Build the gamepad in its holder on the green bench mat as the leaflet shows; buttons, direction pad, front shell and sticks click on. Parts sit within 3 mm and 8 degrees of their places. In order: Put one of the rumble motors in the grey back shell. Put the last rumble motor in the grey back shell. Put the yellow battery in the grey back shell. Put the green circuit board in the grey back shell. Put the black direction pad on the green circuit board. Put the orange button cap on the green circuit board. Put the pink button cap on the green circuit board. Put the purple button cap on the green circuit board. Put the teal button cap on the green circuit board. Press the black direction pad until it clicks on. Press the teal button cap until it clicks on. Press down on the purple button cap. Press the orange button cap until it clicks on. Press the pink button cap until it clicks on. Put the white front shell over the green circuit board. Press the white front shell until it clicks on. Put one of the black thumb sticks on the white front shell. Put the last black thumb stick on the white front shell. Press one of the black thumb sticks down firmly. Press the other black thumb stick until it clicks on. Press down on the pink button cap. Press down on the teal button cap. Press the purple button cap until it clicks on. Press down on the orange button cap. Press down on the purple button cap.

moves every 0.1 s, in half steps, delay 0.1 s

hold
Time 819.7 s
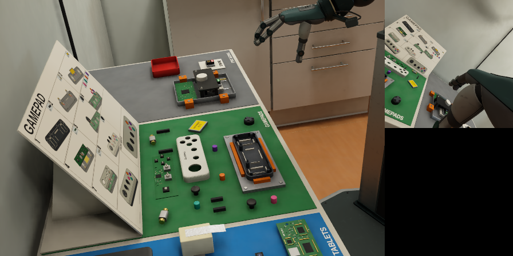C532 R545609514452588499412453509096t515488623i521606624m504606625e533513519

R500498500
Re498500501
R498500499e496500501
R498502499e496502501
Re496502499
hold
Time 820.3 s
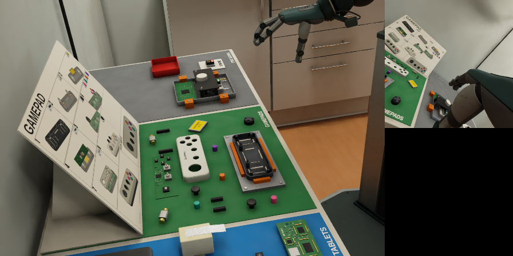C532 R544609514453588499412453509096t515488623i521606624m504606625e532513519

hold
hold
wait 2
Ri499500500m500492500
Ri497500500m500470494
Ri495500500m501447474
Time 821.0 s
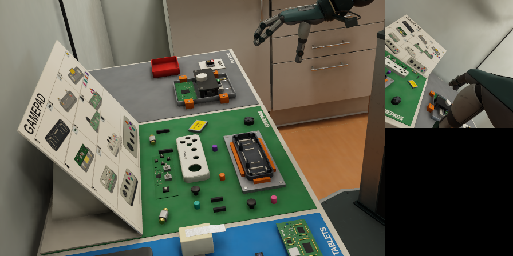C532 R544609514453588499412453509096t515488623i521606624m504605625e532514519

Ri495500500m502448453
Rm502469456
Rm501490474
Rm501498491
Rm500499498
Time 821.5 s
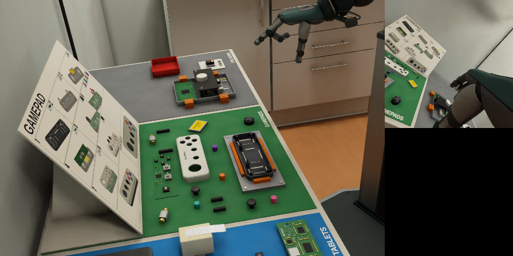C532 R544609514453588499412453509072t515488623i515605624m506544577e532514519

hold
hold
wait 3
R478498490500496494500t500509502i500490502
R452498479501490490500t500512502
R426498466502486486500t500512501i500491501
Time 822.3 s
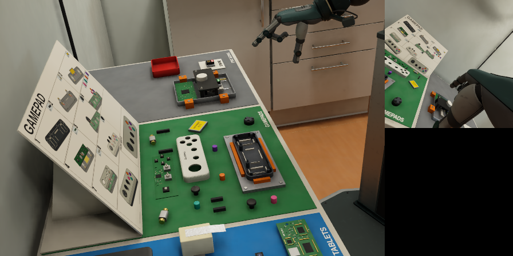C532 R541609512455589498411455507065t515492624i515600625m506543575e531511518

R408498455502484484500t500504500i500495500
R399498451503484482500t500502500i500496500
R397500450503486480500t500502500i500497500
R397504450503486480500t500515501i500486501m500500498
R398508448503488480500t500503500i500496500m500500499
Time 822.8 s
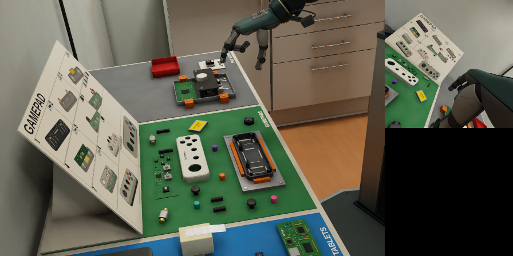C532 R517610501470595495405469493051t515501625i515591626m506543575e532486507

R400512449503488482500t500513500i500486500m500500497
R399514451505490483500t500494499i500507499m500500501
R401520451505490483500
R401528451505492483500
R405538452505492483500
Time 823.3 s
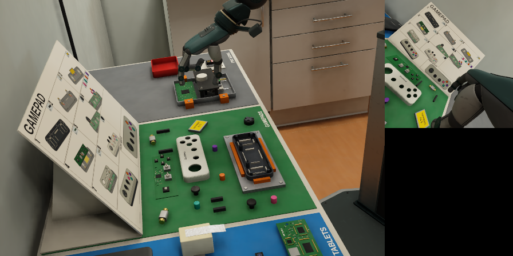C532 R490614487486599497402486483047t515505625i515589625m506543574e534478500

R411548454505494483500
R421562461504494485500
R434574468503496488500
R458574479502498494500
R480564489501498498500
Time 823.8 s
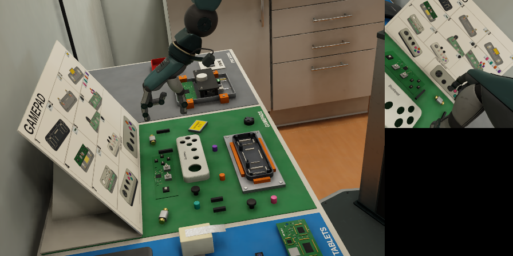C532 R469630477500600500402500478050t515502624i515591625m506543574e533495496

R495538497
R500514500
hold
hold
R498518501
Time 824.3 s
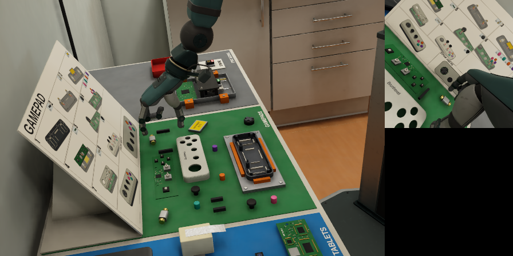C532 R468637476501600500403501477050t515502624i515591625m506543574e533505495

R493534502
R496538501
R500530500
R510516501
R518506503
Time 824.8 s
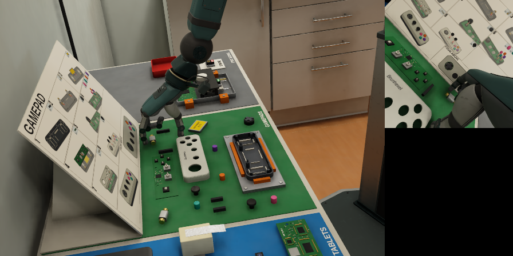C532 R467644476501600500403501477050t515502624i515591625m506543574e534513495

R520500503
R522500504
R521500506
R521500508
R518498511500502500500
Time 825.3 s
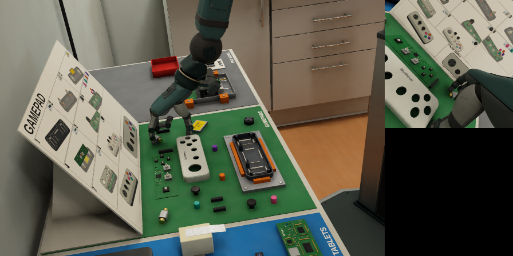C532 R473644477500600500403500477050t515502624i515591625m506543574e534511495

R513500512
R507500506
hold
hold
hold
R500486500
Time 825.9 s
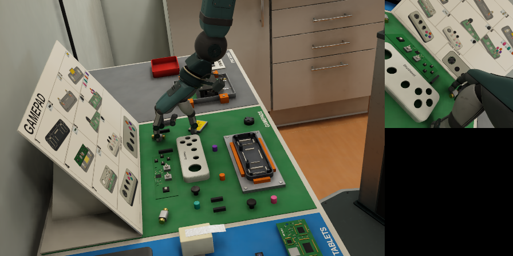C532 R475644479500600500402500478050t515502624i515591625m506543574e533509496

R498472501498504499500t500502499i500497497
R493474504492512500500t501508493i501487483
R486484507487520501500t501513484i501488483
R481492509481526501500t500511484i501491487
R474496512477532502500t500509488i500498496
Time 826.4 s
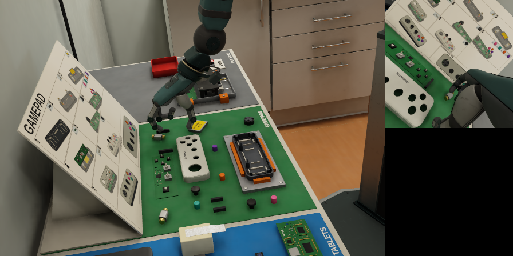C532 R474640480500600495401499486035t516511618i516578612m506543574e533505497

R473500516475536502500t500503495i500497499
R473504516473538501500t500504498i500498499
R474506514472536503500t500506499i500496499m500500498
R476506514474532504500t500502499i500498499m500500499
R482508512479526503500t500504499i501495499m500500498
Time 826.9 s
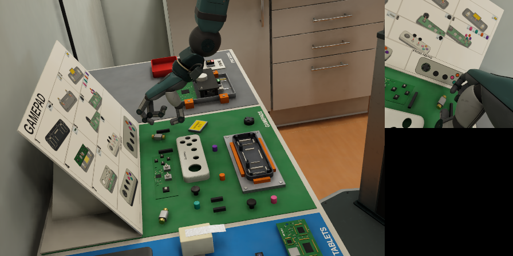C532 R466640482493596472402498518023t516520606i516574607m506543574e532509500

R485506509485520502500t500498500i500501500m500500501
R492506506492510500500i500502501
hold
hold
hold
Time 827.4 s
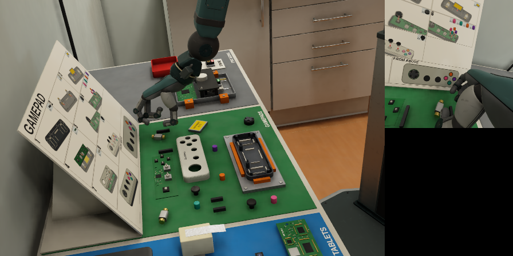C532 R463641483488592463406501533023t516521606i517574608m506543574e533513502

R500510494502496501500
R499520487504492499500
R502526486504492499500
R501524488504494499500
R502520494
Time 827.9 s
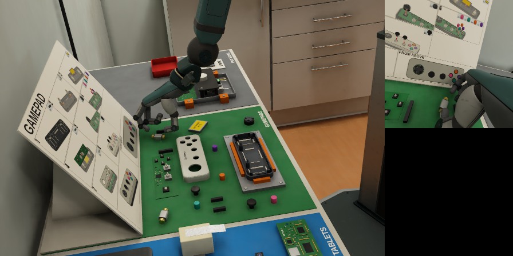C532 R463645481490593465404500529023t516520606i517574608m506543574e534517501

R501516498t501505500i500495500
R500512500
Ri500495500
Rt500499500i500499500
Rt500501500i501497499m500500499
Rt500504499i501494498m500500497
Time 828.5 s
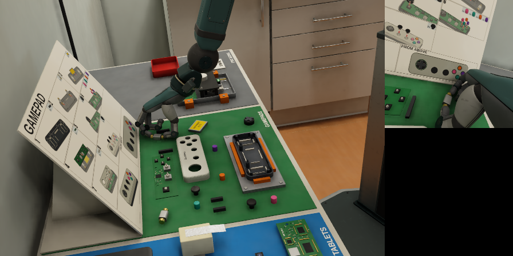C532 R463648481490593465404500528018t517524606i517570608m506543574e535521501

Rt500507498i501492497
Rm500500497
Rt500509497i501491497m500500497
R502498501m500500497
R508482494500498500500m500500497
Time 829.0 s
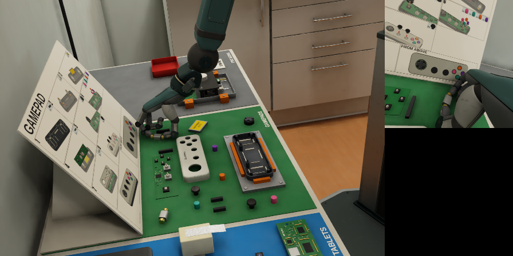C532 R463648481490593465404500528017t517524606i517569608m506544569e535521501

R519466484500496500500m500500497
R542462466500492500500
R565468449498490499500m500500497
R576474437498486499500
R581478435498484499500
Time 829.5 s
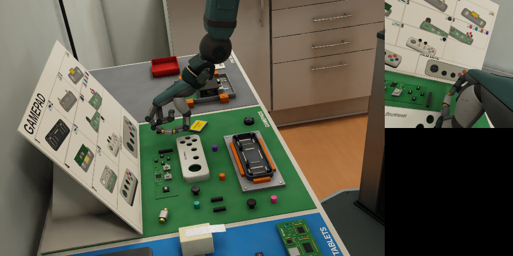C532 R474640473492593464402500522017t517524606i517569608m506544565e533510496

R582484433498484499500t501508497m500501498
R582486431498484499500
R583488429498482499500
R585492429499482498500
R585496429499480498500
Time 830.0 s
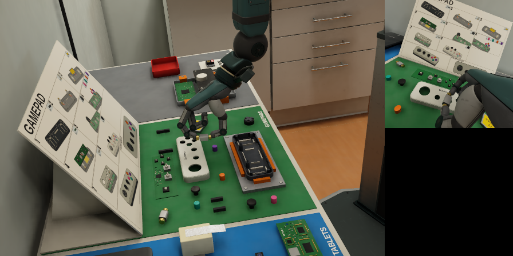C532 R496636455497593462400500507017t517524606i517569608m506545563e537502483

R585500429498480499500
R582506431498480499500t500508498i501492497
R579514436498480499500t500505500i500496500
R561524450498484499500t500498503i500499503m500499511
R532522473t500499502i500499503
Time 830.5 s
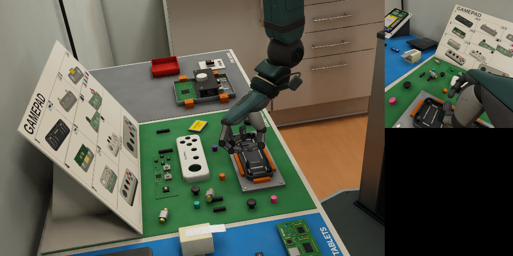C532 R517638439505592462401500489002t518534604i519558605m506545563e544502468

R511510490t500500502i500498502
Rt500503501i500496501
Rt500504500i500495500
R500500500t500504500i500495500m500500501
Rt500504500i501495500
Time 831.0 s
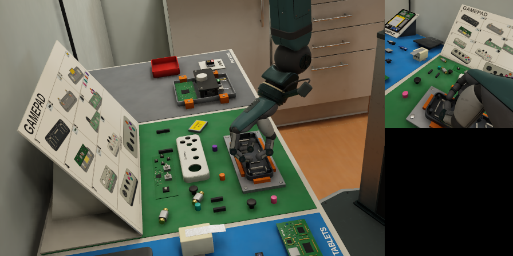C532 R519640437506592461401501487000t518535606i519555608m506543574e546505465

R498500501t500497500i500504500
R487498495505492503500t499484500i498520500
R475496485513482507500t499483500i497521499
R463496476522472512500
R452496469527466515500
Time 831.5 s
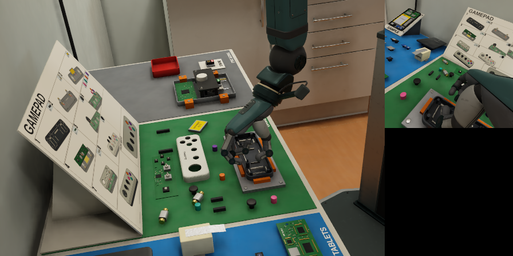C532 R516640435505595468402498478019t517523607i517571608m506543574e546504465

R445496465528460518500i500502500
R442496462530458518500
R440496461532456519500
R439498463532456519500
R445500465530456518500
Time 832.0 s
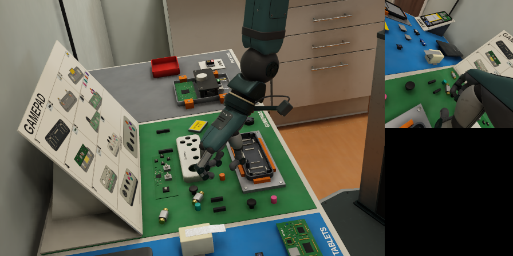C532 R500639426496600496418494442023t517520607i517574607m506543574e547505465

R449500466528458518500
R458504472523466516500
R466508479515474512500
R480508489509486506500
R493502496503494503500
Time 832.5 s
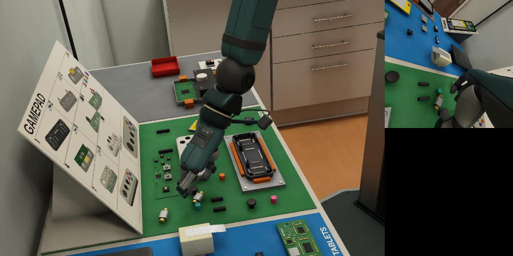C532 R488640419481597514441500419023t517520607i517574607m506543574e548512464

hold
hold
hold
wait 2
Re498498499
Re497498497
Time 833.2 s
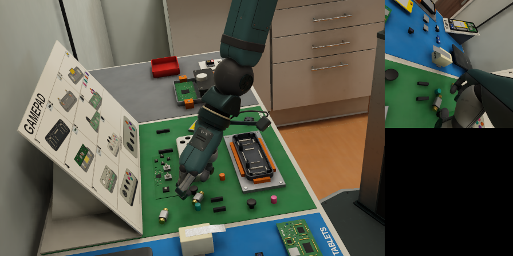C532 R488641419480597514442500419023t517520607i517574607m506543574e548513464

Re497498497
R500498500e497496497
Re499496498
Re496496499
Re497496497
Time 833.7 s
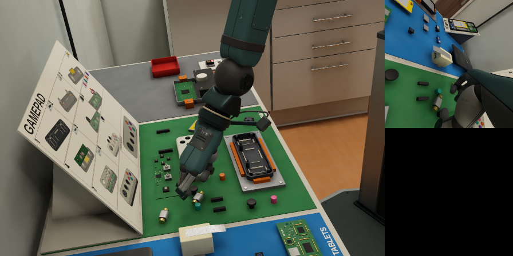C532 R488640419480597514442500419023t517520607i517574607m506543574e548512464

Re499498498
Re499496498
Re499498498
R500500500e498500499
hold
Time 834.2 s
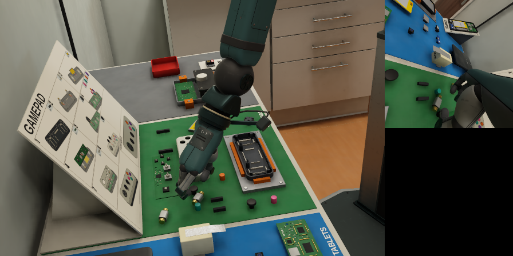C532 R488640419480597514442500419023t517520607i517574607m506543574e547512464

hold
Re498500499
hold
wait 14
R500498500
hold
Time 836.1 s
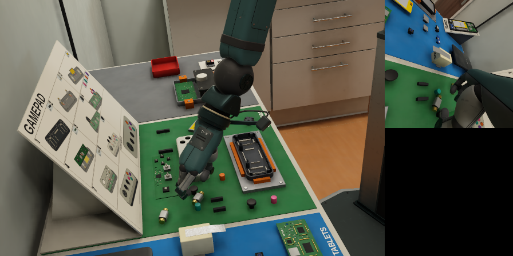C532 R488640419480597514442500419023t517520607i517574607m506543574e547512464

hold
hold
hold
hold
hold
hold
hold
hold
hold
hold
hold
hold
hold
hold
hold
hold
R500498500
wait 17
R500498500
hold
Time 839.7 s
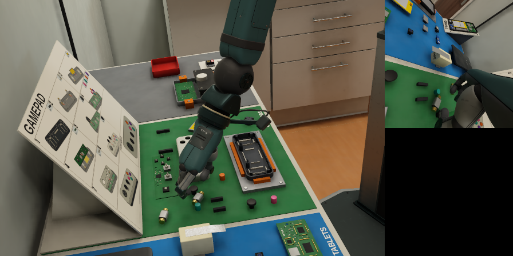C532 R488640419480597514442500419023t517520607i517574607m506543574e547511464

hold
hold
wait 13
R500512500
R500526500
R500532500
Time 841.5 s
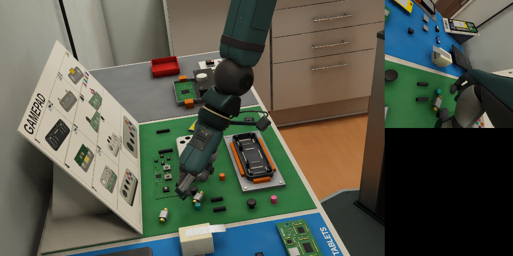C532 R488641419480597514442500419023t517520607i517574607m506543574e547512464

R499528498
R499522498
R500518500t500505500i500495500
R500510500
R502506501
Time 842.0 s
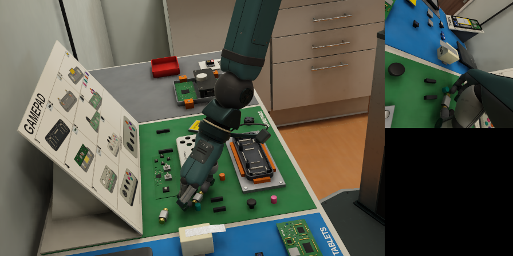C532 R488648419480597514442500419020t517522607i517572607m506543574e548519464

R500502500t500498500i500500501
Rt500500499i500498499m500500499
Rt501503499i501495498m500500497
Rt500506498i501493497
Rm500500497
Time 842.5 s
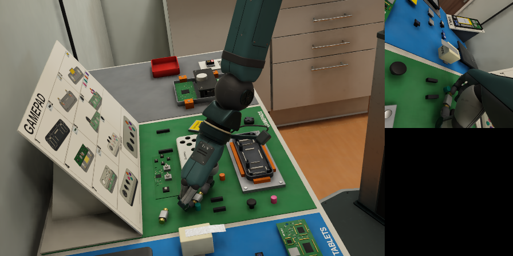C532 R488648419480597514442500419018t517523606i517569607m506544573e548520464

Rt500507498i501493498m500500497
R500500500501502498500m500500497
R500500500496510493500m500500497
R498500501491520487500m500500497
R498500501486530484500
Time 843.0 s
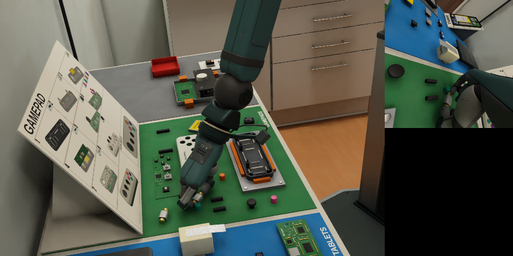C532 R488648419484598513438500422017t517524606i517569607m506544568e548520464

R499500502480536482500m500500497
R499500502478540482500
R499502504478540482500m500500497
R499502504475540483500
R499502504475540485500
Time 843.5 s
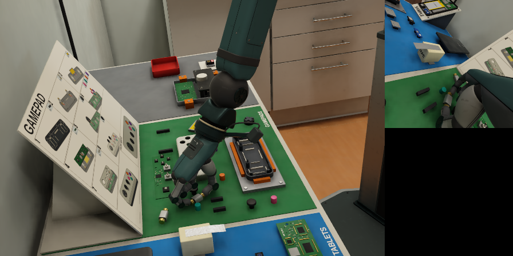C532 R488648419502600496415500447017t517525606i517569608m506544564e547520465

R499502504478534490500m500501499
R499502502483524493500t501505499i501494498
R500500500490514497500t500502500i500498500
Rt500499500i500501500m500499501
Rt499497500i499503500
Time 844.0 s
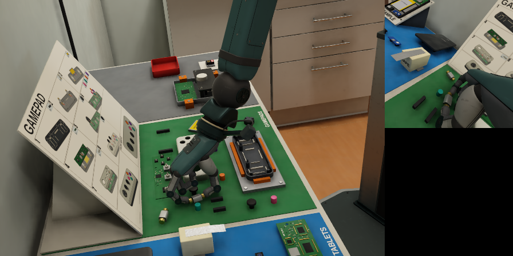C532 R488648419507598479405500468018t517524606i517570608m506545563e546520466

R500500500500500500500
Ri500502500
Rt500499500m500500502
R500496500m500500506
R499486502m500500506
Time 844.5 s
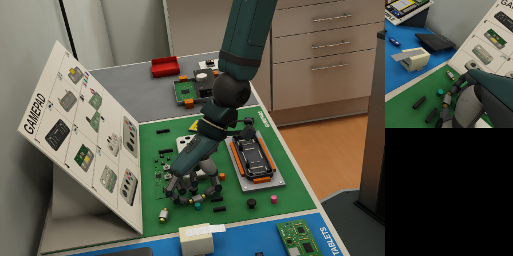C532 R488648418507598479405500468022t516521606i517573608m506543565e546520466

R499474502502498501500t500499501i500501500m500500506
R495466505506494502500m500500505
R492466506508492502500t500499500
R495480505
R498494501502498501500m500500501
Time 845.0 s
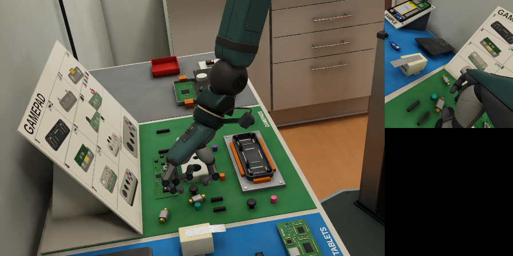C532 R487641420506598483406500465023t516520607i517574608m506543573e545514466

R500500500
hold
hold
R503510497
R504522493
R504528491
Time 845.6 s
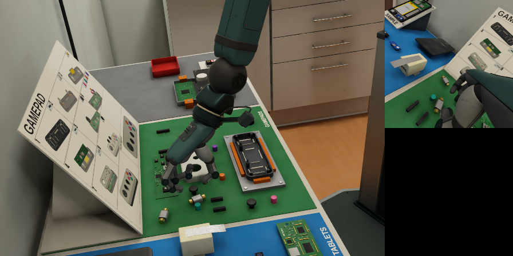C532 R487642420506598484407500464023t516520606i517574608m506543574e545514466

R502526492500498500500
R501520496
R500514500t501505500i501495500
R500510500
R500506500i500495500
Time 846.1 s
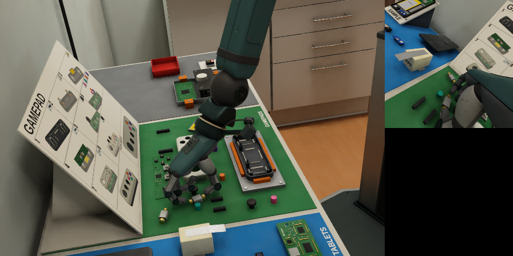C532 R488648418507598484407500463022t516521606i517573608m506543574e546520466

Rt500498500
Rt500500499i500497499
Rt500504499i501494498m500500497
Rt500508498i501492497
Ri501493497m500500497
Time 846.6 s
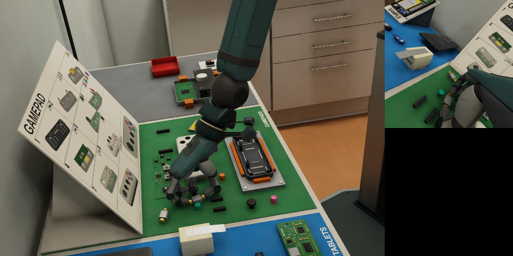C532 R488648418507598484407500463018t517523606i517568608m506543573e546521466

Rt500509498i501491497m500500497
R499496502m500500497
R501480504m500500497
R506462510500502500500m500500497
R521454530498504499500
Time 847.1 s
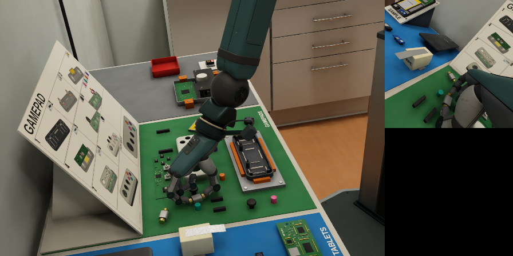C532 R488647418507598484407500463017t517524607i517568608m506543568e546519466

R533454554498506499500i502491496m500500497
R543462571498508499500
R550474579499510498500
R553486582499510498500m500501498
R552492584501510498500
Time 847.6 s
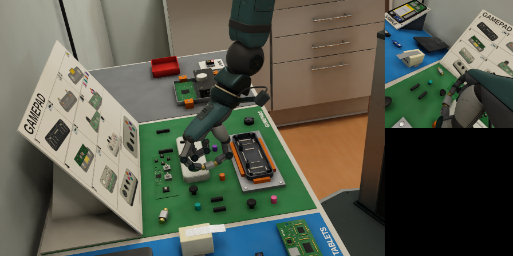C532 R497636433505598482405500469017t517524607i518568608m506543565e544502469

R554498587501512498500
R552504584499514498500
R551512582498514499500
R548518577500512500500
R536528559500510500500
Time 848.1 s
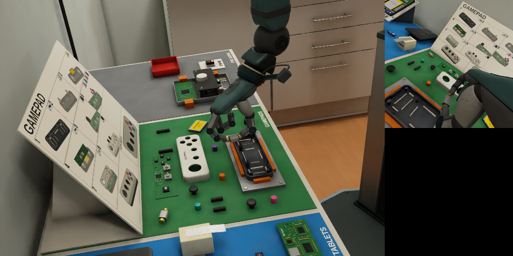C532 R511636455504598480402500480017t517524607i518568608m506544563e541497477

R521532537501506498500
R510522517501504498500
hold
hold
hold
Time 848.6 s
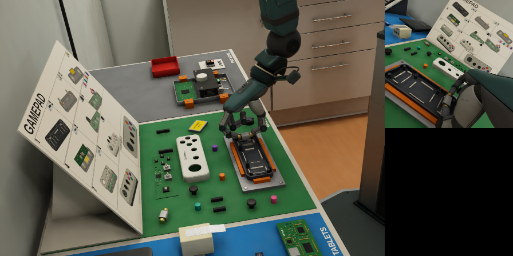C532 R517642464504598479401501486017t517524607i518568608m506544563e538503480

R500502500498504499500
R502504501494506498500
R502506501496506499500
R500508500t501507498i501493498m500501500
R500506500t500502499i500498499m500501500
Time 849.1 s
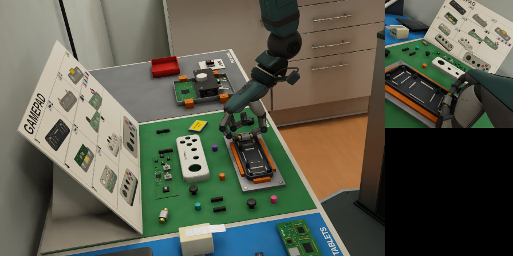C532 R517643464504597477401501489017t517524607i518568608m506544563e538504480

R500504500t500499500i500501500m500499500
Rt500497500i500503500m500499500
hold
R500502500500500500500
Rt499498500
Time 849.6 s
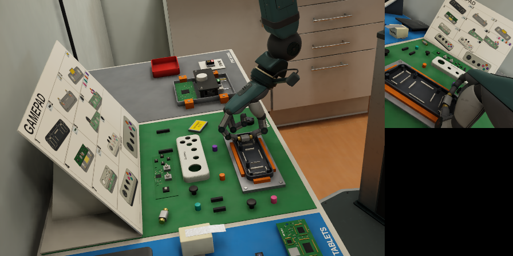C532 R517643464503597477401501489020t517522606i518570608m506544563e538505480

hold
Rt499498501
R502496501i499501501
R501490498t500505500i499494500m500500511
R501488498t501512500i500490500
R500488500i500494499
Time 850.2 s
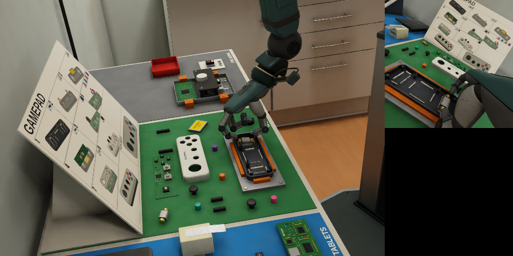C532 R517642464503597477401501489020t516521607i517570608m506543565e538504480

R496494501501496502500i501495500
R494498500505494503500t500503497i501492496m500500499
Rt500496500i500497500m500500501
R498498499502498501500t500499500
Rt501500500i500499500m500500501
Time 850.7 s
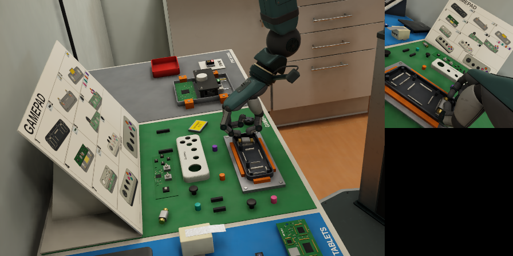C532 R516641464503598479401500486003t517532605i519558606m506544573e538502480

Rt501511495i502490495m500500498
Rt500502499i500498499m499500500
Rt499500501i499504502m500500501
R500502500t500496503
R500506500t500498502
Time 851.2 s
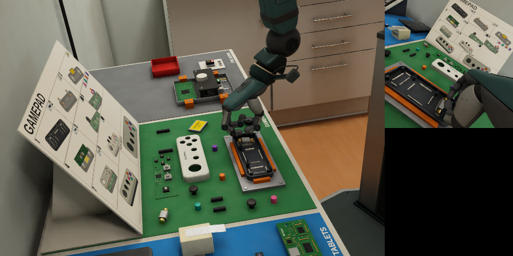C532 R516641464503598479401500486000t518535605i519557606m506544574e538502480

R500510500
R500512500
R500510500
R500508500
R502506501
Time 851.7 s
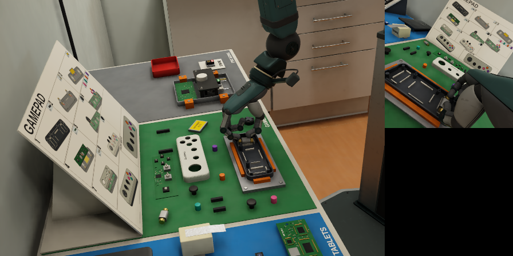C532 R516643464503598479401500486003t518534607i518561608m506544575e538504480

hold
R504504501
hold
R504506501t500499501
Rt500498501i500499500
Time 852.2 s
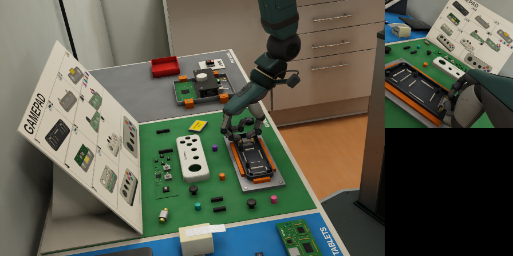C532 R516644464502598479401499486003t518534606i518561608m506544575e538505480

R502508501
hold
R500506500
R500500500t499497502
R500494500i500501501
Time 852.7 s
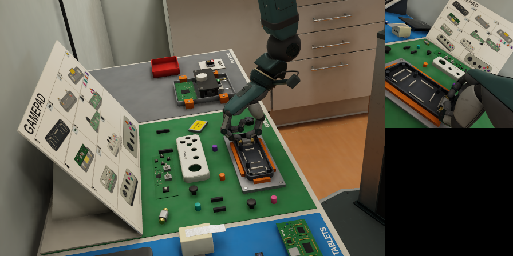C532 R516644464502598479401499486003t518534606i518560607m506544575e538505480

R502484501
R502478501t500499500
R500484500t500501500
Rt500502499
hold
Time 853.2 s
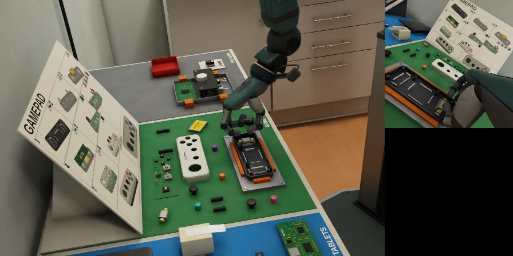C532 R516640464503598479401500486005t517532607i518561608m506544575e538502480

hold
R494490490499500498500t499488500i498512500
R487482480t498480506i497523507
R474480466499500496500t498479514i497528517
R464482455497500495500t500480516
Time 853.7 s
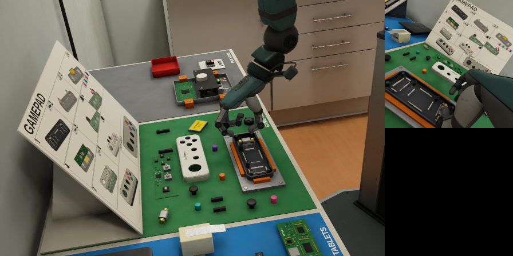C532 R515638461504598478401501486025t516520610i516577613m506544575e539499480

R457484445498500493500t501486511
R456488439496500491500t501492505
R453490436496502493500t500497501
R453492436496502493500t498499500
R452492438498502493500t499499500
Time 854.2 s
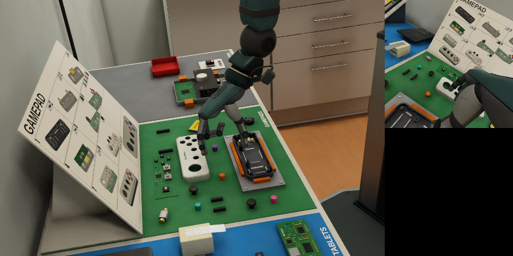C532 R503635445510596476401507487049t516503624i515591625m506544575e542496475

R452494438498504493500
R453496436498504493500
R452498438498504493500
R452498438498504493500
R452500438498504493500
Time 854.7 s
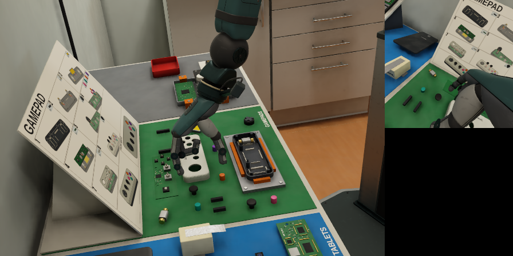C532 R490633428517595473402514489050t515502624i515591625m506544575e543501470

R454500440498504493500
R458502446498504493500
R466506456497504495500
R475508469499504498500
R488506484
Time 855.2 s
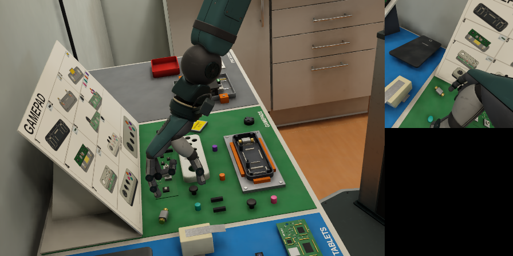C532 R480634414522593471402520493050t515502624i515591625m506544575e545513467

hold
R500498500500500500500
hold
hold
R498518501
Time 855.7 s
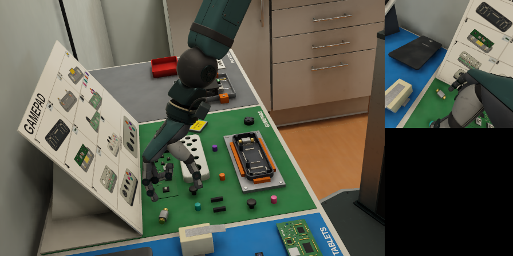C532 R479635413522593471402521493050t515502624i515591625m506544575e545516467

R498534501
R499538502
R501530502
R510516503
R518506501
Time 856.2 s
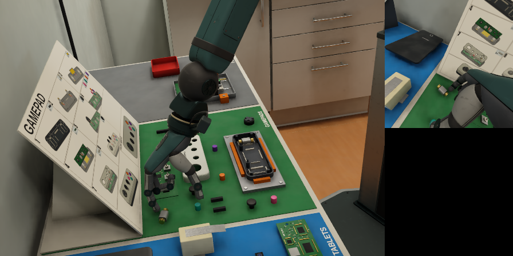C532 R479642413522593471402521493050t515502624i515591625m506544575e545523467

R525500498500498500500
R526500496500496500500
R525500492500496500500
R524500488500496500500
R521500485500496500500
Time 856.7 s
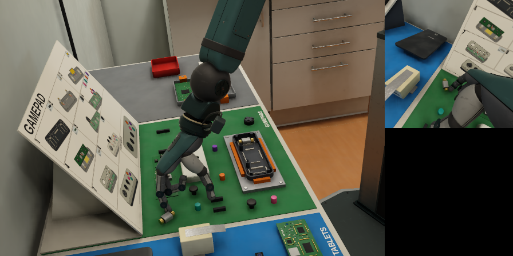C532 R485642412523593471403521491050t515502624i515591625m506544575e546520466

R517500484500496500500
hold
hold
hold
R500492500
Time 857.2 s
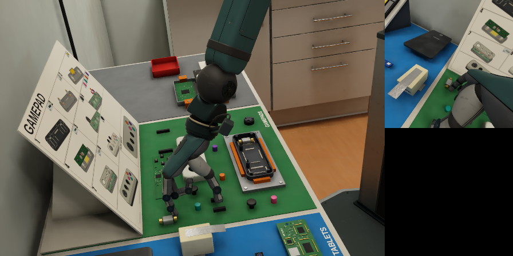C532 R488642410523593472403521488050t515502624i515591625m506544575e547519464

R500484500
R496478501498500501500
R490478499497502505500t500502499i500496497
R482486497494502507500t501509493i501488483
R472494495493502511500t501513484i501488483
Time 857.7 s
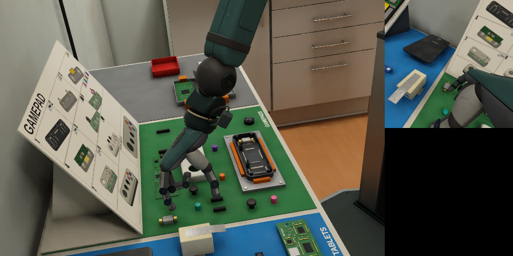C532 R487638410521593470402518489047t516503624i515588624m506544575e547515464

R466502495490502514500t500511484i501491487
R464506497490502516500t500509488i500498495
R466510497490502516500t499503495i500497499
R470512496490502514500t500503499
R476512498493502511500t500502500i500498500m500500499
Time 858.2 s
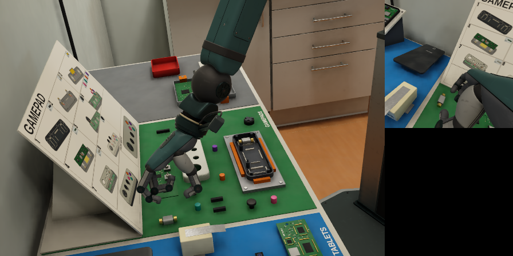C532 R477639408509592462401505489026t516518607i516575607m506544575e546521466

R482510499496502507500t501506499i501495499m500500497
R490506499497500505500t500501499i500498499m500500499
Rt500499500i500501500m500500501
Ri500502501
hold
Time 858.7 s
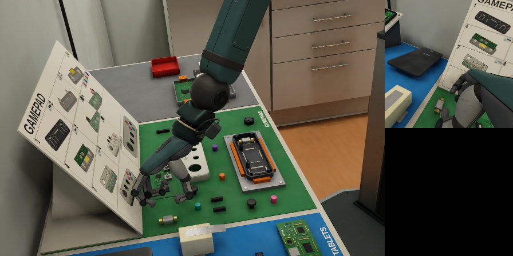C532 R474641408504591459401500490023t516521606i517573607m506544574e546526467

R501502498
R499514487502496499500
R497526479506492500500
R498534483
R500532494t500504500i500495500
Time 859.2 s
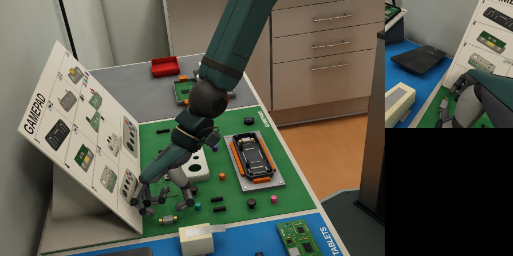C532 R474645405505592462401500486024t516520607i517574608m506544574e548532467

R500520500
R500508500t501505500i501495500
Ri501495500
Rt500500499i500498499
Rt500503499i500495498m500500497
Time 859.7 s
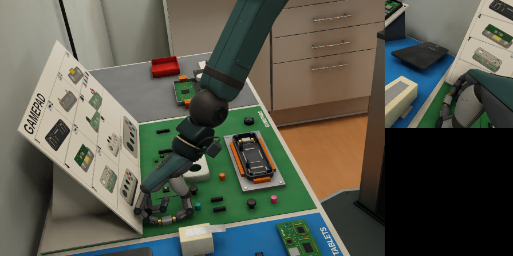C532 R474648404505592461401500486018t517523607i517569608m506544574e550539468

Rt500507497i501493496
Ri501493497m500500497
Rt501509498i502491497m500500497
R499496502m500500497
R505482503m500500497
R516468510m500500497
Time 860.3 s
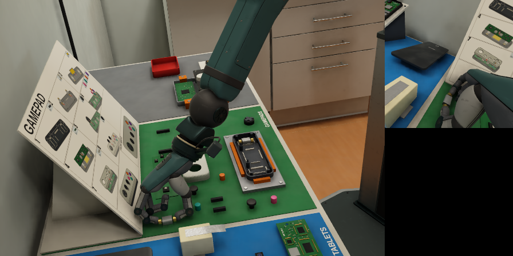C532 R474648404505592461401500486017t517524607i518568608m506544570e550538468

R539464525
R562466541m500500497
R576472549
R581480552m500500497
R583486553
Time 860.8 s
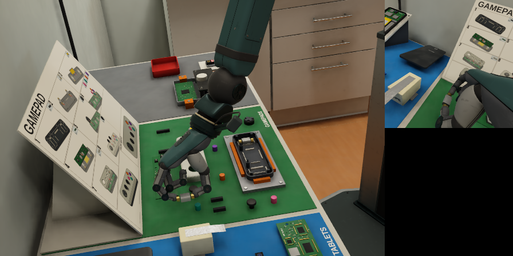C532 R486640412505592461401500486017t517524607i518568608m507544565e546516465

R583490553
R583494553t500508497m500501499
R583498553500500500500
R582502550
R577508547
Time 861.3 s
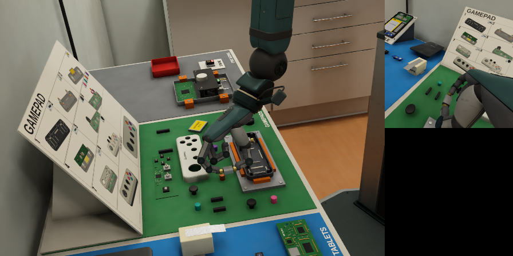C532 R507637427505592461401500486017t517524607i518568608m507545563e547504465

R559520536501500498500
R538528522
R518520509
hold
hold
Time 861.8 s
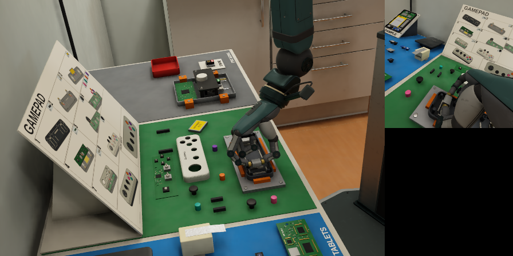C532 R520641435506592461401500486017t517524607i518568608m507545563e547506464

R500500500
hold
R502502501495502503500
R504504501491506504500
R504506501491504502500
R502508501496502501500t500506498i500493498
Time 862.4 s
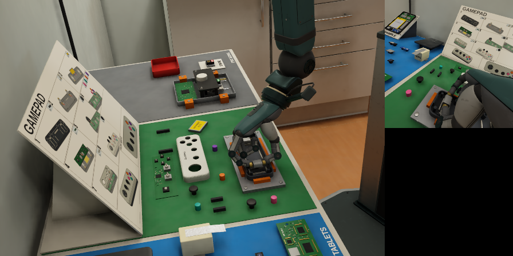C532 R521642435504590458401498488017t517524607i518568608m507545563e547508464

Rt500502499i500497499
R500504500t500499500i500501500
Rt500497500i501502500
Ri500502500
hold
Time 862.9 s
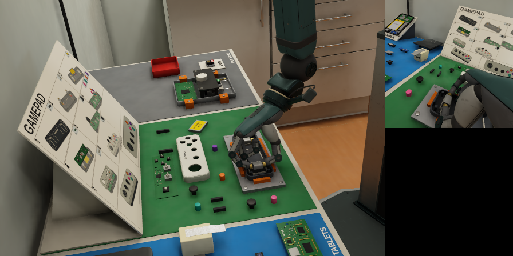C532 R521643435503590456401498489018t517524606i518570608m507545563e547510464

hold
Rt500497501i500501500
Rt499497501
R501496502t499496501
R501490502t500501500i500496499m500499511
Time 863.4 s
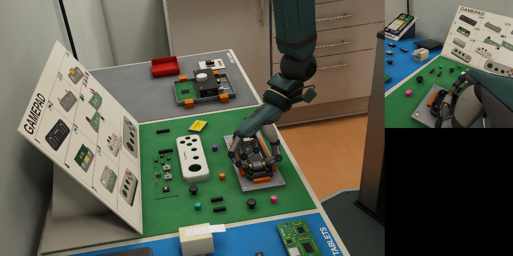C532 R521643435503590456401498489020t517523606i518571608m507545563e547510464

R502488501t501512497i501487495m500499509
R500488500t502523491i503479489m500500504
R496494499504498499500t503524489i504479489m500500497
R492498500509496496500t500496503i499501505m500500503
hold
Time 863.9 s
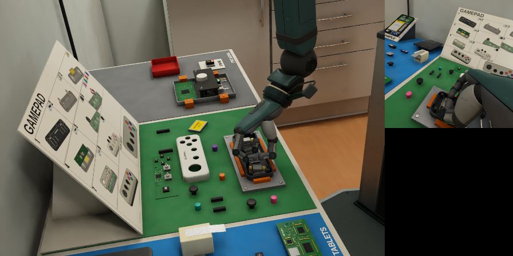C532 R521641435503590457401498488000t518540600i520553599m507544569e547507464

Rt499491505
Rt499499502
Rt500506497i501493496m500500499
Rt500502500i500501500m500500501
hold
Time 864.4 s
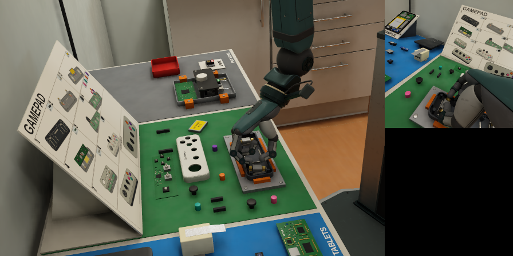C532 R520641436505591460401500487003t517533606i518559607m507544574e547506465

hold
R500504500
R500508500
R500510500
R498510499
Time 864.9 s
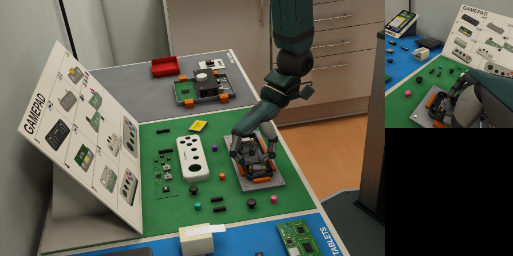C532 R520642436505591460401500487003t517534606i518561608m507544575e547507465

R498508499
R500506500
R502508501
R504508501i499501502
hold
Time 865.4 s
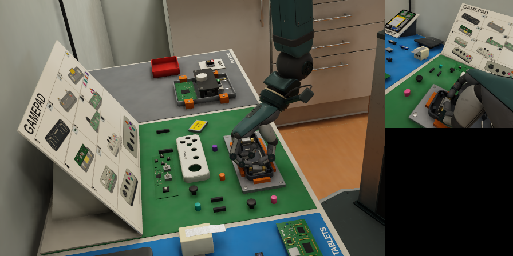C532 R520643435505591459401499487003t518534606i519560606m507544575e547508465

R504510501i499502503
hold
R504512501
Ri499503503
Rt500500501
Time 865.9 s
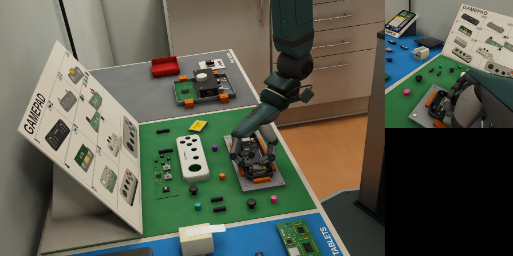C532 R520643436504591459401499487003t518533606i518559606m507544575e546509465

R504510499i499504504
R504502499
R504494499t500499501
R502486499i499504503
R501484498
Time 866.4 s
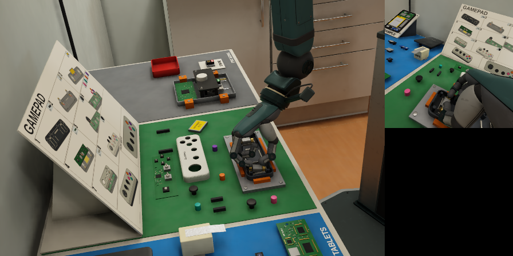C532 R520642436505591460401500487004t518533607i518561609m507544575e547508465

Rt500500499i500499499
Ri501497498
R500500500
hold
R500498500
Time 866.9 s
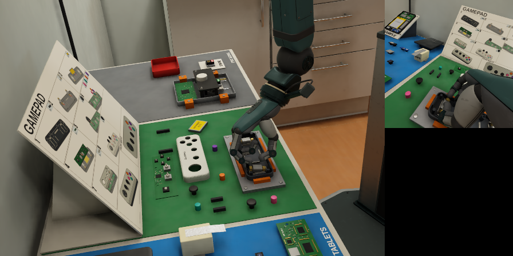C532 R520640436505591460401500487004t518533606i518561609m507544575e547506465

Ri500500499
R500498500
R500498500
R500498500
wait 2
R498510499
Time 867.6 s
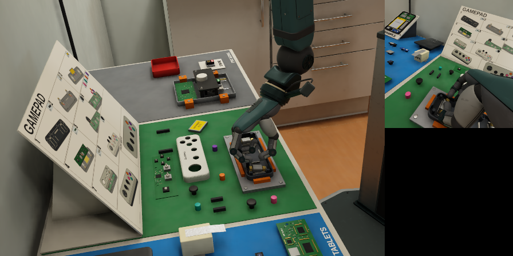C532 R520640436505591460401500487004t518533606i518561608m507544575e547505465

R496518501
R498518501
R500512500
R500506500
R502506501
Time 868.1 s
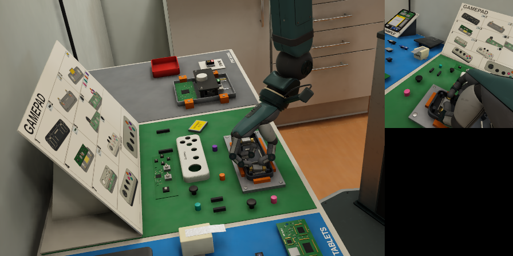C532 R520643436505591460401500487004t518533606i518560607m507544575e547508465

R504508501i499500501
R506508502t500500501
hold
R502506499
R502508499m499500499
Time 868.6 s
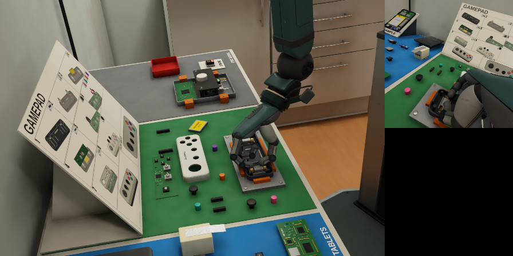C532 R520643436505591459401500487003t518534606i518560608m507544575e547509465

hold
R500510500
R498508499
R500502500t499499502i500501501
R500494500
R500486500t499498502
R500480500t500499501
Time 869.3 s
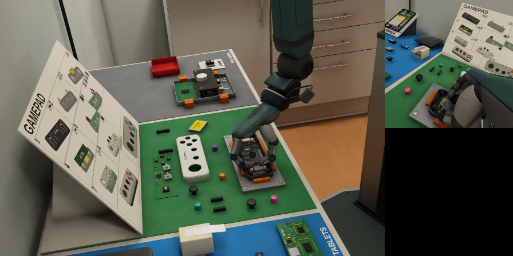C532 R520643436505591460401500487003t518534607i518561608m506544574e547508465

R500484500t500500499
hold
Ri500500499
hold
R499496502t500494500i499506500
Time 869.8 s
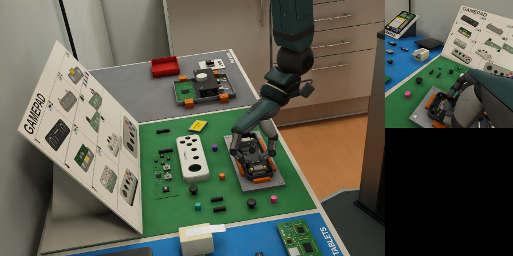C532 R520640436505591460401500487004t517533606i518561608m506544574e547506465

R492486516500504500500t499487500i498513500
R480474536498510499500t499489500
R470464560498518499500t499492500
R463460579498524499500
R456456590496526499500
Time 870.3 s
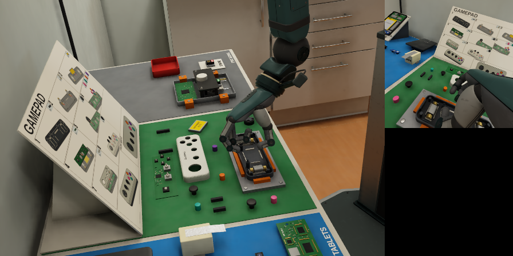C532 R517635443502591459400500494022t517522606i516573608m506544574e544501470

R453456591496528499500
R453458593498528499500
R455460594498526499500
R454462596498526501500
R452462595498528501500
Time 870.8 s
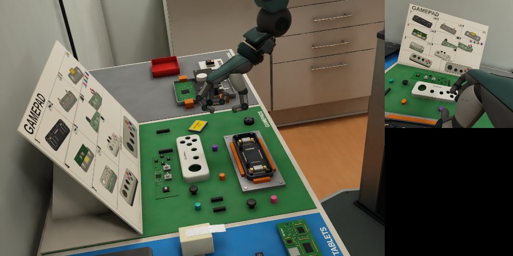C532 R504624466492590457402501519023t516520606i516574608m506544574e538490487

R452464595498526501500
R455466592498524499500
R463476579498522499500
R470484560498516501500
R483494535499508502500
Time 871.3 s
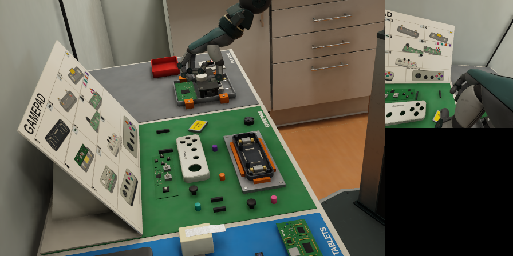C532 R492615490482589457409501541024t516520606i516574608m506544574e536482504

R494498515
hold
R502500501500500500500
R500502500
R500508500e500508500
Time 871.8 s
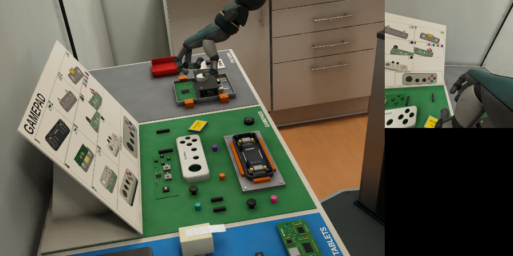C532 R490614494480588458411501545024t516520606i516574608m506544574e536481507

R500522500e500520500
R500536500e500536500
R500548500e498546499
R500552500e498550499
R500550500e498550499
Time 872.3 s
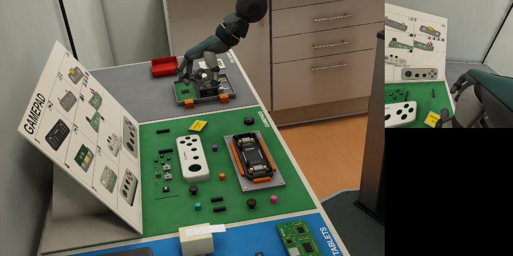C532 R490623494480588458411501545024t516520606i516574608m506544574e536489507

R500544500e500544500
R500542500e500542500
R500542500e500542500
R500542500e500542500
R500540500e500540500
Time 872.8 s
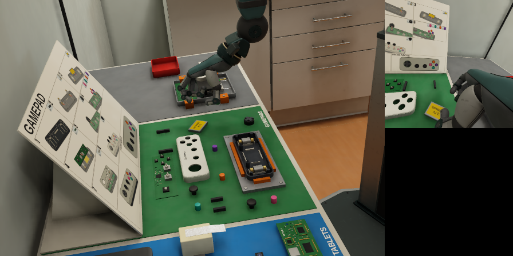C532 R490635494480588458411501545024t516520606i516574608m506544574e536501507

R500536500e502534501
R500524500e506524502
R500510500
hold
hold
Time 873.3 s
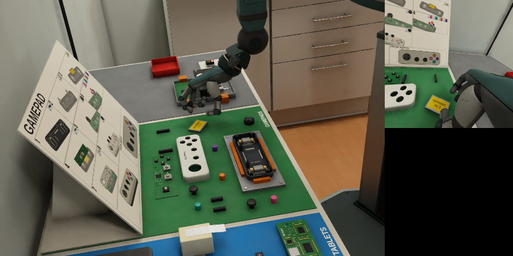C532 R490641494480588458411501545024t516520606i516574608m506544574e536509507

hold
hold
R493514486500496500500
R486528474501494498500
R487536478
R492534490500498500500t501505500i501495500
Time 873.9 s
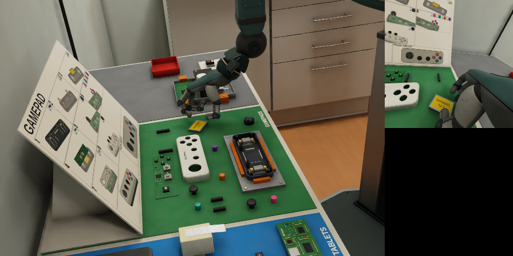C532 R489644491481589458410501543024t516520606i516574608m506544574e536511505

R499522498
R500510500i501495500
Rt499498500i500495500
Rt499499499i500498499
Rt499502499i500496499m501500498
R502502499t500506498i500495498m501500497
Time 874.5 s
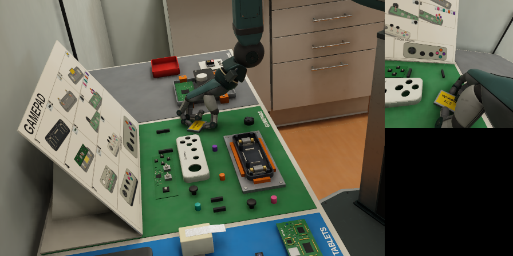C532 R488649490481589457409501542019t517522606i517569608m506544574e534516504

Rt500506499
Rt501506499i501494498m500500497
R500500500i501493498m500500497
R503486497504496501500m500500497
R504470493507490504500i501494499m500500497
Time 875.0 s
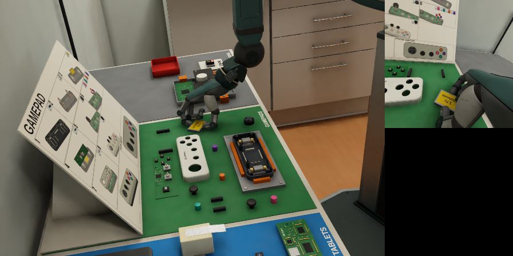C532 R488649490482589457409501542017t517524606i517568607m506544569e534516504

R507466487517478507500t500503499i501497499m500500497
R513470481527468509500m500500497
R517476475534460511500i500497499m500501498
R518478472539454510500t500502499m500501500
R519480468539452508500
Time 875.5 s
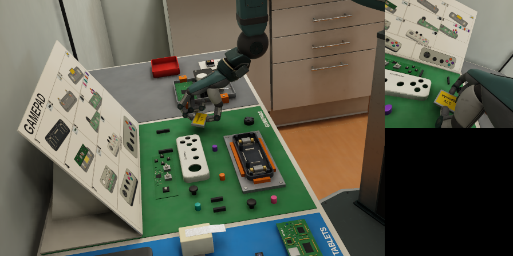C532 R491642487484594471402489519017t517524607i517568608m507544565e537509501

R521484468540452504500
R519486468541450502500
R520488470541450502500
R520488470539450500500
R521490468540450496500
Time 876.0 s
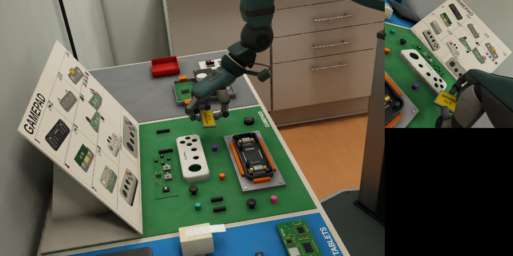C532 R496638480485599501406486469018t517524607i517569608m506545566e541502495

R518492470539450494500
R518494470537448493500
R518494472537448491500
R520494472536448489500
R519494474535448486500
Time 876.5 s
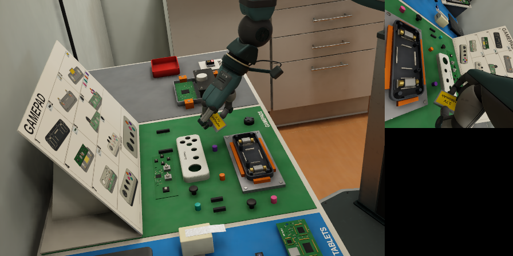C532 R501636474483594529431509428018t517524607i517569608m506545566e546496489

R519496474533448484500t500503499i501496499
R517498474532448481500m500500499
R517496475530450479500
R516496477529450477500t499503499
R516498477527448474500
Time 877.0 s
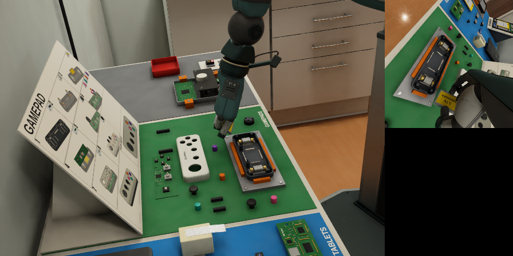C532 R505634468478586547475541412017t517524607i517568608m507545565e550494483

R516500477526448472500t499502499i500497499
R516500479525450469500m500500501
R517500482523450469500t500503498i500496498
R515498481519450468500t501504498i501495498m500500499
R515500481517450465500t501505498
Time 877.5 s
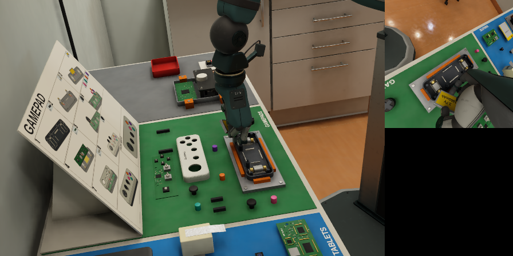C532 R510634463475580554529560425017t516524607i517569608m506545565e550499477

R515500481516450463500i501494498m500500498
R515502481514450462500t500506498i501493498
R515502483512452462500m500500499
R515502483509452459500
R515504483507452458500
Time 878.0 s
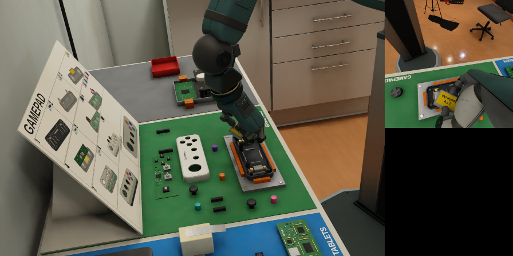C532 R514634458476581554576550458017t517524607i517568608m507545563e549510470

R515506481503452457500
R515508481500454459500
R515512481496458460500
R513518483495462464500
R509528488495472472500
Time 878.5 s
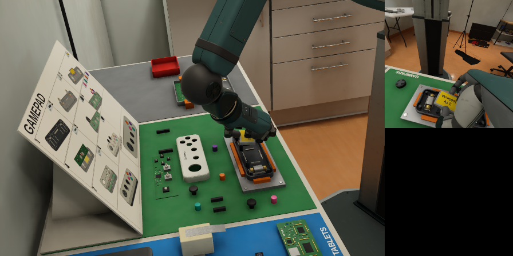C532 R518636453487587547599516498017t517524607i517568608m507545563e548526464

R506532491496482482500
R505522497t501505498i501494498
R502508499499498498500t500503499i500496499
Rt500502499i500497499m500500501
Rm500500502
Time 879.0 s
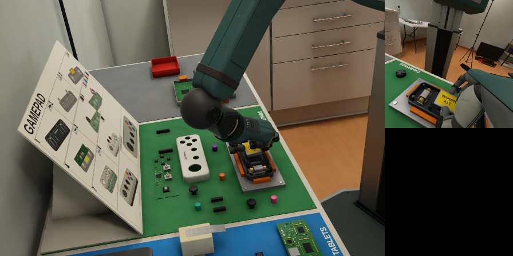C532 R520642451493590543599501513017t517524607i517568608m507545563e548537462

R500500500499500502500
R502502501498502506500
R502506499495504511500
R502510499
R500510500i500498499m500500501
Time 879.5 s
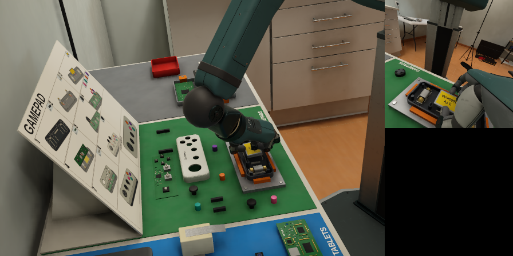C532 R520642450490591541599505512017t517524607i517568608m507545565e549535462

R500508500500500500500t500501500i500499500m500500501
R500506500t500499500i500501501m500500499
R500506500t500497500i500503501m500500499
hold
hold
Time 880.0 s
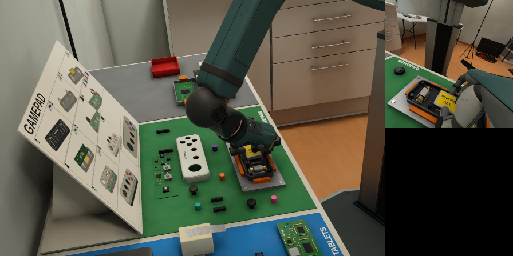C532 R520643450489591541599506512019t517523607i517569607m507545565e549535462

Ri499502501
Ri499502502
R502502499i499503502
R501486498501502502500
R499468496502506507500t500507499i500497501m500499510
R496462493504514518500t501512500i501495500
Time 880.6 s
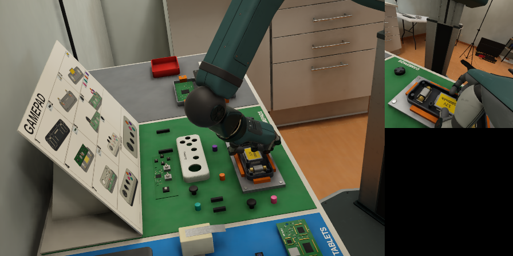C532 R520642450489590541599507511022t517521607i517572608m507545565e548534462

R492470492504524526500i501494499
R487480488503534536500t501506500i501494500
R483486487501542542500t500498500i501495500
R485490488497546543500i501496500
R485492488493546542500t500499500i500498500
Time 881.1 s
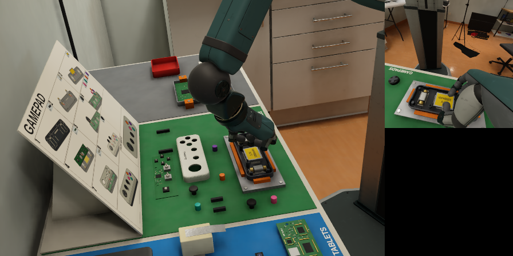C532 R517635448477585548594532487006t518532607i518563608m507544574e550521463

R482494489489546541500
R482496491485548540500t500503498i500496498m500500499
R484498492484548537500t500502500i500499500m499500500
R484498490480548536500
R482498489479548534500
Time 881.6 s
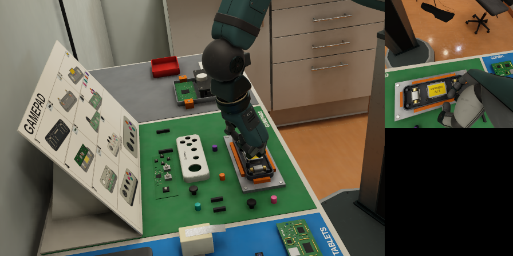C532 R512634445469580552562558447005t518532606i518560607m506544574e553508465

R482498491475548531500
R484500492473548530500
R484500490470548527500
R482500489469548523500
R482500491468550520500
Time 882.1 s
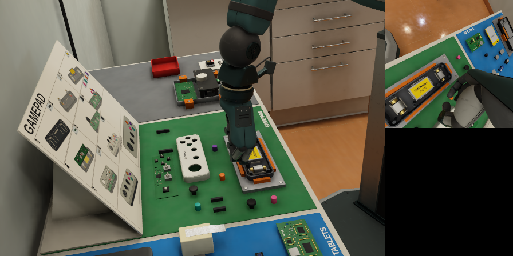C532 R508634442469582547513553416005t518532607i518561608m506544574e555500469

R482502491466550518500
R482502489465550514500
R480502489464550511500
R480502491463550509500
R479502492462550504500
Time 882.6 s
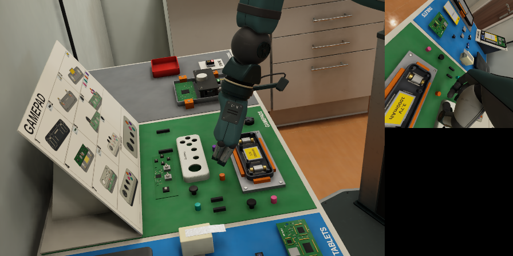C532 R503634439476591533465524409005t518532607i518561608m506544574e554499471

R480504491461548500500
R478506490462548496500
R477506492460548494500
R477506492461548490500
R477508492462548488500
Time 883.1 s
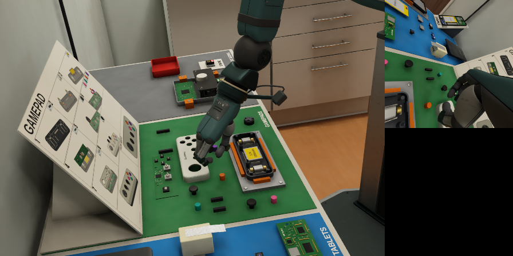C532 R497636435486599507428495431005t518532607i518561608m506544574e551503472

R475508491462548486500
R477510492463546482500
R477510492464546478500
R477512492468544479500
R481514495474536481500
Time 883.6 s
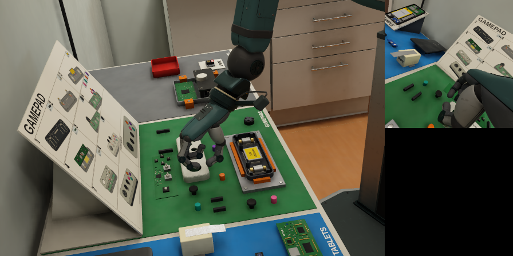C532 R492638432498597477404492472005t518532607i518561608m506544574e548509473

R486512496481528485500
R492506498490514491500
R498502499
R500500500500500500500
hold
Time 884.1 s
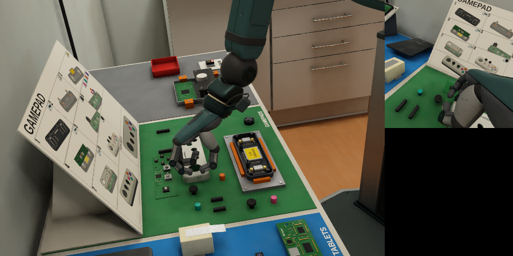C532 R489640430503593463400500493005t518532607i518561608m506544574e546512473

R499502502
R499516502
R499532502
R499536502
R499530504
R497516512502500501500
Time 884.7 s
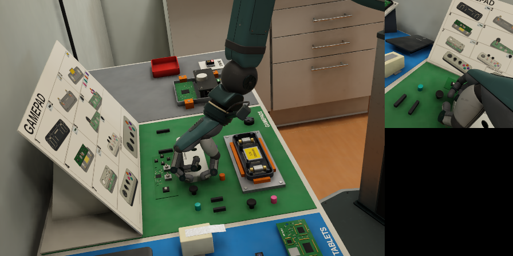C532 R489646430503593463400500493005t518532607i518561608m506544574e545517472

R496506522504500501500
R496500532504500499500m501500500
R495500536506500500500
R495500536506500500500
R495500534
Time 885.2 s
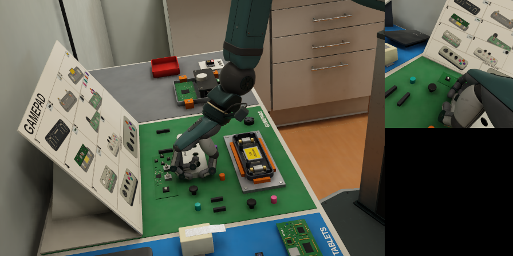C532 R488648436503594466400500493004t518533607i518561608m506544574e543517475

R495500536504502501500
R495500536506500502500
R495500536506500500500
R495500534506500500500
R494500530
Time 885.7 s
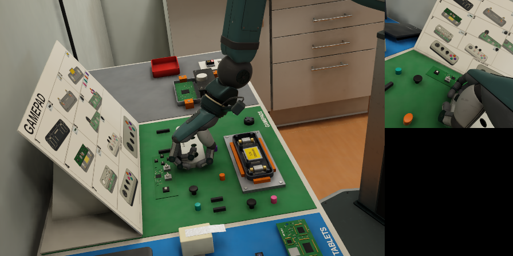C532 R487648446502596471400500493004t518533607i518561608m507544574e541516479

R495500526504502501500
R496498514502500501500
R500498500
hold
hold
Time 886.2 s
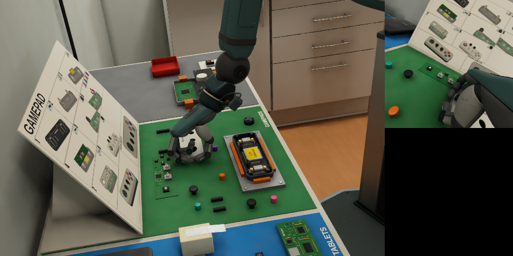C532 R486648451502596473400500493004t518533607i518561608m507544574e541515482

hold
R496480499
R486462496502498501500t499496500i499505500
R459464489504496499500
R435476481508492500500
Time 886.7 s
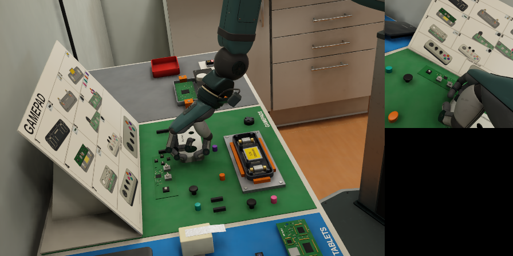C532 R484644450502596474400500493005t518532607i518562608m507544574e541512482

R431492480508492500500
R446502486506494502500
R471504492
hold
R498500501500500500500
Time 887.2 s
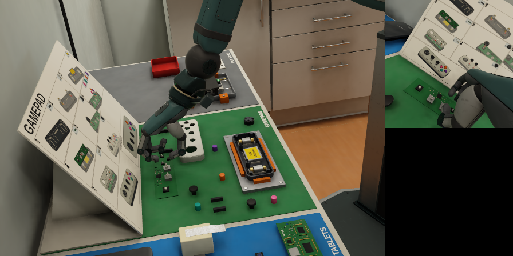C532 R471641446503598479401500487011t517529607i517566608m507544574e540516482

hold
R500500500
R500502500
R502512501
R501522502
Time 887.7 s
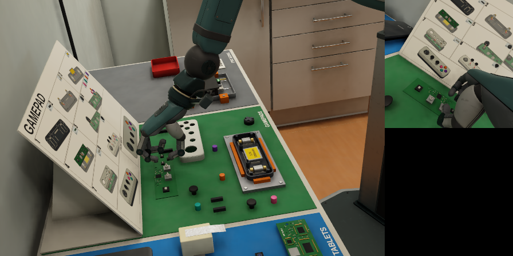C532 R470642446503598479401500487011t517529607i517566608m507544574e540516482

R499526502498502499500
R499526502
R502520501
R502516501t501505500i501494500
R500508500
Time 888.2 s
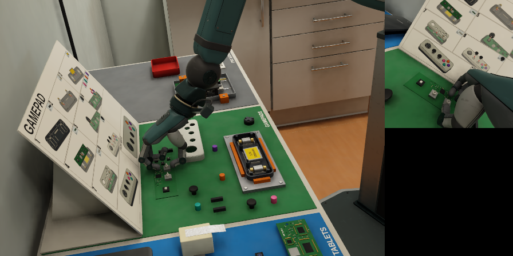C532 R471648446503598479401501488011t517529607i517566608m507544574e539521482

R498504501
Rt500498500i501494500
Rt500500498i500497498
R502504501t501507495i502491494m500500497
Rt502516492i503487491
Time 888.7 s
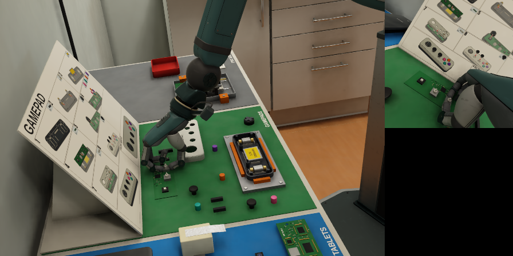C532 R470649447503598479401500488005t518531607i519558608m507544574e539522482

Rt502517492i503486491m500500497
Rt502518491i504483490m500500497
Rm500500497
Rm500500497
R500502500m500500497
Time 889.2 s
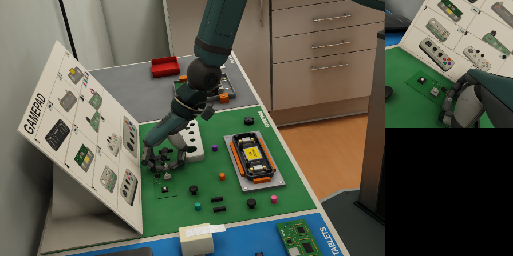C532 R471649447503598479401500488003t518533606i518559608m507544570e539522482

hold
R500498500m500500497
R508480502
R518458503t501516491i503484490m500500497
R546446506498500501500t500512493i502488493m500500497
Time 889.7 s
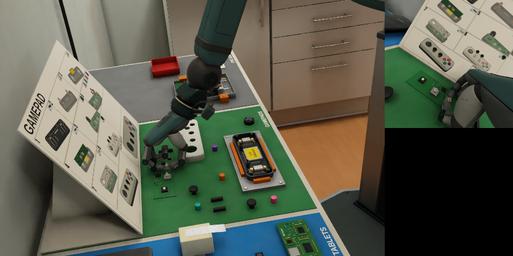C532 R471648447503598479401501488003t519533607i518558608m507544565e539521482

R577446512496500499500t500508496i502492496
R595454515496500499500t500509495i502491495m500501498
R604462513496500499500t500511494i502489494
R608470514496498499500t500513493i502487492m500501500
R608478514496498499500t501514492i503486491
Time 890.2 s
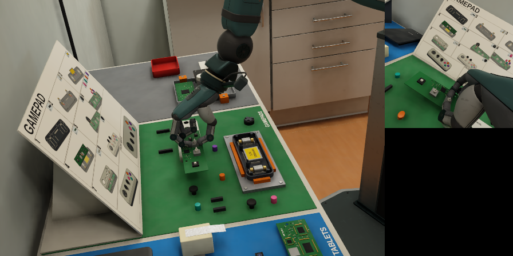C532 R491635450502597476401500488003t518533607i518558608m507545562e546502482

R610490512495498497500t501516491i503484490
R604502513495498497500t502518489i502483488
R578518508
R550532505498498499500
R524526502t501516490i503484489
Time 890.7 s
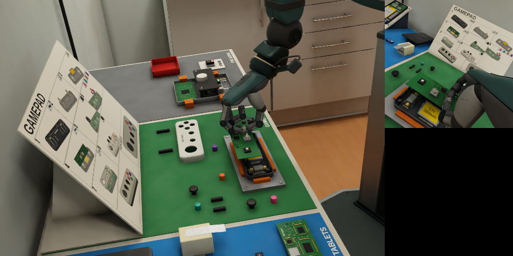C532 R517633454503596472401500487004t518533607i518558608m507545562e551496480

Rt501512493i503488492
Rt500508495i502492495m500500499
R501500498t500507496i499492495
hold
Rm500500501
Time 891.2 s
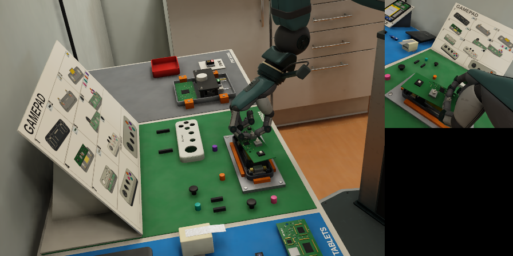C532 R520636454504596472401500486003t518533606i520558608m507545562e550499478

R500502500496504499500
R499508502489510501500
R499514504487514503500
R501516504487512503500
R499516502489508503500
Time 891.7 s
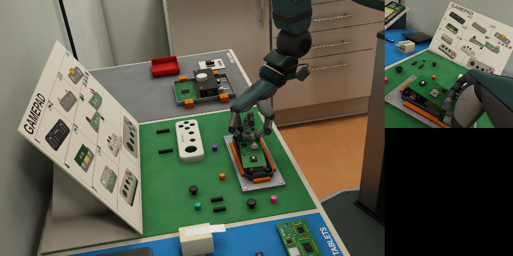C532 R520638454501594466400499492004t518533607i518559608m507545563e548502478

R499518502
R500518500
R500516500
R502514501t501509495i502491496
R501514498501500498500t501511494i502489495
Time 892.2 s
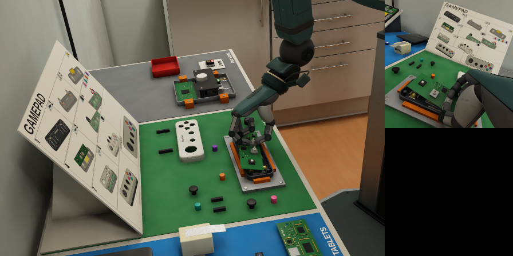C532 R520641454498592461400496496004t518533607i518558607m507545563e546507477

Rt501513493i502488494
Rt501514492i502486492
Rt501516491i503484491
R500514500t502518490i504483490
R500512500i502483490
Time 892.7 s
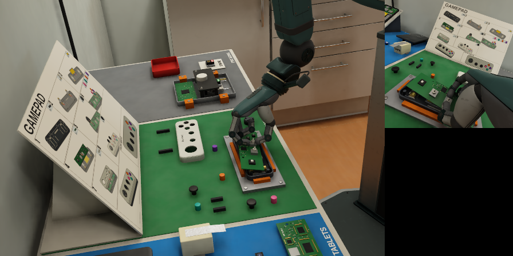C532 R520642454498592461400496496004t519533606i520558607m507545563e546508477

hold
R500514500
R501514498
R501514496
hold
R502514499
R502514501
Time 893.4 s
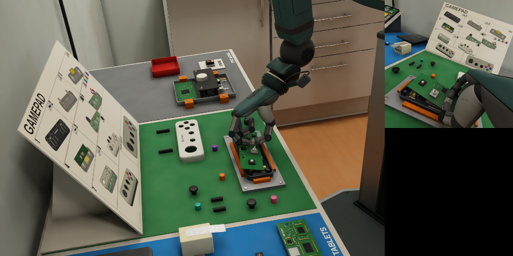C532 R520641454498592461400496496004t518533607i518558607m507545563e546508477

R501514502
hold
R500514500
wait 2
R501506498
R502498499
R502490501
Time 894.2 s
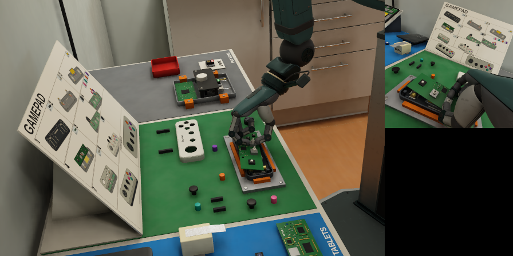C532 R520641454498592461400496496004t518533607i518558608m507545563e546507477

R500486500
R500488500t501517490i503485491
Rt500513492i502488493m500500499
Rt500508495i502492496
hold
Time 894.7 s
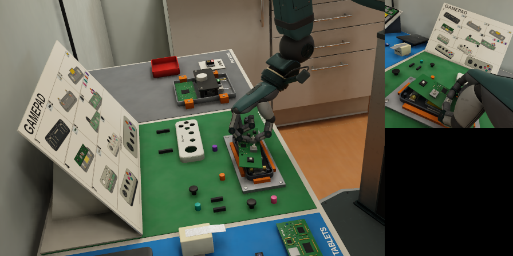C532 R520639454499592461400497496004t518533607i518558608m507545562e547505477

R500500500501500498500
R501496498507494496500m500500501
R499494496515488491500
R500492494517486490500
R500492494518486488500t501508495i501491494
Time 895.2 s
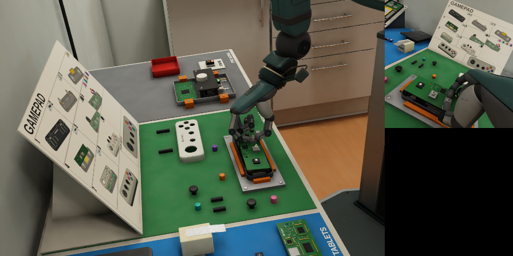C532 R520638453504595468400502491004t518533607i520558608m507545563e548502477

R499492496518484488500
R499494496517484490500t500507496i500491495
R499500498512490493500
R500510500505496495500
R499516502
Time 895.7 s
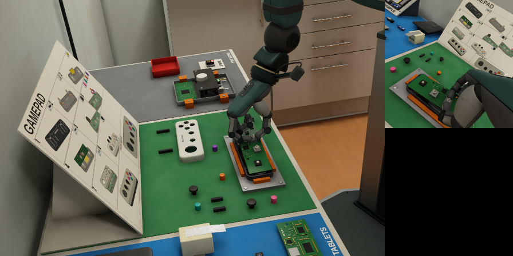C532 R521638453515597482403512481004t518533607i518558608m507545563e551497478

R499518502
R499518502
R499516502
hold
hold
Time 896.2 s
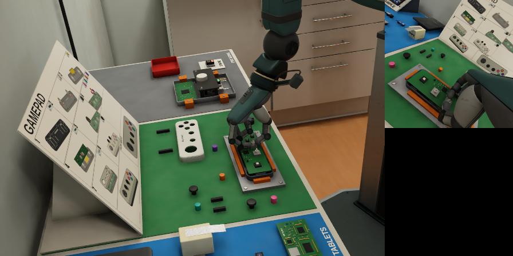C532 R521642453516597482403512481004t518533607i518558608m507545563e549500477

hold
Rt500506497i501493496
R500500500t500502499i500498499
Rt500499500i500501500
Rt500496501i500503500
Rt500495500i500504500
Rt500497500i499505500
R499496502t500500499m500499505
R500480506500502500500m500498507
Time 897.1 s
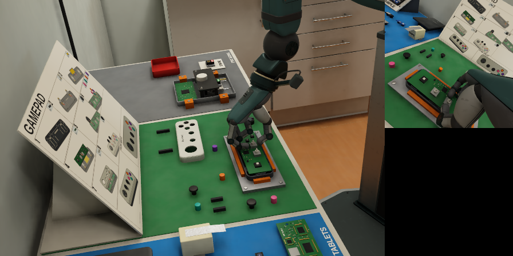C532 R521642453516597482403512481011t518528607i518563608m507545563e549501477

R501466513498506501500t499496500i499506500m500499508
R503470534491516504500t498493501i499507500m499500506
R506482557486528505500m499500505
R508492581482540506500t500497499
R511500594477548508500t500500499
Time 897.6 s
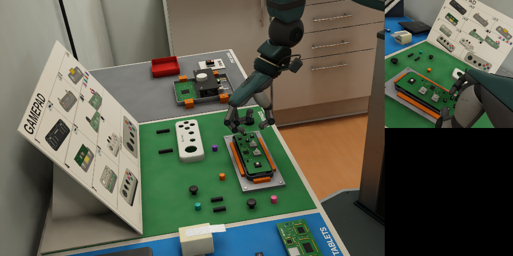C532 R521636462510596473400509495019t517523608i517570608m506543573e550496482

R513508601475552510500
R512514603477552510500
R511518598477548510500
R512520590479546511500
R510522573483538510500
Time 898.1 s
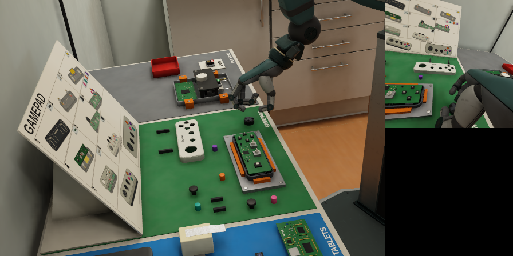C532 R524638487484587453408504539019t517523606i517571608m506543574e539505497

R507520553488528507500
R503512530495514505500
hold
R499502504
R499500502500500500500
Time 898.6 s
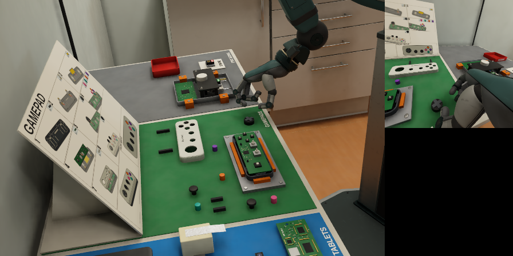C532 R524641496472582450415504553019t517523606i517571608m506543574e534516506

R499502498
R488510482498496501500
R480522468496494501500
R483532471
R492536483498498501500t501505500i501494500
R497524495499498502500
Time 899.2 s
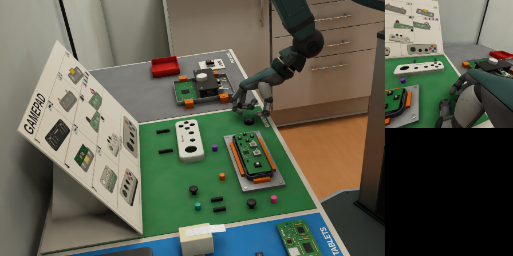C532 R521645491473581448414504551019t517523606i517571608m506543574e534520502

R500510500
Ri501494500
Rt499498500i500498499
R500502500t499500499i500496498m500500498
Rt500503498i501496497m501500497
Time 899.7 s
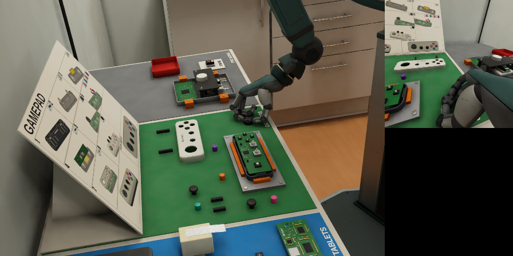C532 R521648490473581448414504550012t518526607i518565609m506543574e533523501

Rt500502499i500498499
Ri500499500m500500497
R500500500501498498500t500499500m500500497
R500500500509492496500m500500497
R498500499518484494500m500500497
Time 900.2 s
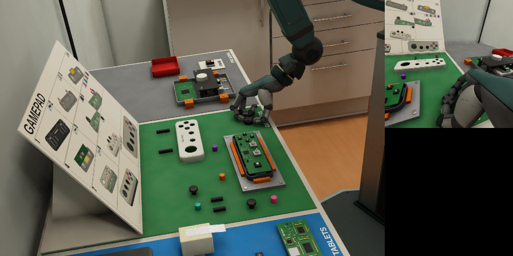C532 R521649490474581448413504550012t518527606i518564607m506543570e533523501

R499498498527474493500t500503499i500497499m500501498
R497498497533468492500
R499498498533464492500
R499498498533462492500
R499498498533462494500
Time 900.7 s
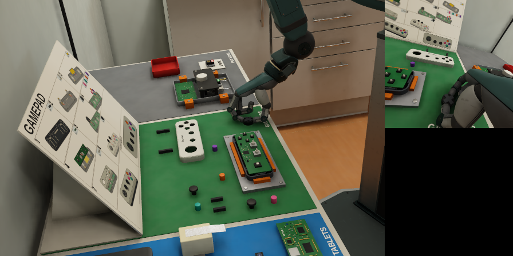C532 R521649491489593465404500528011t518528606i518564608m506544567e535515501

R497498497532460496500
R499500498532460498500
R499500498529460499500
R499500496528458503500
R499500496530458506500
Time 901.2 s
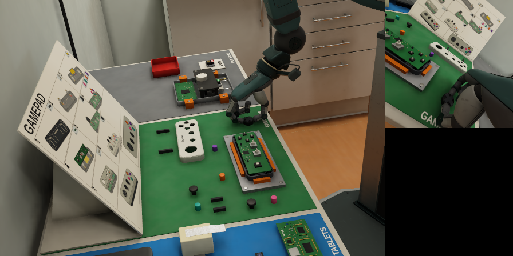C532 R521649491500600492400500492011t518528606i518564608m506544567e537509499

R501500496527458507500
R502500499527460509500
R502500499523466508500
R501502498517474507500
R501500498509484504500
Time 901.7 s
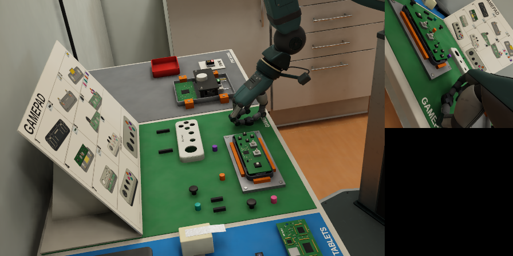C532 R521649492492598516410500456011t518528606i518565608m506544567e538509497

R501496498
R500480494
R500466484498498499500
R499462456494496498500
R500464430493492496500
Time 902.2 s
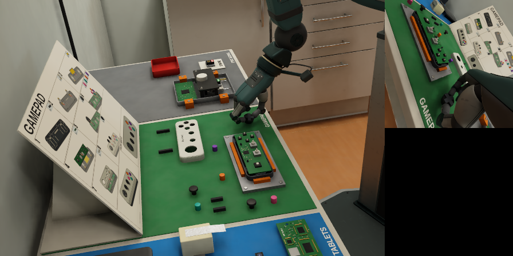C532 R521645490489598519414500449011t518528606i518565608m506544567e540505495

R498468413491490496500
R498472406489492495500
R499476402489492493500
R501482401489492493500t499502499i501495499m500500499
R502486399489494493500m500500498
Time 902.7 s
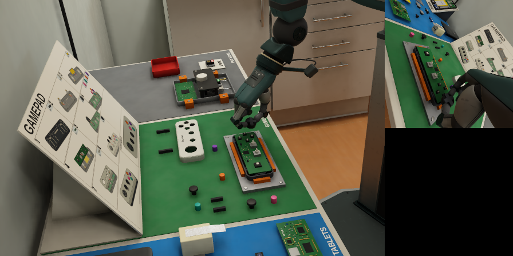C532 R521637468492599510418499443011t518528606i518565608m506544567e549496483

R502488399489494493500t499503499i501494498
R501494403491494494500t500504498m500501498
R501502409492496492500i501493497m500501498
R500514428493498494500t500503498i501494498
R502522453495498497500i501495498
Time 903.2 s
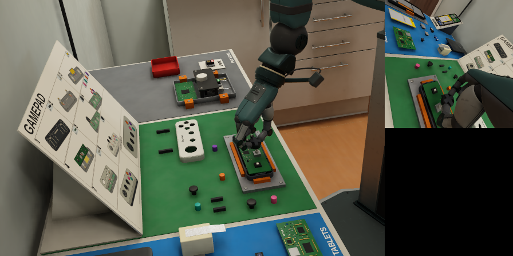C532 R521635442498600502421500439011t517528607i518564608m506545564e556496472

R502518478t500502498
Rt500500499i501497499m500499501
R501500498m500499502
hold
R500500500498502499500t500501499m500500502
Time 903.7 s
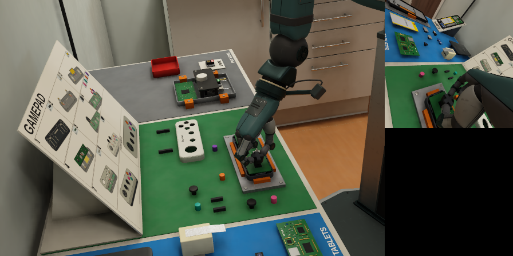C532 R521638436500600500421500439012t517527606i518564608m506544564e556499468

R499502502495508497500
R499506502491514494500
R500512500493512494500
R500516500
R499512502t500501500i500499500
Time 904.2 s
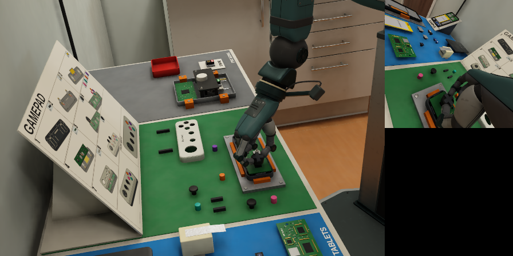C532 R521639436503600496417500445012t517527606i518564608m506544566e555501468

R499506502t500499500i500501500
Rt500496501i500503500
Rt500496500
Ri500502500
R500500500t500501500i499502500m500499503
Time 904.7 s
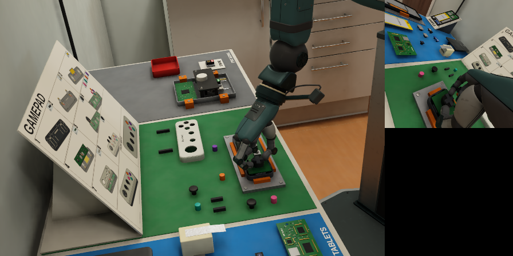C532 R521641436503600495416500445016t517524607i518567608m506544566e555502467

R500496500t500502500m500499505
R498478499502498501500i499501499m500500506
R492462500503494503500t500505499i500496499m500500506
R473468499510486509500t500505498i501494497m500500503
R453486496516476517500t500504500i500496500m500500502
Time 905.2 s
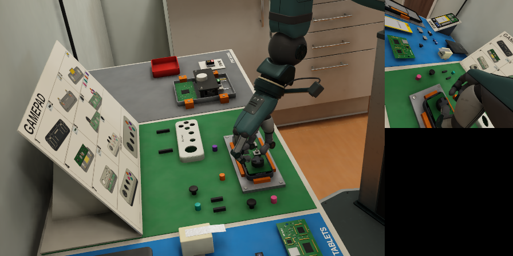C532 R519636436501600498418500442013t517527606i517567608m506544573e556499469

R437506494521466522500t500506498i501494498m500500499
R431518494524462525500t500500501i500500501m500500501
R439524496523466523500t500503498i501495498m500500499
R453524498516474517500t500498501i499502501m500500501
R475516500510486509500
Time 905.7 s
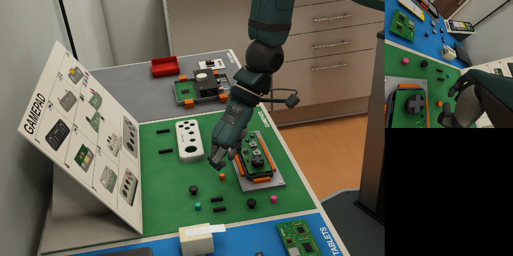C532 R503639435481597514439499421005t517532605i518561606m506543574e552503470

hold
hold
hold
R500512500
R500522500
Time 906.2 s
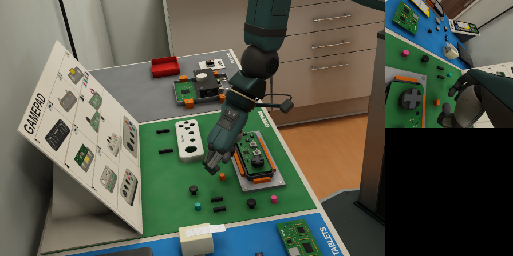C532 R501640435478596516442500418008t517530606i518564607m506543574e551506470

R501526498
R501526498
R500520500
R500516500t500505500i500496500
R500508500
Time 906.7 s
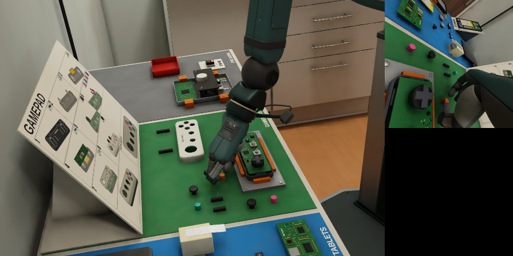C532 R501647435478596516442500418008t517530606i518564607m506543574e549511468

R500504500i500495500
R500502500t500502500i500495500
Ri500495500
Rt500497500i500500499
Rt500500499i500499499m500500498
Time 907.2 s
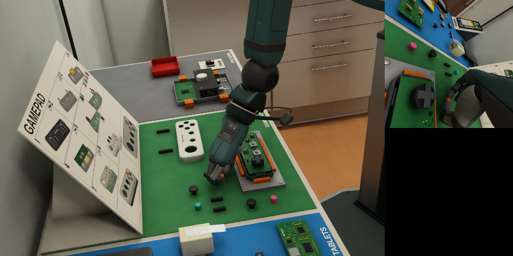C532 R501648435478596516442500418001t517534606i518558608m507543574e549512468

Rt501503498i501497498m500500497
Rm500500497
R500498500t501504498i501495498m500500497
R503482505t500504499m500500497
R505464512m500500497
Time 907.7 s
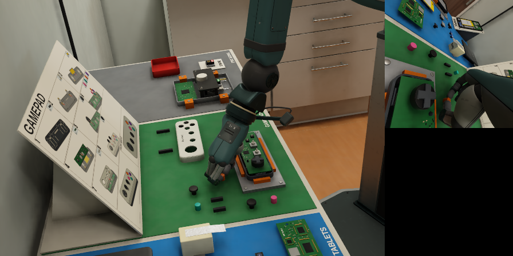C532 R501647435478596516442500418001t518535605i519557607m507544571e549512468

R514454533500504500500m500500497
R523452554500508500500i501495498m500500497
R529458570500510500500m500500497
R531464578500510500500
R532476583500512500500t501505498m500500497
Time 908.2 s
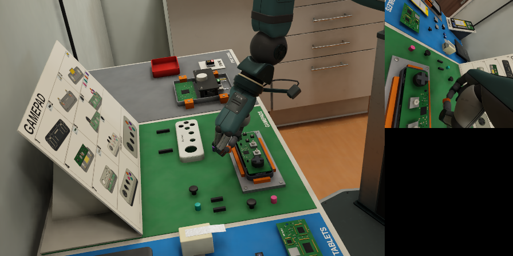C532 R507636447478596517438500422001t518535606i519557608m507544566e551500474

R531488578500512500500
R524508560500510500500
R513524538m500501499
R505520520502502499500
R500508506
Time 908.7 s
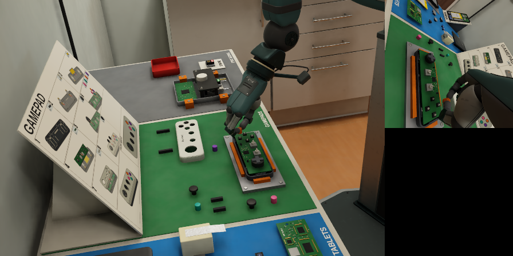C532 R513636462480596519432500427001t518535606i519557608m507544563e550497481

hold
hold
R499506502
R499514502
R499514502
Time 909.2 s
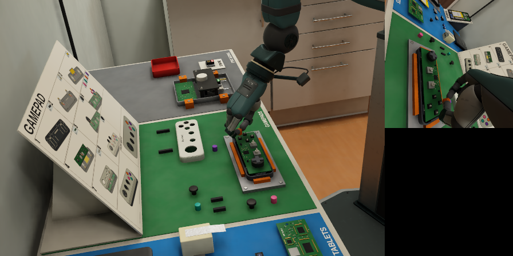C532 R513638463480596519432500427001t518535606i519557608m507545563e549498481

R500510500
R500508500
R500506500
hold
hold
Rt500502499i500497498
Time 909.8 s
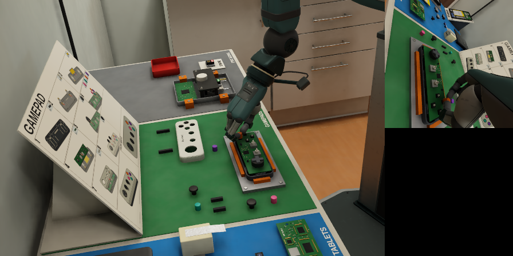C532 R513640463480596519432500427001t518535606i519557608m507545563e548500480

R500500500t500501500i500499500
Rt500498500i500502500
Rt500497501i500503500
Rt500498500
hold
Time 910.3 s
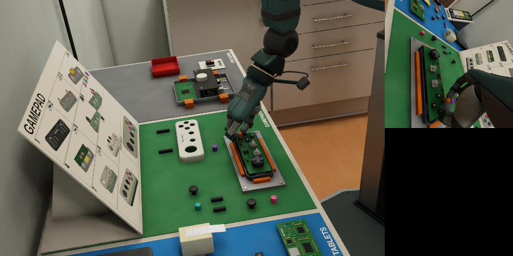C532 R513640463480596519432500427004t518532606i519559608m507545563e548500480

R500496500t500501500i500502500m500499505
R502480494t500501500i499502500m500500506
R505466483499500498500t500498500i499504500m500500506
R513468452493498494500m500500506
R521482421490498491500m500499505
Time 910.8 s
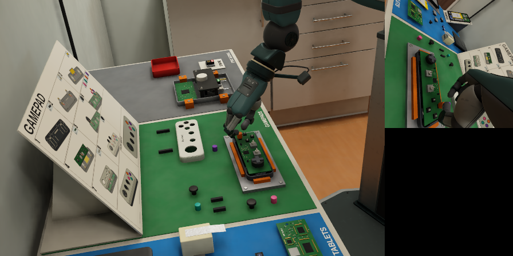C532 R514635460481597518432500427007t518531606i518562608m507544569e550497480

R523496405488498491500
R524504399488500489500m500500502
R527508397487500486500
R529512398488500489500
R528516400488500489500
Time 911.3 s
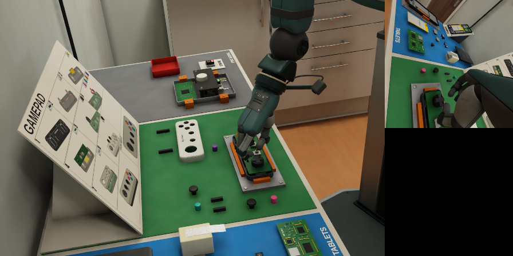C532 R520635435491599507432499426008t518530606i518564608m507543574e557497469

R525520403489502487500
R521520421492502490500
R517518442494502492500
R511512468
hold
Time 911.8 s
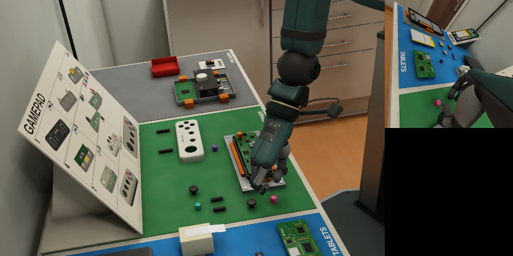C532 R526640414500600501431500427008t518530606i518564608m507543574e562503459

hold
hold
R502510499
R501522498
R500528500
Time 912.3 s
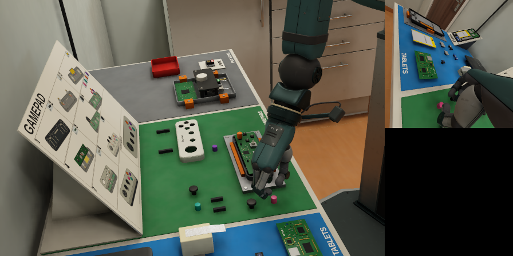C532 R526642414500600500431500427008t518530606i518564608m507543574e562505457

R500524500
R500520500
R500514500t500505500i501495500
R500510500
Ri500495500
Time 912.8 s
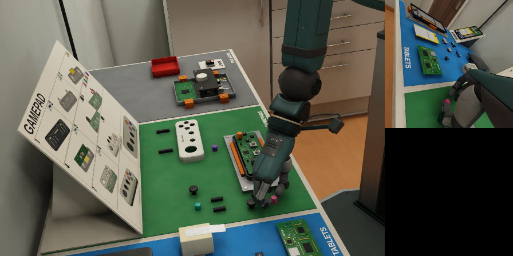C532 R526647413500600500431500427005t518532606i518562608m507543574e561510456

R500502500t500502500i500495500
Ri500495500
Rt500498499i500499499
Rt500500498i500498498m500500499
Rt501503497i501497497m500500497
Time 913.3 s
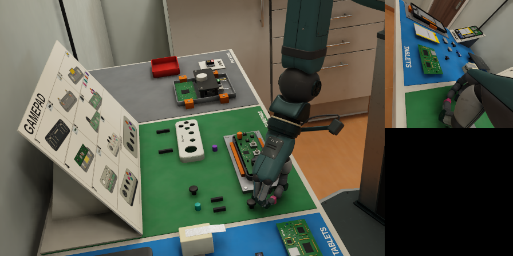C532 R526648413500600500431500427002t518533606i518557608m507544574e561511456

hold
R499496502t501504499i501496499m500500497
R500478506t500503500m500500497
R498456514500502500500t499501500i500497499m500500497
R494446540500508500500i500498499m500500497
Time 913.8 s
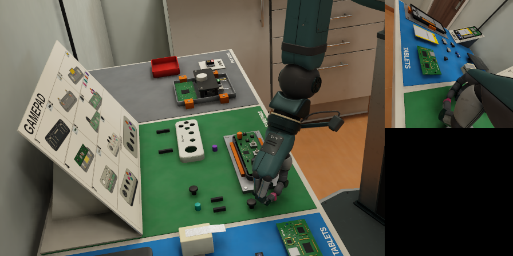C532 R526645414500600500431500428001t518534606i519557608m507544569e561509456

R487446567500512500500
R483454587500516500500
R480466598500520500500t500502499
R479480604500522500500i500497498m500501499
R478488606500522500500t500503499m500501498
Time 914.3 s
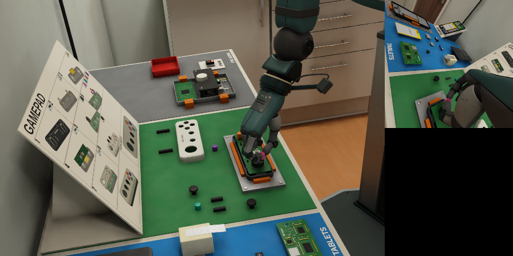C532 R522633434500600499422499438001t518534606i519557608m507544567e559496467

R478498606502522501500i501496498m500501497
R480508600502522501500t501504498
R484522578502518499500m500500498
R489530551500512500500i501495498
R493520525t500504499
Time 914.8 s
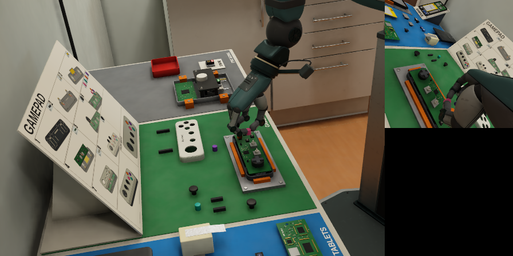C532 R518635458500600500412500453001t518534606i519557608m507545564e552494479

R497508512t499502500i500497499m500500501
R499500504m500500502
Rt500502499m500499503
R500500500501500498500m500499503
R498508499
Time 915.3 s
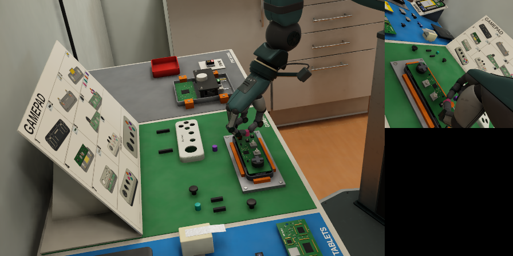C532 R518637460500600500411500455001t517534606i518556608m507544566e550497481

R499514498501502496500
R499514498
R500512500
R502508501
R500504500
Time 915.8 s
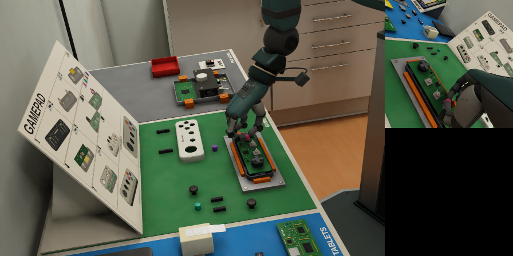C532 R517640460502600500411502455001t518534606i518556608m507544567e549499480

hold
Rt501503499i501497498
Ri501496498m500501499
Rt501504499m500501498
Rt500503499
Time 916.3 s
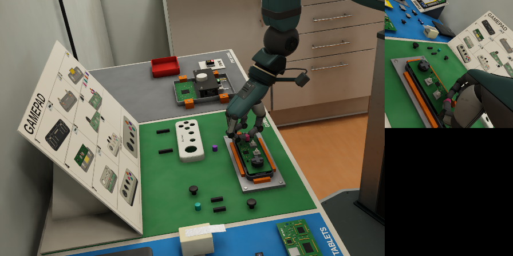C532 R517640460502600500411502455001t518534606i519556608m507544566e549499480

Rt500501500i500499500m500499500
R500500500t500499500i500501500m500499502
Rt500497500i500503500
Rm500500501
hold
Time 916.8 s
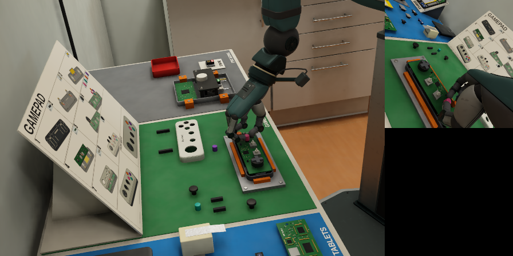C532 R517640460502600500411502455004t518532606i519558608m507544567e549499480

Rt499501500i499503500m500500502
R500498500i499502500m500500505
R500488500m499500505
R500480500m499500504
R502484501
R502494501m500500502
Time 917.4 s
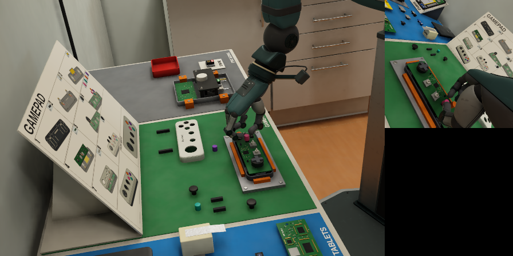C532 R517638460502600500411502455005t517532606i518561608m506543572e550497480

hold
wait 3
Rt501497505i499504506
Rt500485514i497518515
Rt500470518i497534516
Rt500465512i498535509
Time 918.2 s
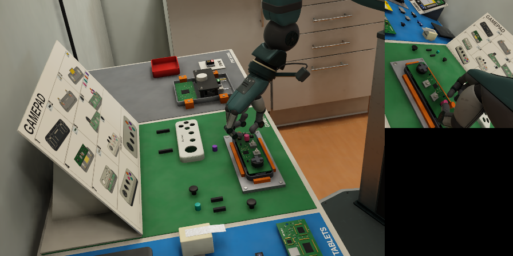C532 R518637460502600500411502455012t518528612i516567616m506543574e550497481

Rt499470504i500526501
Rt498483499i501512498
Rt498492498
hold
R500498500
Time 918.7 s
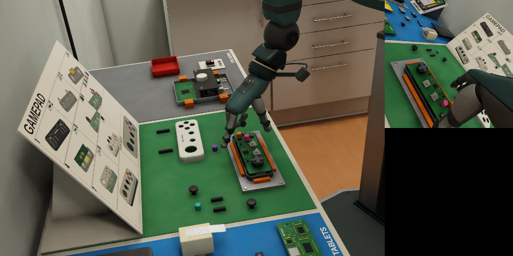C532 R518637460502600500411502455070t516489624i515605624m506543574e550497481

R500492500
R500484500
R498480501498502499500
R497480503498504499500t500510502i500495502
R495484505496508499500t500518502i500489502
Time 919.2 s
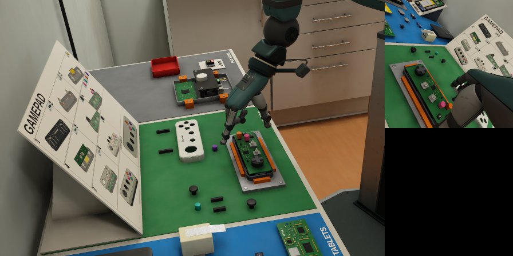C532 R517634460502600500410501456071t516488623i515606624m506543574e551494481

R494488507494512500500i500489501
R490490508492514500500t500512500i500488500
R490492508490516499500t500511500i500489500
R487494509488518499500t500513500i500488500
R487496511488520499500t500514500i500488500
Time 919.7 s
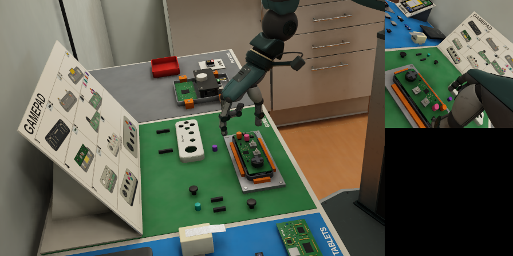C532 R515631461502600493406499466043t516508625i515589625m506543574e552492484

R484496512486522498500i500489500
R484496514486524498500t500509500i500488500
R484498514484522500500t500508500i500488500
R484500512484522500500t500503499i500495499
R486502513484522498500t501518495i502481495m500500498
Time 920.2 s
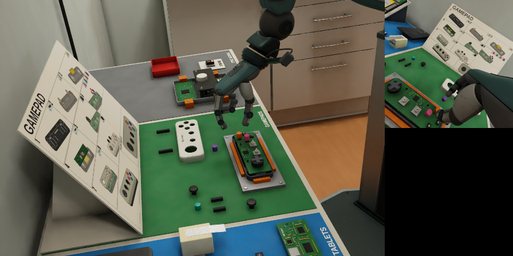C532 R511630463500598479401497486018t515524625i515571626m506543574e550493486

R484502514484522498500t500505499i501493499m500501500
R484502514484522500500t501519494i502481494m500500498
R484504514484522500500t499498501i499502501m500500501
R484506514484522500500t501511497i502490497m500500499
R486506515484522500500t499489504i498511504m500500502
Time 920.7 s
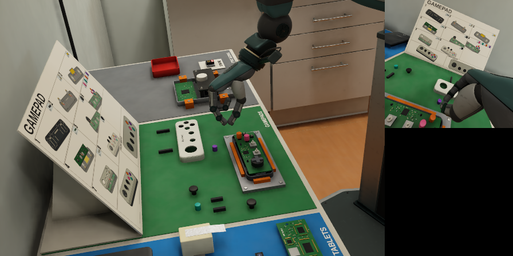C532 R507630466496594466400498507000t516540621i517553621m506544573e547495489

R486508513484520500500
R486510513484520500500t499489503i498511503
R489512512485518500500
R489512512487516501500
R489514510490512499500
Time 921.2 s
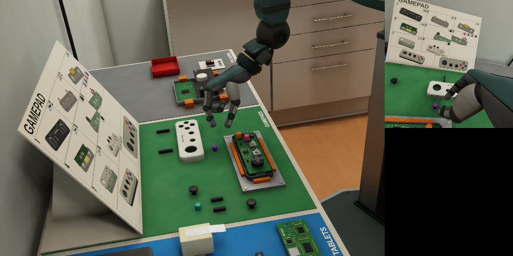C532 R503632469488588453403500525009t515530625i515564625m506544575e544500491

R492516508492510500500
R494518507494508500500
R497518503496506501500
R498510501
hold
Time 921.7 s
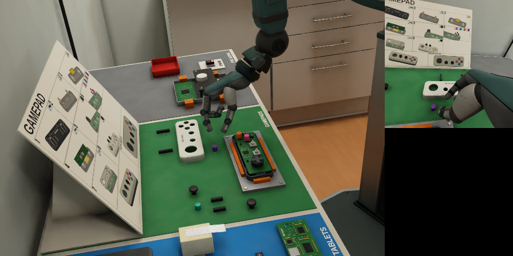C532 R501637470484584448406503534010t515529625i515565625m506544575e541505491

hold
hold
R493510480500496500500
R486522459500492500500
R487532463
R494536482t500506500i500495500
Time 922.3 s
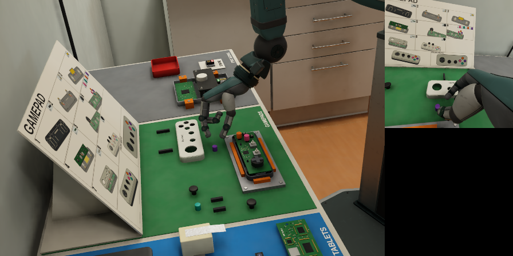C532 R500639466485584448405503531010t515529625i515565625m506544575e540508489

R499526496500500500500
Rt500506500i500495500
R500502500500500500500t500505500i501494500
Rt500505500i501494500
Rt500502499i500498499
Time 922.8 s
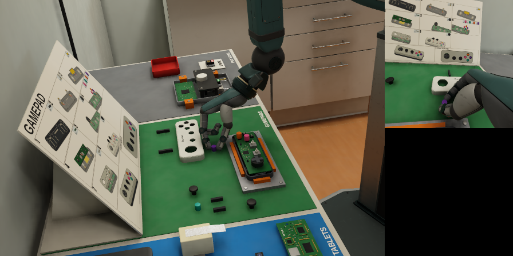C532 R499644464486584447405503530002t515535625i516560626m506544575e539513487

R501502498t500505498i500495498m500500499
Rt500509496i501491496m500500497
Rt501509497i502490497
R500498500t501509497i502490497m500500497
R502480501t501508498i501491498m500500497
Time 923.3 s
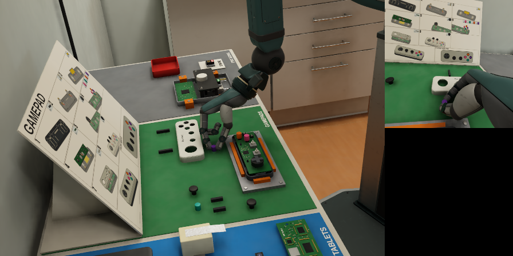C532 R499644464486584447405503530000t515537624i516558625m506544572e539514487

R508462502t501507498i501492497m500500497
R530446506t501504499i501495498m500500497
R549440511500498500500i501496499m500500497
R567450513
R575468515500496500500t500506498i500494498
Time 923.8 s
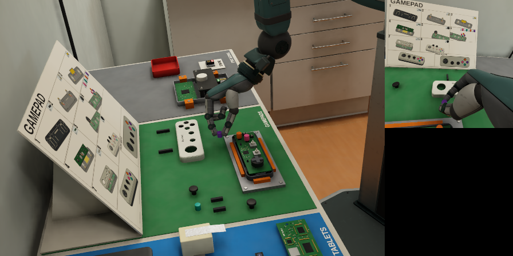C532 R504634465486584447405503530000t515536624i516558626m506544568e543503488

R557500511t501507498i501493497m500500499
R534524505t501508498i501492497m500500498
R516524500t501507498i501494498
Rt500504499i500496499
Rm500500501
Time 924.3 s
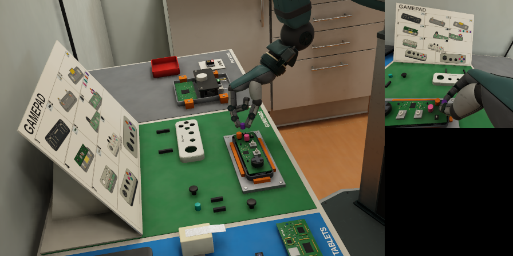C532 R517634468487584447404503528000t515536624i516558625m506544566e543503487

hold
R498502499m500500502
R500508500
R502512501
R500512500
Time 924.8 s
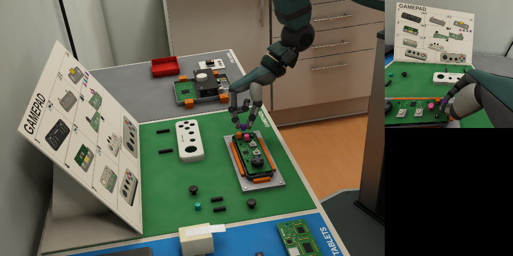C532 R517634468487584447404503528000t515536624i516559626m507544567e543504487

R500510500
R500508500
R500506500
hold
hold
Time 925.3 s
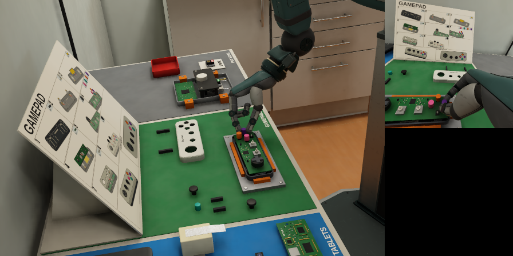C532 R517637468487584447404503528000t515536624i516559625m507544567e542506487

R499500502i501496499
Rt500501500i500499500
R500498500t500499500i500501500
Rt500497500i499503500
R500500500
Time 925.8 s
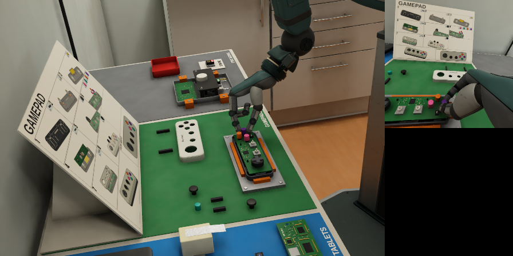C532 R517637468487584447404503528001t515535625i516559626m507544567e542506487

hold
R500496500t500498500i500501500m500500502
R499480498500498500500t500499500
R495462488502496499500t500496500i500503500m500501503
R479464463508484500500m500500502
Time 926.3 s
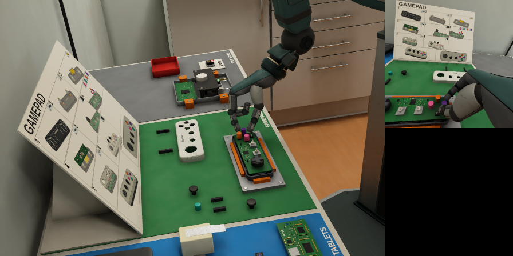C532 R517635468487584447404503528006t515532624i515562626m507544569e543504487

R465478437516474500500m500500502
R452490415520466501500m500500502
R448498406522464502500m500500502
R447502403522462504500
R449506404522462504500m500500502
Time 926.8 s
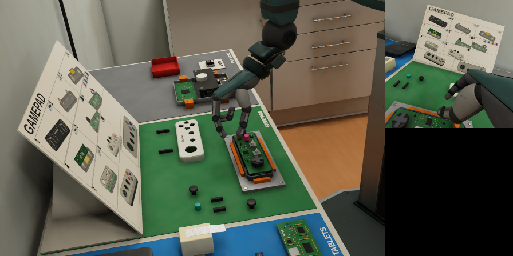C532 R508630451498591458400500504010t515529624i515565626m507544572e549497481

R449510402522464504500
R449512402522464504500m500499501
R449514404519466505500
R453516411517468505500
R462518426515474504500
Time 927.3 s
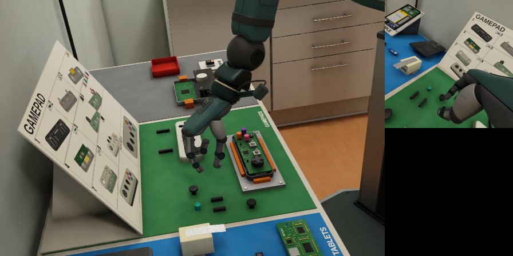C532 R494633426506597478404499471010t515529624i515565626m507544574e551504471

R471516445512480503500
R485510469
R496504491
R502500501499500502500
hold
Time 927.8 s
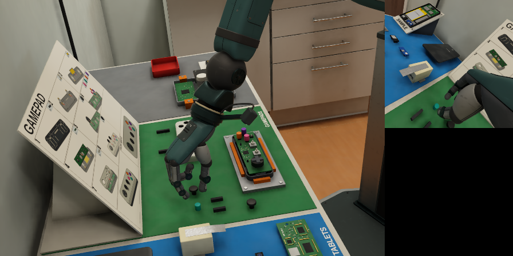C532 R488637414507599488410501457010t515529624i515565626m507543574e550513467

R500500500
R500502500
R501512496500500500500
R502522492
R503526490500498500500
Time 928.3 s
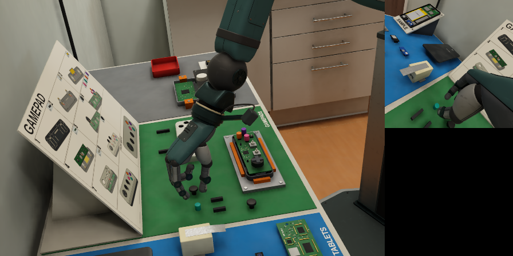C532 R488638414506599488410500457010t515529624i515565626m507543574e550514466

R500524492
R501520496
R500516500t500505500i500494500
R500510500
R500506500t500505500i500494500
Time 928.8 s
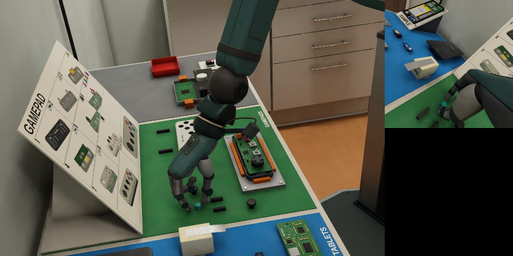C532 R488644413506599488410500456009t515530624i515564626m507543574e549519465

Rt500505500i501493500
Rt500504500i501494500
Rt500502499i500497499
Rt501506498i501494497m500500499
Rt501510497i502491496m500500497
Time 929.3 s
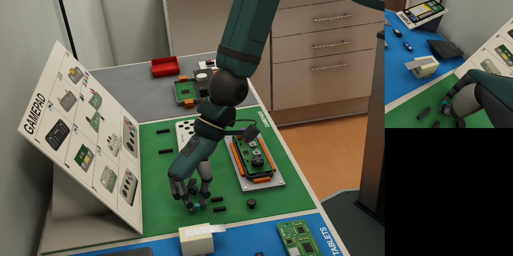C532 R488644412506599488410500456001t515534625i516557627m507543574e549520465

hold
R499496502t501510497i502490497m500500497
R504482509m500500497
R511466520500502500500i501490497m500500497
R528458543500504500500
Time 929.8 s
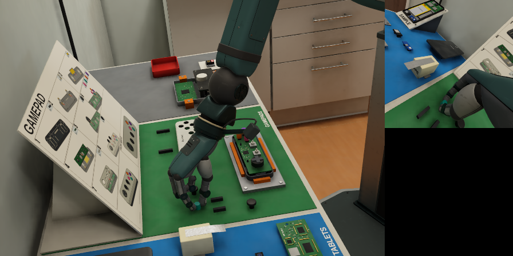C532 R489643413506599488410500456000t515535624i517557626m507543570e549518465

R542460567500506500500m500500497
R551468582500508500500
R552474586500508500500
R554478587500508500500m500500497
R555482589501510498500
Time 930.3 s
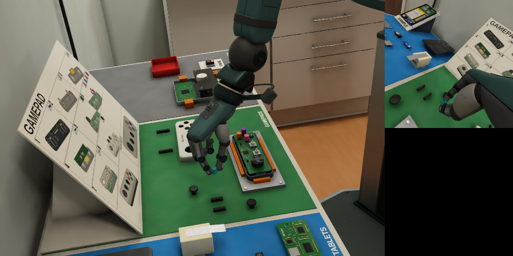C532 R499634430505599487408499461000t515535624i516557626m507544566e552502472

R555486591501510498500
R555490591501510498500m500501498
R555496589501512498500
R550502584500512500500
R539514566502510501500
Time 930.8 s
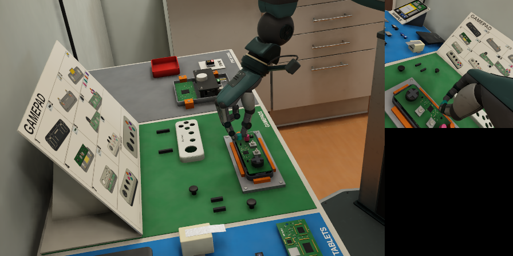C532 R514630454504599486404500470001t515535624i516557626m507545563e553492481

R526522544502506499500
R513518522
hold
R499502502500500500500
hold
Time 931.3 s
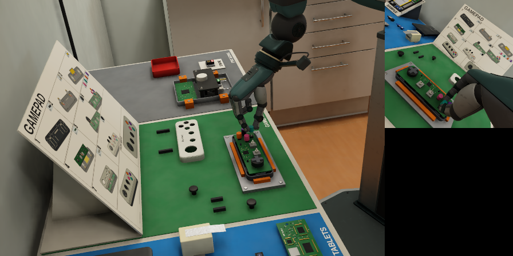C532 R521633464504599487403500475001t515535624i516557626m507545563e550494484

hold
R498502501495510495500
R498506501492516490500
R498512501494512492500
R498516501
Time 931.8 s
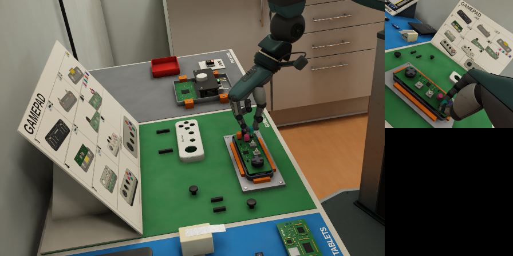C532 R520634464506598483402503481001t515535624i516557626m507545563e550494484

R500514500
hold
R500502500
hold
hold
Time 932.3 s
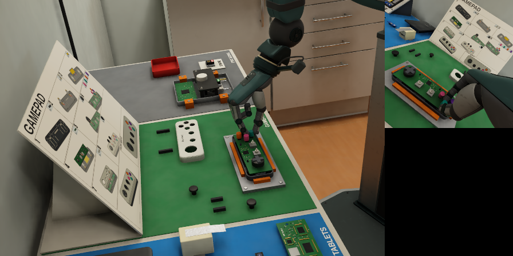C532 R520637464507598482402504483001t515535624i516557626m507545563e548497484

R500500500t501507498i501493497
R500498500t500502499i500498499
Rt500499500i500501500
R500496500t500497500i500503500
R499492502t500496500i500504500
R499488502t500497500
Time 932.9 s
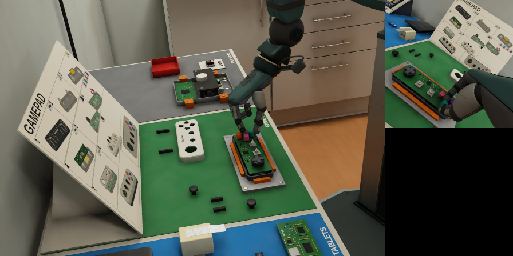C532 R520636464507598482402504483003t515533624i516558626m507545563e549496484

R500478500t500499500i499503500m500500502
R500470500t500501500m500499507
R500478500m500499505
R500492500m500498505
Ri500499500m500498504
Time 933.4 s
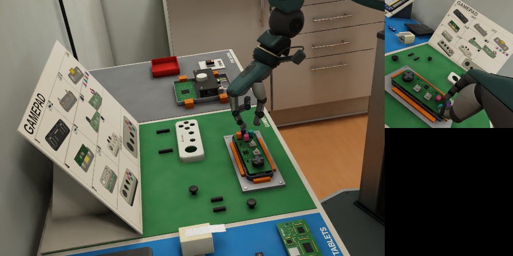C532 R520631464507598482402504483007t515531624i515562626m507544568e551491485

hold
Ri500500499m499500502
Rt515506500i500507501m499502507
Rt538522492i499539498m498511532
Rt548539477i502564486m497551553
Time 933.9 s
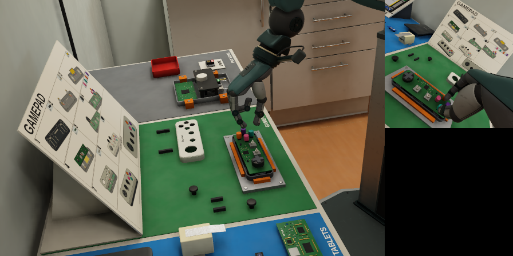C532 R520631464507598482402504483005t518532625i515563625m506542573e551491485

Rt536552462i509565476m497595534
Rt506554456i508543475m498595503
Rt492537469i509522482m501560482
Rt492517485i505506495
Rt496502500i500490509m501502499
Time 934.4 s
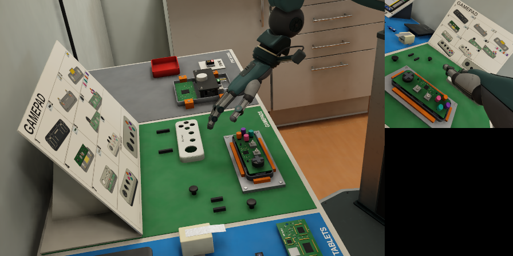C532 R520631464507598482402504483028t563597579i523639601m503642612e551491485

Rt497485510i492459526m500458517
Rt488471513i491429526m500412502
Rt476459507i495423513m502406465
Rt469458496i499447502m503441451
Rt475468493i500474497m502481465
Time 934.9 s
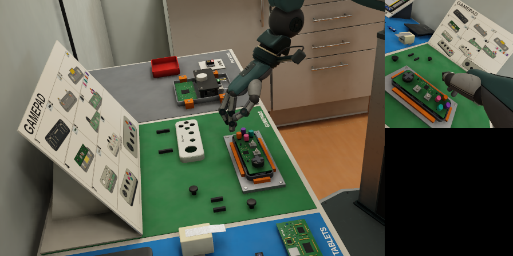C532 R520631464507598482402504483000t547577589i516576629m504563612e551491485

Rt487483495i500493499
Ri500498500m500499495
R501500498500498500500t498498499i501497499
R501500482503490505500t497498498
R502500461504480507500t498498499i500497499
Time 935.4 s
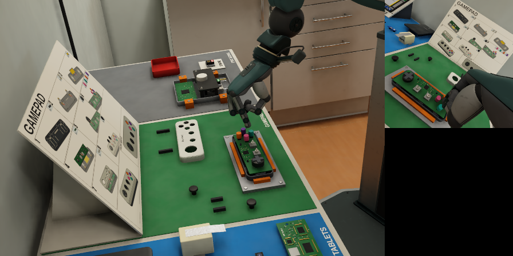C532 R520631464507598483402504483000t524546582i517551626m506544575e552491485

R504500439507470512500
R505500425509462515500
R507502417510460517500
R507504417508460519500
R506508429506468516500
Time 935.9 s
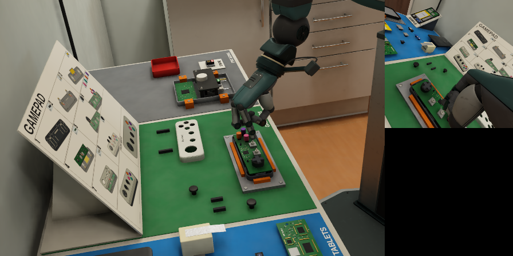C532 R521631449499600490410495456000t522544581i517547624m506544575e555493476

R506512446505476512500
R504512468502486507500
R503510488
R502510499
R503512503
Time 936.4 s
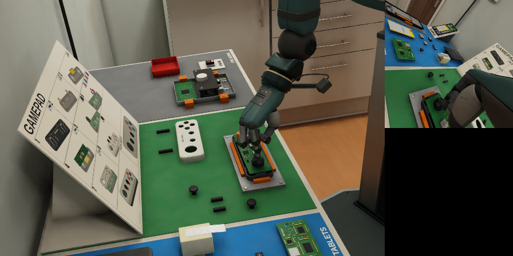C532 R521634437492599494421489439000t522544581i517547624m506544575e557497469

R503520505
R505528505
R506534508
R506538508i500503501
R506538508
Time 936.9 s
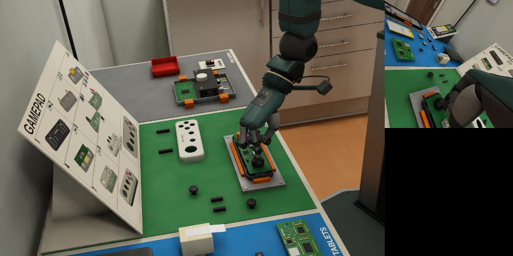C532 R521634437490599492421487440000t522544581i517546624m506544575e556499468

Ri500502501
hold
hold
Ri499504501
hold
Ri499505501
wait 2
R504530507
R503518505
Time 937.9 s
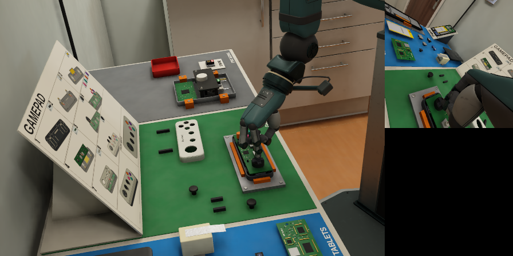C532 R521634437490599492421487440000t522543581i517546624m506544575e556499468

R501506502i499505502
R500492500i499506502
R499486510502502499500i499505501
R499486527500506500500i500500499
R499490549500510500500i501497499
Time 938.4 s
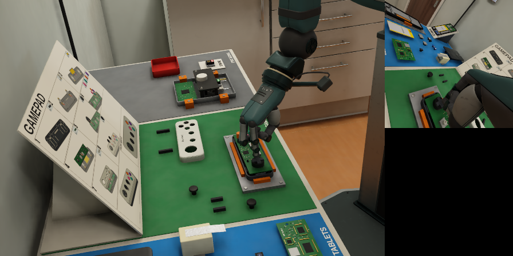C532 R522632438491599494421489440000t522544581i517552625m506544575e557496469

R498492570500514500500i500499500
R498492580500516500500
R498494586500518500500i500498500
R498504580500518500500
R498518564502514501500
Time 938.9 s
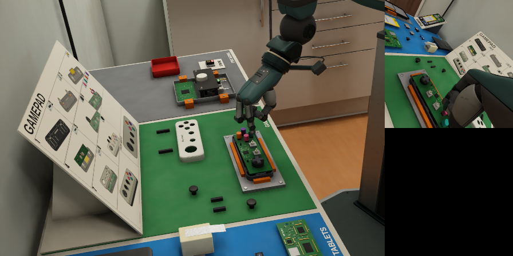C532 R521630457490599494413489452000t522544581i517550625m506544575e553493478

R498522541502508499500
R497516518
R498512506500502500500
R501512502
R503516503
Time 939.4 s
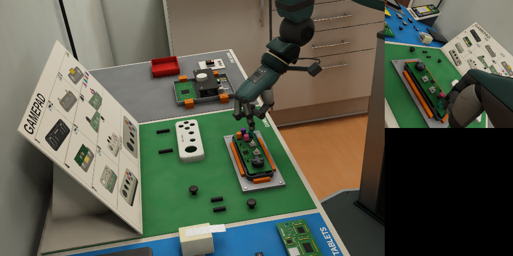C532 R521634464490599495410489457000t522544581i518546624m506544575e549497482

R503524505
R504530507
R506536508
R506538508
Ri499503501
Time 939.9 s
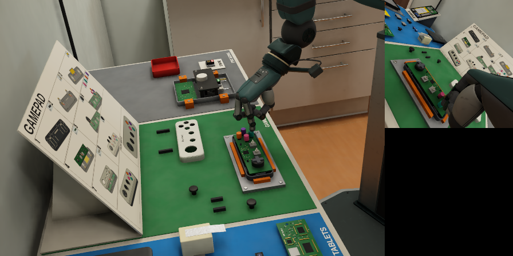C532 R521635465488599494410487458000t522543581i518545624m506544575e548498482

Ri499504501
hold
hold
Ri499507502
R505526505i499508503
R501514502
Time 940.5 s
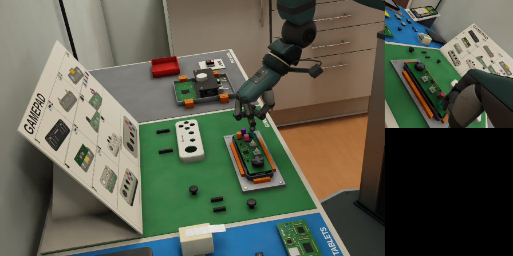C532 R521635465488599494410487458000t521543581i518545623m506544575e548498482

R498500501i499506502
R493490502
R480490511500504500500i499504501
R471496523500508500500i500498499
R478506519i501496499
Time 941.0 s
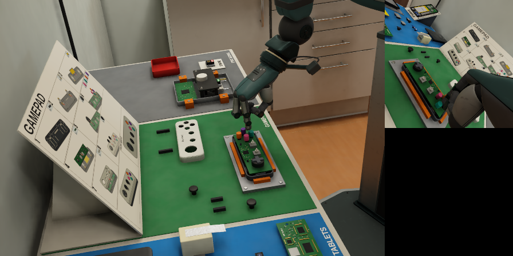C532 R520633465490599495410489458000t522544581i517552626m506544575e549496483

R492510508500502500500
R499510502
R501512502
R503520505501500498500
R507528506
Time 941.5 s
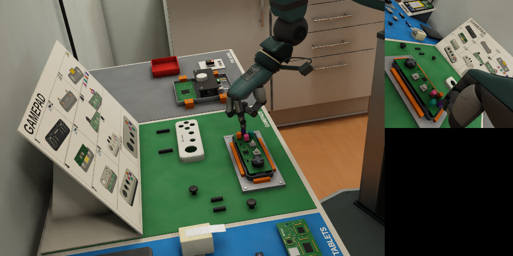C532 R517634468489599495409488461000t522544581i518548625m506544575e547497485

R509534506i499499500
R508538508
R508540508
R508540508503500495500
hold
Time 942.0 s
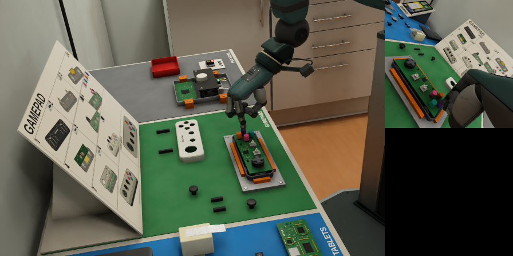C532 R517634468488599494409486462000t522544581i517548624m506544575e547498485

hold
hold
hold
R504528507
R503516505
R501502504
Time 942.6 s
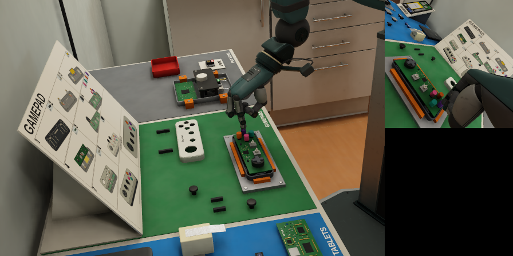C532 R517634468488599494409487462000t522544581i517548625m506544575e547498485

R498492499
R487492486502496499500i500498499
R478496474i500499500
R485504479500496500500i500501500
R494510490
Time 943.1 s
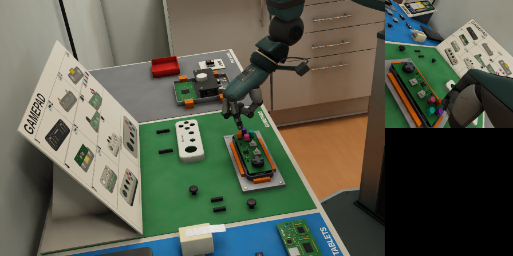C532 R514633464490599495409489459000t522544581i517547624m506544575e549496484

R500512500500500500500
R501512502
R505520503i500501501
R505528505
R507532506
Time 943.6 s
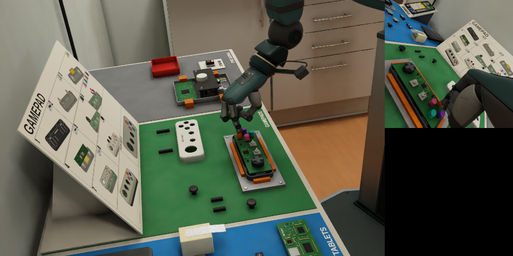C532 R514634464489599495410488459000t522544581i518546624m506544575e548497483

R509536506
Ri499504501
hold
hold
R506534508503500495500i499505502
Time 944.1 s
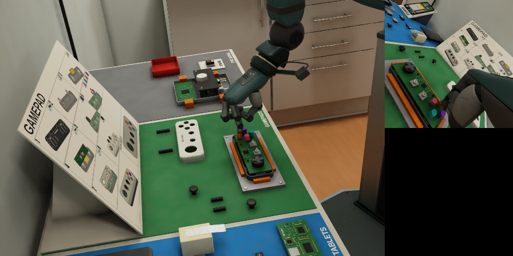C532 R514635464488599494410487459000t522543581i518545623m506544575e547498483

hold
Ri499506502
hold
hold
hold
R503524505i499506502
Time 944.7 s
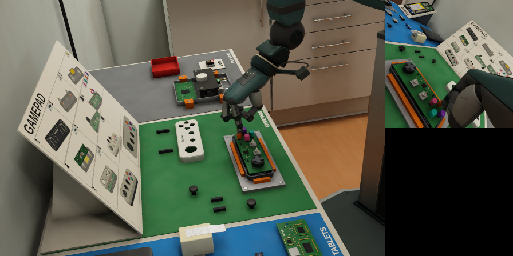C532 R514635464488599494409487460000t522543581i517546624m506544575e547498483

R501512502
R498500501i499506502
R501490498502498499500
R513490489502494501500
R528496480500492500500i500498499
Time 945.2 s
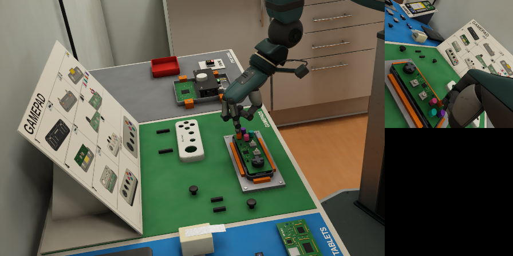C532 R514634464490599495410489459000t522544581i517552626m506544575e549496484

R522506485i501496499
R510510494
R502512501
R502514501i500498500
R503520503
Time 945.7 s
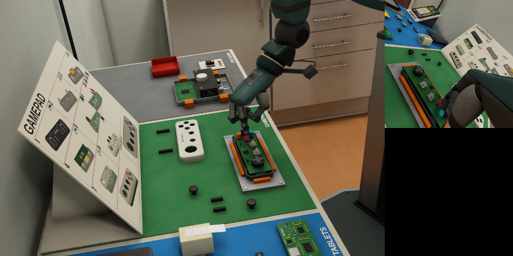C532 R518634461490599495411489456000t522544581i517549625m506544575e549497481

R505528505
R507532506i500498499
R508536508i500499500
R508536508
hold
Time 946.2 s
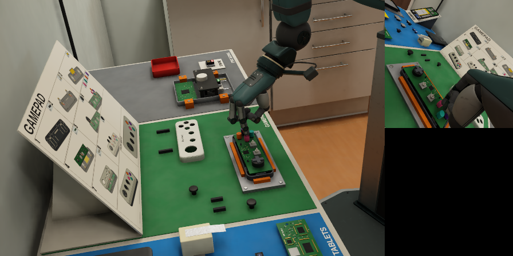C532 R518634461488599493411486456000t522544581i517547624m506544575e549498481

Ri500501500
hold
Ri500502501
Ri500502501
hold
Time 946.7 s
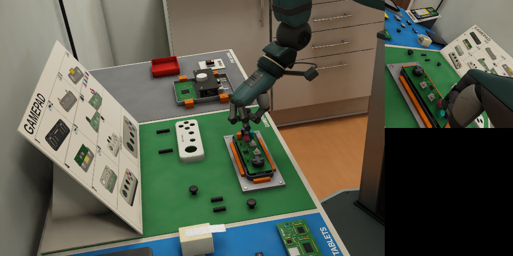C532 R518635461488599493411486456000t522544581i517547624m506544575e549498481

Ri499502501
Ri499501500
hold
hold
Ri500501500
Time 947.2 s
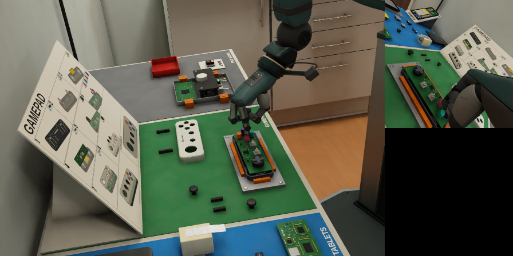C532 R518635461488599493411486456000t522544581i517547624m506544575e549498481

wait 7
Ri499502501
hold
hold
Ri499503501
Ri499504501
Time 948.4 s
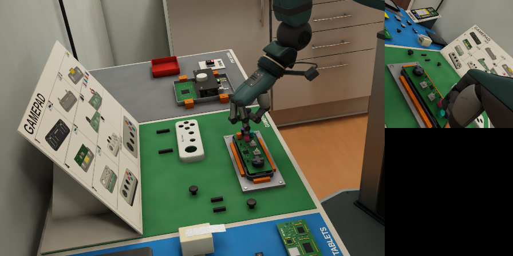C532 R518634461488599493411486456000t522544581i517548624m506544575e549498481

hold
Ri499504501
Ri499505501
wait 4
Ri499506501
hold
hold
hold
Ri499507501
R503524505
R503512503i499508502
R500500500
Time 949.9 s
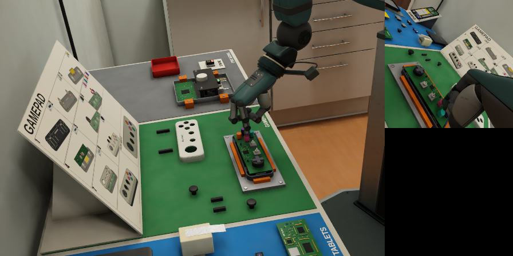C532 R518634461489599494411487456000t522544581i517549625m506544575e549498481

R498490499i499508501
R496488499
Ri500499500
Ri500497499
Ri500497499
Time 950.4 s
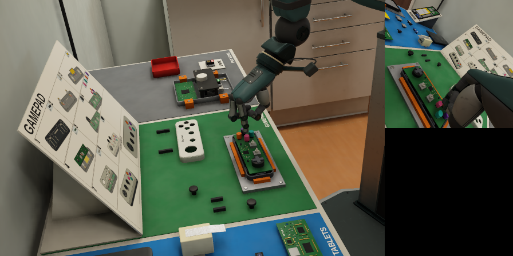C532 R518633461490599495411489456000t522544581i517551625m506544575e550495481

hold
Rt499501508i499508502m500500504
Rt497492529i500527505m499504522
Rt495468542i501544502m499525542
Rt495449534i504542499m500548544
Rt497454516i506531496m501557528
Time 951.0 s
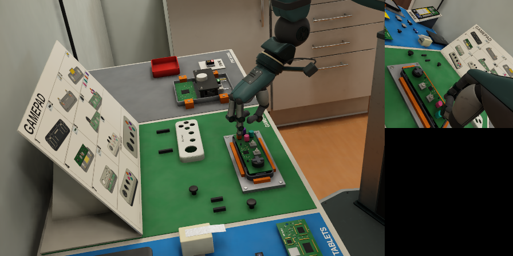C532 R518633461491599495411489456008t519537608i517572629m505547597e550495481

Rt498470501i505520496m501537510
Ri504510497m501521500
Rm501508499
Rt500498499
hold
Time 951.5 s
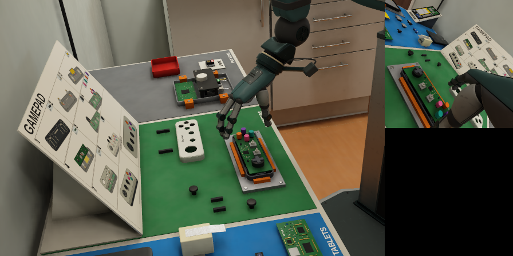C532 R518633461491599495411489456096t515489623i523605624m506605625e550495481

hold
R486490507501504498500t500516501i500484501m500487500
R468482512499510496500t500517501
R445486521498516493500t500514501i500487500m500487500
R424496528496522493500i500496500
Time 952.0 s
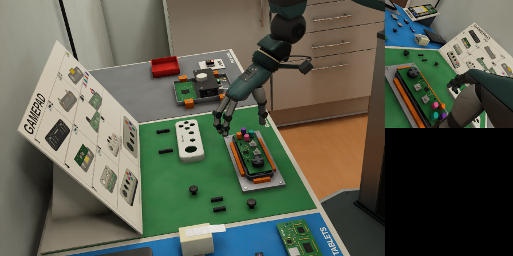C532 R515631462492600495409490459080t515500624i524593626m507597625e551493483

R413506533496524493500i500498500m500495500
R410512536494524490500t500501500
R410518536494524490500
R417520534496522493500
R432522530495518495500
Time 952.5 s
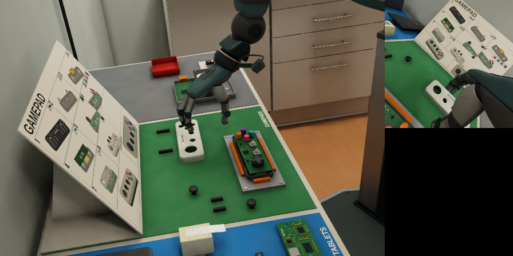C532 R493633470499600492402497479068t515505624i524588625m507589625e545497492

R453522523497512497500
R476514512
R490504506500502500500
hold
hold
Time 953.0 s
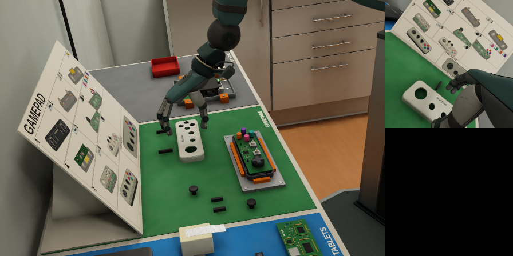C532 R483637474501599489401500489068t515505624i524588625m507589625e541503495

R502512501
R502524499
R501528498
R501524498
R500520500
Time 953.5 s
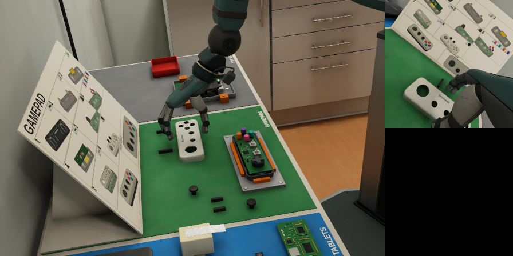C532 R483641474501599489401500489068t515505624i524588625m507589625e540506494

R500516500t500505500i500494500m500495500
R500510500
R500504500t500505500m500495500
Rt500505500i500495500m500495500
Rt500505500i500495500m500495500
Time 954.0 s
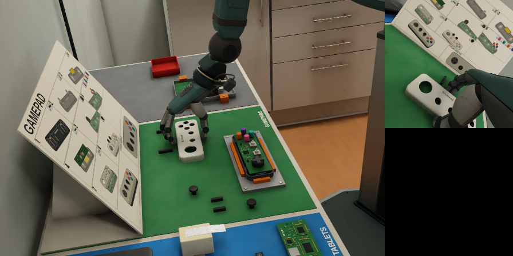C532 R483644474501599489401500489059t515509624i524583625m507585625e538509494

Rt500499500i500499500m500495500
Rt500499500i500501500m500495500
Rt500504500i500498500m500499500
Rt501512500i500495500m500497500
R500502500498502499500t501520498i499491499m500494499
R500502500492510500500t501520497i499491499m499492498
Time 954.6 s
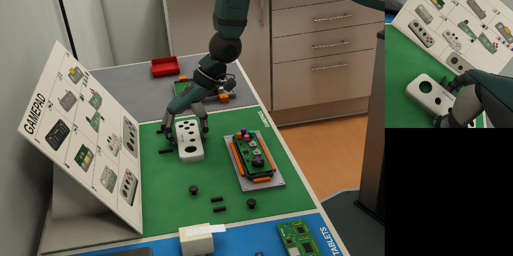C532 R483644474501599489401500489055t515511624i524581625m507581625e538509494

R501502502486518498500t501520497i499489499m499491498
R501502504480526499500m499490498
R503502505475532500500
R503504505473534501500
R504504507472532503500
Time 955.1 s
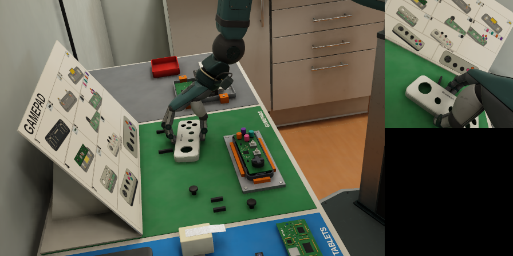C532 R483644474498597475400500507053t515513624i524580626m506581625e538510495

R505506505476528504500
R503506505481522503500
R503504503487514501500
R502500501
R507484498500500500500
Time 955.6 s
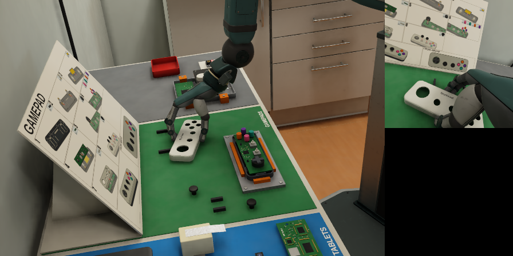C532 R483644474488590459404500528052t513513624i524580626m507581624e537512496

R513466491502496501500t505519498m499491499
R533452476502490499500
R553450462505484497500
R568454452507478498500
R574460445508476500500
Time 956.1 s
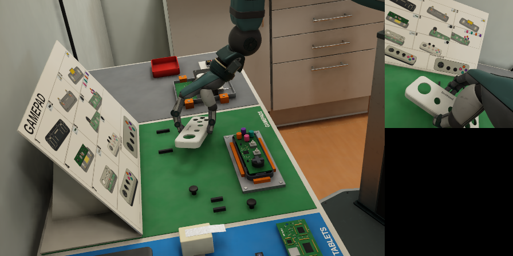C532 R490635470491591460402500522053t516512624i524580626m506580625e542502493

R577468442508474500500
R578474440509472498500
R580484440509472498500
R575494443508472500500
R557514457506478500500t501520497
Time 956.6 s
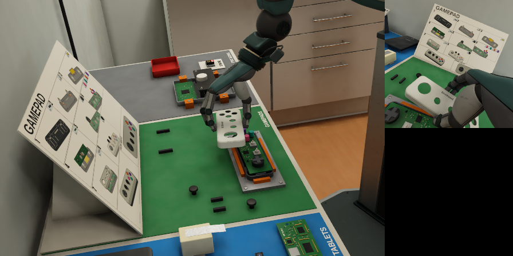C532 R510627456501594467400500497053t516512624i524580626m506580625e551492484

R534528472502488499500
R516522486501494498500
hold
hold
hold
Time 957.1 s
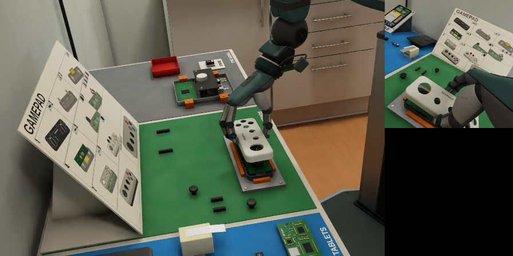C532 R519631450504595470401500486053t515512624i524580626m506580625e553494478

R500508500
R500516500
R500518500
R499518502
R499518502
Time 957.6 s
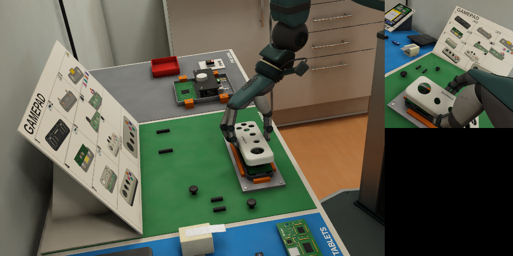C532 R519634450505595470401500486053t515512624i524580626m506580625e552497477

R499518502
R500518500
R501514498500498500500
R501508498
R500502500500500500500
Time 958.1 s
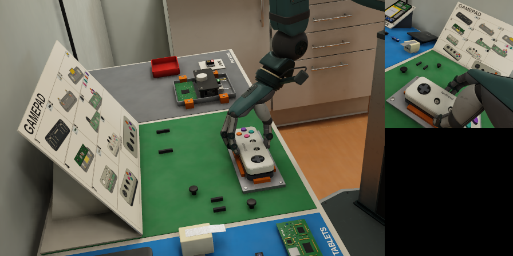C532 R519638450505595470401500486053t515512624i524580626m506580625e550501476

Rt500520497
R500502500
Rt500515498i500493499m500494499
Rt500505500i500497500m500498500
R501500498t500499500i500501500m500501500
R501498498t500497500i500503500m500503500
Rt500495500i500505500m500505500
Ri500506500m500506500
Rt500498500i500504500m500504500
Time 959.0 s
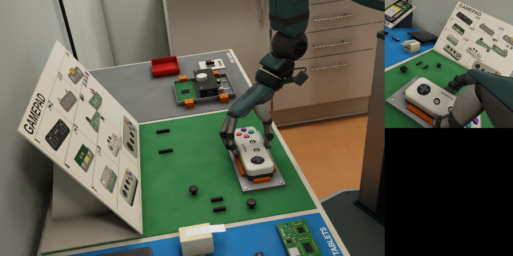C532 R519638450505595470401500486059t515509624i524583626m506583625e550501476

R500496500t500495500i500506500m500506500
R498480499502498501500i500505500
R497464497503494503500
R488468491510484509500
R476480481517474513500
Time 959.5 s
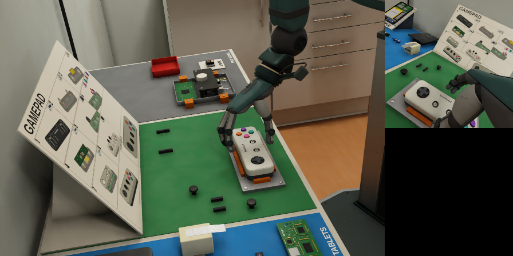C532 R519634450504596472401500484073t515503625i524591626m507591625e551497477

R467490475522464518500
R464496472525460521500
R469502475522464520500
R476506481517472515500
R488510491510484509500
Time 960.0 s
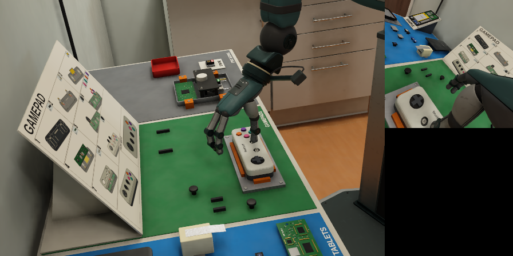C532 R510632445494599490412490454073t515502625i524591626m507591625e553496476

R497514497
R500518500
R500522500
R502532501
R501538502
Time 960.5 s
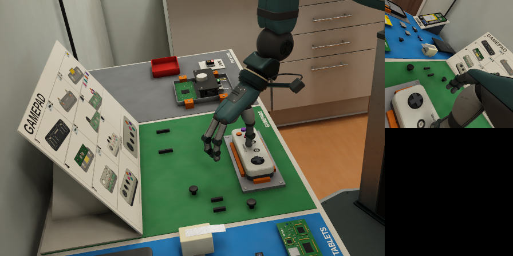C532 R509634443491599495416490447074t515501624i524591626m507591625e552499475

R503540503t501502500
R503538505
Rt502502501
Rt502502501
R501534502
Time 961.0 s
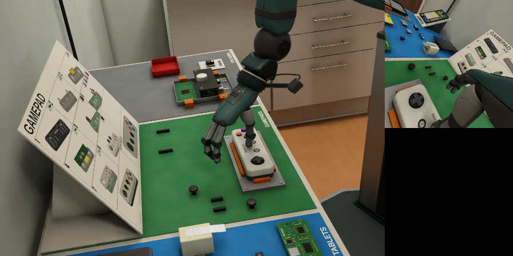C532 R509635443495600497415494447074t514502624i524591626m507591625e552499474

R501522502
R501510504t503502501
R501496504t503502501
R499484502t502508501i500495500m500494500
R491484494t500512500i500489500m500488500
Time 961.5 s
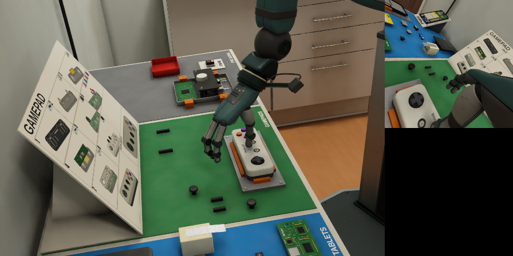C532 R509634443493600496415492447073t515503624i524591626m507591625e552498475

R483490487499500502500i500489500m500488500
R471496478501500498500t499509499i500489499m500488500
R464498470501500496500t499509500i500489500m500488500
R458498464503498495500t500510500i500488500m500490500
R452500461503498495500t500509500i500495500m500495500
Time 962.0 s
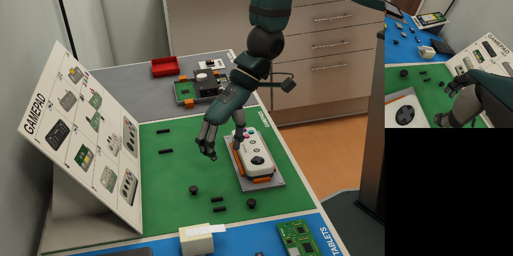C532 R503632439493600495415492447043t515517624i524576625m507574625e552498474

R449502458503498495500t500503500i500496500m500497500
R451504458503498495500i500499500m499500500
R454506461503498497500t500505499i500495499m500496499
R461510467501500496500t500501500i500499500m500499500
R471514476501500498500t500508498i500496499m500496499
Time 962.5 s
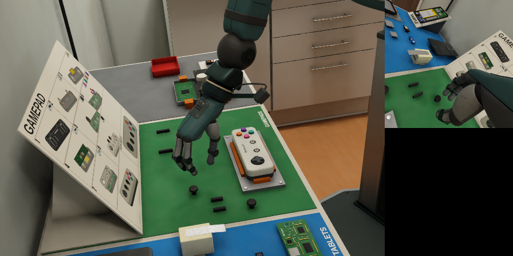C532 R491633428498600499416498445029t515524624i524568625m506568625e550504472

R481518485t500499500i500501500m500501500
R491512494500500500500i500501500
Rm500502501
hold
hold
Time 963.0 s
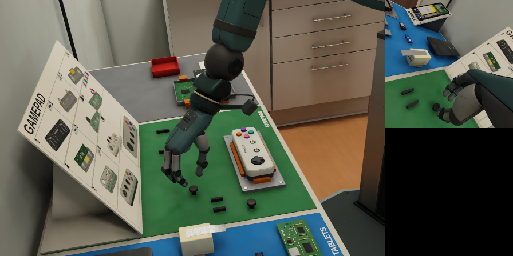C532 R486636425500600500416500445026t515526624i524567625m506568625e549509470

R500512500
R502524499
R502528499500498500500
R500526500
R500522500
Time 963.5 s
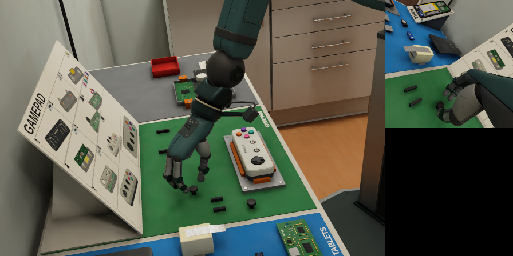C532 R487640424500600500417500445027t515526624i524568625m506568625e548512470

R500514500500500500500t500504500i500496500m500495500
R502508501
R502506501t500504500i500496500m500495500
Rt500504500i500496500m500495499
Ri500496500m500495500
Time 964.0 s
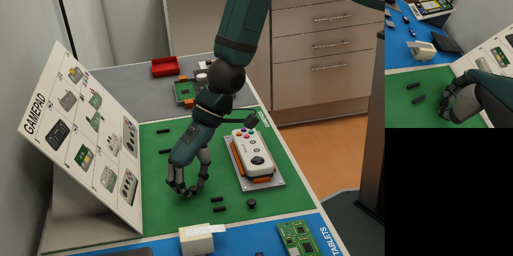C532 R487643424500600500417500445018t515530624i524563625m506563625e547516469

Rt500503500i500496500m500495500
Rt500498500i500496500m500501500
Ri500496500
Ri500495500
R499496502t500504499i499499499m500497499
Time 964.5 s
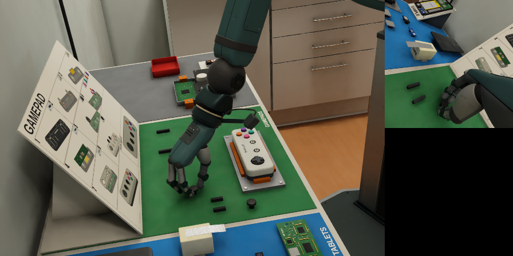C532 R487643424500600500417500445015t515529624i524558625m506561625e547516469

R501480502t500506499
R508462508
R528452526
R552452545500502500500i500498499m500497499
R566460557t500505499
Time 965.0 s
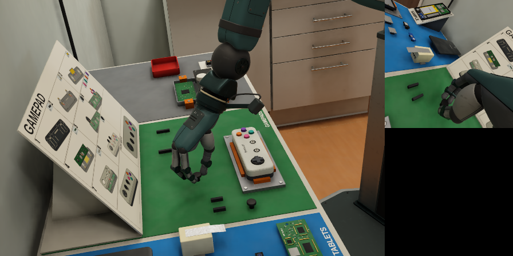C532 R491635428499600500416499445013t515531624i523559625m506559625e549508471

R573468562501504498500i500497500
R574476565t501506499m500497499
R576480565501504498500t501507498i499497499
R575488567m500496499
R570498564500504500500i499496499m500495499
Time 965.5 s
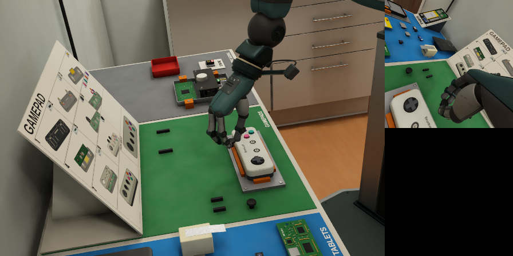C532 R510628445500600500415499448012t515531624i524558625m506559625e555492477

R554514547
R534524530t500506499i500497499
R517520515t500506499m499497498
R505508505501500498500t500505499i500498499
Rt500506499
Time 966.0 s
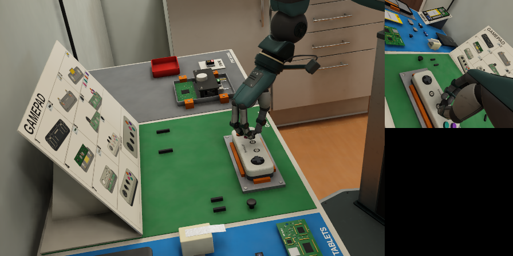C532 R521631454499600500414499449012t515531624i524558625m506558625e555491478

Rm500497499
Rt500507498
R499502498501498502500t500509497i499497499m500496498
R499504498501496504500m500495498
R501506498501496502500i499496499
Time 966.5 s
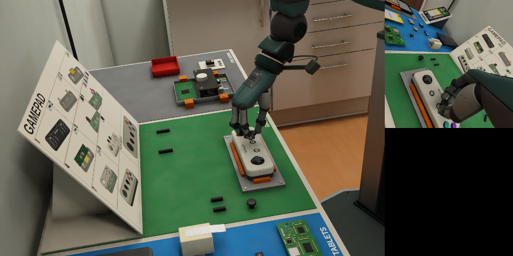C532 R521631454499600500414499448012t515532624i524558625m506558625e555491478

R501506498
R500506500
hold
R500504500
hold
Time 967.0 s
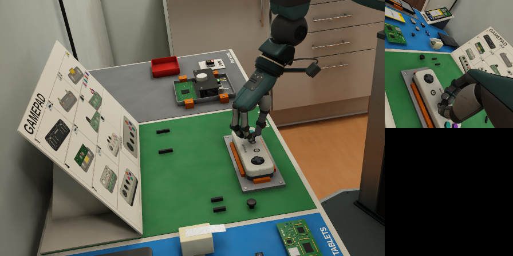C532 R521632454498600501415499447011t515532624i524558625m506558625e554493478

hold
Rt501510498i499496499m500494498
Rt501512497i499495498m500493497
R500506500t501513497i499494498
R500510500
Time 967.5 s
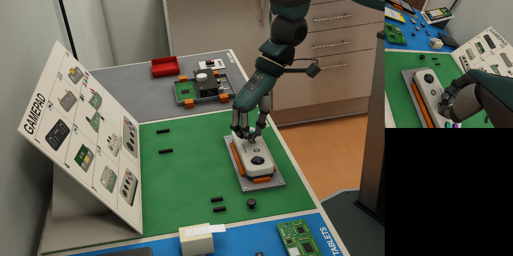C532 R521633454498600501415499447011t515532624i524558625m507558625e554493478

hold
hold
hold
R500500500
R500496500t501510497i499497499m499495498
R500496500t500503499i500499499m500498499
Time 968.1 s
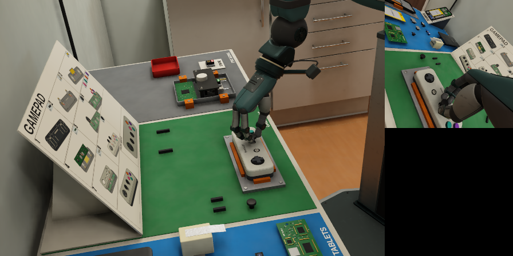C532 R521633454498600501415499447011t515532624i524557625m507558625e554494477

Rt500499500i500501500m500501500
R500498500t500497500i500503500m500503500
Rt500495500i500505500m500505500
Rt500493500i500509500m500509500
Rt500497500i500507500
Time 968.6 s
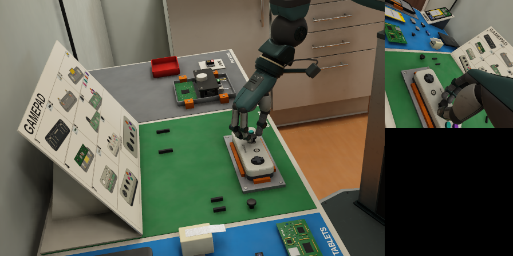C532 R521633454498600501415499447019t515527624i524562625m506562625e554493478

hold
R500498500m500501500
R500492500
R500484500
R500476500
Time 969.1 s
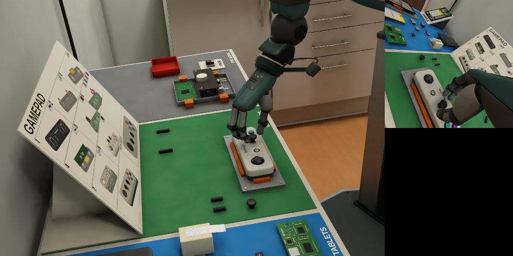C532 R521632454498600501415499447027t515525624i524568625m507568625e554492478

R500474500
R502484501
R500494500
hold
hold
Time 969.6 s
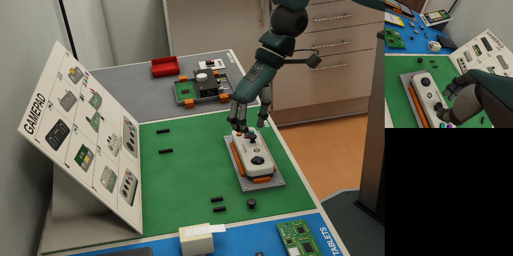C532 R521628454498600501415499447027t515525624i524568625m507568625e557488479

R497502481500496500500
R493506457500492500500
R489510431500488500500
R487512414498486499500
R486514403499486498500
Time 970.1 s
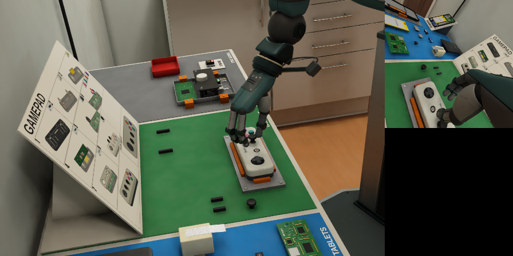C532 R519629443498600501419499442027t515525624i524568625m507568625e557490475

R485516401499486498500
R487516401498488499500
R488516406498488499500
R490518421500490500500
R492518442500494500500
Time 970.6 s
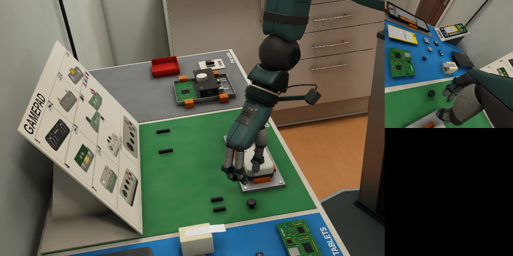C532 R515634418500600500426500433027t515525624i524568625m507568625e559499464

R497512470
R501504490
hold
R500500500500500500500
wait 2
R505510497
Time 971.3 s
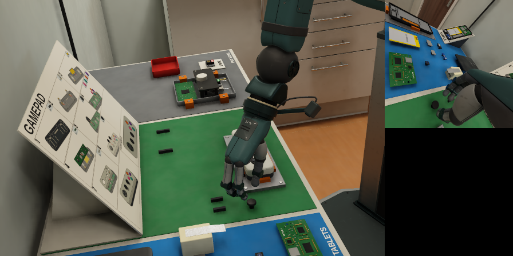C532 R514636412500600500427500431027t515525624i524568625m507568625e560503461

R508520494500498500500
R506526493
R503526495500498500500
R501520496
R500516500t500505500i500496500m500495500
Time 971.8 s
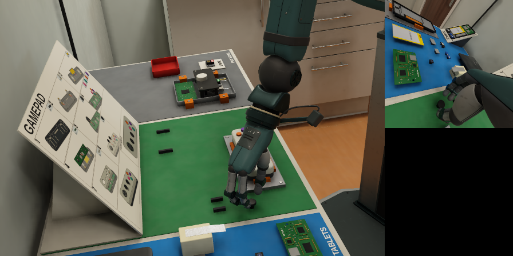C532 R515641411500600500428500430027t515525624i524568625m507568625e559508459

R500510500
Rt500505500m500495500
R500502500t500505500i500496500m500495500
Rt500504500i500496500m500495500
Rt500504500i500496500m500495500
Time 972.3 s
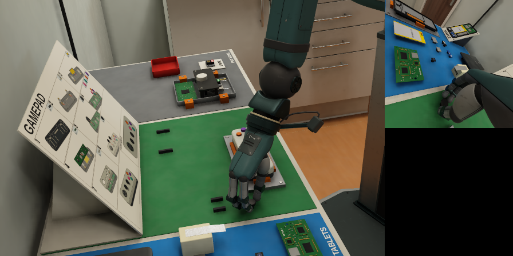C532 R515643411500600500428500430017t515531624i524563625m507562625e558510458

Rt500499500i500496500m500500499
Rt500501499i500499500m500499499
Rt500506499m500497499
R501496502t501508498
R501478504i499499499
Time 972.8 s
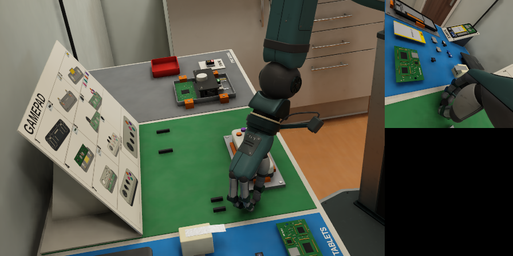C532 R515643411500600500428500430013t515532625i524560625m507560625e558510458

R501456511500502500500i499497499m499496498
R508444539500504500500t500505499
R515442570500508500500
R516450589500512500500
R518460598500514500500t500508498
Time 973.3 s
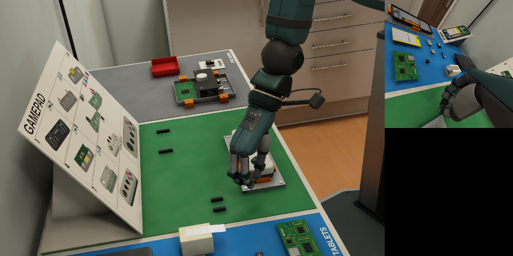C532 R517632419500600500426500432012t516533625i524560625m506560625e560498464

R519474602500514500500i499497499m500496499
R517490600501514498500t500509498
R513514576502512499500
R506530547501508498500i500496499m500495498
R503526521t500507498m500496498
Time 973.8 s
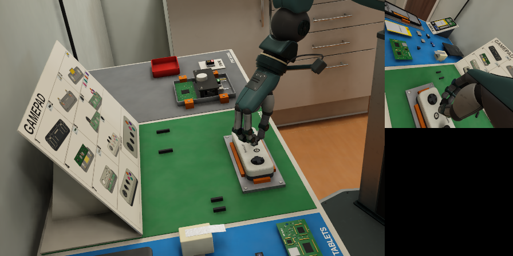C532 R522627443500600500418500442012t515533625i523561625m506560626e559489474

R500510508t500505498i500497499
Rm500496499
hold
Rt500508498m500496499
R500502500498500501500t500510497i499496499m500495498
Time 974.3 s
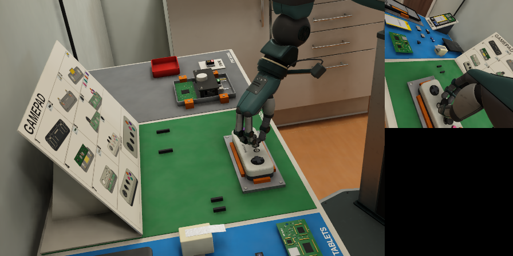C532 R522631446500600500417500444012t515533624i524560625m506559626e557491474

R499506502497502503500
R499508502
R500506500
R500506500
R500506500
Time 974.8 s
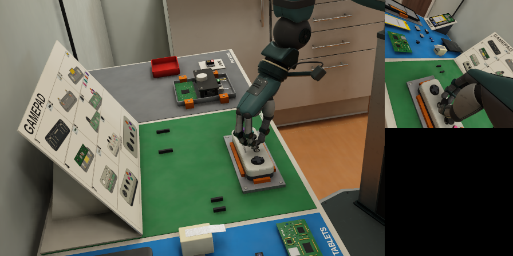C532 R522632446499600498417498444011t515533624i524560625m506559626e556493474

hold
hold
Rt500511497i499495498m500494497
Rt501513496i499494498m500493497
hold
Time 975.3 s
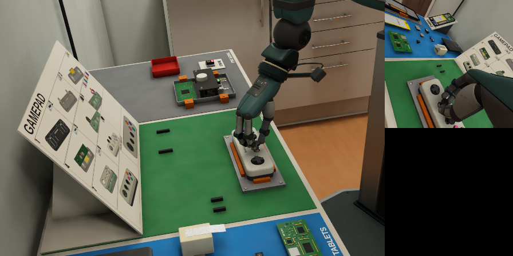C532 R522632446499600498417498444011t515533624i524560625m506559626e556493474

R500506500
R500510500
R500510500
R500506500
hold
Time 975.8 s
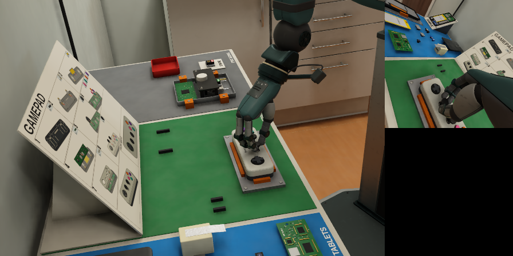C532 R522634446499600499417498444011t515533624i524560625m507559625e556494473

hold
R500498500
R500494500t501510497i499496499m499495498
Rt500503499i500499499m500498499
Rt500499500i500501500m500501500
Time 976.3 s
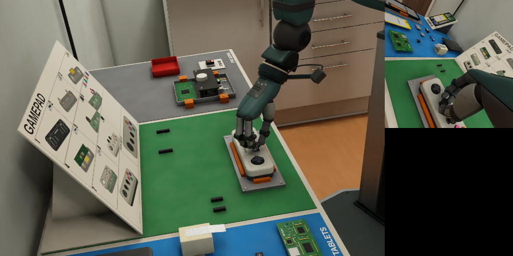C532 R522633446499600499417498444011t515533624i524560625m506559626e556494474

R500498500t500497500i500503500m500503500
Rt500495500i500505500m500505500
Rt500493500i500508500m500509499
Rt500495500i500505500m500506499
Rm500503500
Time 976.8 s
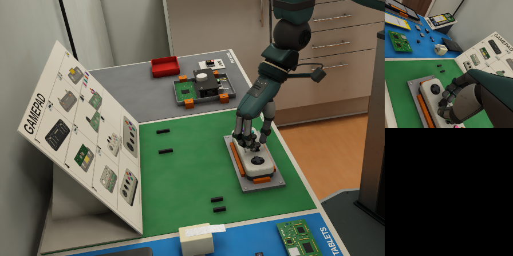C532 R522633446499600499417498444022t515528624i524565625m506565625e556494474

hold
R500492500
R500484500
R500476500
R500474500
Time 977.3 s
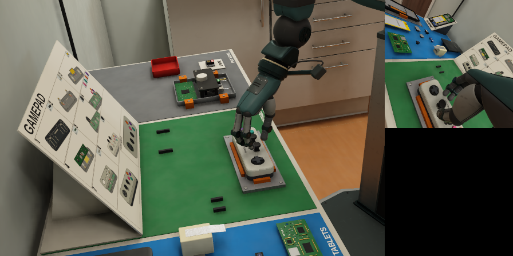C532 R522631446499600499417498444027t515526624i524568625m506568625e557492474

R500482500
hold
hold
hold
Rt505502500i500504501m500501500
Rt528515497i501523500m500512503
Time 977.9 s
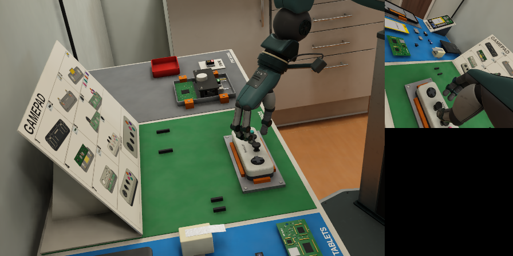C532 R522627446499600499417498444027t515526624i524568625m506568625e559489475

Rt547534485i503550492m500544502
Rt546552469i502560480m499563492
Rt522559457i501548476m498569475
Rt497549462i500529478
Rt486530477i500513488
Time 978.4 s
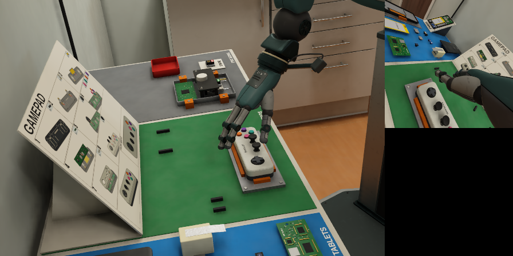C532 R522628446499600499417498444039t570583590i527634606m505641614e559489475

Rt492510492i499502499m499503496
Rt496495505i493478519m499478515
Rt494479512i490445529m499428518
Rt484466513i492420523m501401485
Rt472456503i497430508m502419455
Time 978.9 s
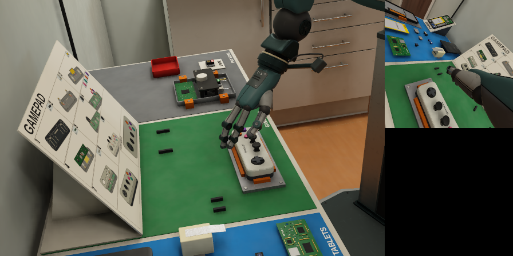C532 R522628446499600499417498444000t555590585i518606624m503604626e559489475

Rt471463495m502462453
Ri501485497
Rt489487495i500494498m501499492
Rt494496496i500497499
R500502500498500501500t498498498
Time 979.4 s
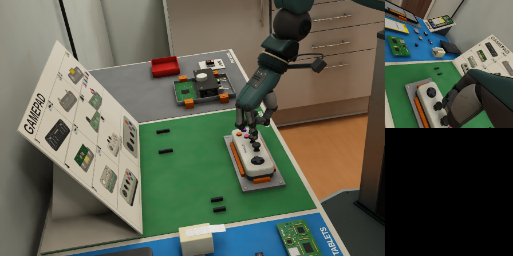C532 R522628446499600499417498444000t523546582i517550625m506544575e559489475

R499502502497500503500t498498499i500499500
R501504502497500505500
R501504502496500507500t499499499
R499506502496500509500
R499506504496500507500
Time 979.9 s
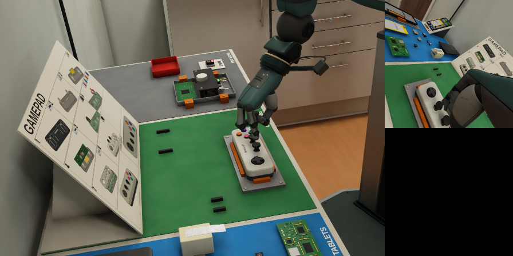C532 R522628446494600496417493445000t521544581i517548625m507544575e558490475

R499508502498500506500
R500510500
R500512500
R501516502500500500500
R503524505
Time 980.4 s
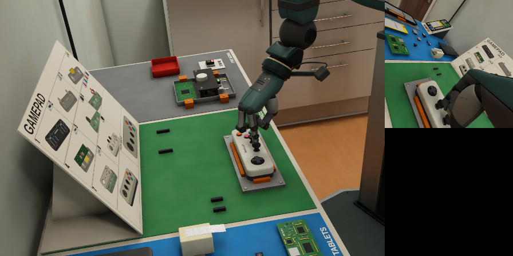C532 R522631446491599494418489444000t521544580i517548625m507544575e556494474

R504534507i500499500
R508540510
R508540510
hold
hold
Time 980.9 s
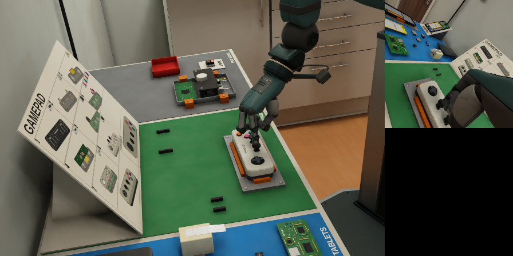C532 R522632446489599492418486445000t521544580i517548625m507544575e555496473

R504528507
R503516505
R499502502
R499488504
R496480514502502499500
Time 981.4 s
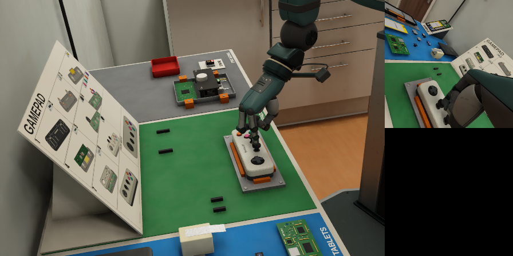C532 R522631446491599494418489444000t521544580i517548625m507544575e555495474

R495478526500506500500
R494492538500510500500
R493508542500510500500
R496514530
R497514512
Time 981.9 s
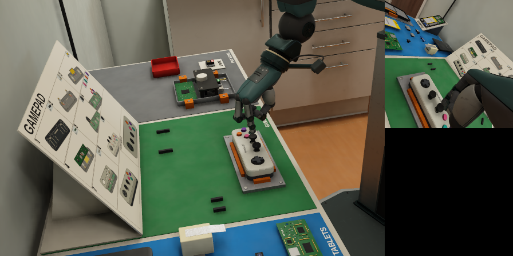C532 R521629454491599494414489450000t521544580i517548625m507544575e555492478

R499514504
R501520502
R503528505501502498500
R506538508
R508540510
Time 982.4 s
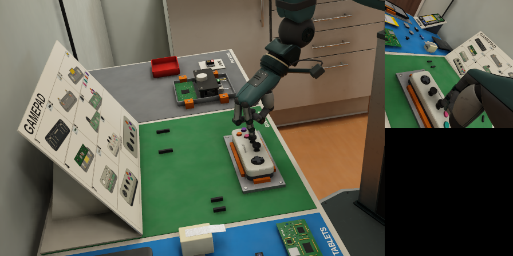C532 R520632455490599494414488451000t521544580i517547624m507544575e552495478

hold
R508540508i500502501
hold
hold
R505526505i499503501
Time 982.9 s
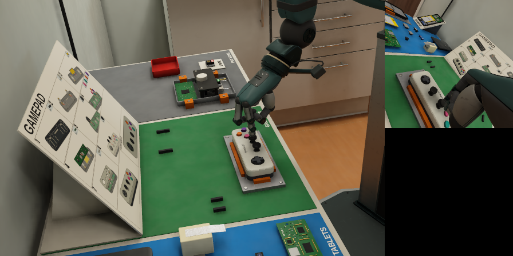C532 R521632455489599493414487451000t521544580i518547624m507544575e552496477

R503512505
R499500502
R498488501
R493484511502502501500
R491490520500504500500i500499500
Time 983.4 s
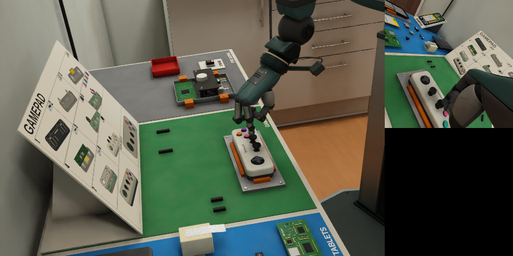C532 R521630455491599495414490451000t521544580i517550625m507544575e553493478

R489510528500508500500
R489528528500508500500
R493532519i500499500
R498528508
R503528505
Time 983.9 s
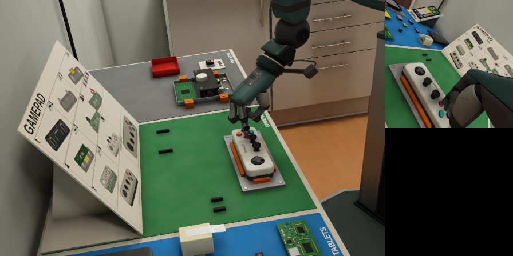C532 R518634461490599495411489455000t521544580i517548625m507544575e550496481

R506534508
R508536508i500502501
hold
R506534508503500495500i500503501
Ri500502500
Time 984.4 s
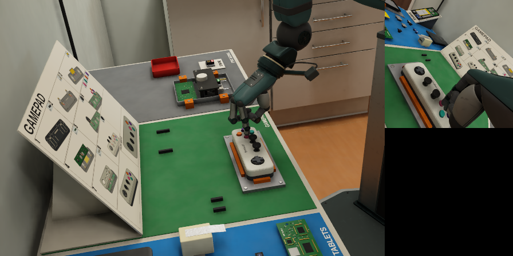C532 R518634461488599494411487456000t521544580i517548624m507544575e549498480

hold
R507534506i499500500
R505524505i499501501
R505512503i500500501
R501500502i500501500
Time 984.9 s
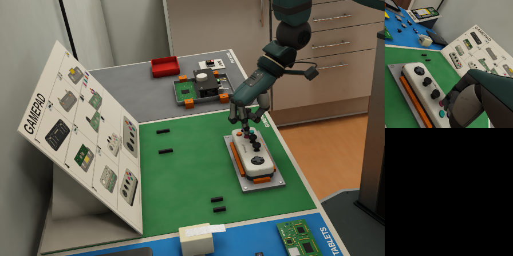C532 R518634461489599494411488456000t521544580i517548624m507544575e549498481

R501490502
R510490515i500499500
R520496528500504500500i500498500
R516510525500504500500i500498500
R507522512i500499500
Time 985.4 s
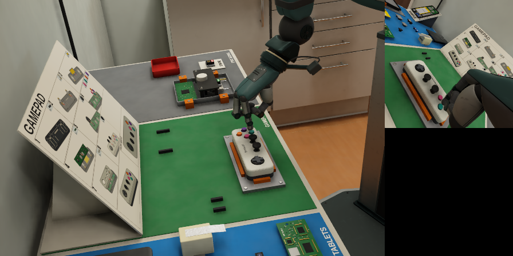C532 R521633464490599495410489457000t521544580i517548625m507544575e550495482

R503528505i500501500
R507534506
R507534506i500502501
Ri500501501
Ri500502501
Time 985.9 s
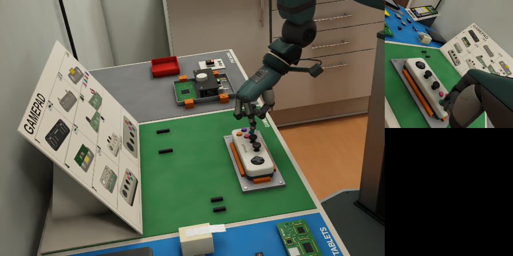C532 R521635465488599494410487458000t521544580i518545623m507544575e548498482

Ri499504501
Ri499506502
R503524503i499505501
R500510500
R498500499i499505502
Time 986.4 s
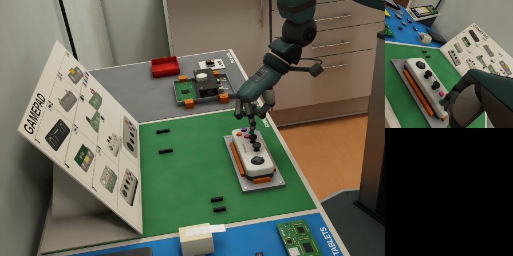C532 R522634465489599494410488458000t521544580i517546624m507544575e548498482

R496488501i499504501
R483488510501504498500i499506502
R470498519500508500500i500501500
R477512517i500498500
R493520511
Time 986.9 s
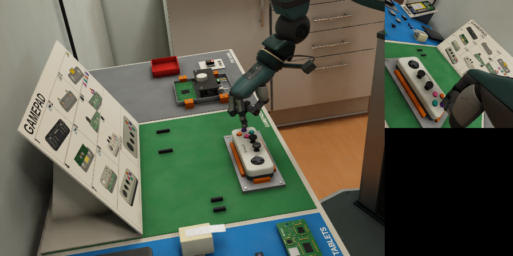C532 R518633467490599496409489460000t521544580i517551625m507544575e549496485

R503526505
R507532506i500498499
R509532506i500499500
R509528506501500496500
Ri500501501
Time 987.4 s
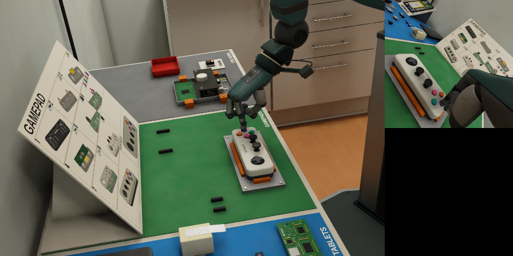C532 R517635468488599495409487461000t521544580i517548624m507544575e546499485

hold
Ri500499500
hold
R509530506i500498499
R509534506503500495500
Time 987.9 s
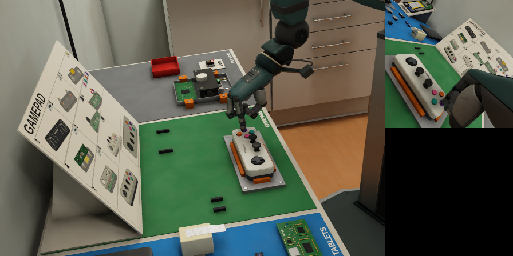C532 R517635468488599495409487461000t521544580i517548625m507544575e546499485

R511536507
Ri500499500
hold
hold
Ri500499500
Ri500499500
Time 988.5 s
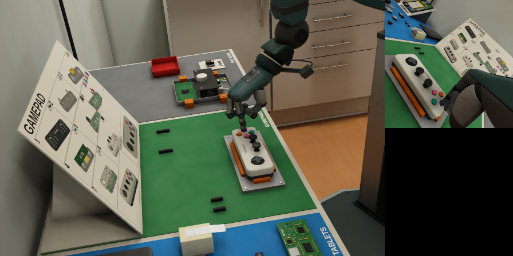C532 R517635468488599495409487461000t521544580i517548625m507544575e546499485

hold
R509534506
R507524506
R505510503
R504496501
R499484496
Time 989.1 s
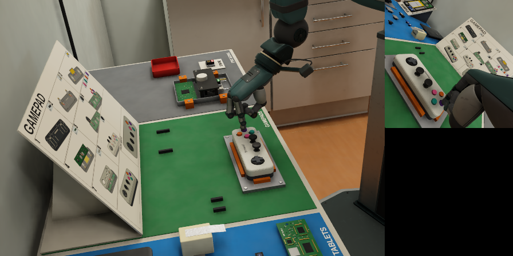C532 R517635468490599495409489461000t521544580i517549625m507544575e547498485

R490486483501496498500
R480496472500496500500
R483512479500496500500
R496522493
R503530503
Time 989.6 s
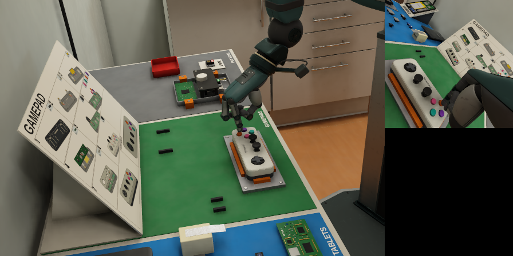C532 R514634464490599496410489459000t521544580i517546624m507544575e548496484

R508540508
R508542508
R508542508
R508542508503500495500i500503501
hold
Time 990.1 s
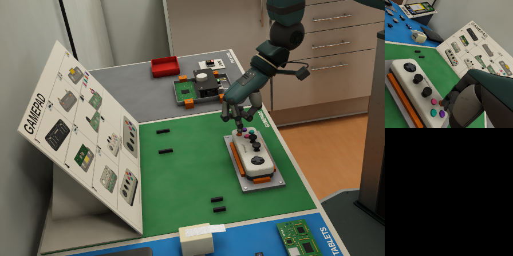C532 R514635464488599494410487459000t521544580i518545624m507544575e547498483

Ri500502501
hold
R507540506
R505528505i499504501
R503516503
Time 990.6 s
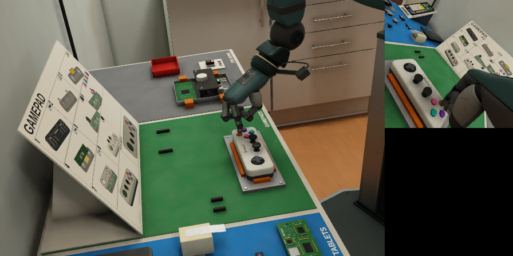C532 R514635464488599494410487459000t521544580i518546624m507544575e547498483

R500500500i499505501
R500486500
R498470499
R500458506i500502501
R510452523503504497500
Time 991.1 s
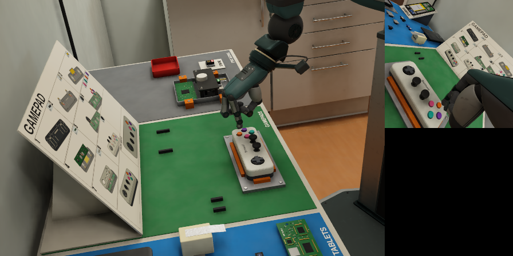C532 R514630464490599496410489459000t521544580i517547624m507544575e550494484

R520448542504508493500i500501500
R525450556504512491500
R525460560505512489500
R523474554504512491500i500499500
R518486542502510492500i500498499
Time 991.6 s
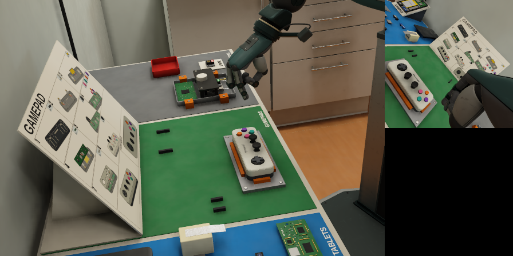C532 R520618476497600499406497466000t521544580i517548624m507544575e558480493

R510494525i500499500
Ri500501500
Ri500501500
hold
hold
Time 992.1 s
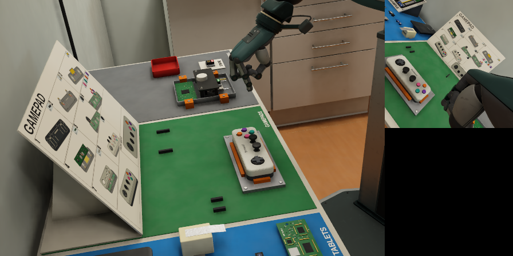C532 R522617480500600500405500470000t521544580i518545624m507544575e560477497

hold
Rt500501502i499505501
Rt500500515i498519505m499501511
Rt497484537i497539505m498513534
Rt495456541i501550501m498543547
Rt495445527i502541497m498558538
Rt497460509i503526495m500543518
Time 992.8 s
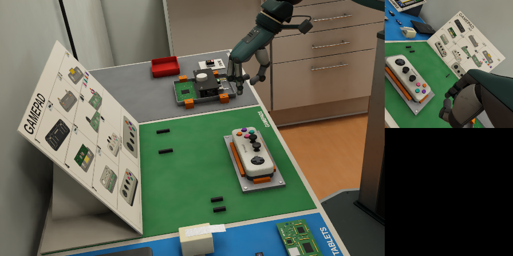C532 R522617481500600500405500470022t518531615i515579629m505555608e560477497

Rt499479499i504514497m500524502
Rm500511499
hold
hold
Rt505502501i501503499m500502500
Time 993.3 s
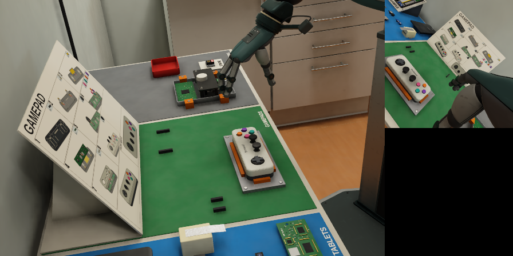C532 R522617480500600500405500470096t515489623i521605624m504605625e560477497

Rt534524501i502513494m500508499
Rt557554489i503522488m500525494
Rt553581469i505532477m500539484
Rt516589453i504524481m500536480
Rt488567461m501518488
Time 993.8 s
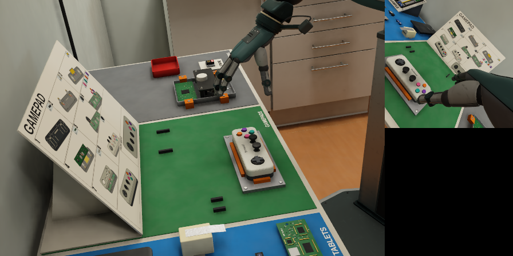C532 R522617481500600500405500470079t572534614i524627613m504630620e560477497

Rt480537478m501510490
Rt492511492i499497503m500503496
Rt495495506i493477518m499482512
Rt491480512i490445528m499433520
Rt480466512i493421521m501401490
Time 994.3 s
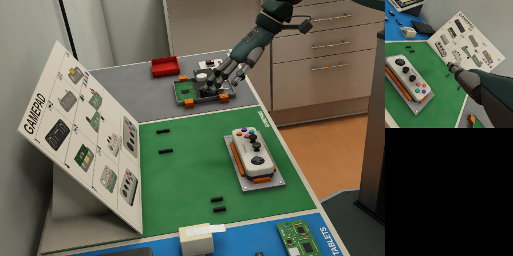C532 R522617480500600500405500470027t562599578i525635606m504648607e560477497

Rt469457501i498429507m502418460
Rt471464494i500458497m503457452
Rt479475492
Rt491489495i500496499
Rt495495498i500497499
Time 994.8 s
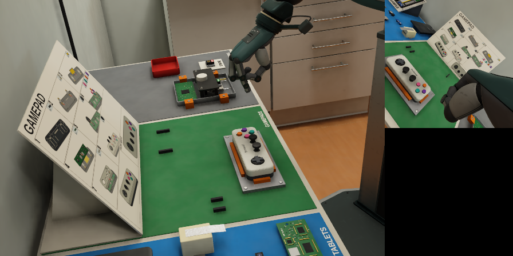C532 R522617480500600500405500470000t526549584i517551625m506544577e560477497

R498508491499498502500t498498499m500500499
R493522478498494506500
R487540462497492510500t499499499
R483556448495488511500
R484562450495490511500
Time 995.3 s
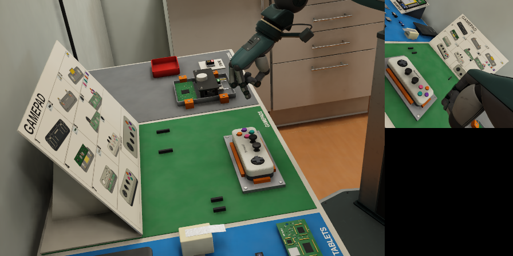C532 R520621476496600499406496466000t521545581i517547624m506543575e556482493

R490556466496492507500
R496542482
R500524494499498502500
R501512498
R502510501
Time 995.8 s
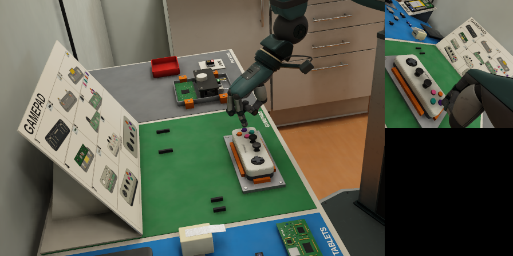C532 R518634468491599496409490461000t521544581i517547624m506543575e548496485

R502512501i500503501
R503518503
R505524503
R507528504
R507532504i499504502
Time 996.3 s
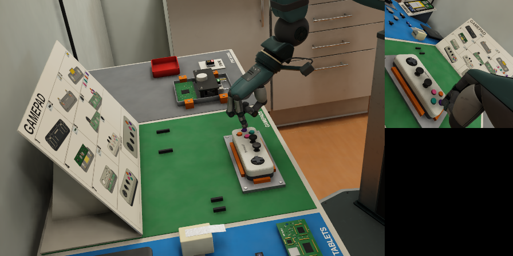C532 R517634468489599495409488461000t521544581i518546624m506543575e547497485

R509536506501500496500i499505502
R509538506i499505502
R509538506503500495500i499504501
hold
hold
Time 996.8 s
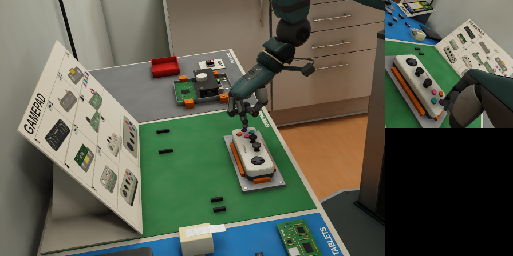C532 R518634468488599494409487462000t521544580i517546624m506543575e547498485

R505526503i499505501
R504514501i499507502
R500502500i499503501
R500486500i499508502
R499468502i500501500
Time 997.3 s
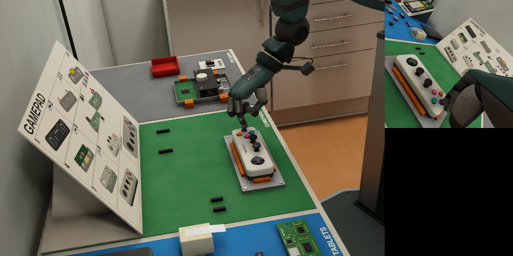C532 R518634468490599495409489461000t521544580i517549624m506543575e548497485

R503452511503502497500i500499500
R508440531504506493500i501495500
R516438550505512489500
R517448554505512487500i500498500
R514464547505510489500i500498500
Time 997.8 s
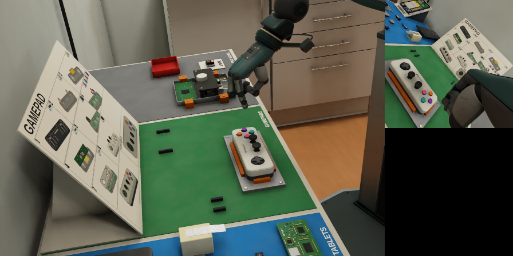C532 R520622474495600498407494465000t521544580i517549625m506543575e556483492

R507484529i500499500
R501496511501502498500
hold
hold
Ri500501500
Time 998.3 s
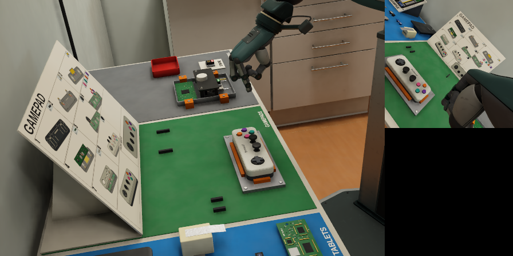C532 R522617480500600500405500469000t521544580i517547624m506543575e560477496

Rt500501507i499509503m500500504
Rt498493527i498527505m499502521
Rt496470542i498544503m498523541
Rt495447535i502547499m498555545
Rt496452518i505534496m499554529
Rt498470501i505521495m500538509
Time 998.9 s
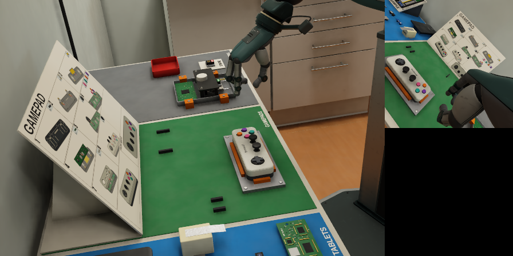C532 R522617480500600500405500469039t517519622i516585629m504563616e560477496

Rt499488497m500519500
hold
hold
Rt500499500
hold
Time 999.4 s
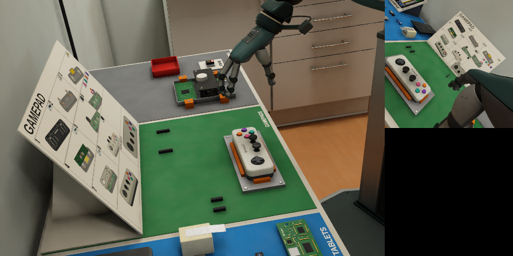C532 R522617480500600500405500469096t515488623i521602626m504606626e560477496

hold
hold
hold
hold
hold
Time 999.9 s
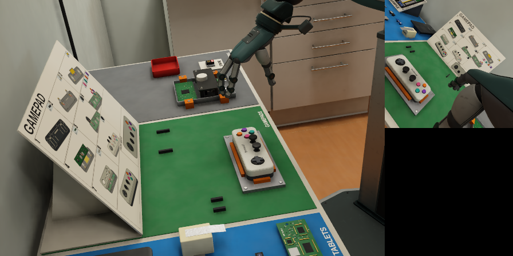C532 R522617480500600500405500469096t515488623i521602626m504606625e560477496

hold
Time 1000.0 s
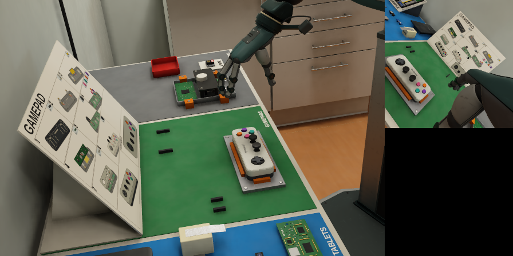C532 R522617480500600500405500469096t515488623i521602626m504606625e560477496

hold
hold
hold
hold
hold
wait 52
done
